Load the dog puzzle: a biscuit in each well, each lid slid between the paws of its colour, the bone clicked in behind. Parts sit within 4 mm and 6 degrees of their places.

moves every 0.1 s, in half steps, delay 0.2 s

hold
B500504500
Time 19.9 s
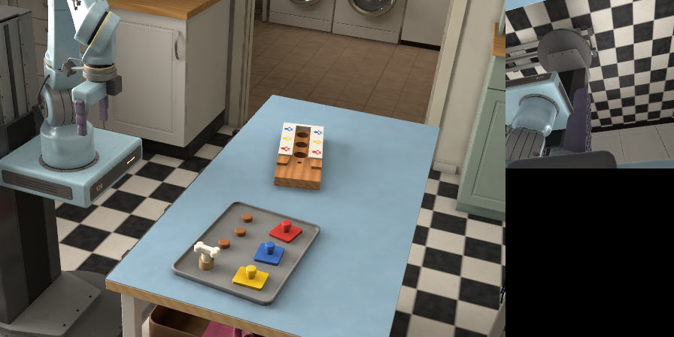C528 R421650574500600500466500406072e388582647

B500513500
B500519500
B500516500
hold
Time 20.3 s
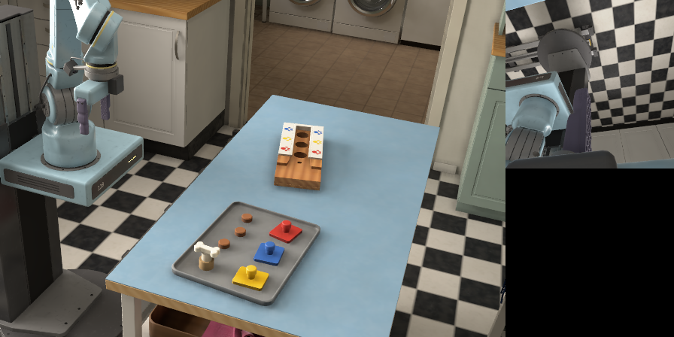C528 R423650579500600500466500406072e390582652

hold
hold
hold
hold
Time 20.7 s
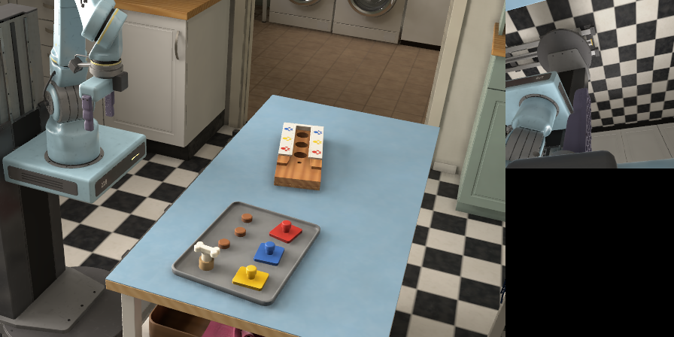C528 R424650580500600500466500406072e390582653

hold
R510508503500498500471
R521516508500496500500
R542532514500494500500
R559546521500494500500
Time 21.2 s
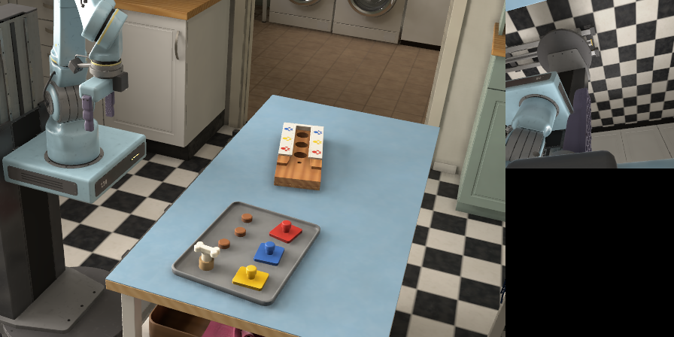C528 R425651581500600500467500406068e391582653

R571558524500494500500
R580562529500494500500
R582564528500494500500
R582566528500492500500
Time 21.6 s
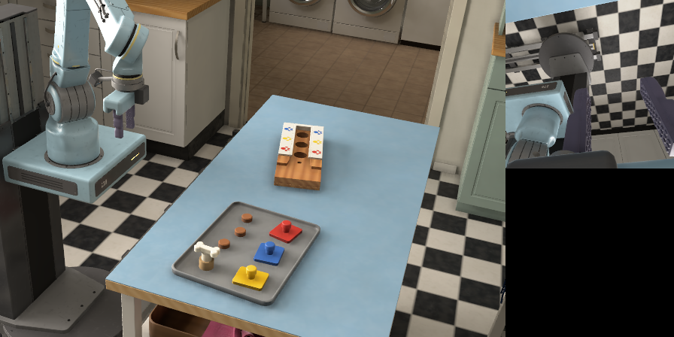C528 R438662586500600500472500404043e397584650

R580566527500492500500
R581566530500494500500
R581566530500494500500
R580566527499494497500
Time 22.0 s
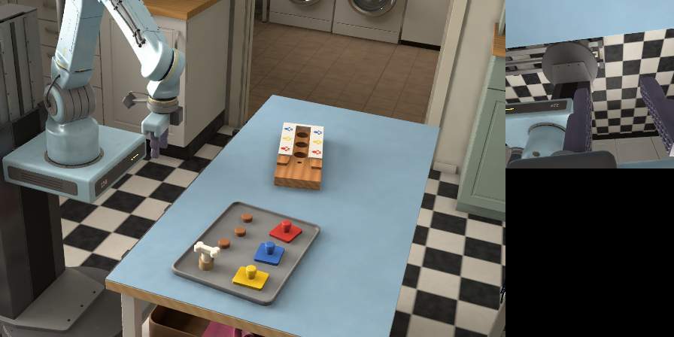C528 R457676592499600500477500403043e409588644

R580566527499494497500
R580566527500494500500
R580568527500492500500
R579568526500492500500
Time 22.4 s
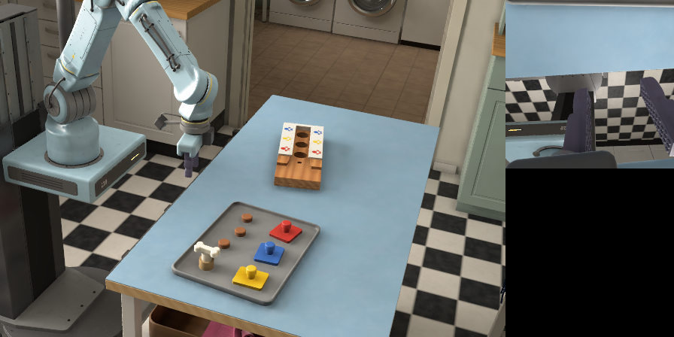C528 R475691599500600500481500402043e423596640

R578570528500494500500
R576570527500494500500
R569566523499494497500
R557562520499494497500
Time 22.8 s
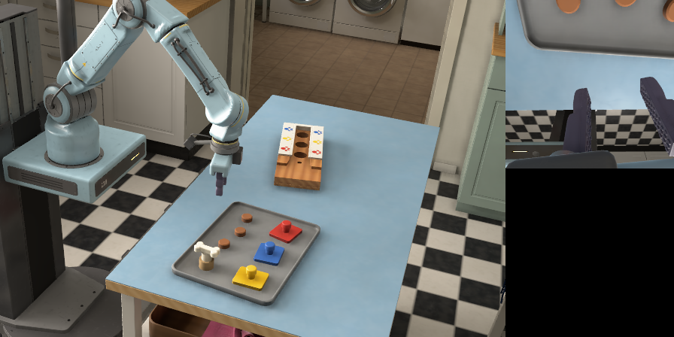C528 R492707605499600500487500401043e439607637

R536544514500494500500
R519528507
R508514502
hold
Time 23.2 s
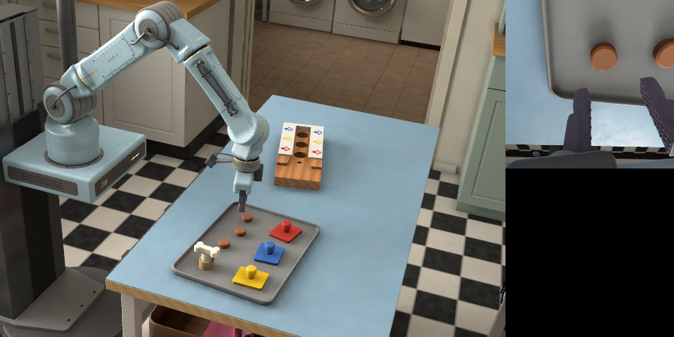C528 R503718609499600500491500400043e447615637

hold
hold
hold
R504508500
R508516497
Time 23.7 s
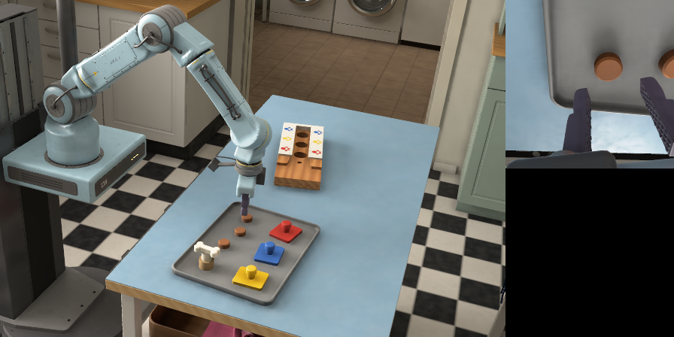C528 R503720609500600500491500400043e447616636

R509526496
R505530494
R504526493
R501514494
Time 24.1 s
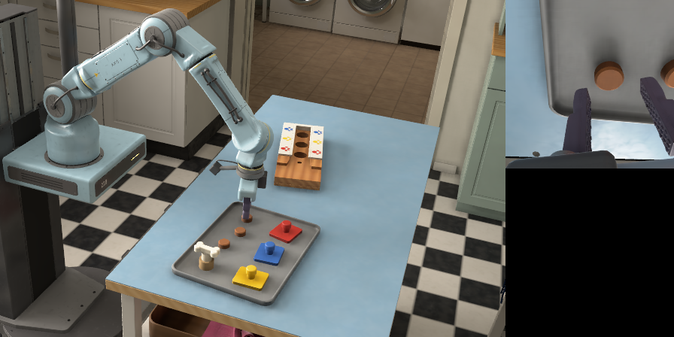C528 R505724608500600500491500400043e450619635

R498506495
hold
hold
R501500503500500500484
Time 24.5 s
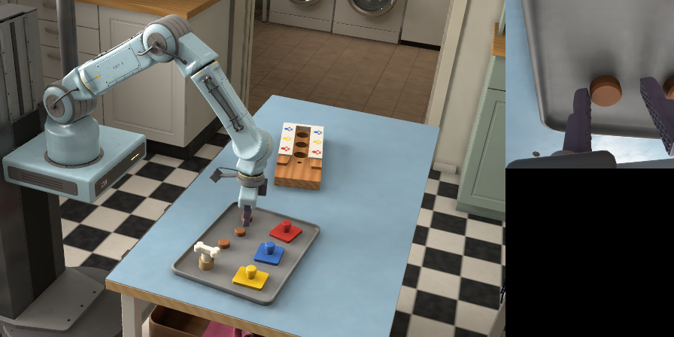C528 R505727607500600500491500400043e451621634

hold
R500500500
hold
hold
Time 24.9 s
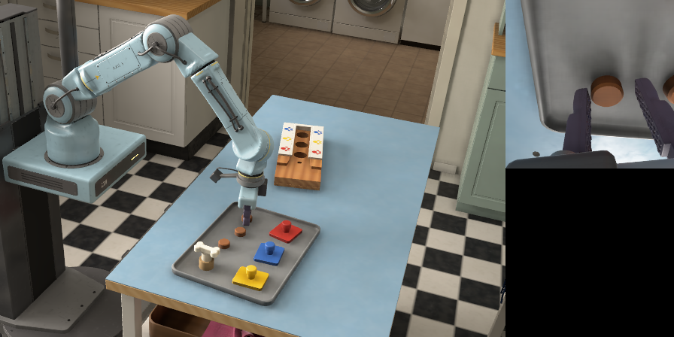C528 R505727607500600500491500400027e451621634

hold
R502490505
R504480513
R513474536
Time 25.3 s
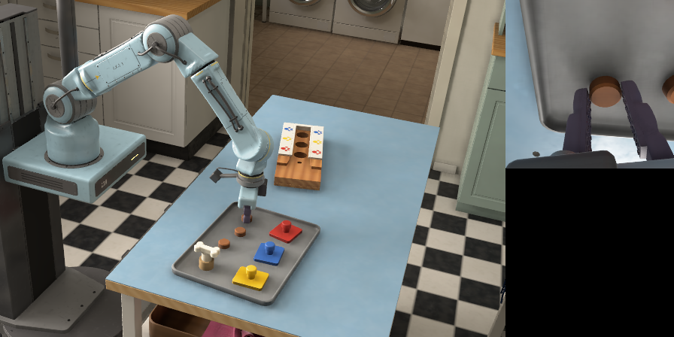C528 R505726607500600500491500400027e451620634

R523474561
R532474583
R536474594
R536478598
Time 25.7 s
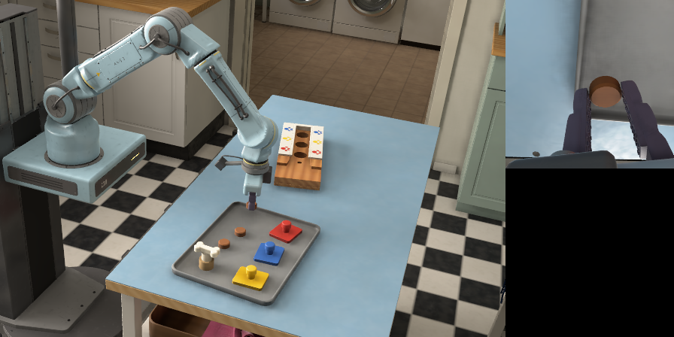C528 R510720620500600500491500400027e451617642

R536480598
R536482598
R536484598500502500500
R536484598
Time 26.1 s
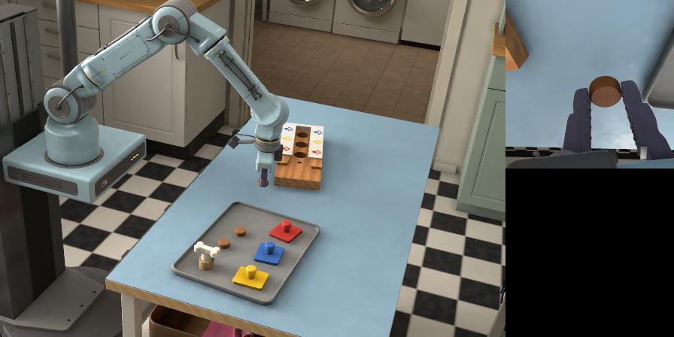C528 R518716641500600500491500400027e454615655

R537486599
R537488599
R537488599
R537488599
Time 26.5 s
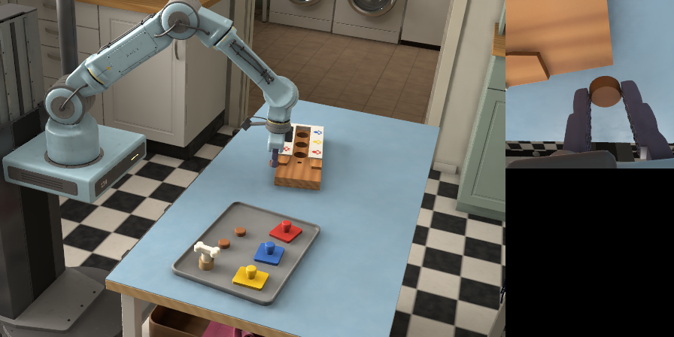C528 R525712663500600500490500400027e457616668

R537490599
R536492601
R536492598500502500500
R537494599
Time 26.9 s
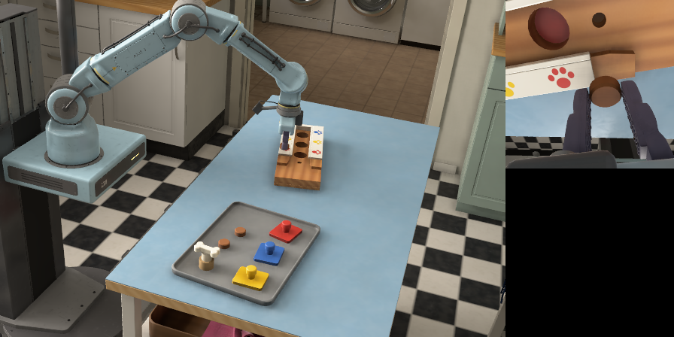C528 R533710686500600500490500400027e461621680

R539498600
R538500598
R536502598
R534510589
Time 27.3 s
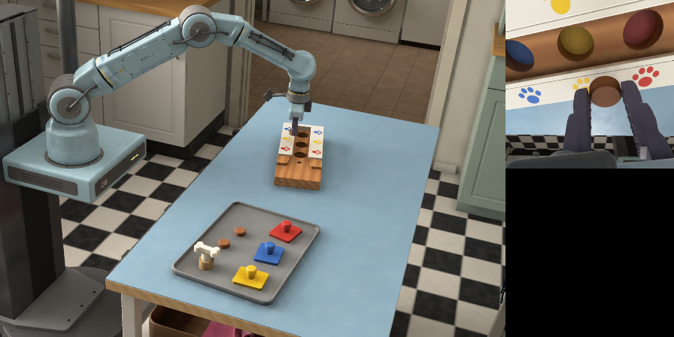C528 R542709708500600500490500401027e466632692

R529516575501502498500
R519520547
R509518527
R504510509
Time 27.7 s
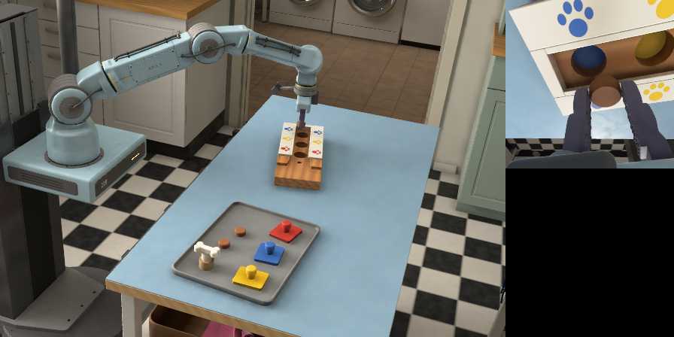C528 R547712724500600500489500401027e470646702

R501504503
hold
hold
R504510497
R508520497
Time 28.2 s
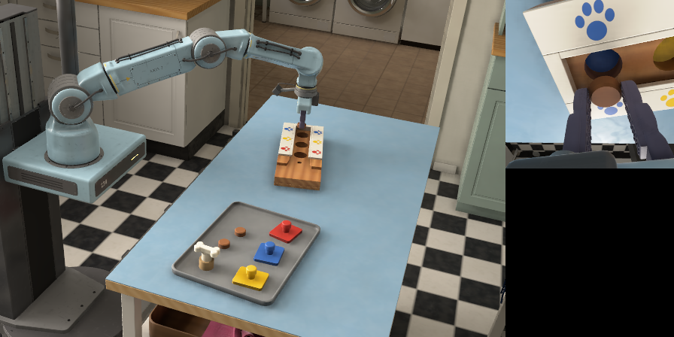C528 R548714725500600500489500401027e470648702

R509530496
R506530496
R503526499
R502518501
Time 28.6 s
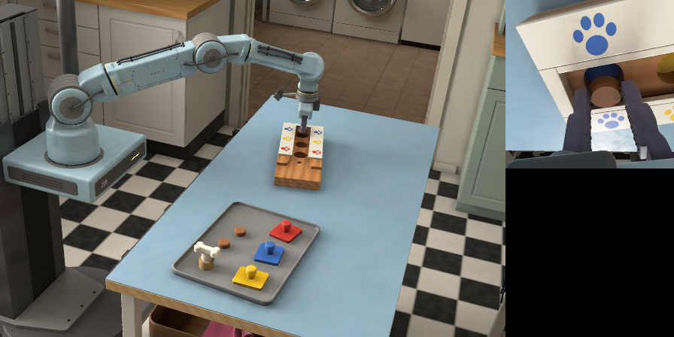C528 R549719725500600500489500401027e472653702

R500508500
hold
hold
R500500500500500500503
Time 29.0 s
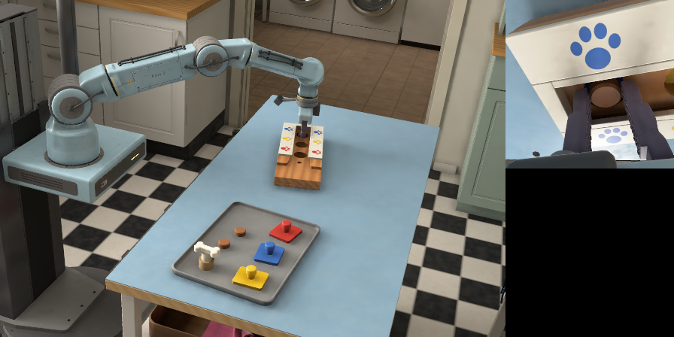C528 R549722725500600500489500401027e472654702

hold
hold
hold
hold
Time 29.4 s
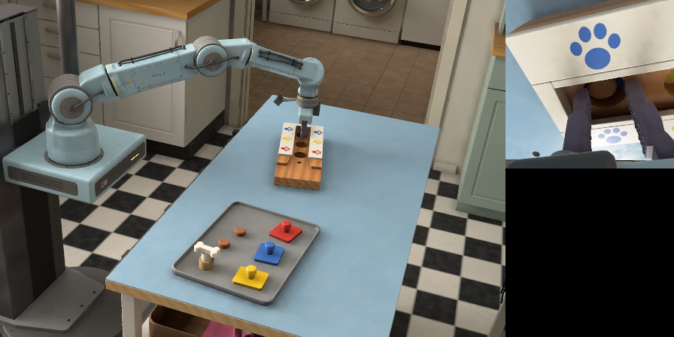C528 R549722725500600500489500401030e472654702

hold
R500494500500500500470
R499490497
R498492495
R496496489
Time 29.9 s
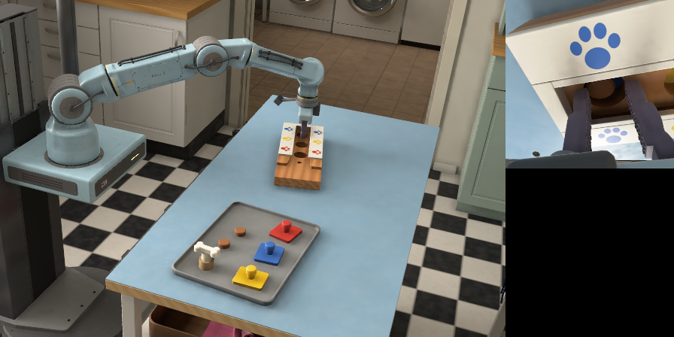C528 R549721725500600500489500401024e472653702

R497498487
R496498489
hold
R499500497
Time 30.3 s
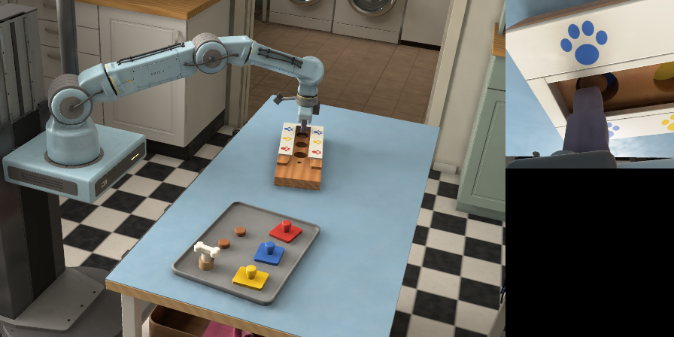C528 R549720722500600500489500401000e472650701

hold
hold
R500502500
R500506500
R500506500
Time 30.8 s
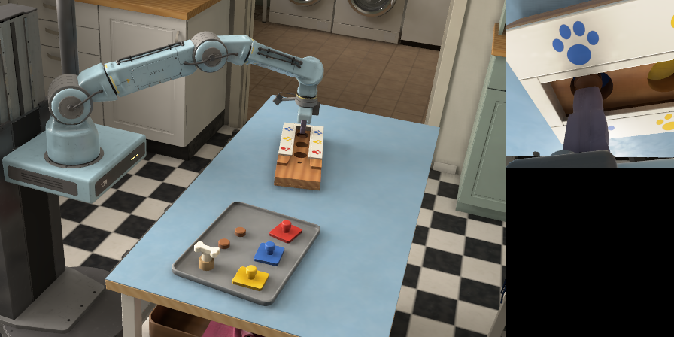C528 R549720722500600500489500401000e472650701

R500506500
R500506500
R500508500
R500508500
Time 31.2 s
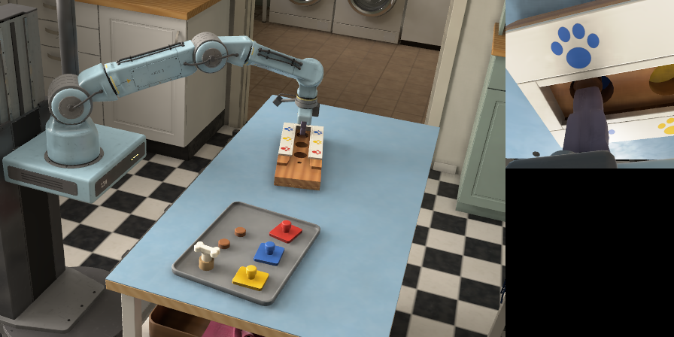C528 R549721722500600500489500401000e472651701

R500506500
R500506500
R500506500
R501504498
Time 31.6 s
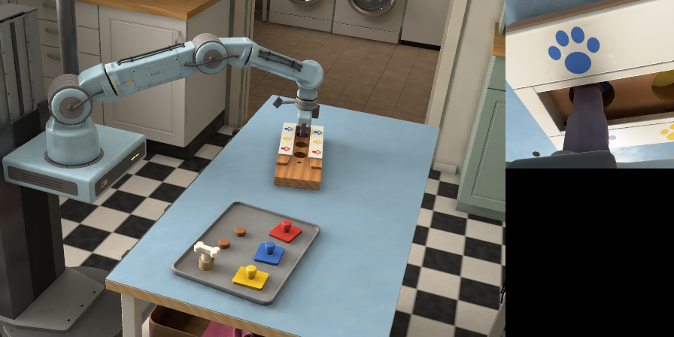C528 R549723722500600500489500401000e472652701

R501502498
R500502496
R500502496
R500500496
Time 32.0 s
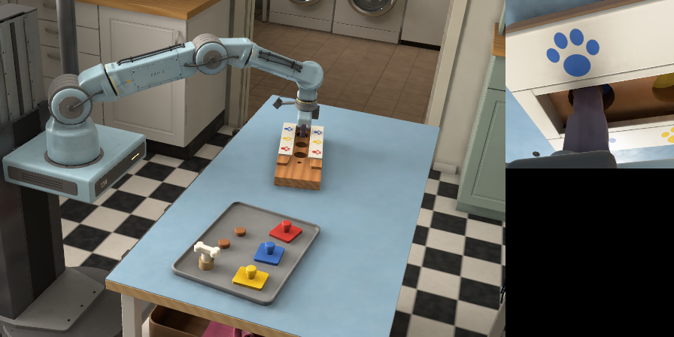C528 R549723721500600500489500401000e472652700

R501496498
R500494500
R500492500
R500494500
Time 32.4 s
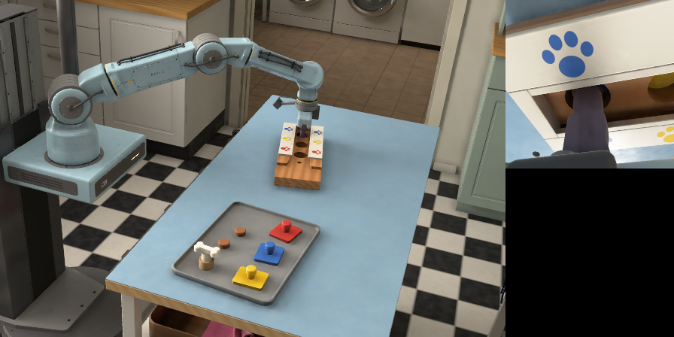C528 R549723721500600500489500401000e472651700

R500494500
R500494500
R500494500
hold
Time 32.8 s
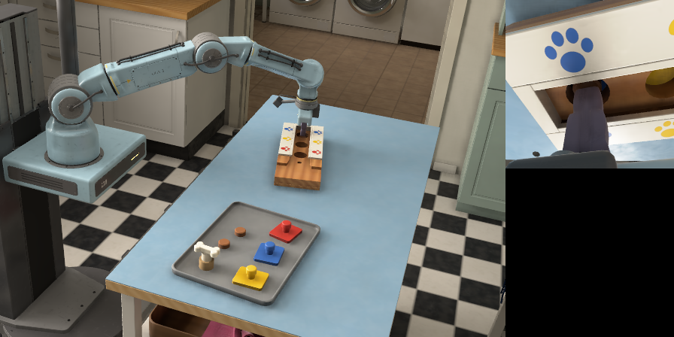C528 R549721721500600500489500401000e472650700

hold
hold
R500500500500500500529
hold
hold
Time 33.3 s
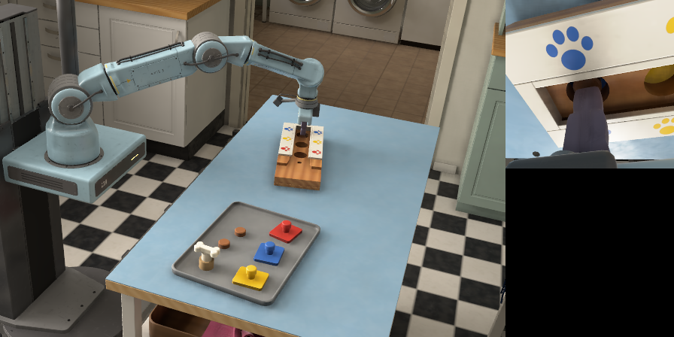C528 R549721721500600500489500401000e472650700

hold
hold
hold
hold
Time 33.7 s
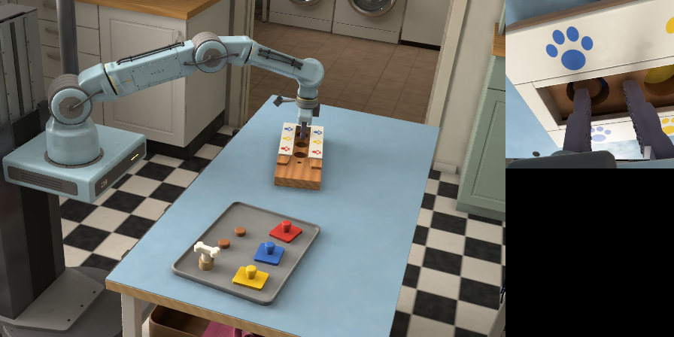C528 R549721721500600500489500401029e472650700

hold
R501488503
R499478502
R490470479
R482470451
R472476423
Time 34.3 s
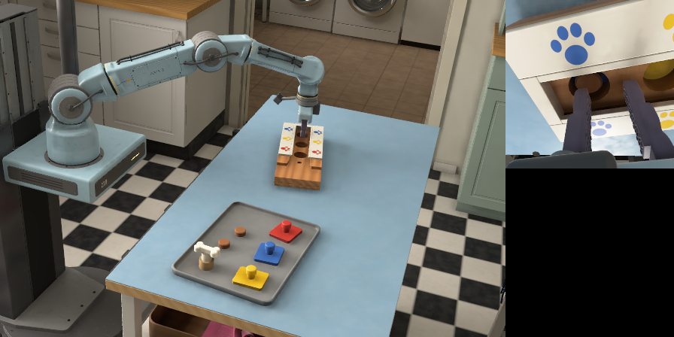C528 R548718721500600500489500401029e471646699

R464486408500498500514
R460490402
R460494397499498502500
R463496401
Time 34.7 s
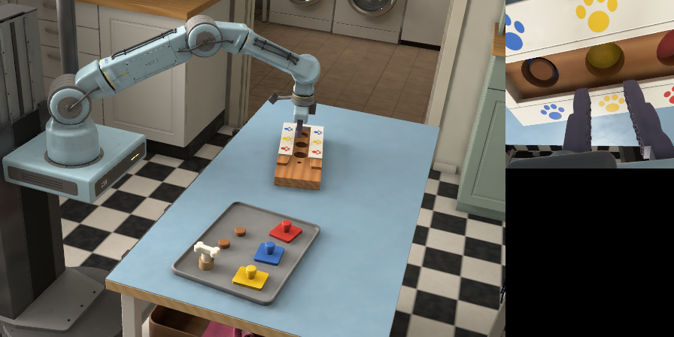C528 R542713703501600500490500401035e466631688

R463498401500498500500
R460498397500498500500
R460500397500498500500
R463502401
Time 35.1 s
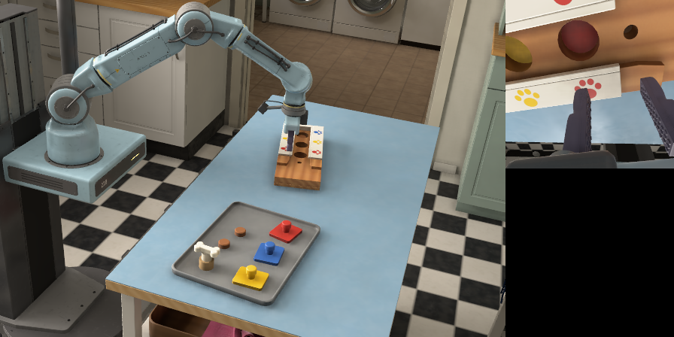C528 R534712681500600500491500400043e461621675

R463502401500498500500
R464502399
R464502399499498502500
R461504400
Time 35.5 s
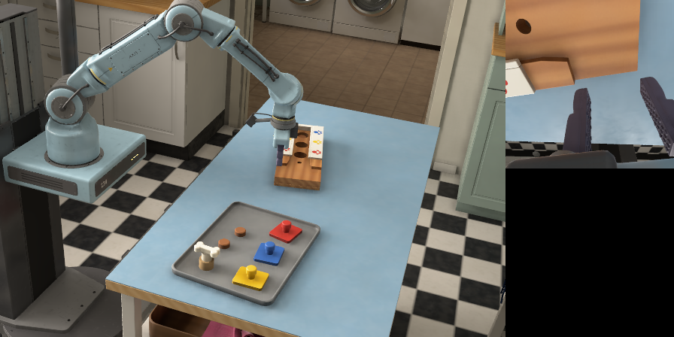C528 R525713658500600500492501400043e456616663

R461504400500498500500
R463504401
R462506398500498500500
R463508401
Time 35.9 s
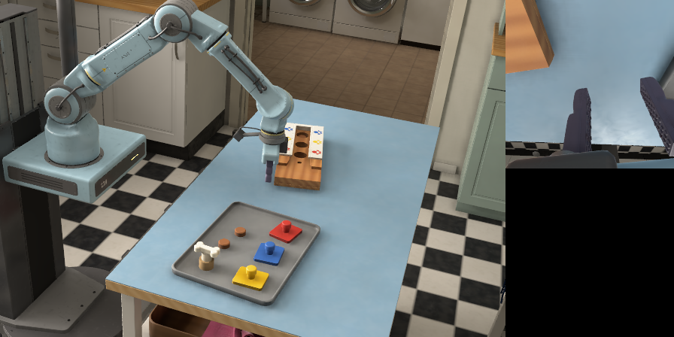C528 R517714636500600500494500400043e452614650

R462510398
R463510401500498500500
R464512403
R467514410
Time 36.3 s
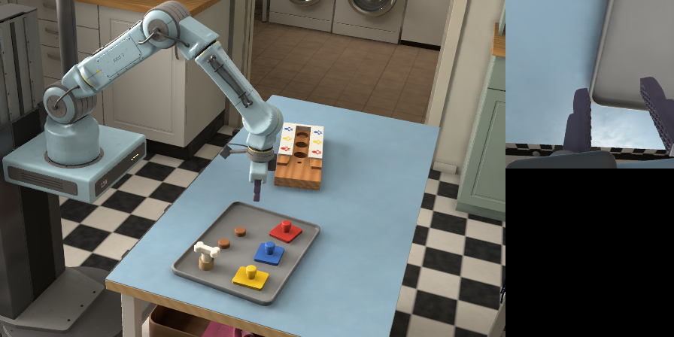C528 R508715613500600501495501400043e448615638

R472516423498498499500
R480516447
R488514470
R496508489
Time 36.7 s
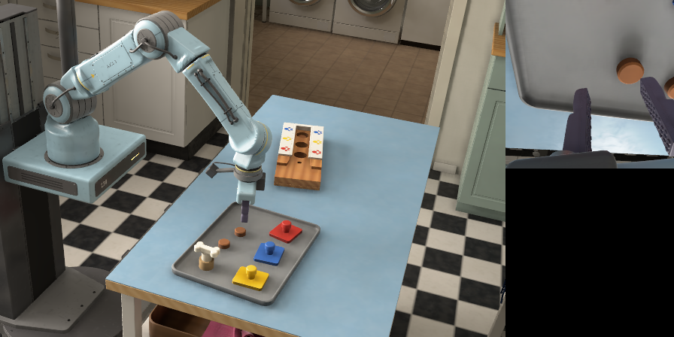C528 R502719595500600500496500400043e445619628

hold
hold
R500508500500502500500
R499518497500504500500
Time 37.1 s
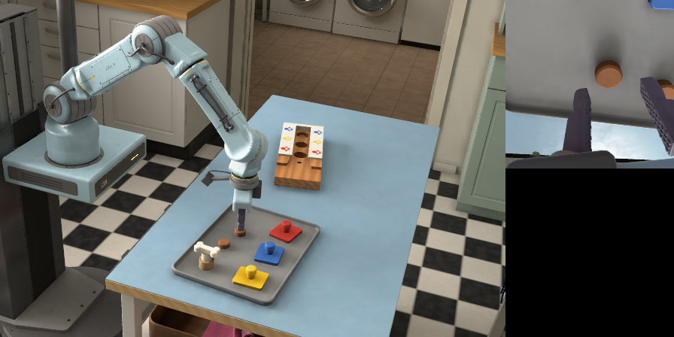C528 R501720592500600500496500400043e445619627

R499526497500506500500
R499528497500506500500
R500520496
R501514494500502500500
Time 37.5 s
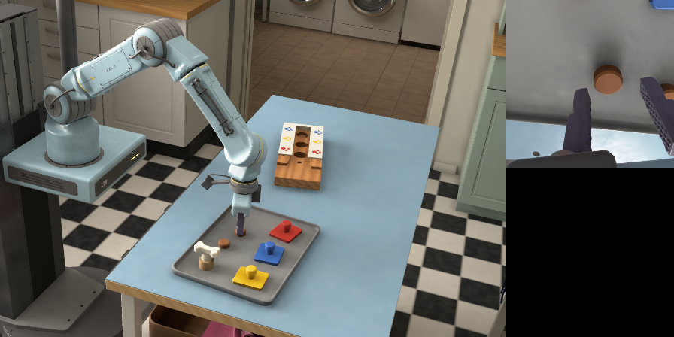C528 R501724592500600500493500400043e447622626

hold
R501502498
R501498498500500500484
hold
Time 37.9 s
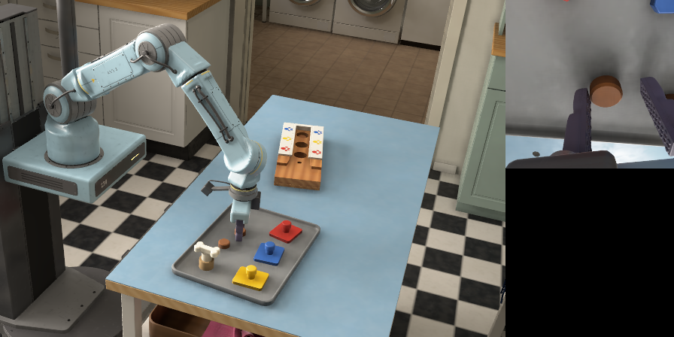C528 R501727591500600500492500400043e448623625

R500500500
hold
hold
hold
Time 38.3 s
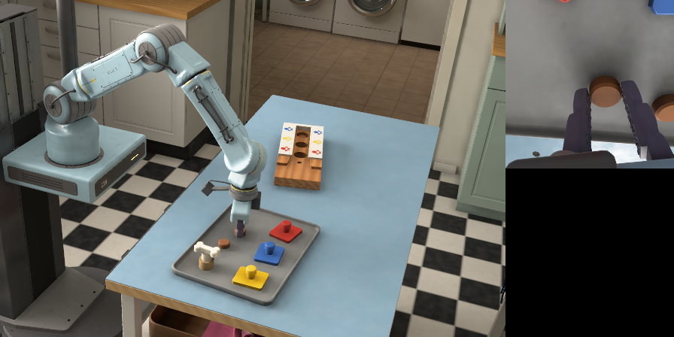C528 R501727591500600500491500400027e448624625

R500490504
R504480513
R515474537
R525474562
R533474581
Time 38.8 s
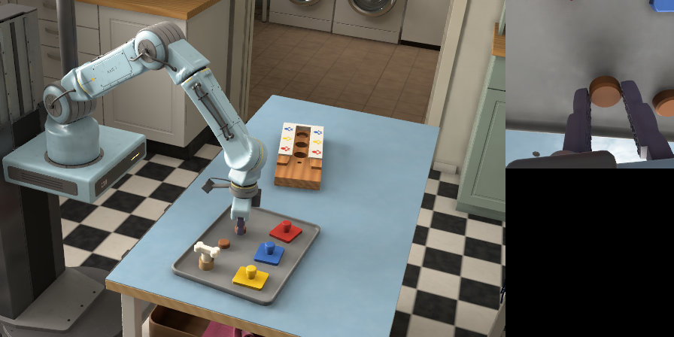C528 R501724593500600500491500400027e447621628

R538476593
R539480596
R538482598
R538484598500502500500
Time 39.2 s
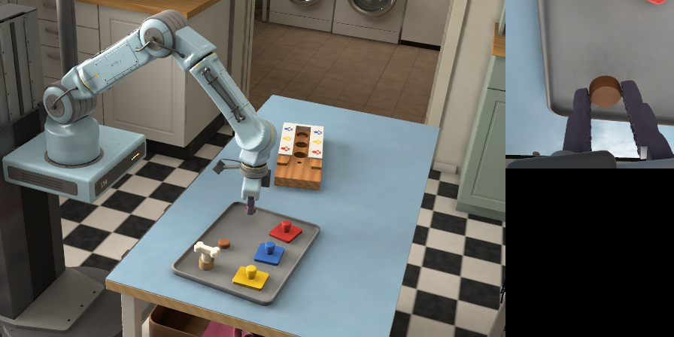C528 R509718612500600500491500400027e450617640

R541484597
R539486596
R538488598
R538488598
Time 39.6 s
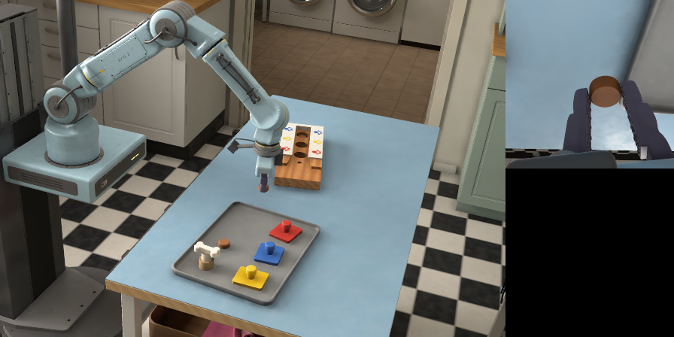C528 R518715633500600500490500400027e454616653

R542488599
R542490599502502501500
R539492596
R538492598
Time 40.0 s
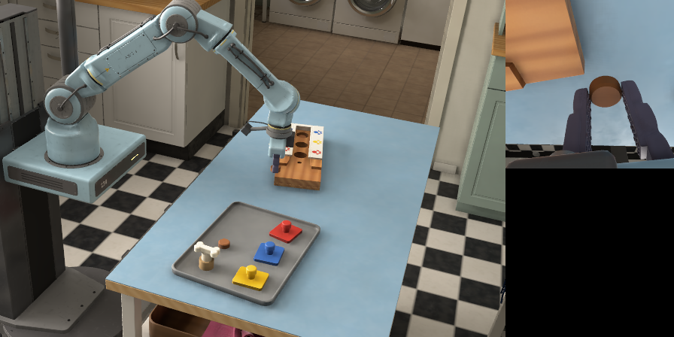C528 R526712655500600500490500400027e458618665

R540492598
R540496598
R540500598500502500500
R540502598
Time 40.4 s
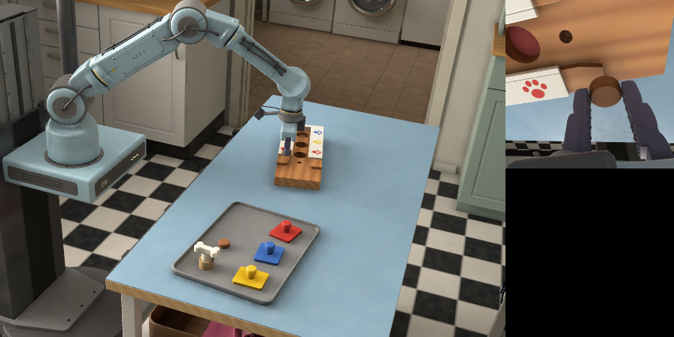C528 R535710677500600500490500401027e462623677

R540504594
R536510585
R530516573
R520520548
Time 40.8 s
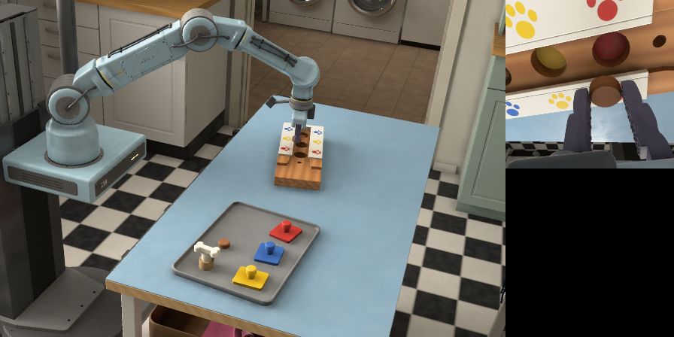C528 R543711698500600500489500401027e468634688

R510520525
R504510506
R501504503
hold
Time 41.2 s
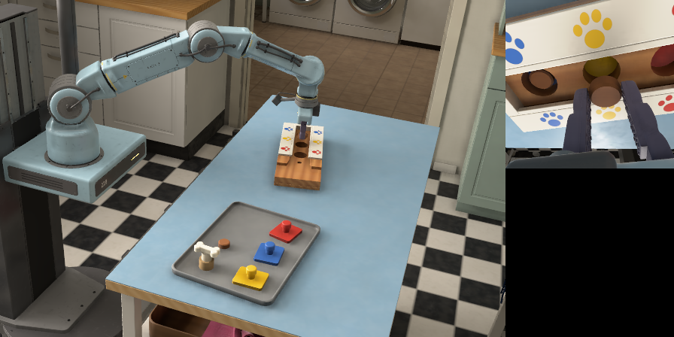C528 R547715707500600500489500401027e470641692

hold
R499506497
R500516496
R500522496
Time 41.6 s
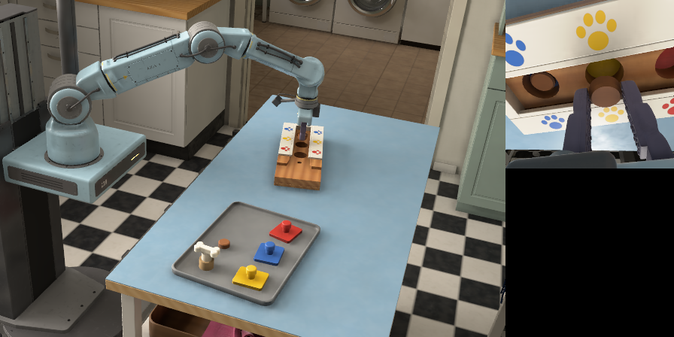C528 R547716708500600500489500401027e470641692

R501524498
R500520500
R500514500
R500508500
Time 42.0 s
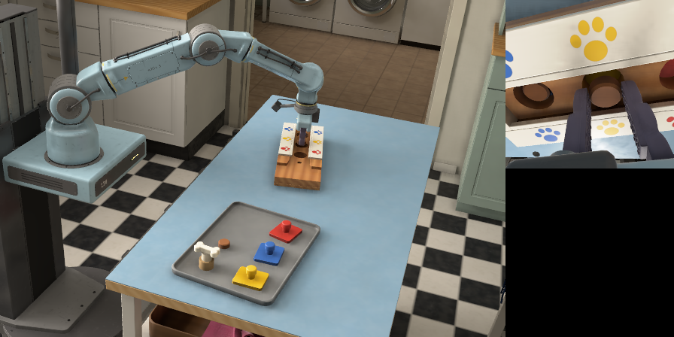C528 R547720707500600500489500401027e471643692

hold
hold
hold
R500498500500500500503
hold
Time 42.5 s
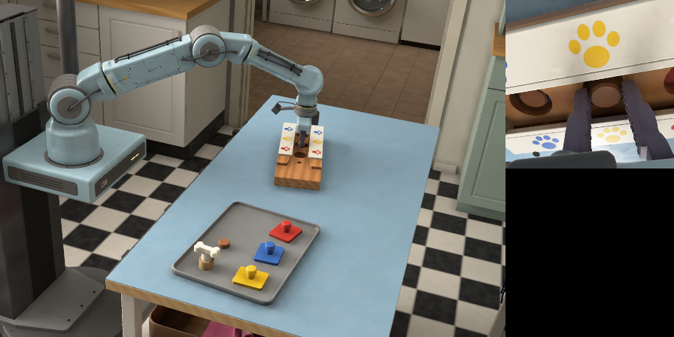C528 R547722707500600500489500401027e471643692

hold
hold
hold
hold
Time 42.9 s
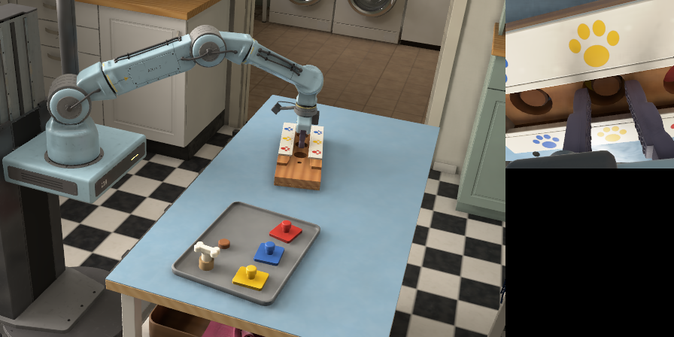C528 R547721707500600500489500401030e471643692

R499490502
R498478499
R489470477
R479470449
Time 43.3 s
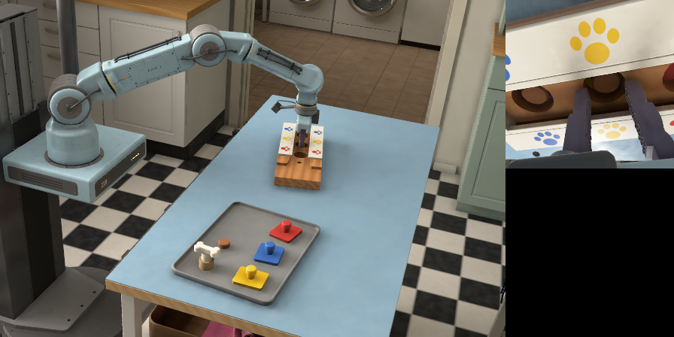C528 R547719707500600500489500401030e471642692

R467476423500498500500
R458486410500498500513
R456492401
R455494399500498500500
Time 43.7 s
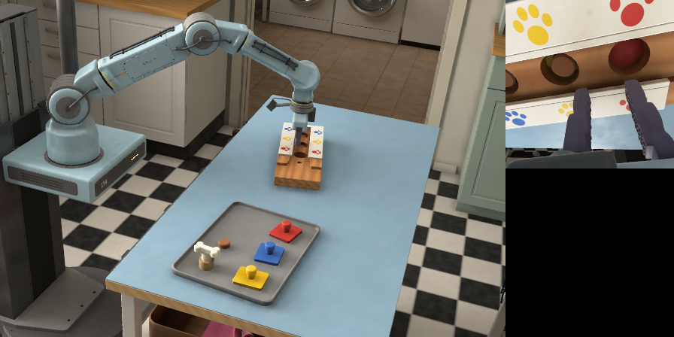C528 R540714692500600500490500401031e466629683

R456496401
R457498402
R456498400499498502500
R456498400
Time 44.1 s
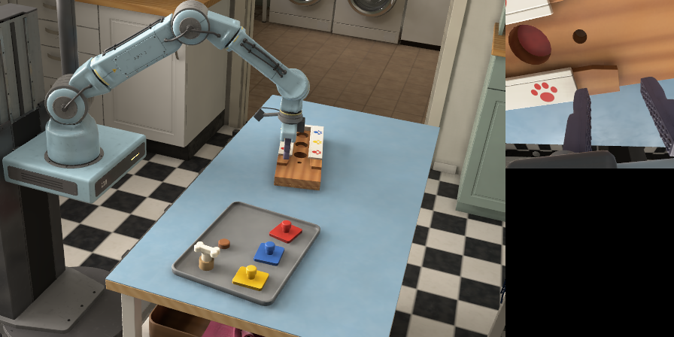C528 R531713670500600501490501400043e460620671

R456500400500498500500
R456502400
R456502400500498500500
R456502401
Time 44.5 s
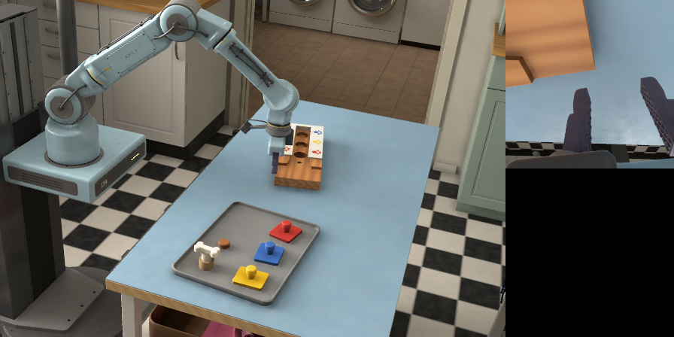C528 R521713647500600501492501400043e455615658

R456504400
R457504398498498499500
R456504400
R456504401500498500500
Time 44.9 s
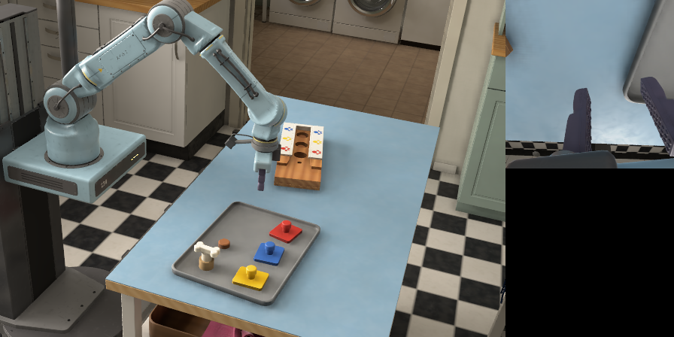C528 R511714625500600500493500400043e449613646

R456506400
R458508401500498500500
R457510398
R457512402
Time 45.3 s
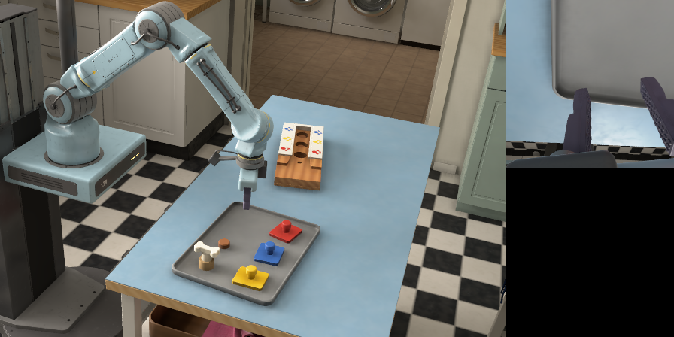C528 R502715602500600500495500400043e444614633

R458514410499498502500
R467516423
R478516446
R487516469
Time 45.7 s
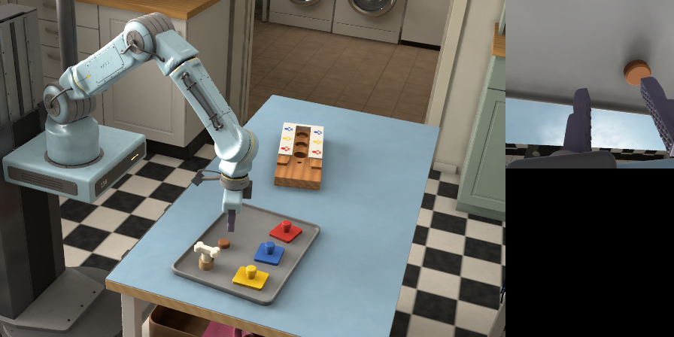C528 R493718583500600500496500400043e441618622

R495508488
hold
hold
R499508502500498500500
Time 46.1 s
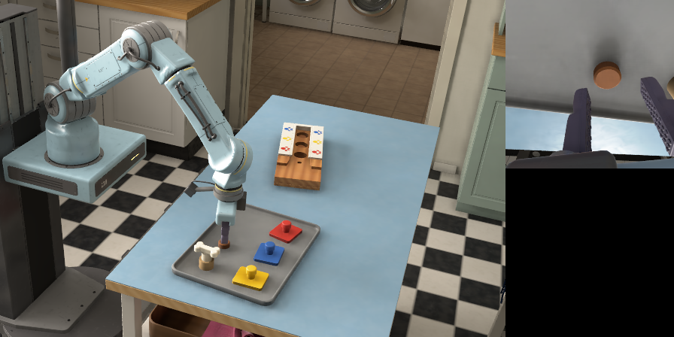C528 R491720579500600500496500400043e440620619

R497516501
R498524499500498500500
R499526497
R500522496
R499514493
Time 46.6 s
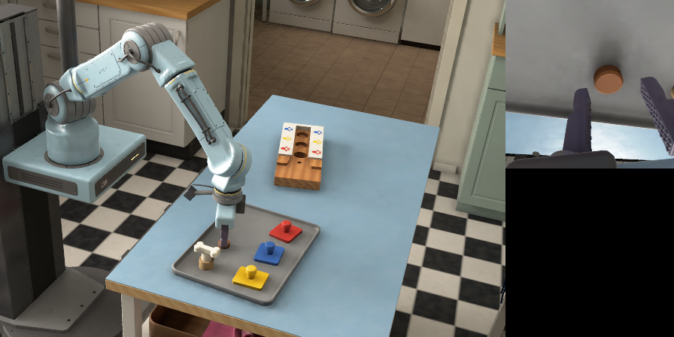C528 R491724579499600500497500400043e441622618

hold
hold
R500500500500498500484
hold
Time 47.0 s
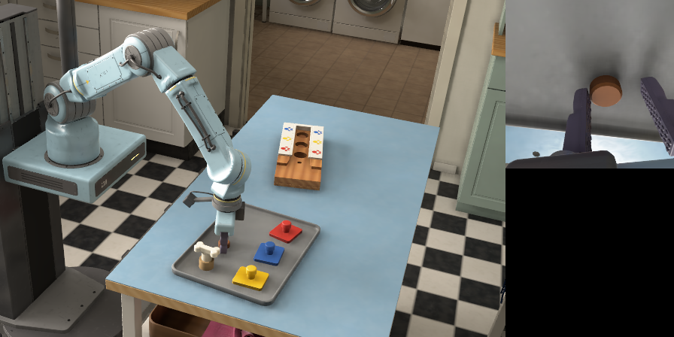C528 R491727578500600500497500400043e441624617

hold
hold
hold
hold
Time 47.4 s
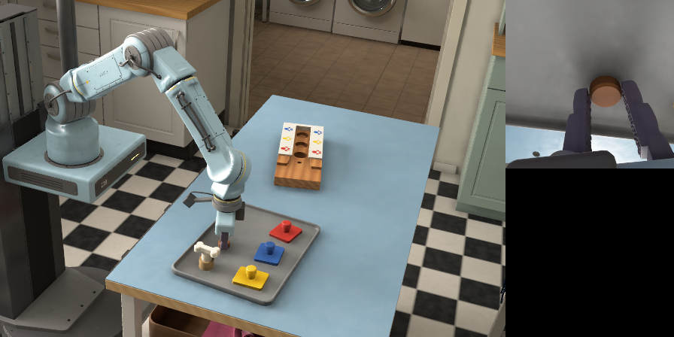C528 R491727578499600500498500400027e441624617

R503490504
R505480512
R516474535500502500500
R528474559
R538474580500502500500
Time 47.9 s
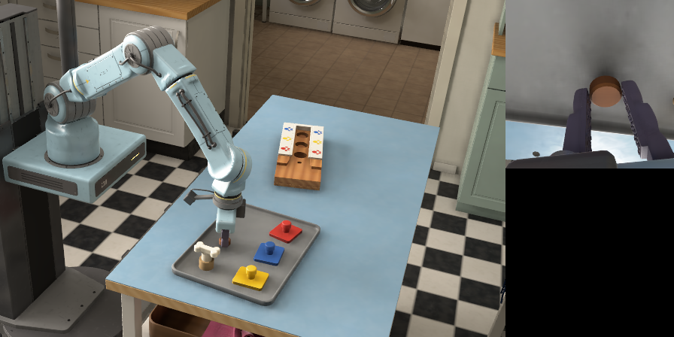C528 R492724579500600500498500400027e442621620

R543476589
R545480592500502500500
R546482595
R546484595500502500500
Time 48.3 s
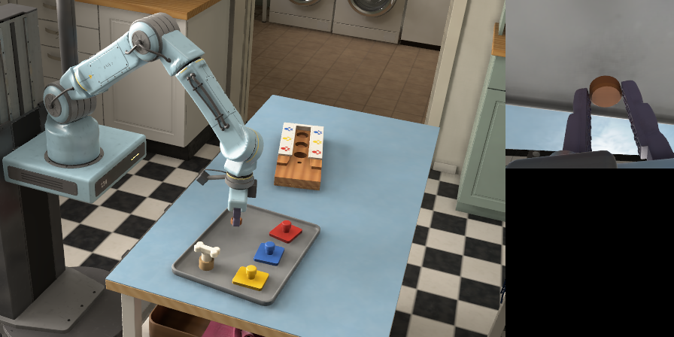C528 R500718597500600500497500400027e445616632

R546484595
R545486597500502500500
R544488594500502500500
R547488593500502500500
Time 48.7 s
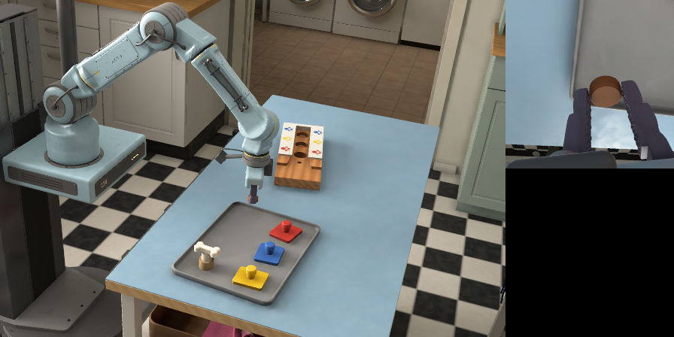C528 R511715619500600500495500400027e450614644

R548488596500502500500
R546490595500502500500
R546492595502502501500
R547494593500502500500
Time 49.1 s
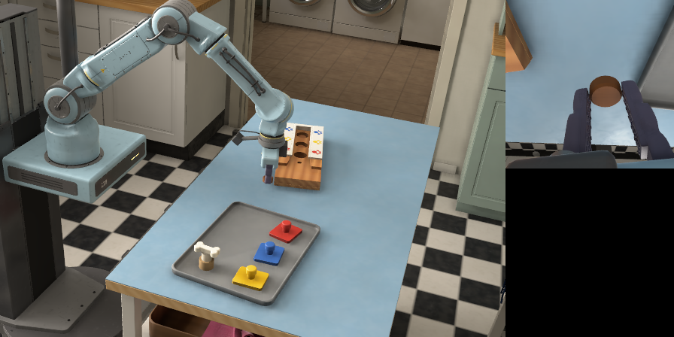C528 R521712639500600500493500400027e455616656

R545494592501502498500
R546496595501502498500
R546496595500502500500
R547500598500502500500
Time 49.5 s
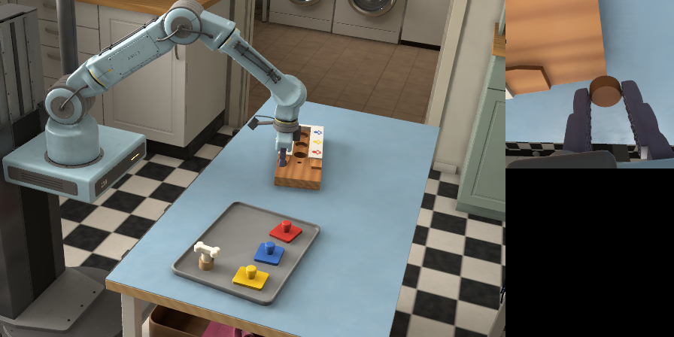C528 R531711660500600500492500400027e460620667

R544504594500502500500
R541512583500502500500
R536518572500502500500
R522520545
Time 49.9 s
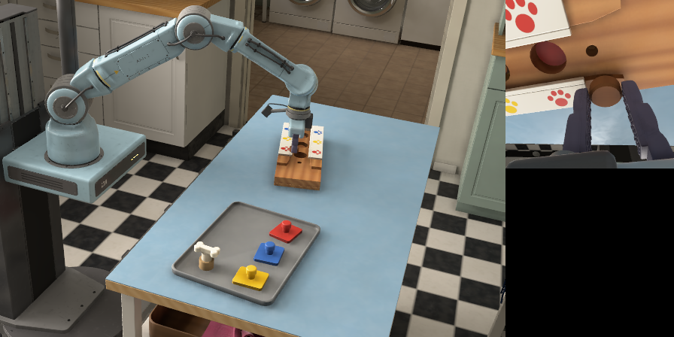C528 R541711681500600500490500400027e466629679

R512518521501502498500
R504510506
hold
R500500500
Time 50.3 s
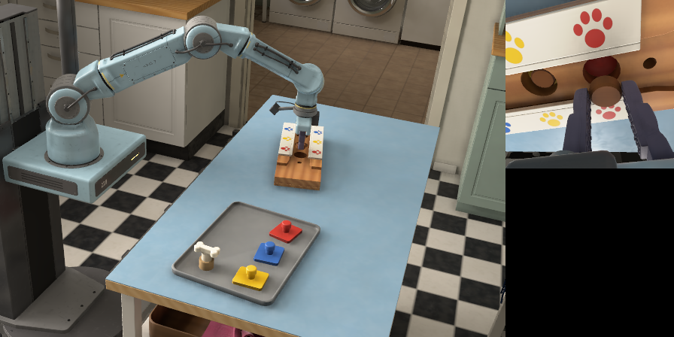C528 R545715690500600500489500401027e469634683

hold
hold
R501508498
R501516498
R501522498
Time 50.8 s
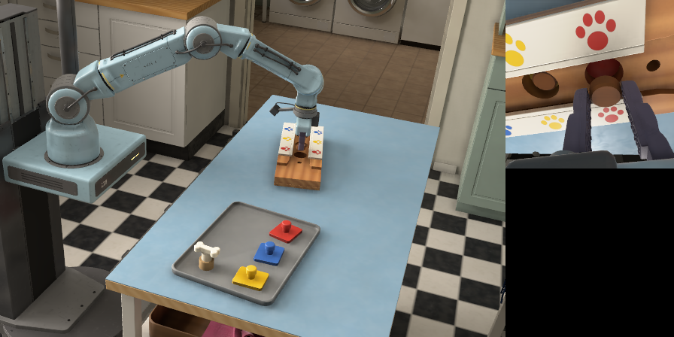C528 R545715690501600500489500401027e469635683

R500524500
R500522500
R500514500
R500506500
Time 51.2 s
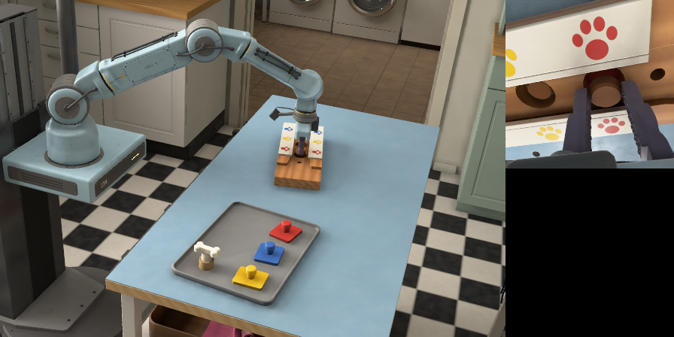C528 R545720690500600500489500401027e470637683

hold
hold
hold
R500500500500500500503
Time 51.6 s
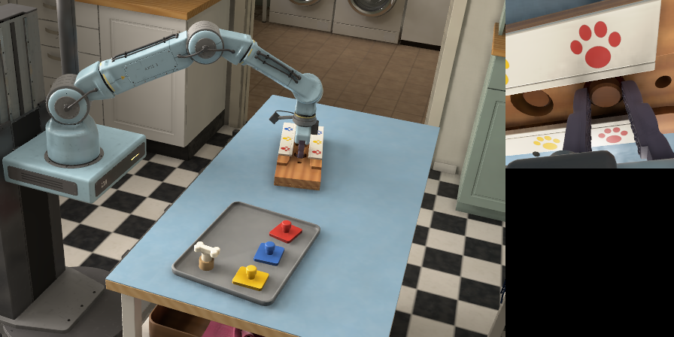C528 R545722690500600500489500401027e470637683

hold
hold
hold
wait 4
R500496500500500500469
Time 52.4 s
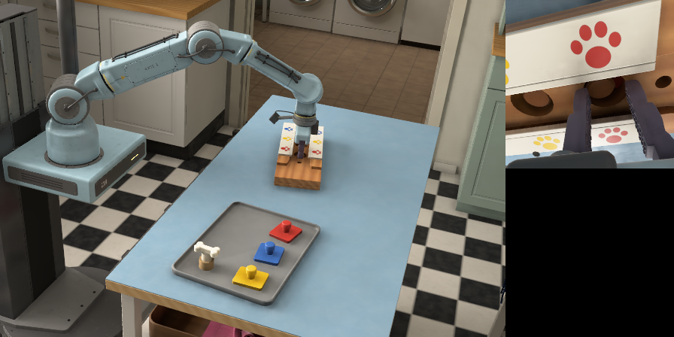C528 R545722690500600500489500401030e470637683

R500492500
R499492497
R499494493
R498498490
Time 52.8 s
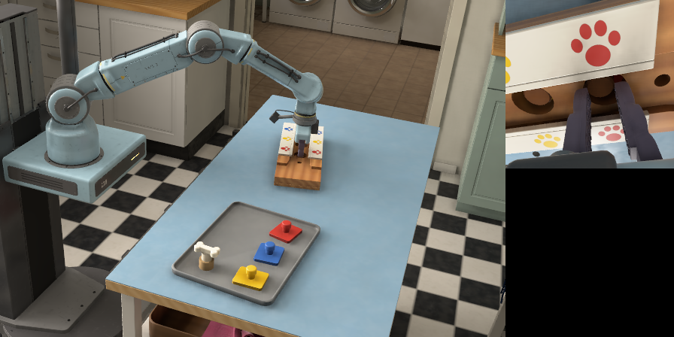C528 R545720690500600500489500401009e470637683

R496500489
R496500491
R497500492
hold
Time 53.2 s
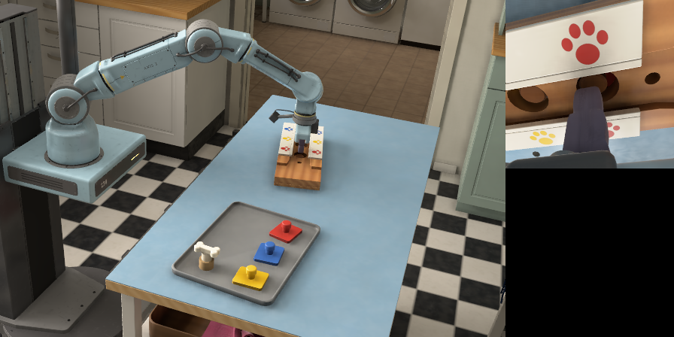C528 R544720688500600500489500401000e469636681

hold
hold
R500502500
R500504500
R500506500
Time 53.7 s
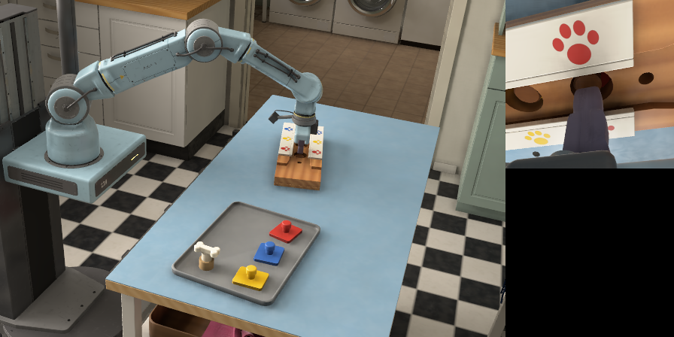C528 R544720687500600500489500401000e469636681

R500506500
R500506500
R500506500
R500506500
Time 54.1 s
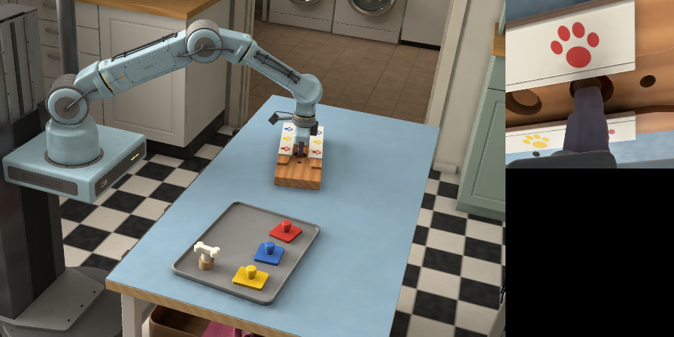C528 R544721687500600500489500401000e470636681

R500506500
R500506500
R500506500
R501506498
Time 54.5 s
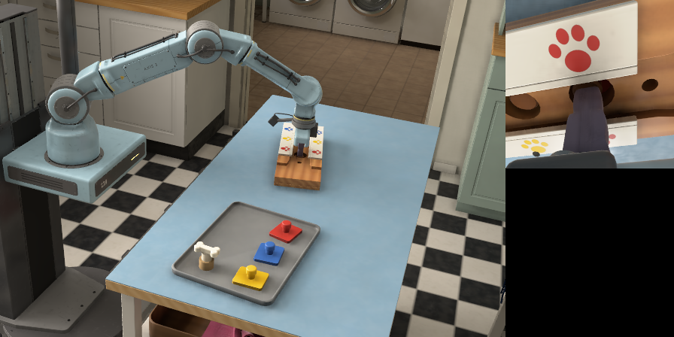C528 R544723687500600500489500401000e470637681

R500504496
R501502494
R501500494
R500498496
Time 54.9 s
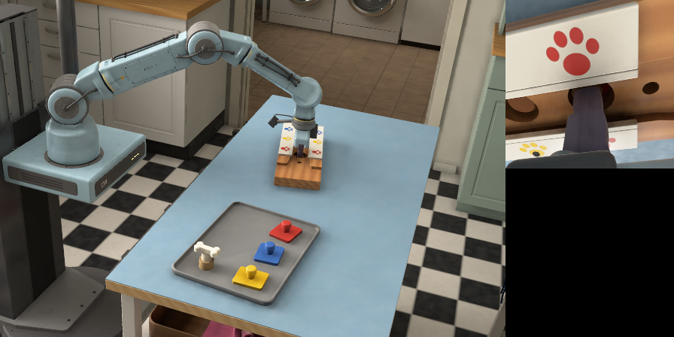C528 R544723687500600500489500401000e470637681

R501496498
R500494500
R500492500
R500492500
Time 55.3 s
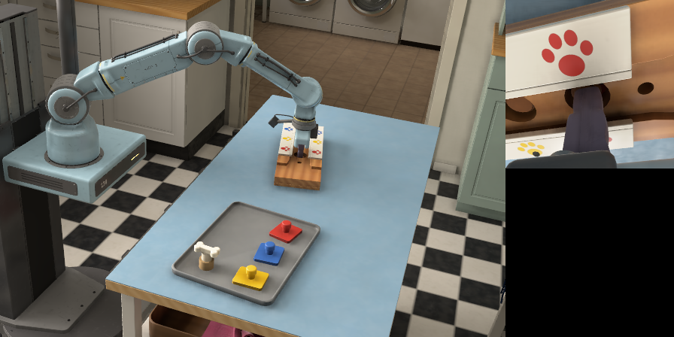C528 R544723686500600500489500401000e470637680

R500494500
R500496500
R500496500
R500496500
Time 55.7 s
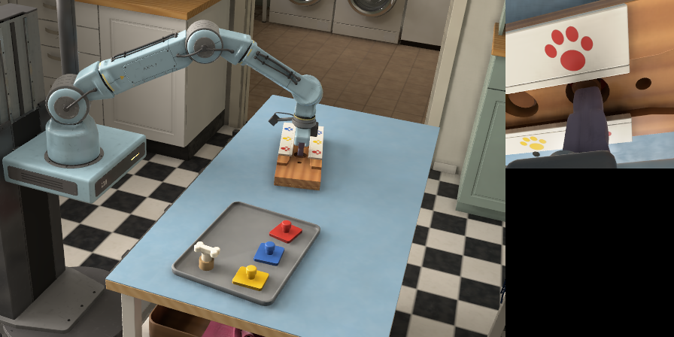C528 R544721686500600500489500401000e470636680

hold
hold
hold
R500500500500500500529
hold
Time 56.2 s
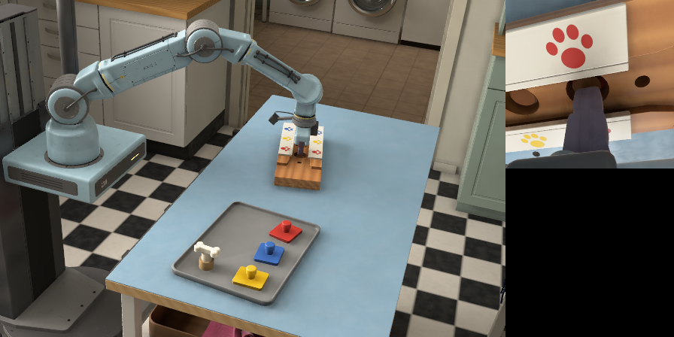C528 R544721686500600500489500401000e470636680

hold
hold
hold
hold
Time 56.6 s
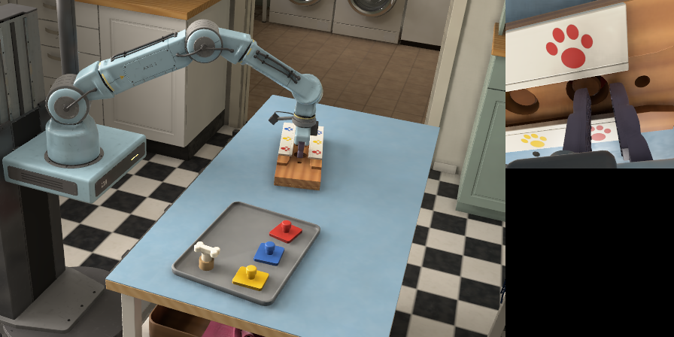C528 R544721686500600500489500401029e470636680

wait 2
R501490503
R500476500
R495468475
R488466445500502500500
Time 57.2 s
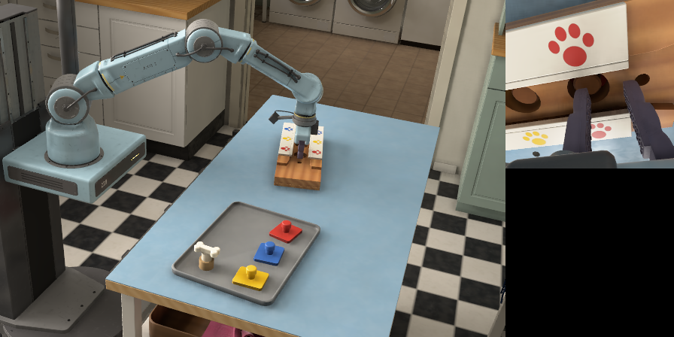C528 R544718686500600500489500401029e469635681

R481474417502504501500
R478482402502504501510
R476490392499504502500
R475492393499504502500
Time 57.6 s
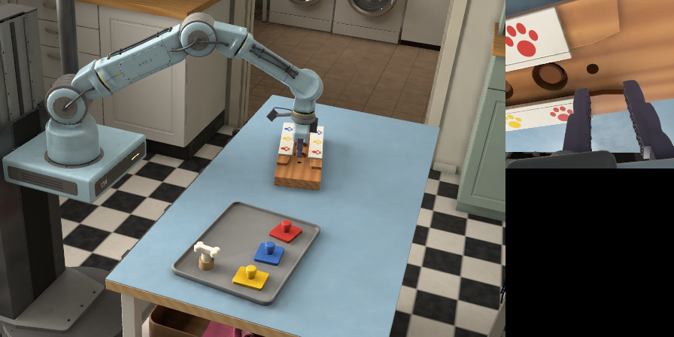C528 R541712669500600501486501401030e466628671

R475496393500504500500
R476496392500504500500
R477496390500504500500
R477498390500506500500
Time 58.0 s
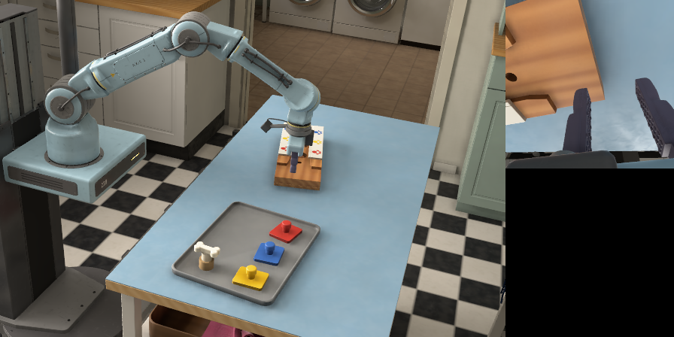C528 R536711645500600500483500401039e463625658

R476500392
R475500393498504499500
R475502393498506499500
R474502391
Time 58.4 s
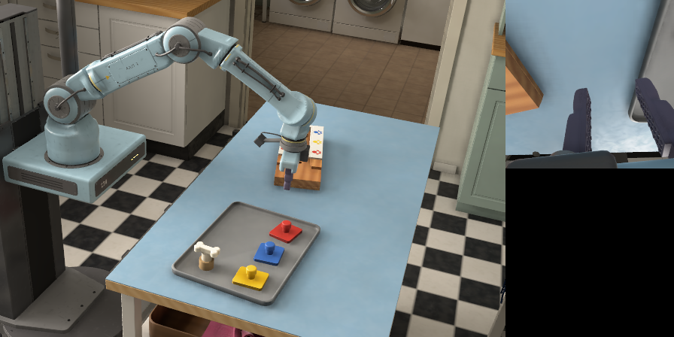C528 R530711621500600500480500402039e460626646

R476504392500504500500
R476504392500504500500
R478506393500504500500
R477510394500506500500
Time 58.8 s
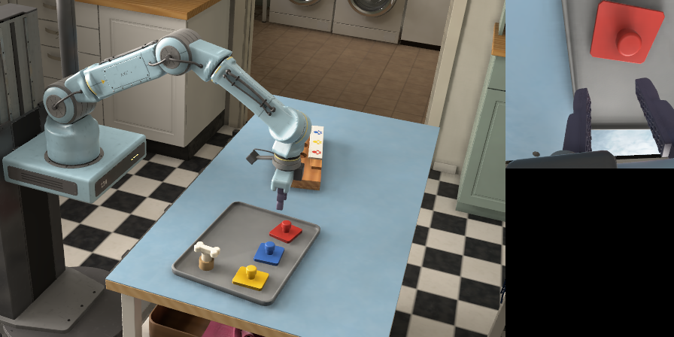C528 R525711597500600500477500403039e458631633

R479514404500506500500
R481516414500504500500
R488516440
R494514468500502500500
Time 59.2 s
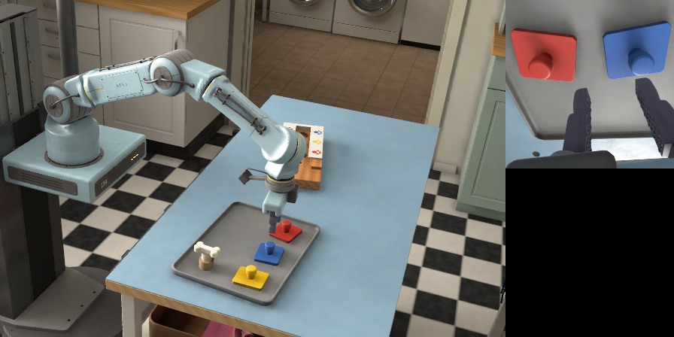C528 R520714576500600500473500404039e456641621

R499508488
hold
hold
hold
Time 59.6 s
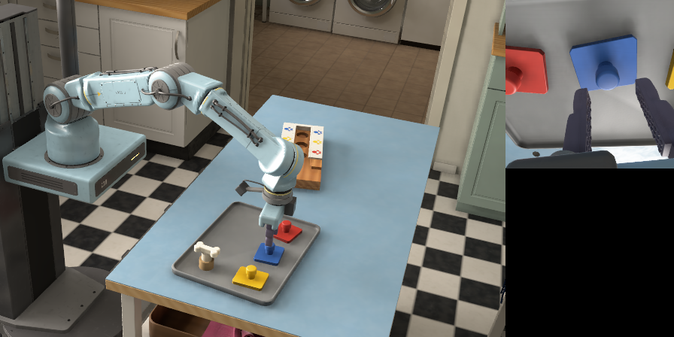C528 R520716571500600500472500404039e456644618

R498512499
R496522498
R497532496
R499534497500500500492
R498530495
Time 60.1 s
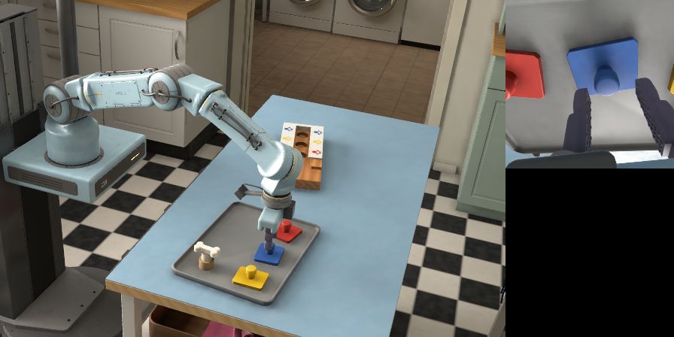C528 R519720571500600500472500404039e456646618

R498518495
R497508496
hold
hold
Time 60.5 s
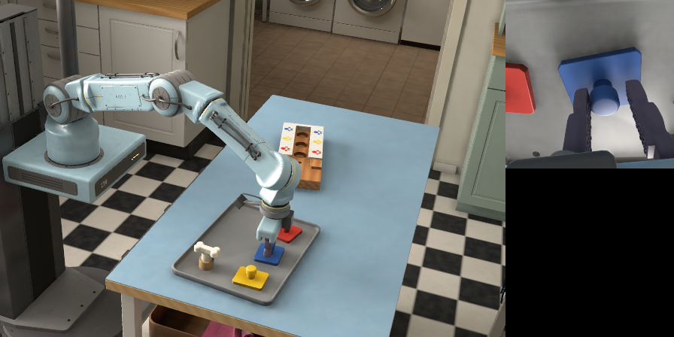C528 R519725570500600500472500404031e457648617

R500500500500500500469
hold
hold
hold
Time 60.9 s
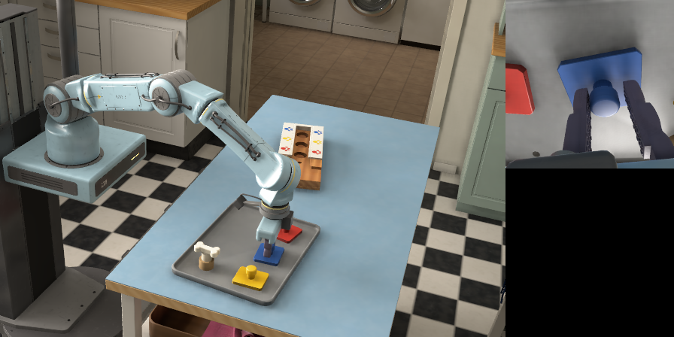C528 R519725570500600500472500404023e457648617

hold
hold
hold
hold
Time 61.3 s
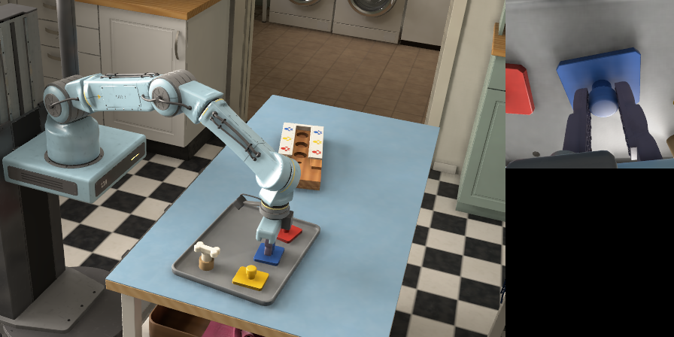C528 R519725570500600500472500404021e457648617

R502488501
R502474505
R504458522
R512448544500498500500
R519448570500496500500
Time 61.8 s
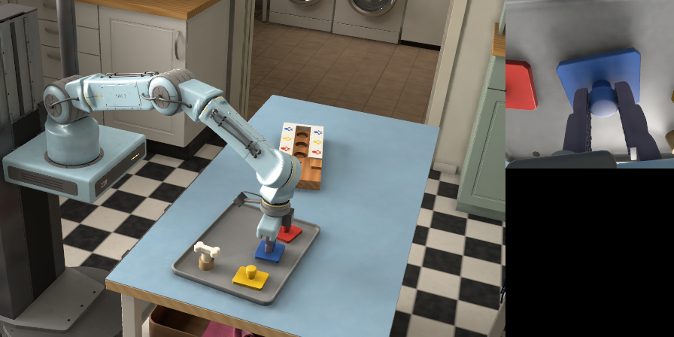C528 R519721571500600500472500404021e456645618

R520460589500494500500
R524470599500494500500
R525476602500494500500
R526484600
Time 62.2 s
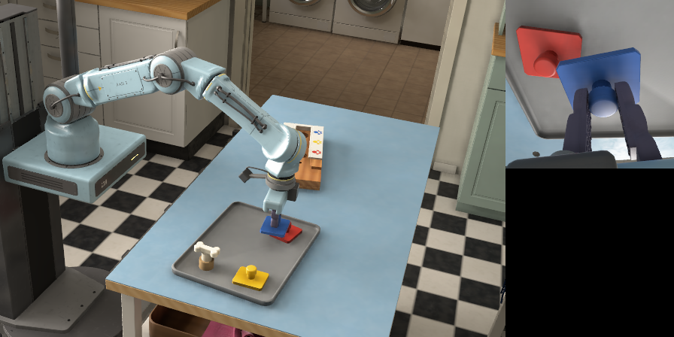C528 R523711587500600500475500403021e457633629

R525490602500496500500
R526492605500494500500
R525494602502494501500
R525498602500494500500
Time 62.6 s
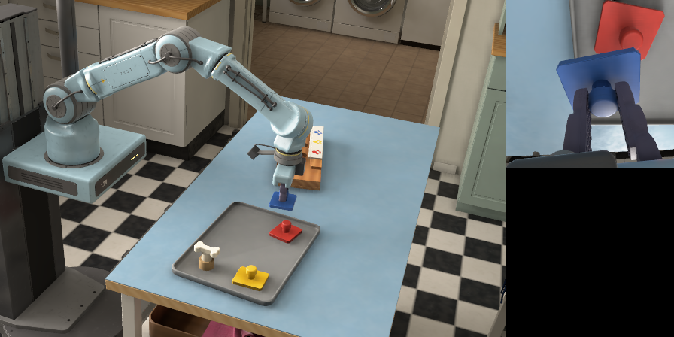C528 R528708610500600500479500402021e459626642

R525502602500494500500
R526504605
R525506602500496500500
R525508602500494500500
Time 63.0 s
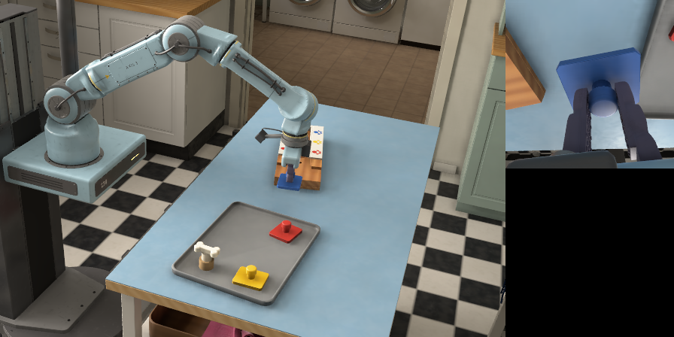C528 R534708633500600500483500401021e461625654

R526512600500494500500
R524518590500494500500
R519518577
R511518553500496500500
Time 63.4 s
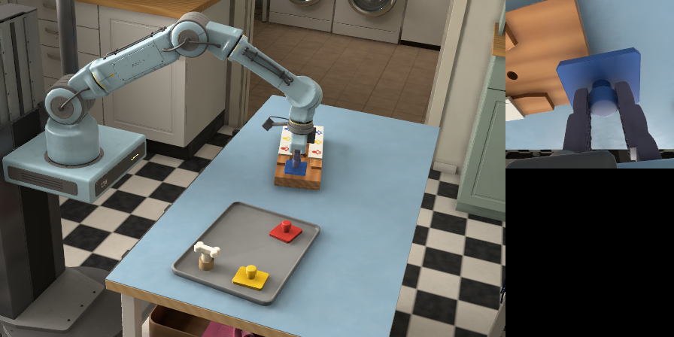C528 R539710655500600500487500401021e465627665

R506516528
R504510511
hold
hold
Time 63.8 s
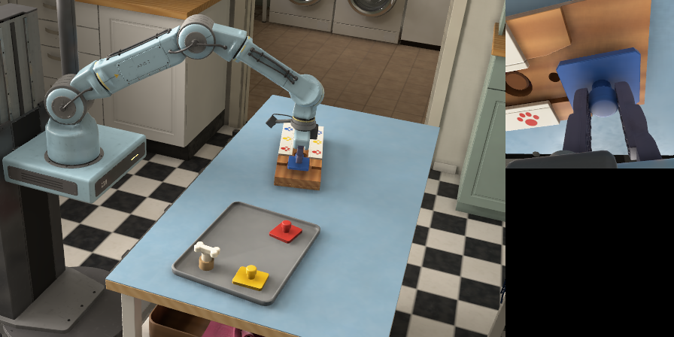C528 R542714665500600500490500401021e467630669

R501508498
R501516498
R501520503
R500518509
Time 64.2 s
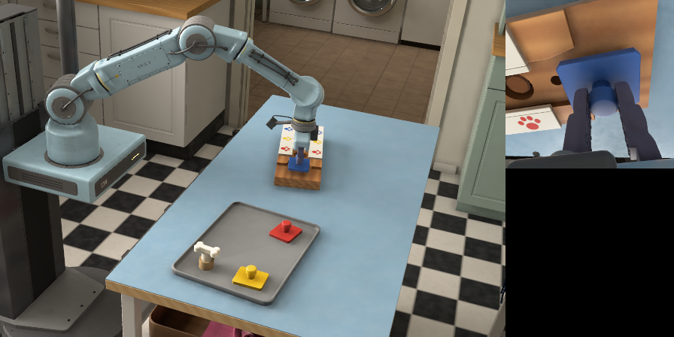C528 R542716665500600500490500401021e467631669

R500512518
R502504523
R503500526
R503500530
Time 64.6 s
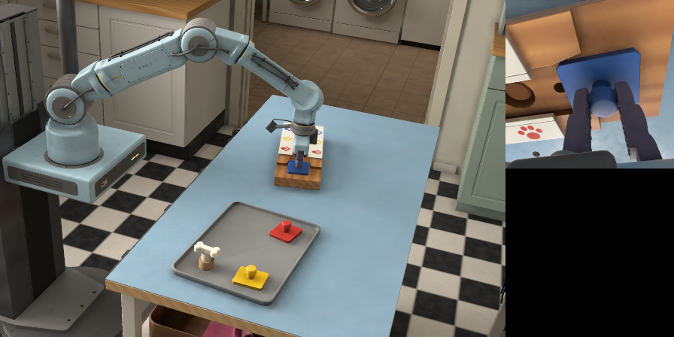C528 R542718668500600500489500401021e468632670

R503500533
R503500539
R504500554
R506500568
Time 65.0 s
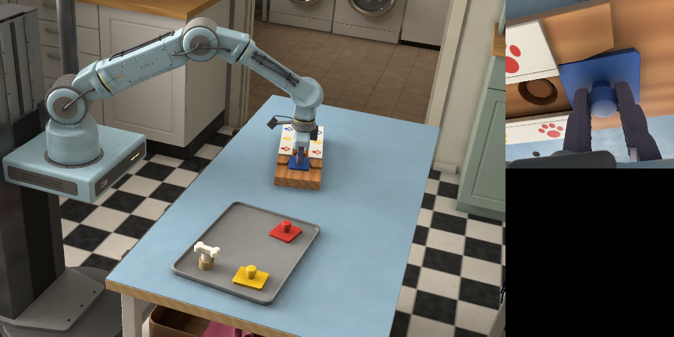C528 R543718675500600500489500401021e468633674

R507502575
R508502578
R507500580
R506500581
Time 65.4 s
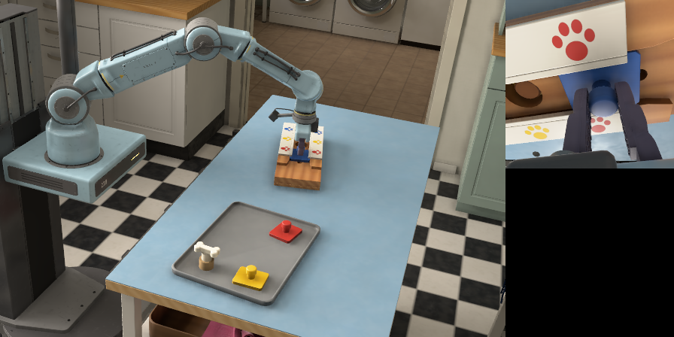C528 R545718690500600500490500401021e469636683

R506502581
R506500581
R506500581
R505502579
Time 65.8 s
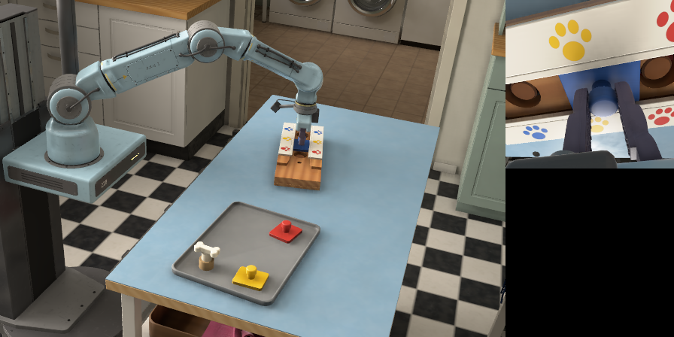C528 R547718707501600500489500401021e470641693

R503502564
R501500552
R500500536
R499500524
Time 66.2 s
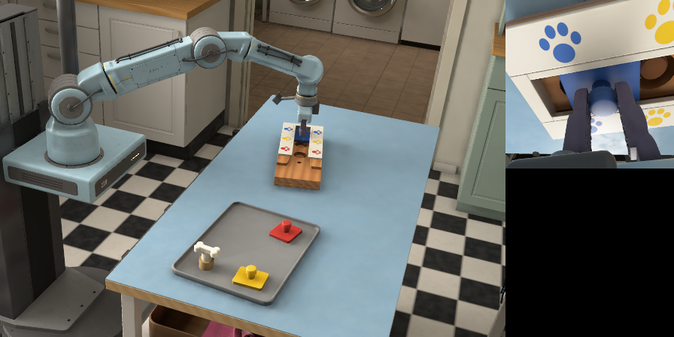C528 R548718721501600500490500401021e471648700

R499502511
hold
hold
R498500504502500501510
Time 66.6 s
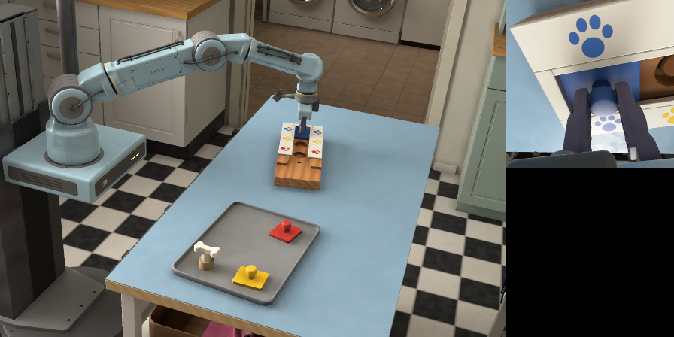C528 R548718724501600500490500401021e471650702

R498500504502500501509
hold
hold
hold
hold
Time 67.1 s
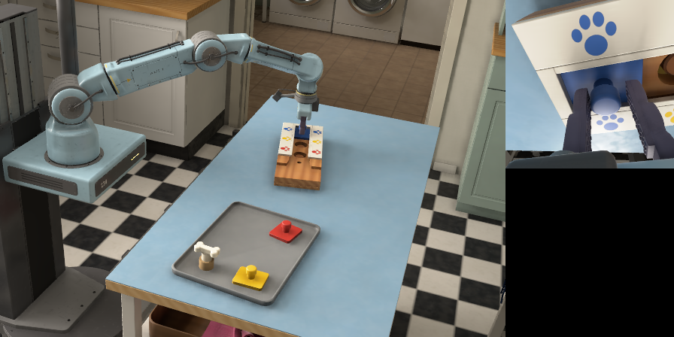C528 R548718725500600500490500401031e471650702

R501490503
R500480504
R499464502
R497456492500498500500
R489464459500494500500
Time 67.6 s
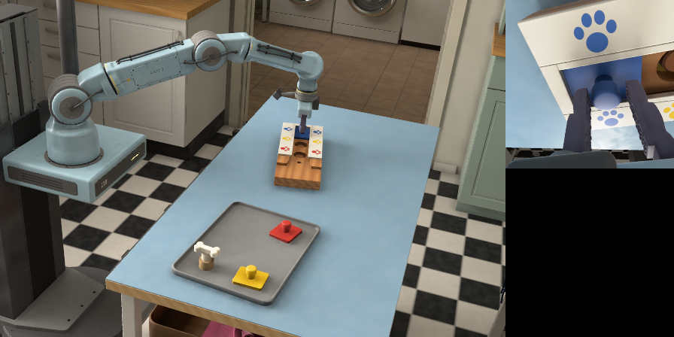C528 R548715725500600500490500401031e471649702

R481478423499488502500
R475484402500482500500
R474492400500478500508
R473496397500478500500
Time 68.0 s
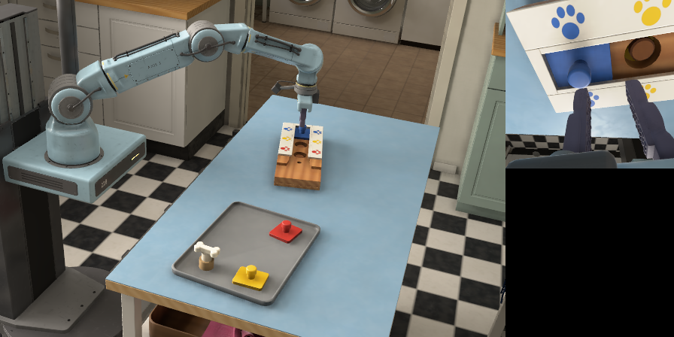C528 R545708714500600500497500400031e467636694

R474498395500478500500
R473496397500480500500
R473498397500480500500
R473500397500478500500
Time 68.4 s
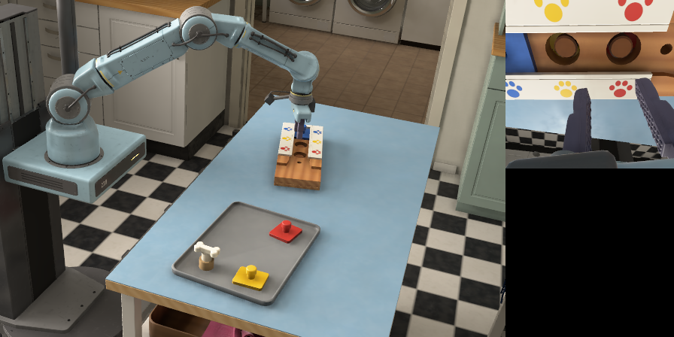C528 R540707691500600501513500401039e464625680

R475500398498478499500
R475500398498478499500
R473500397500478500500
R474502395500480500500
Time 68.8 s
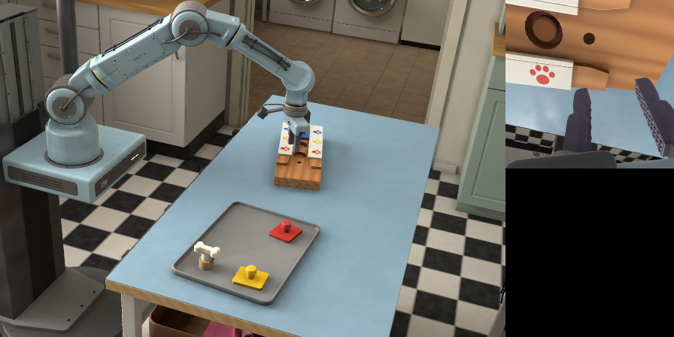C528 R534707668500600500529500404039e460620666

R473502397499480502500
R473502397500478500500
R473504397500478500500
R473504397500480500500
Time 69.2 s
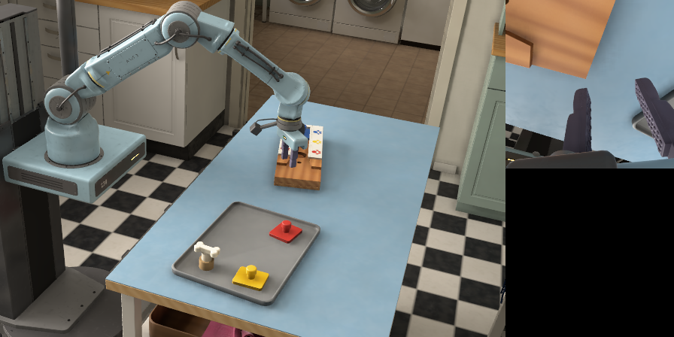C528 R529707645500600500545500411039e456618652

R475504398500480500500
R475502398500478500500
R475504398500478500500
R473506397500480500500
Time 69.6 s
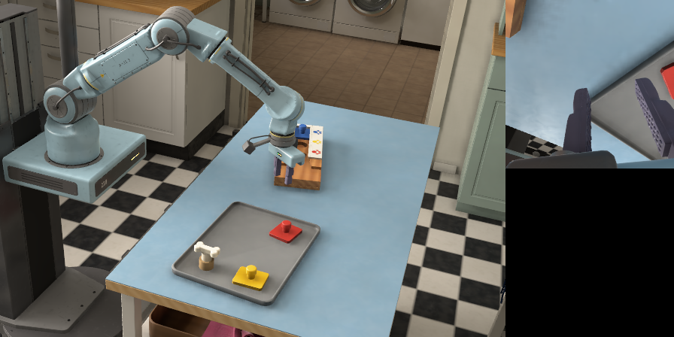C528 R523708622500600500559500419039e452619639

R473506397500480500500
R473506397498478499500
R474506400500478500500
R475506398500478500500
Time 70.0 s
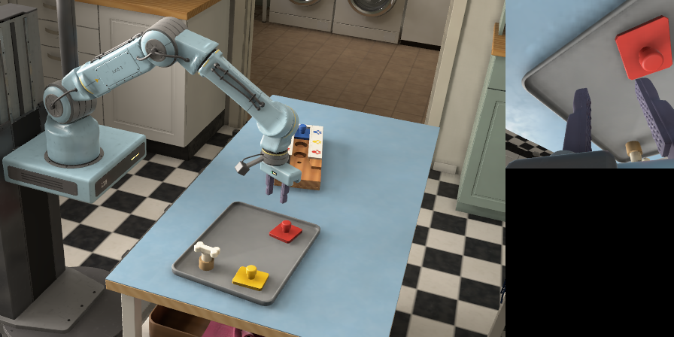C528 R517709599500600500571500430039e449624626

R475508398500480500500
R474508400500480500500
R473510397500478500500
R473510397500478500500
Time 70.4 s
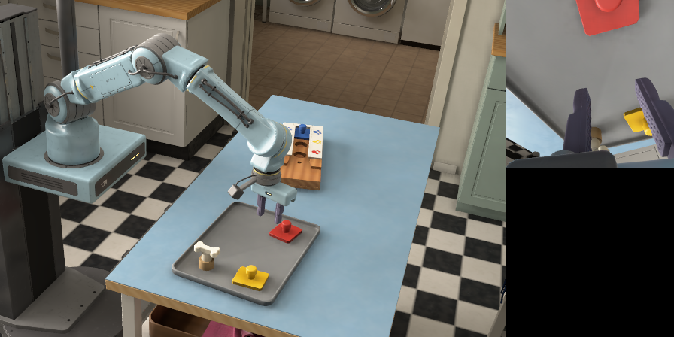C528 R512711577500600500582501442039e446632614

R476512401501478498500
R478514406498478499500
R481516421498480499500
R487516446500484500500
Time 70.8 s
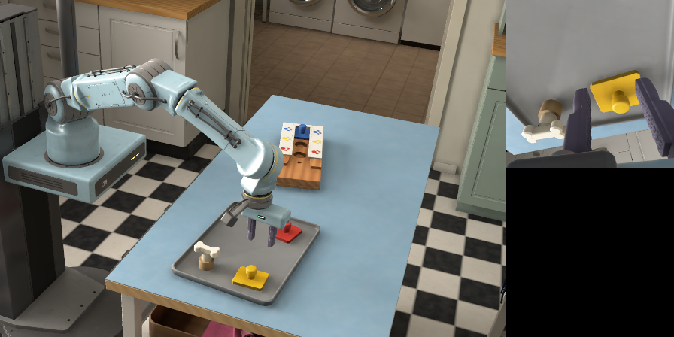C528 R506713555500600501590500457039e444646604

R490514470500490500500
R496508489
hold
hold
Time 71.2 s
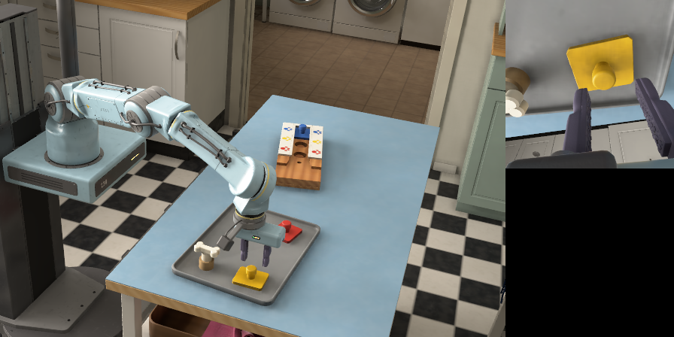C528 R503716545500600500594500466039e444655600

hold
R499508502
R499520502
R500528500
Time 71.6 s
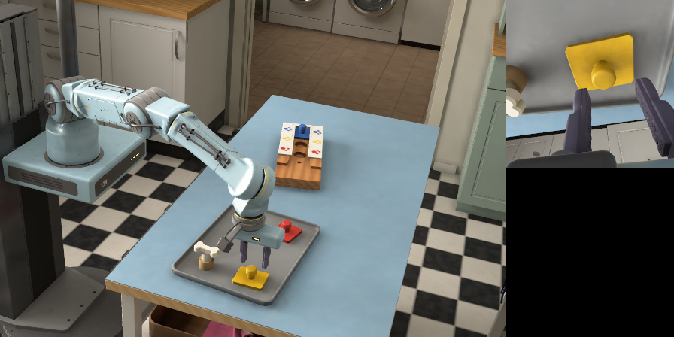C528 R503717545500600500594500466039e444654600

R502534501500500500492
R504526500
R505516498
R504508497
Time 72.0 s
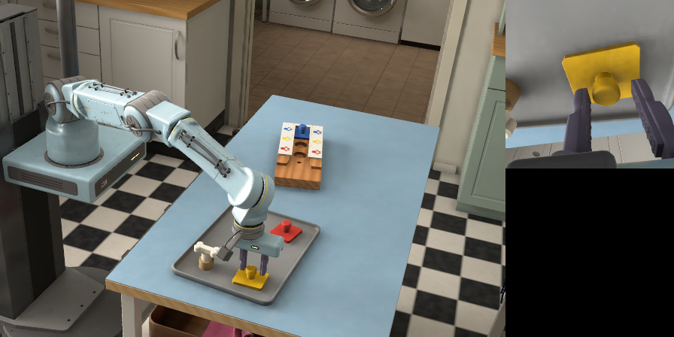C528 R504723545500600500594500466031e445657599

hold
hold
R500500500500500500469
hold
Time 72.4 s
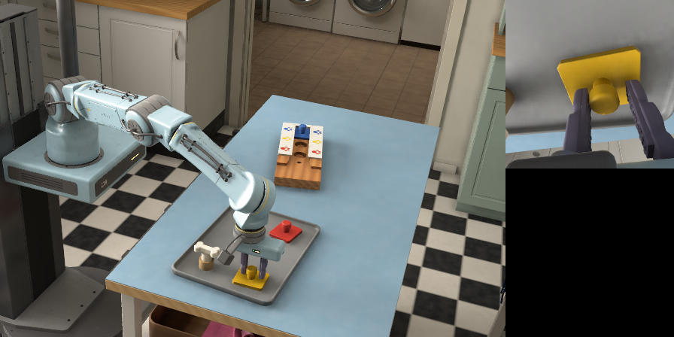C528 R504724544500600500594500466031e445659599

hold
hold
hold
hold
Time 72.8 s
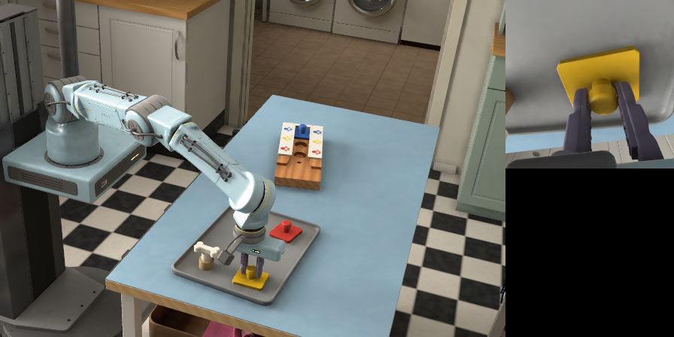C528 R504724544500600500594500466022e445659599

hold
hold
R501488503
R504476511
R512468535500508500500
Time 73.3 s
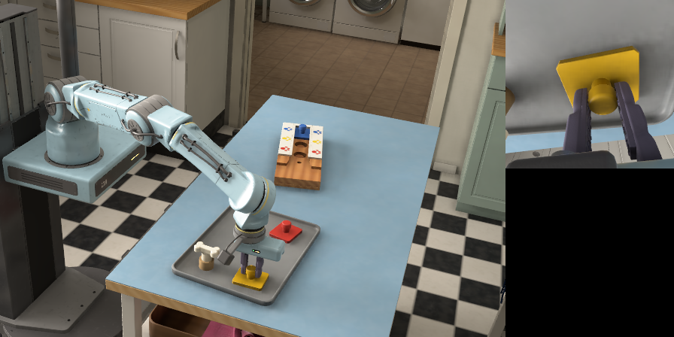C528 R504724544500600500594500466021e445658599

R520468562500518500500
R526470582500526500500
R529474593500530500500
R532480601500532500500
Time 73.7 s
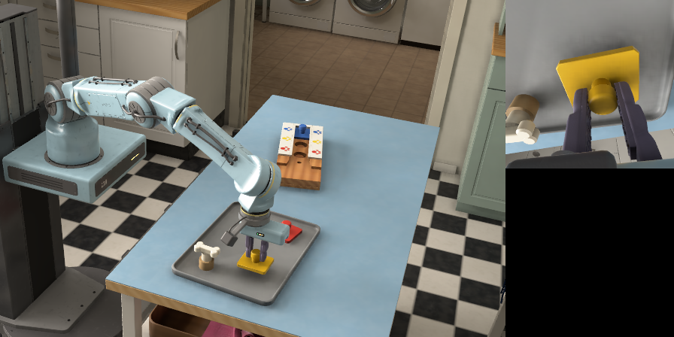C528 R508717556500600500589500455021e446645605

R533484604500532500500
R531486603502532501500
R532488601502532501500
R532490601500532500500
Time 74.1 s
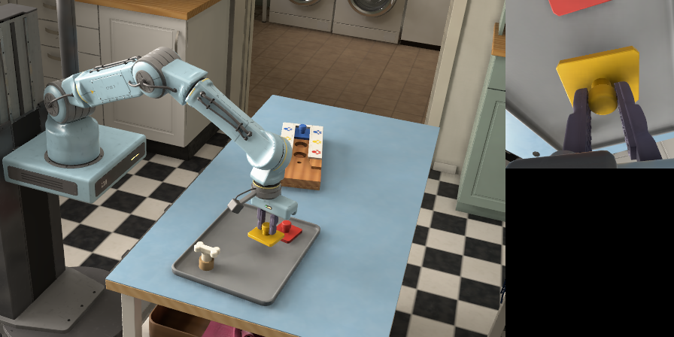C528 R515713579500600500576500435021e449633617

R534490602500530500500
R532492601499530502500
R532494601499532502500
R532494601500532500500
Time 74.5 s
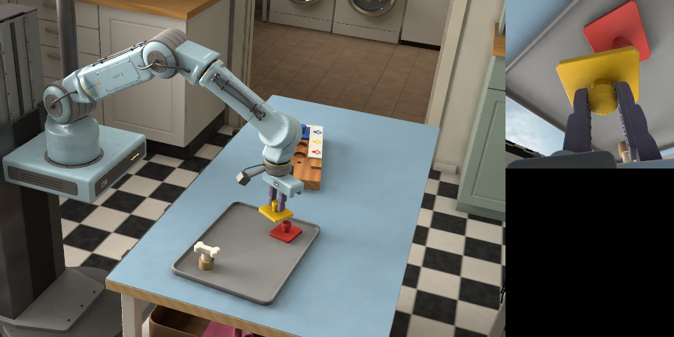C528 R522711601500600500558500419021e453626630

R532494601500532500500
R532498601502530501500
R534498602502530501500
R533498599500532500500
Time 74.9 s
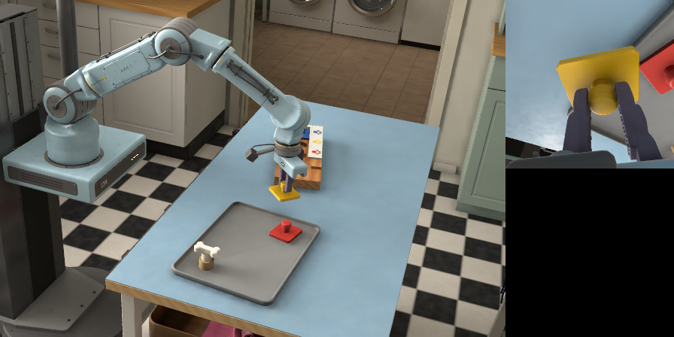C528 R529710624500600500537500407021e458624644

R534500602500532500500
R532502601500530500500
R532506601500532500500
R528508590500532500500
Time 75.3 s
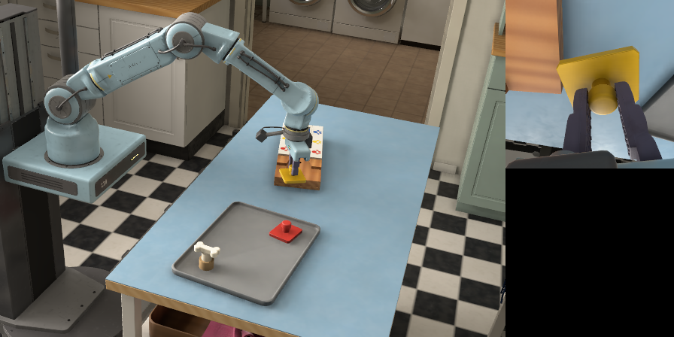C528 R536710647500600500514500401021e462625658

R524512577500530500500
R518514554500522500500
R510514530500514500500
R504506511500508500500
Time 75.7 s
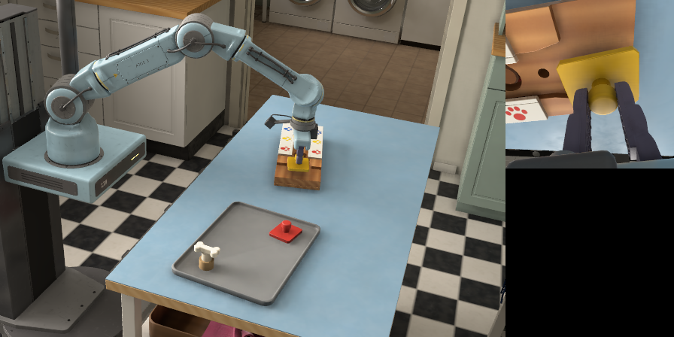C528 R541713664500600500492500400021e466629669

R501502503
hold
hold
R498508499
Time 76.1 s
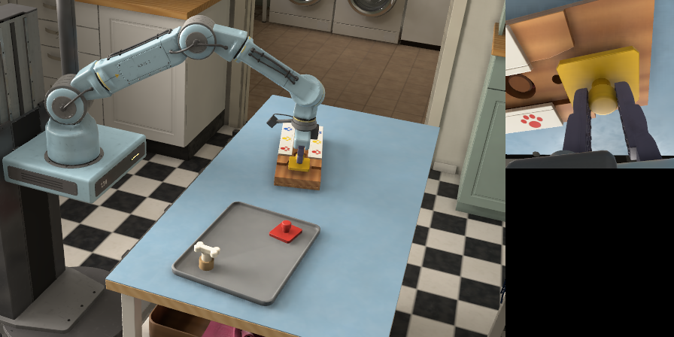C528 R542714665500600500489500401021e467630670

R498516499
R501520503
R502518510
R503512517
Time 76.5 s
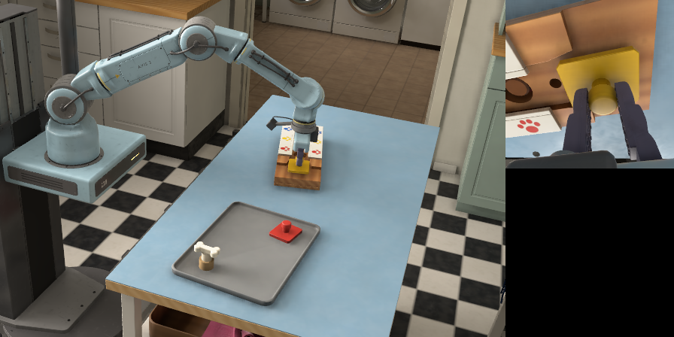C528 R542716665500600500489500401021e467631670

R502504523
R503504526
R503504529500498500500
R504504531
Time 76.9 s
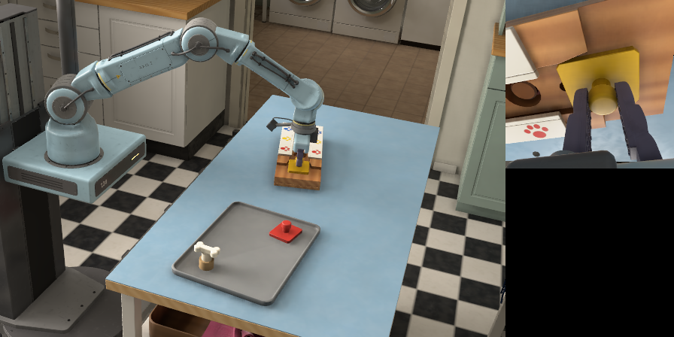C528 R542718670500600500489500401021e468632672

R505504538
R505504552
R507504566
R509504576
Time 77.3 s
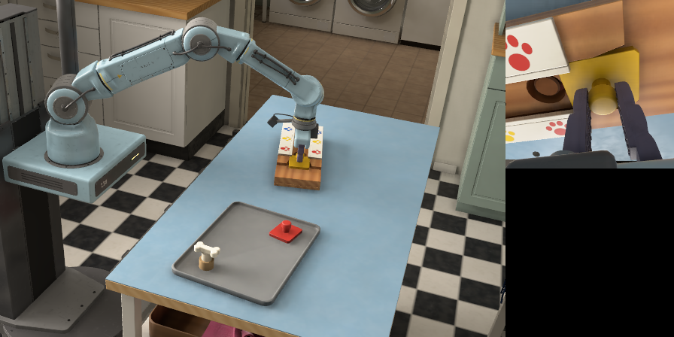C528 R543718678500600500490500401021e468633677

R510504579
R509504581
R507504575
R506504564
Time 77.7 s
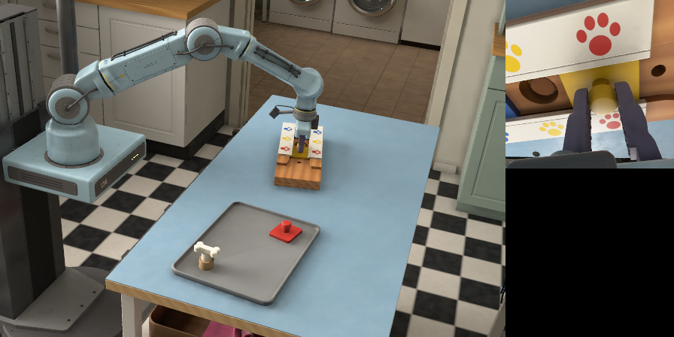C528 R545718695500600500490500401021e469637686

R504504549
R503504535
R502504523
R500504513
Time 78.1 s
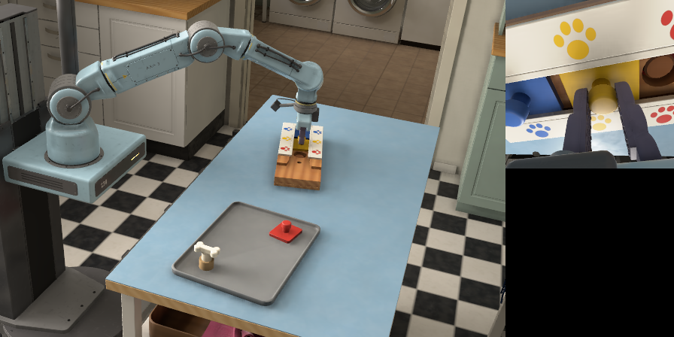C528 R546718705500600500490500401021e470640692

hold
hold
R499504502500500500510
R499504502500500500509
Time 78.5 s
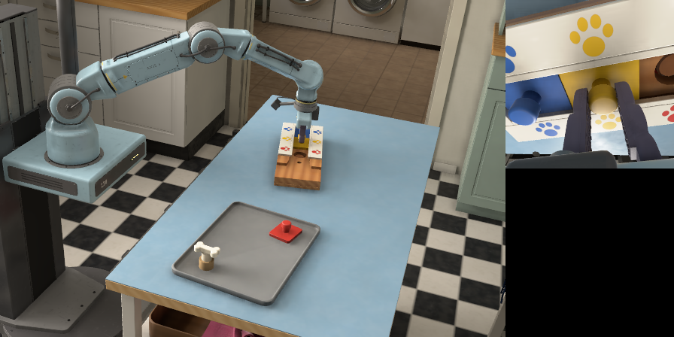C528 R546718707500600500490500401021e470641693

hold
R500498500
hold
hold
R501490503
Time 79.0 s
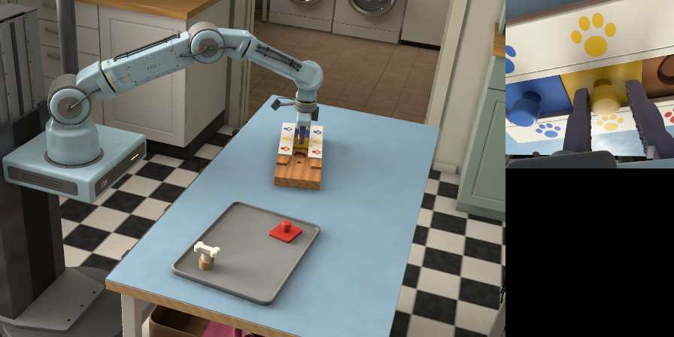C528 R546718707500600500490500401031e470641693

R500478504
R500464504
R499456493
R494462459500504500500
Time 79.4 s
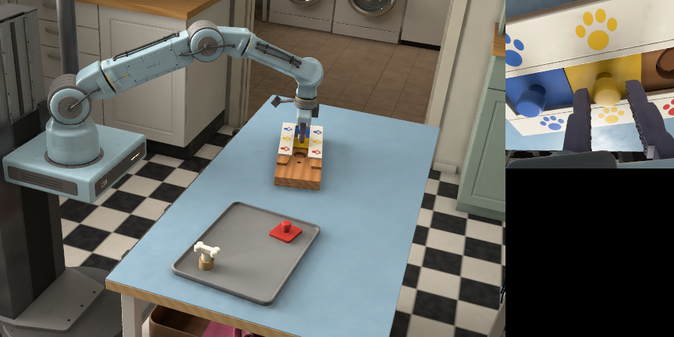C528 R546713708500600500490500401031e469639693

R489476423500508500500
R488486404500510500500
R485492401502512501508
R484496398500512500500
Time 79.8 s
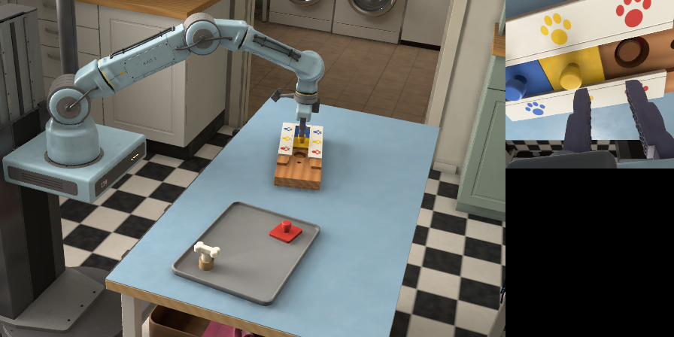C528 R545707694500600500485500401031e467632686

R485500392500512500500
R487502397500512500500
R485504396500512500500
R485502396499512502500
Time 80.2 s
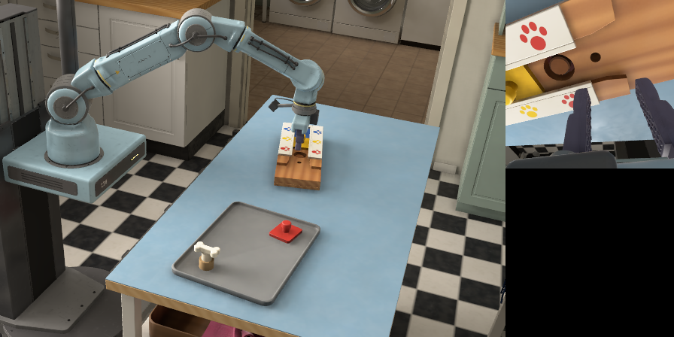C528 R541707671500600500476500403039e465627674

R485502396500514500500
R485506396500514500500
R486506394500512500500
R486508394500512500500
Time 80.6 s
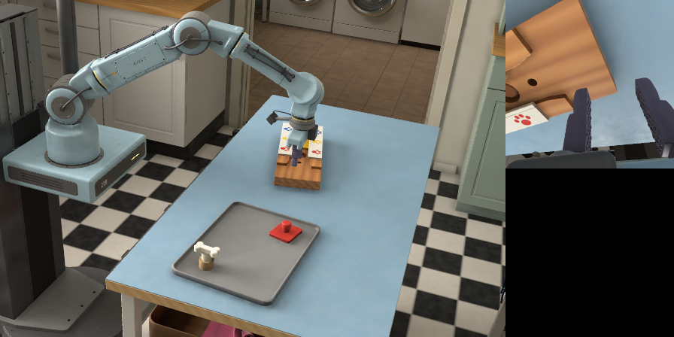C528 R538708648500600500466500406039e464626662

R485508396500512500500
R486510399500512500500
R486512399500512500500
R485514396498514499500
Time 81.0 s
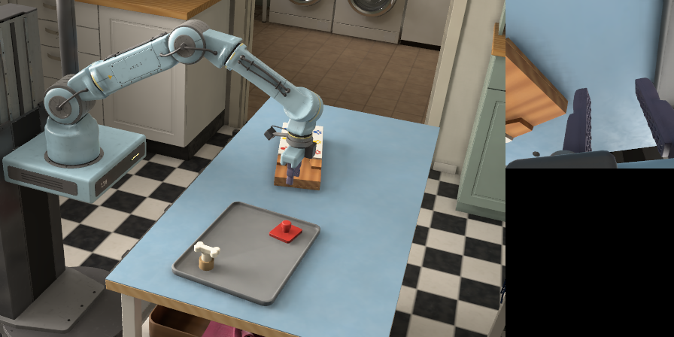C528 R535710625500600501458501409039e463629650

R487516397498514499500
R489518407500512500500
R489518425500512500500
R492518449500510500500
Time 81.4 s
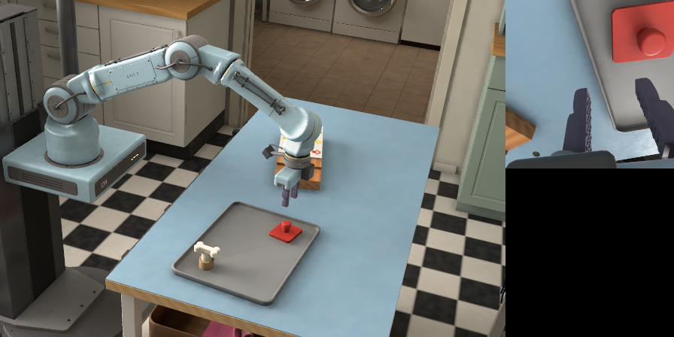C528 R532713603500600500449500414039e463636638

R497516471500506500500
R499510488
hold
hold
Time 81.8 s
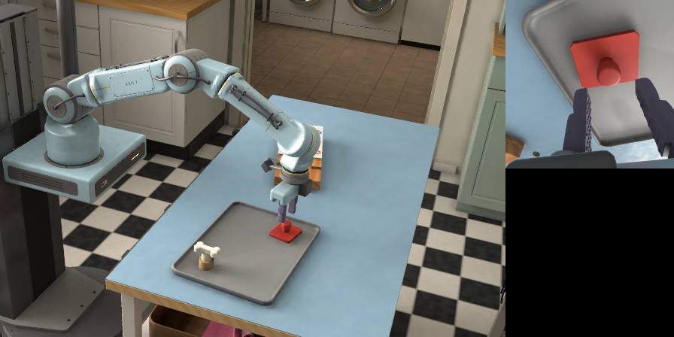C528 R531716595500600500445500417039e463641634

hold
R501510498
R502520496
R500532496
R499536497500500500492
R498528495
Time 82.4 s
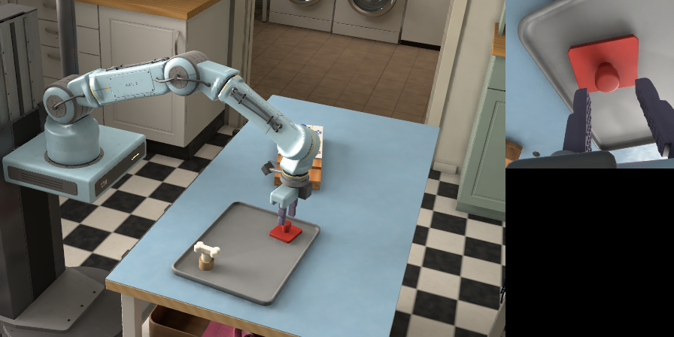C528 R531719594500600500445500417039e464643633

R496516494
R497508496
hold
hold
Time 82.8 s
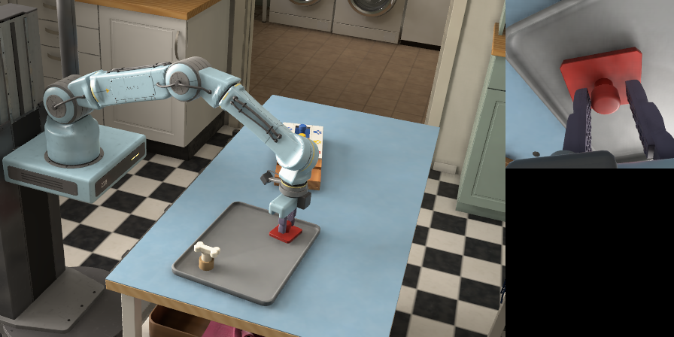C528 R531724593500600500445500417031e464645632

R500500500500500500469
hold
hold
hold
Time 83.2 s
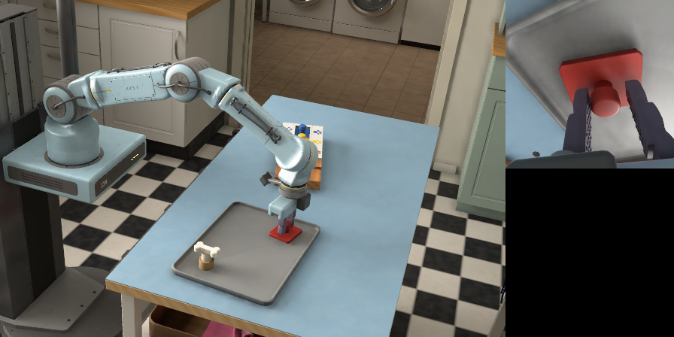C528 R531725593500600500445500417024e465645632

hold
hold
hold
hold
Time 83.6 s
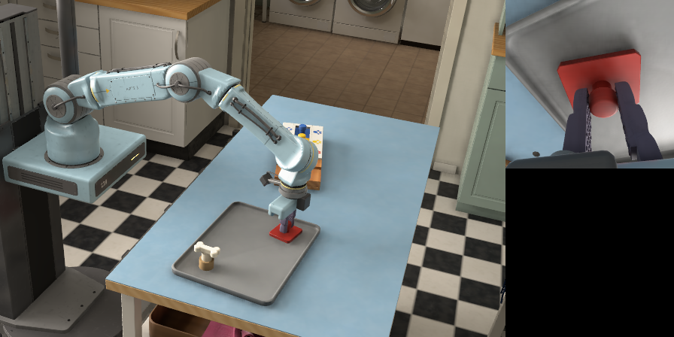C528 R531725593500600500445500417021e465645632

R501490503
R500480509
R504472531500494500500
R510470556500490500500
R512470578499486502500
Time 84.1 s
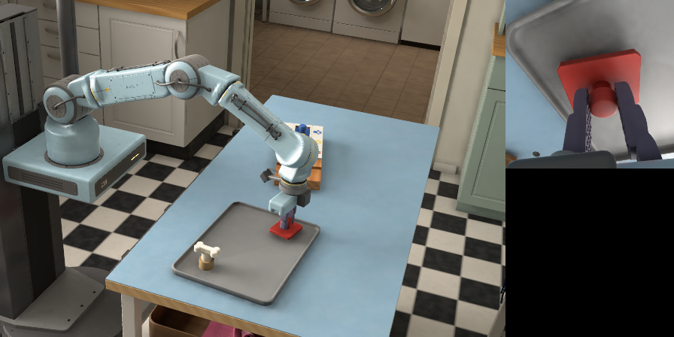C528 R531721596500600500446500416021e464642634

R514472592499482502500
R516478598500482500500
R514482597500482500500
R516484598500482500500
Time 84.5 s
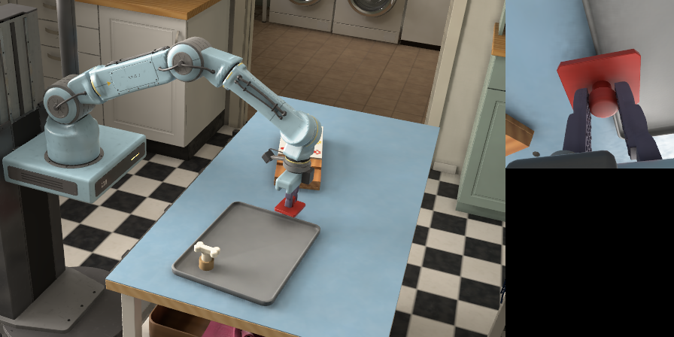C528 R534715615500600500457500410021e464634645

R515486599500482500500
R515488599500482500500
R516490598502482501500
R516492598502482501500
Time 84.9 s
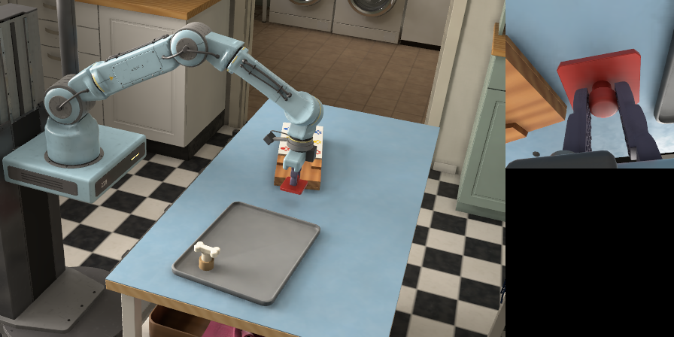C528 R537712637500600500470500405021e464629656

R516496598500482500500
R514502588500482500500
R511508571500482500500
R506512546500486500500
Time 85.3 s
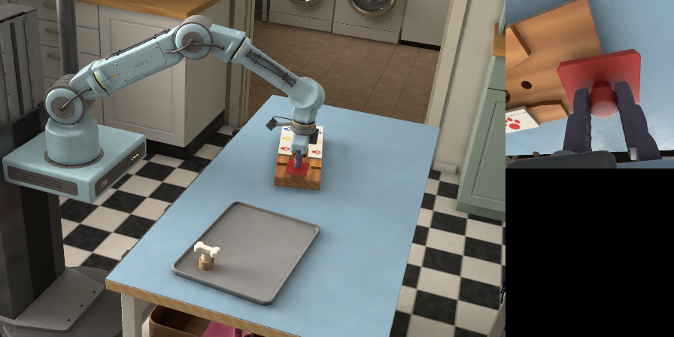C528 R541711658500600500483500401021e466629667

R504512527501492498500
R502508510
R501504503500498500500
R500500500
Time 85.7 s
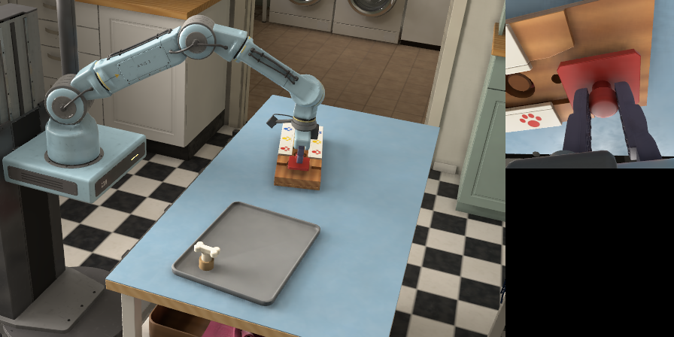C528 R542714665500600500490500400021e467630670

hold
R498500499
R498508499
R499516497
R499520502
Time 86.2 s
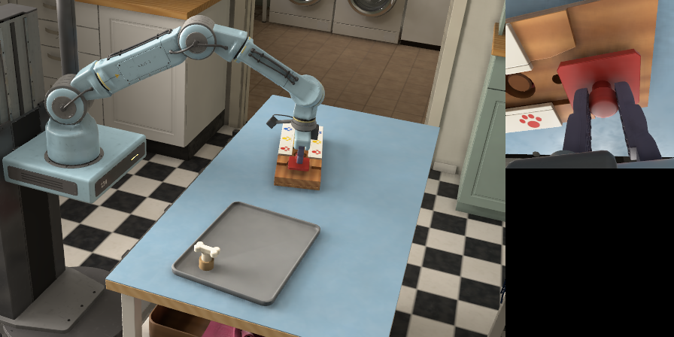C528 R542714665500600500491500400021e467630670

R500518509
R503512517500498500500
R504504522
R502500528
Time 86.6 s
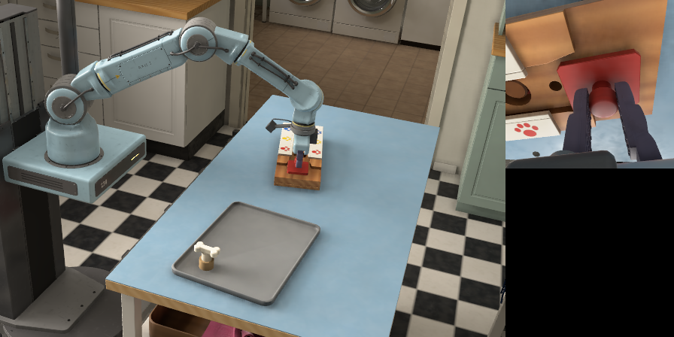C528 R542718666500600500491500400021e468632670

R501500530
R502502532
R503502539
R504500554500498500500
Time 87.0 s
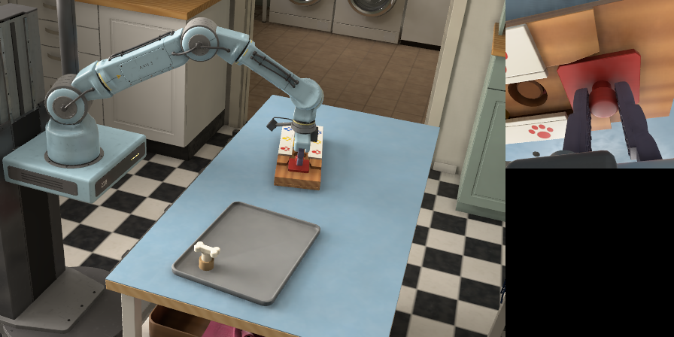C528 R543718672500600500492500400021e468633674

R504500563
R503502560
R502502550
R500502536
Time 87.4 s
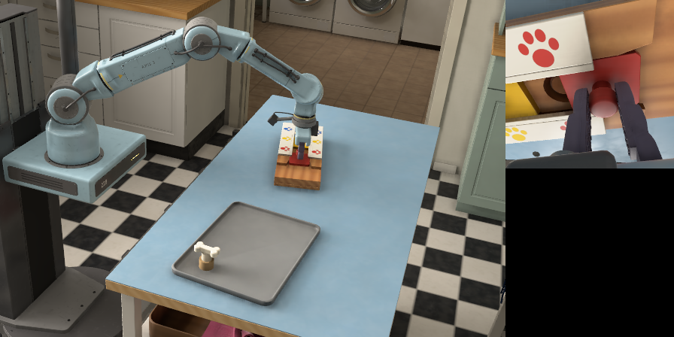C528 R544718683501600500492500400021e469634680

R499502524
R497502514501500503500
hold
hold
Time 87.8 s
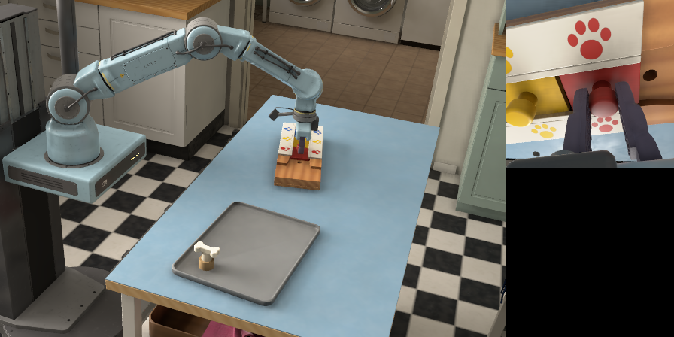C528 R545718689501600500492500400021e469635683

R496502503502500501510
R496502503502500501509
hold
hold
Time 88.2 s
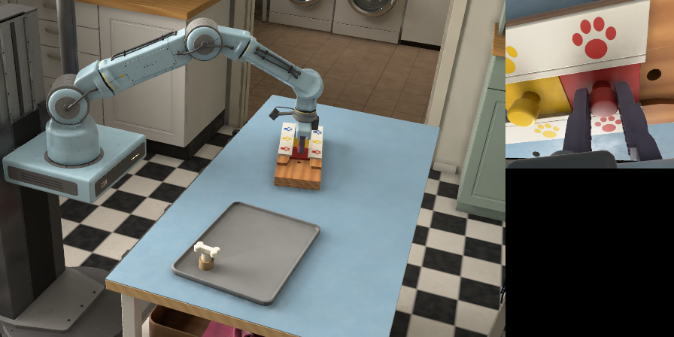C528 R544718690500600500492500400026e469635683

hold
hold
R501490503
R500478504
R498464504
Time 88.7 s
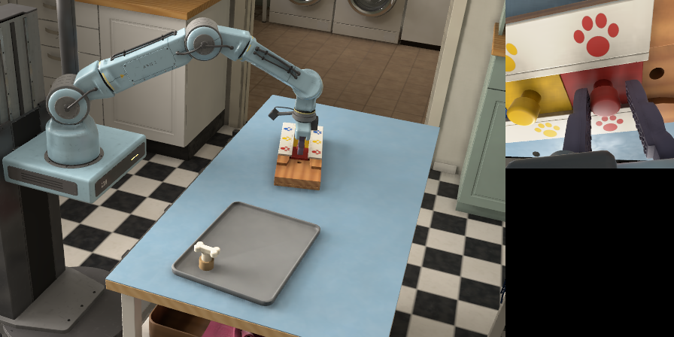C528 R544718690500600500492500400031e469635683

R498456495
R484462465500502500500
R469472433500504500500
R459482412500506500500
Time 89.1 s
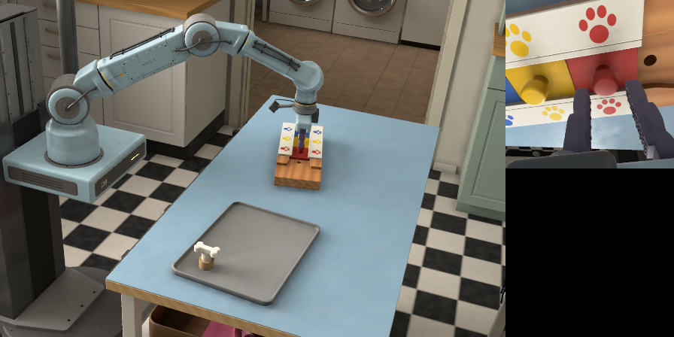C528 R544710689500600500492500400031e466630682

R457488407500506500497
R456492406499506502500
R455494403499508502500
R457496407500508500500
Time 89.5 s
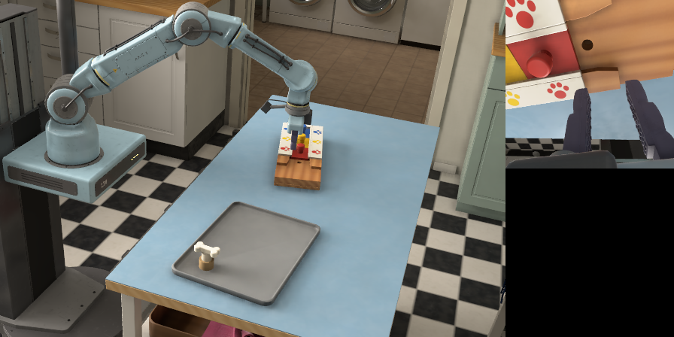C528 R535706670500600500488500401027e460620671

R457496407500506500500
R456496406500506500500
R457498407500508500500
R456498404500508500500
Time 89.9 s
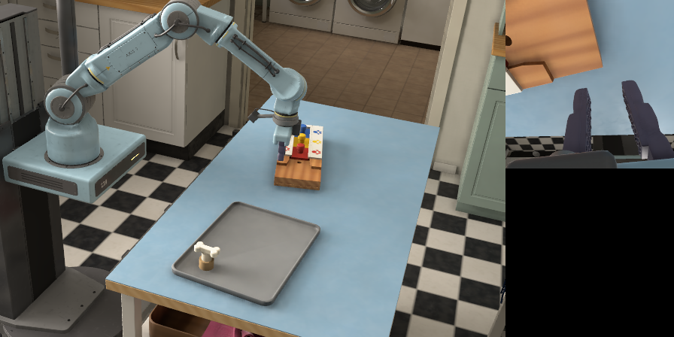C528 R525705649500600500482500402028e454614660

R456498404500506500500
R456500406499506502500
R456500404499508502500
R457500407500508500500
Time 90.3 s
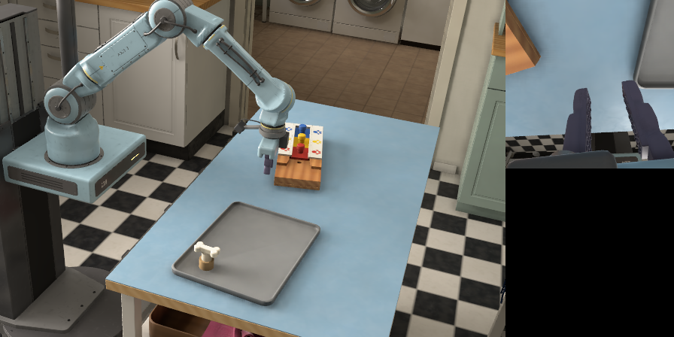C528 R516705628500600501477501403028e449611650

R456502406500506500500
R456502404500506500500
R456502404500508500500
R456504406498508499500
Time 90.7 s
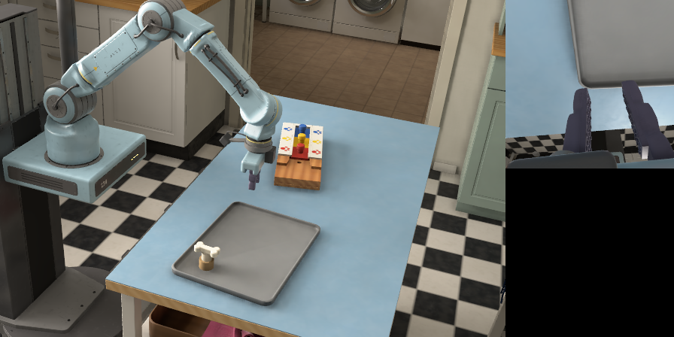C528 R506705607500600501472500404028e445611639

R456504404498506499500
R456506404500506500500
R456508404500508500500
R457508407500508500500
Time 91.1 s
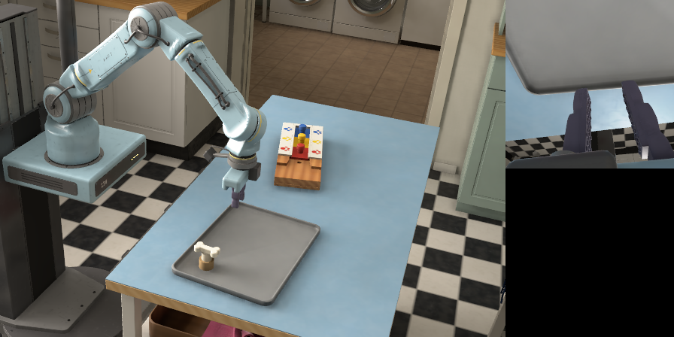C528 R497706586500600500467500406028e441614628

R458508410500508500500
R462510416500508500500
R467514427500506500500
R478514451500504500500
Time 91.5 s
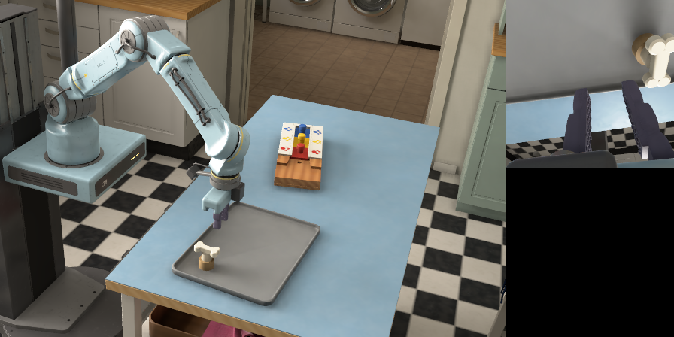C528 R487708565500600500461500408028e437620617

R487514473498504499500
R496508491
hold
hold
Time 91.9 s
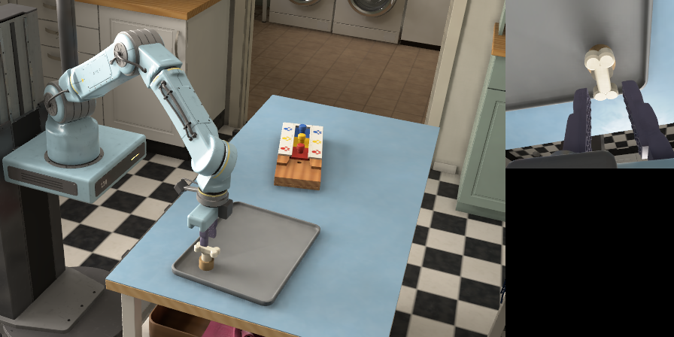C528 R483711556500600500458500409028e436623613

R500500500
R500502500
R499510502
R498518504
R497526501
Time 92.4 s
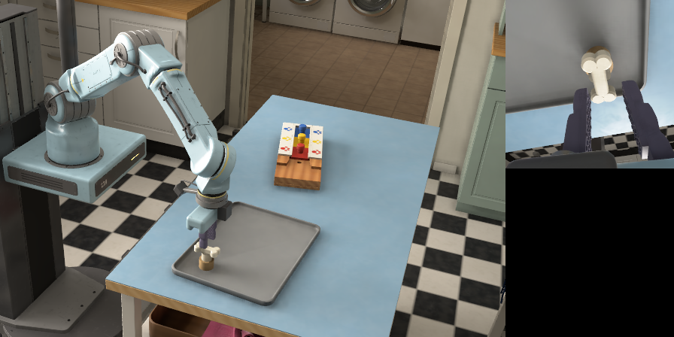C528 R483712556500600500458500409028e437623612

R496530498500498500493
R497524496
R498514495
R498506495
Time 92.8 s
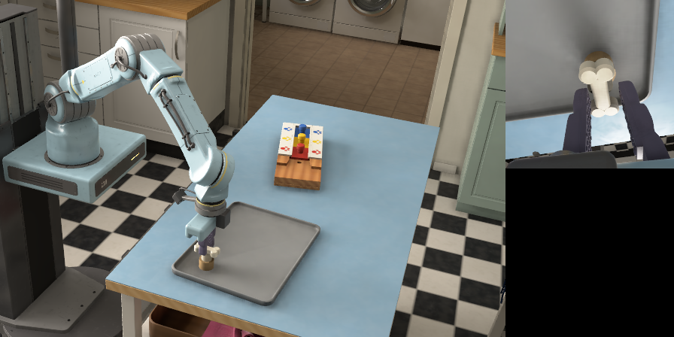C528 R482717556500600500459500409021e437626611

hold
R500500500
R500500500500500500479
hold
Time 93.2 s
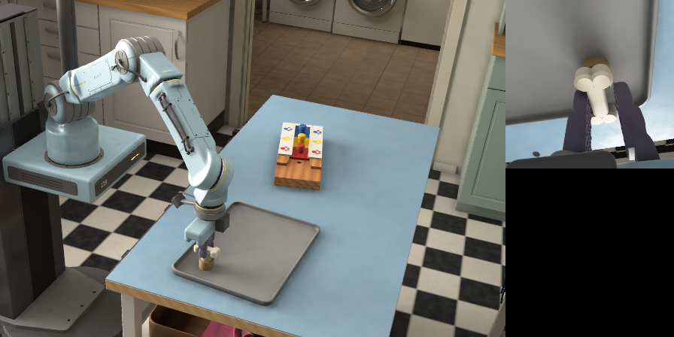C528 R482718555500600500459500409021e437626610

hold
hold
hold
hold
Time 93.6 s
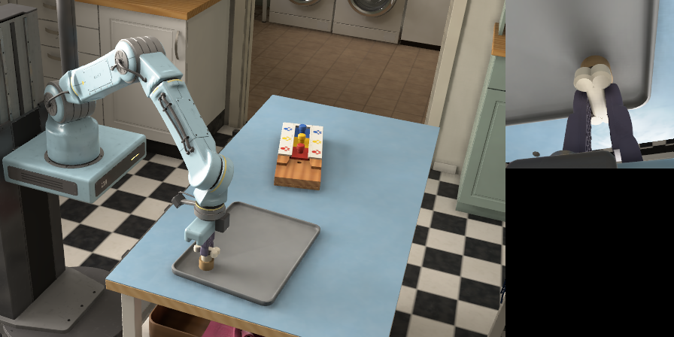C528 R482718555500600500459500409013e437626610

hold
hold
R500490500
R500476500
R500462500
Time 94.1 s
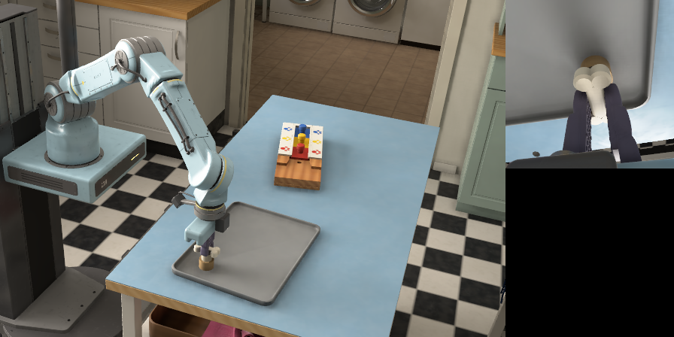C528 R482718555500600500459500409012e437626611

R502458505
R514460530
R529468557500496500500
R541478579501494503500
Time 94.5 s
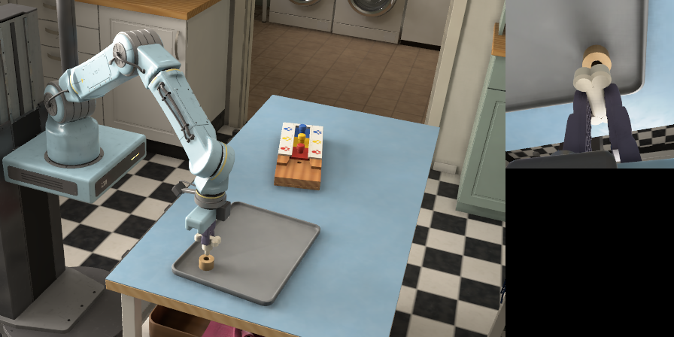C528 R483709558501600500459500409012e436621614

R544486590501494503500
R547492593500492500500
R547494593500492500500
R547494593500494500500
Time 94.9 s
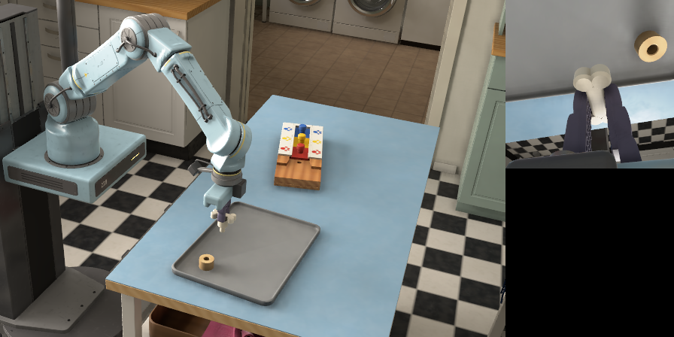C528 R493705577500600500464500407012e440615625

R549496594500492500500
R548496591500492500500
R548498591500494500500
R547500593503494499500
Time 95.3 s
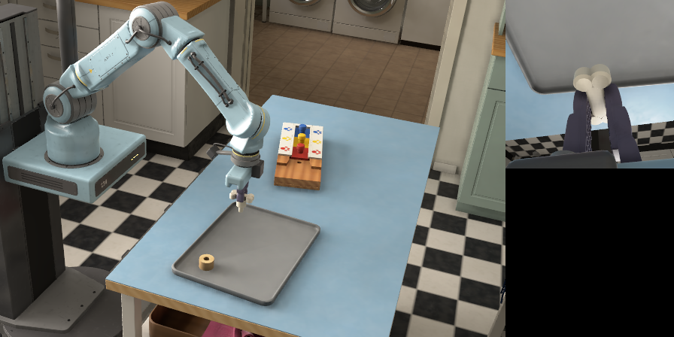C528 R503704597500600500469500405012e444612636

R548500596503492499500
R547500593500492500500
R549500594500492500500
R547500593500494500500
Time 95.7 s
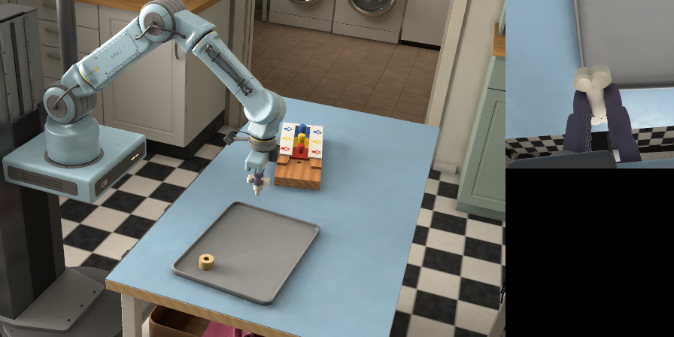C528 R514704618500600500474500403012e449612646

R548502591500494500500
R549502594500492500500
R548504591500492500500
R547506593500494500500
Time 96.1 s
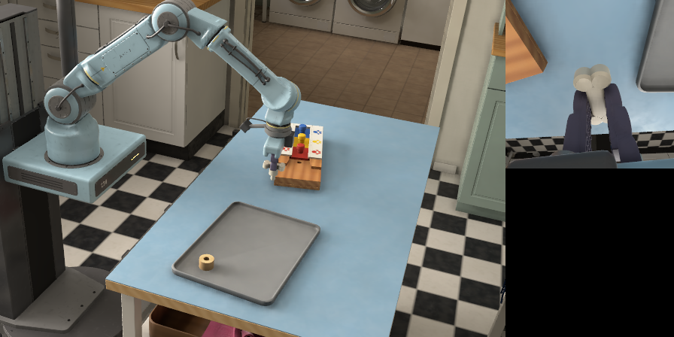C528 R524705639500600500479500402012e454615656

R549506594500494500500
R549508594500492500500
R547510593501492498500
R542512582501494498500
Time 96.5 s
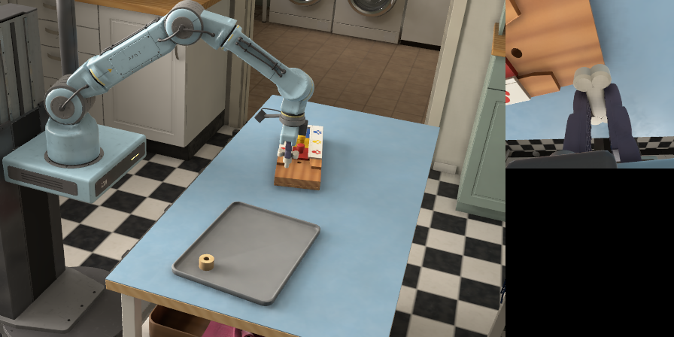C528 R535706660499600500485500401012e461621667

R535512569500494500500
R523514547500494500500
R513514527
R506508510
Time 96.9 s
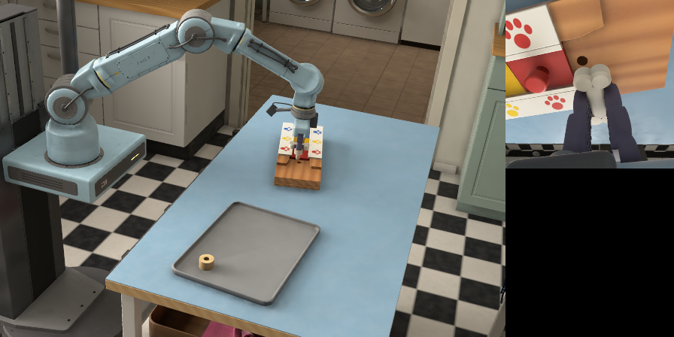C528 R542709675500600500490500401012e466628675

hold
hold
hold
R500504496
R500510496
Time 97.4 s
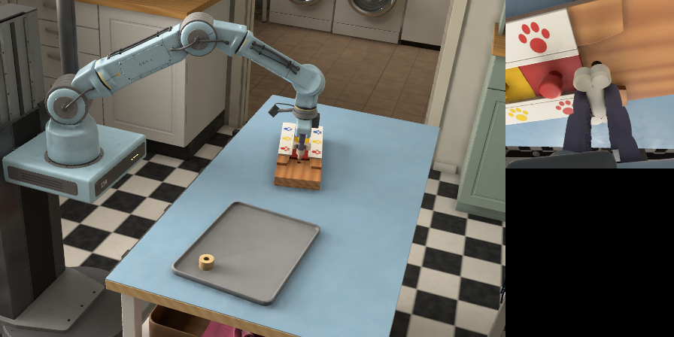C528 R543710676500600500490500401012e466630675

R499514497
R500514500
R501514498
R501516498
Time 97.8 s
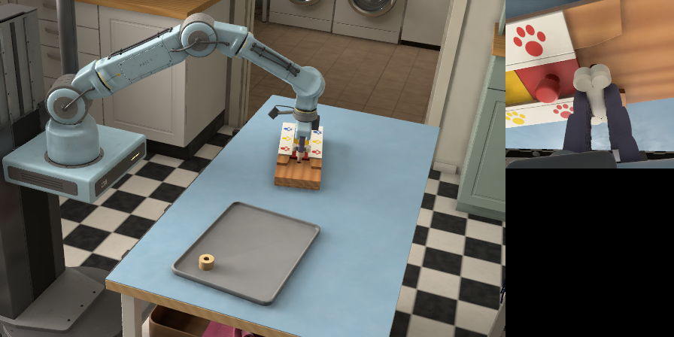C528 R543712676500600500490500401012e467631675

R500518500
R500520500
R500528500
R501528498
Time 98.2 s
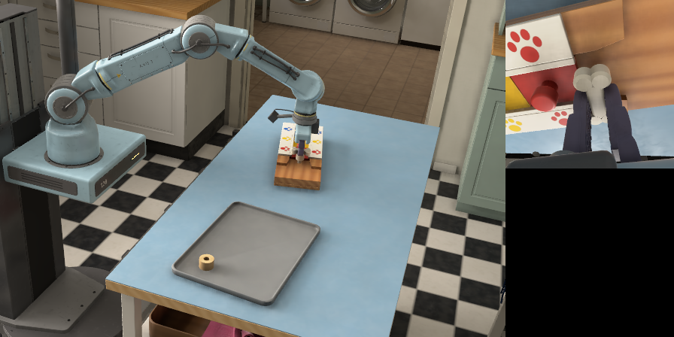C528 R543715676500600500490500401012e468632675

R501532498
R501538498
hold
hold
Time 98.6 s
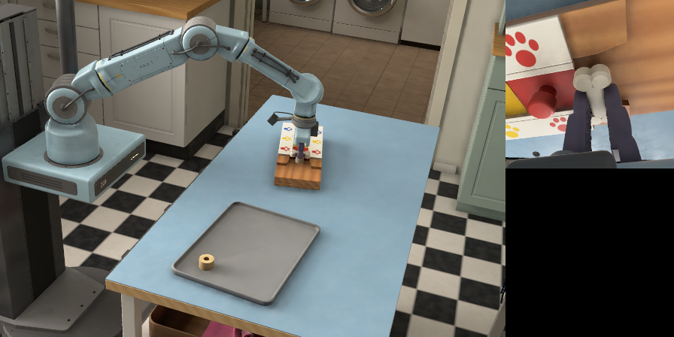C528 R543717676500600500490500401012e468633675

R501520498
R501512498
R501504498
R501498498
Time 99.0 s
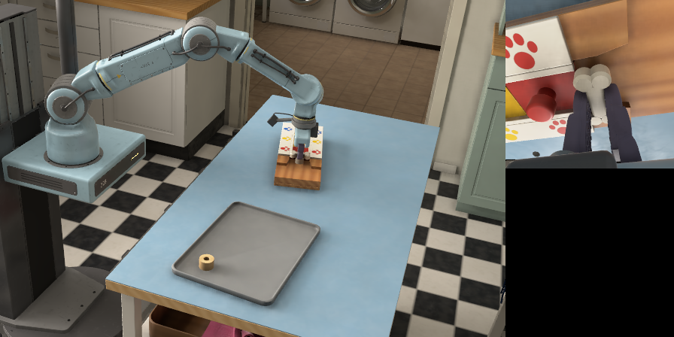C528 R543717676501600500490500401012e468633675

hold
hold
R501496498500500500510
hold
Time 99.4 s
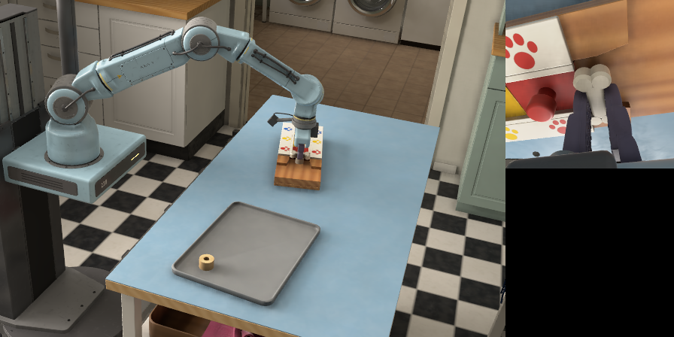C528 R543717676500600500490500401012e468633675

hold
hold
hold
hold
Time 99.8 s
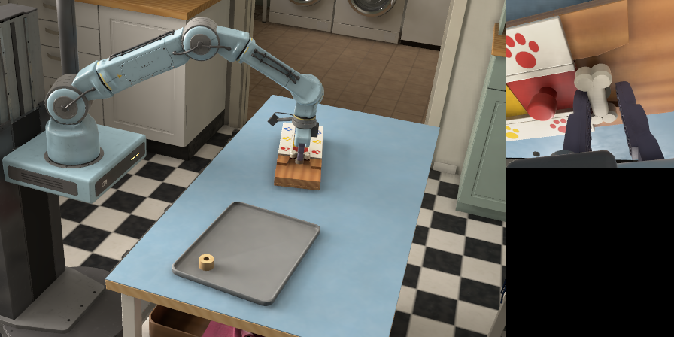C528 R543717676500600501490501401022e468633675

R500488500
R499474502
R499450502
R499430502
R486414502
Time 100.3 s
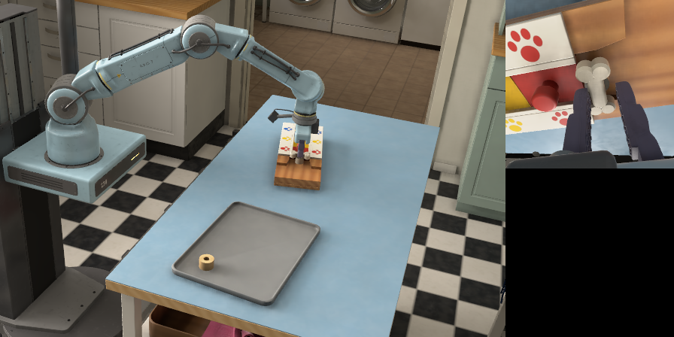C528 R543711676500600500490500401022e467630675

R468412502500500500540
R438430503500500500540
R413458503499500502540
R400472503499500502538
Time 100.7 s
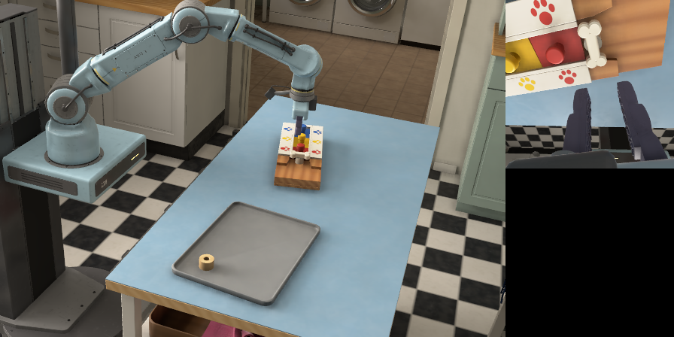C528 R536693676501600500490500401033e458617675

R399478505
R408484505
R419486504
R444490501
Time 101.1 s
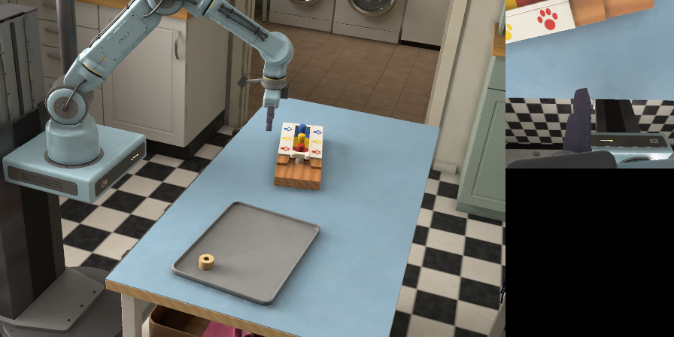C528 R514688677500600500490500401071e441600675

R466494501
R487500500
hold
R500500500
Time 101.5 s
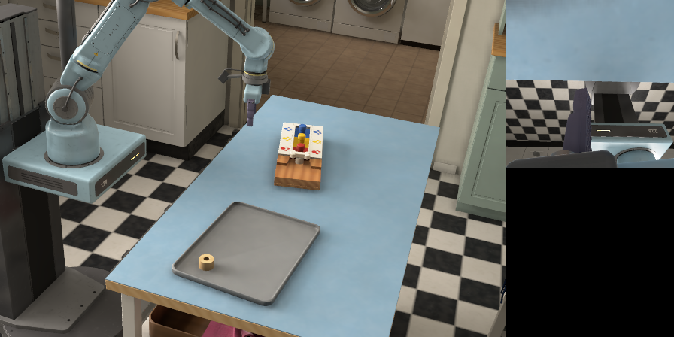C528 R506687677500600500490500401071e434596675

hold
R500500500
hold
hold
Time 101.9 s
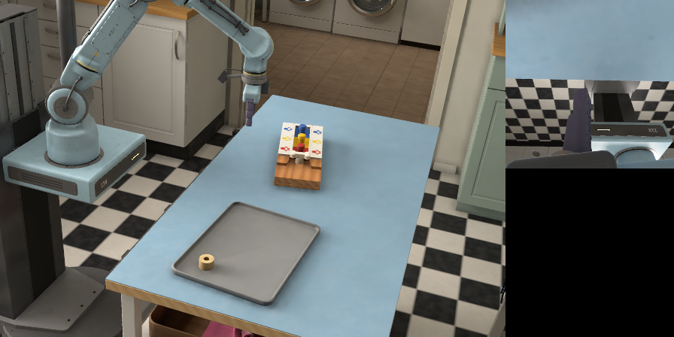C528 R506687677500600500490500401071e434596675

hold
hold
hold
hold
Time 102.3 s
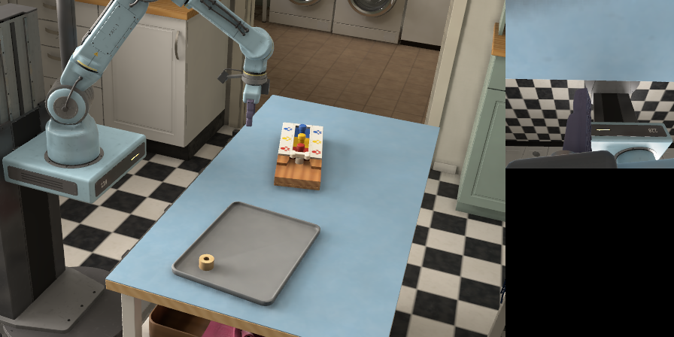C528 R506687677500600500490500401071e434596675

hold
hold
hold
hold
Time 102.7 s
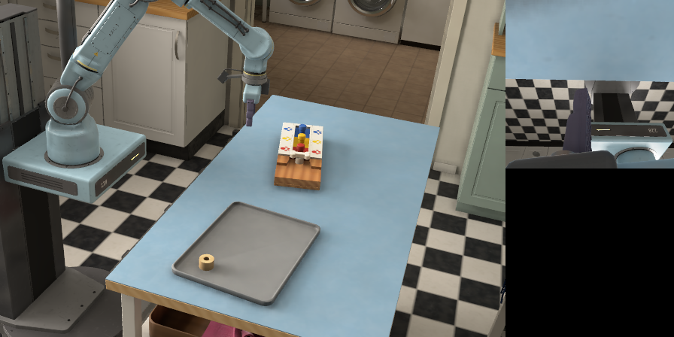C528 R506687677500600500490500401071e434596675

done
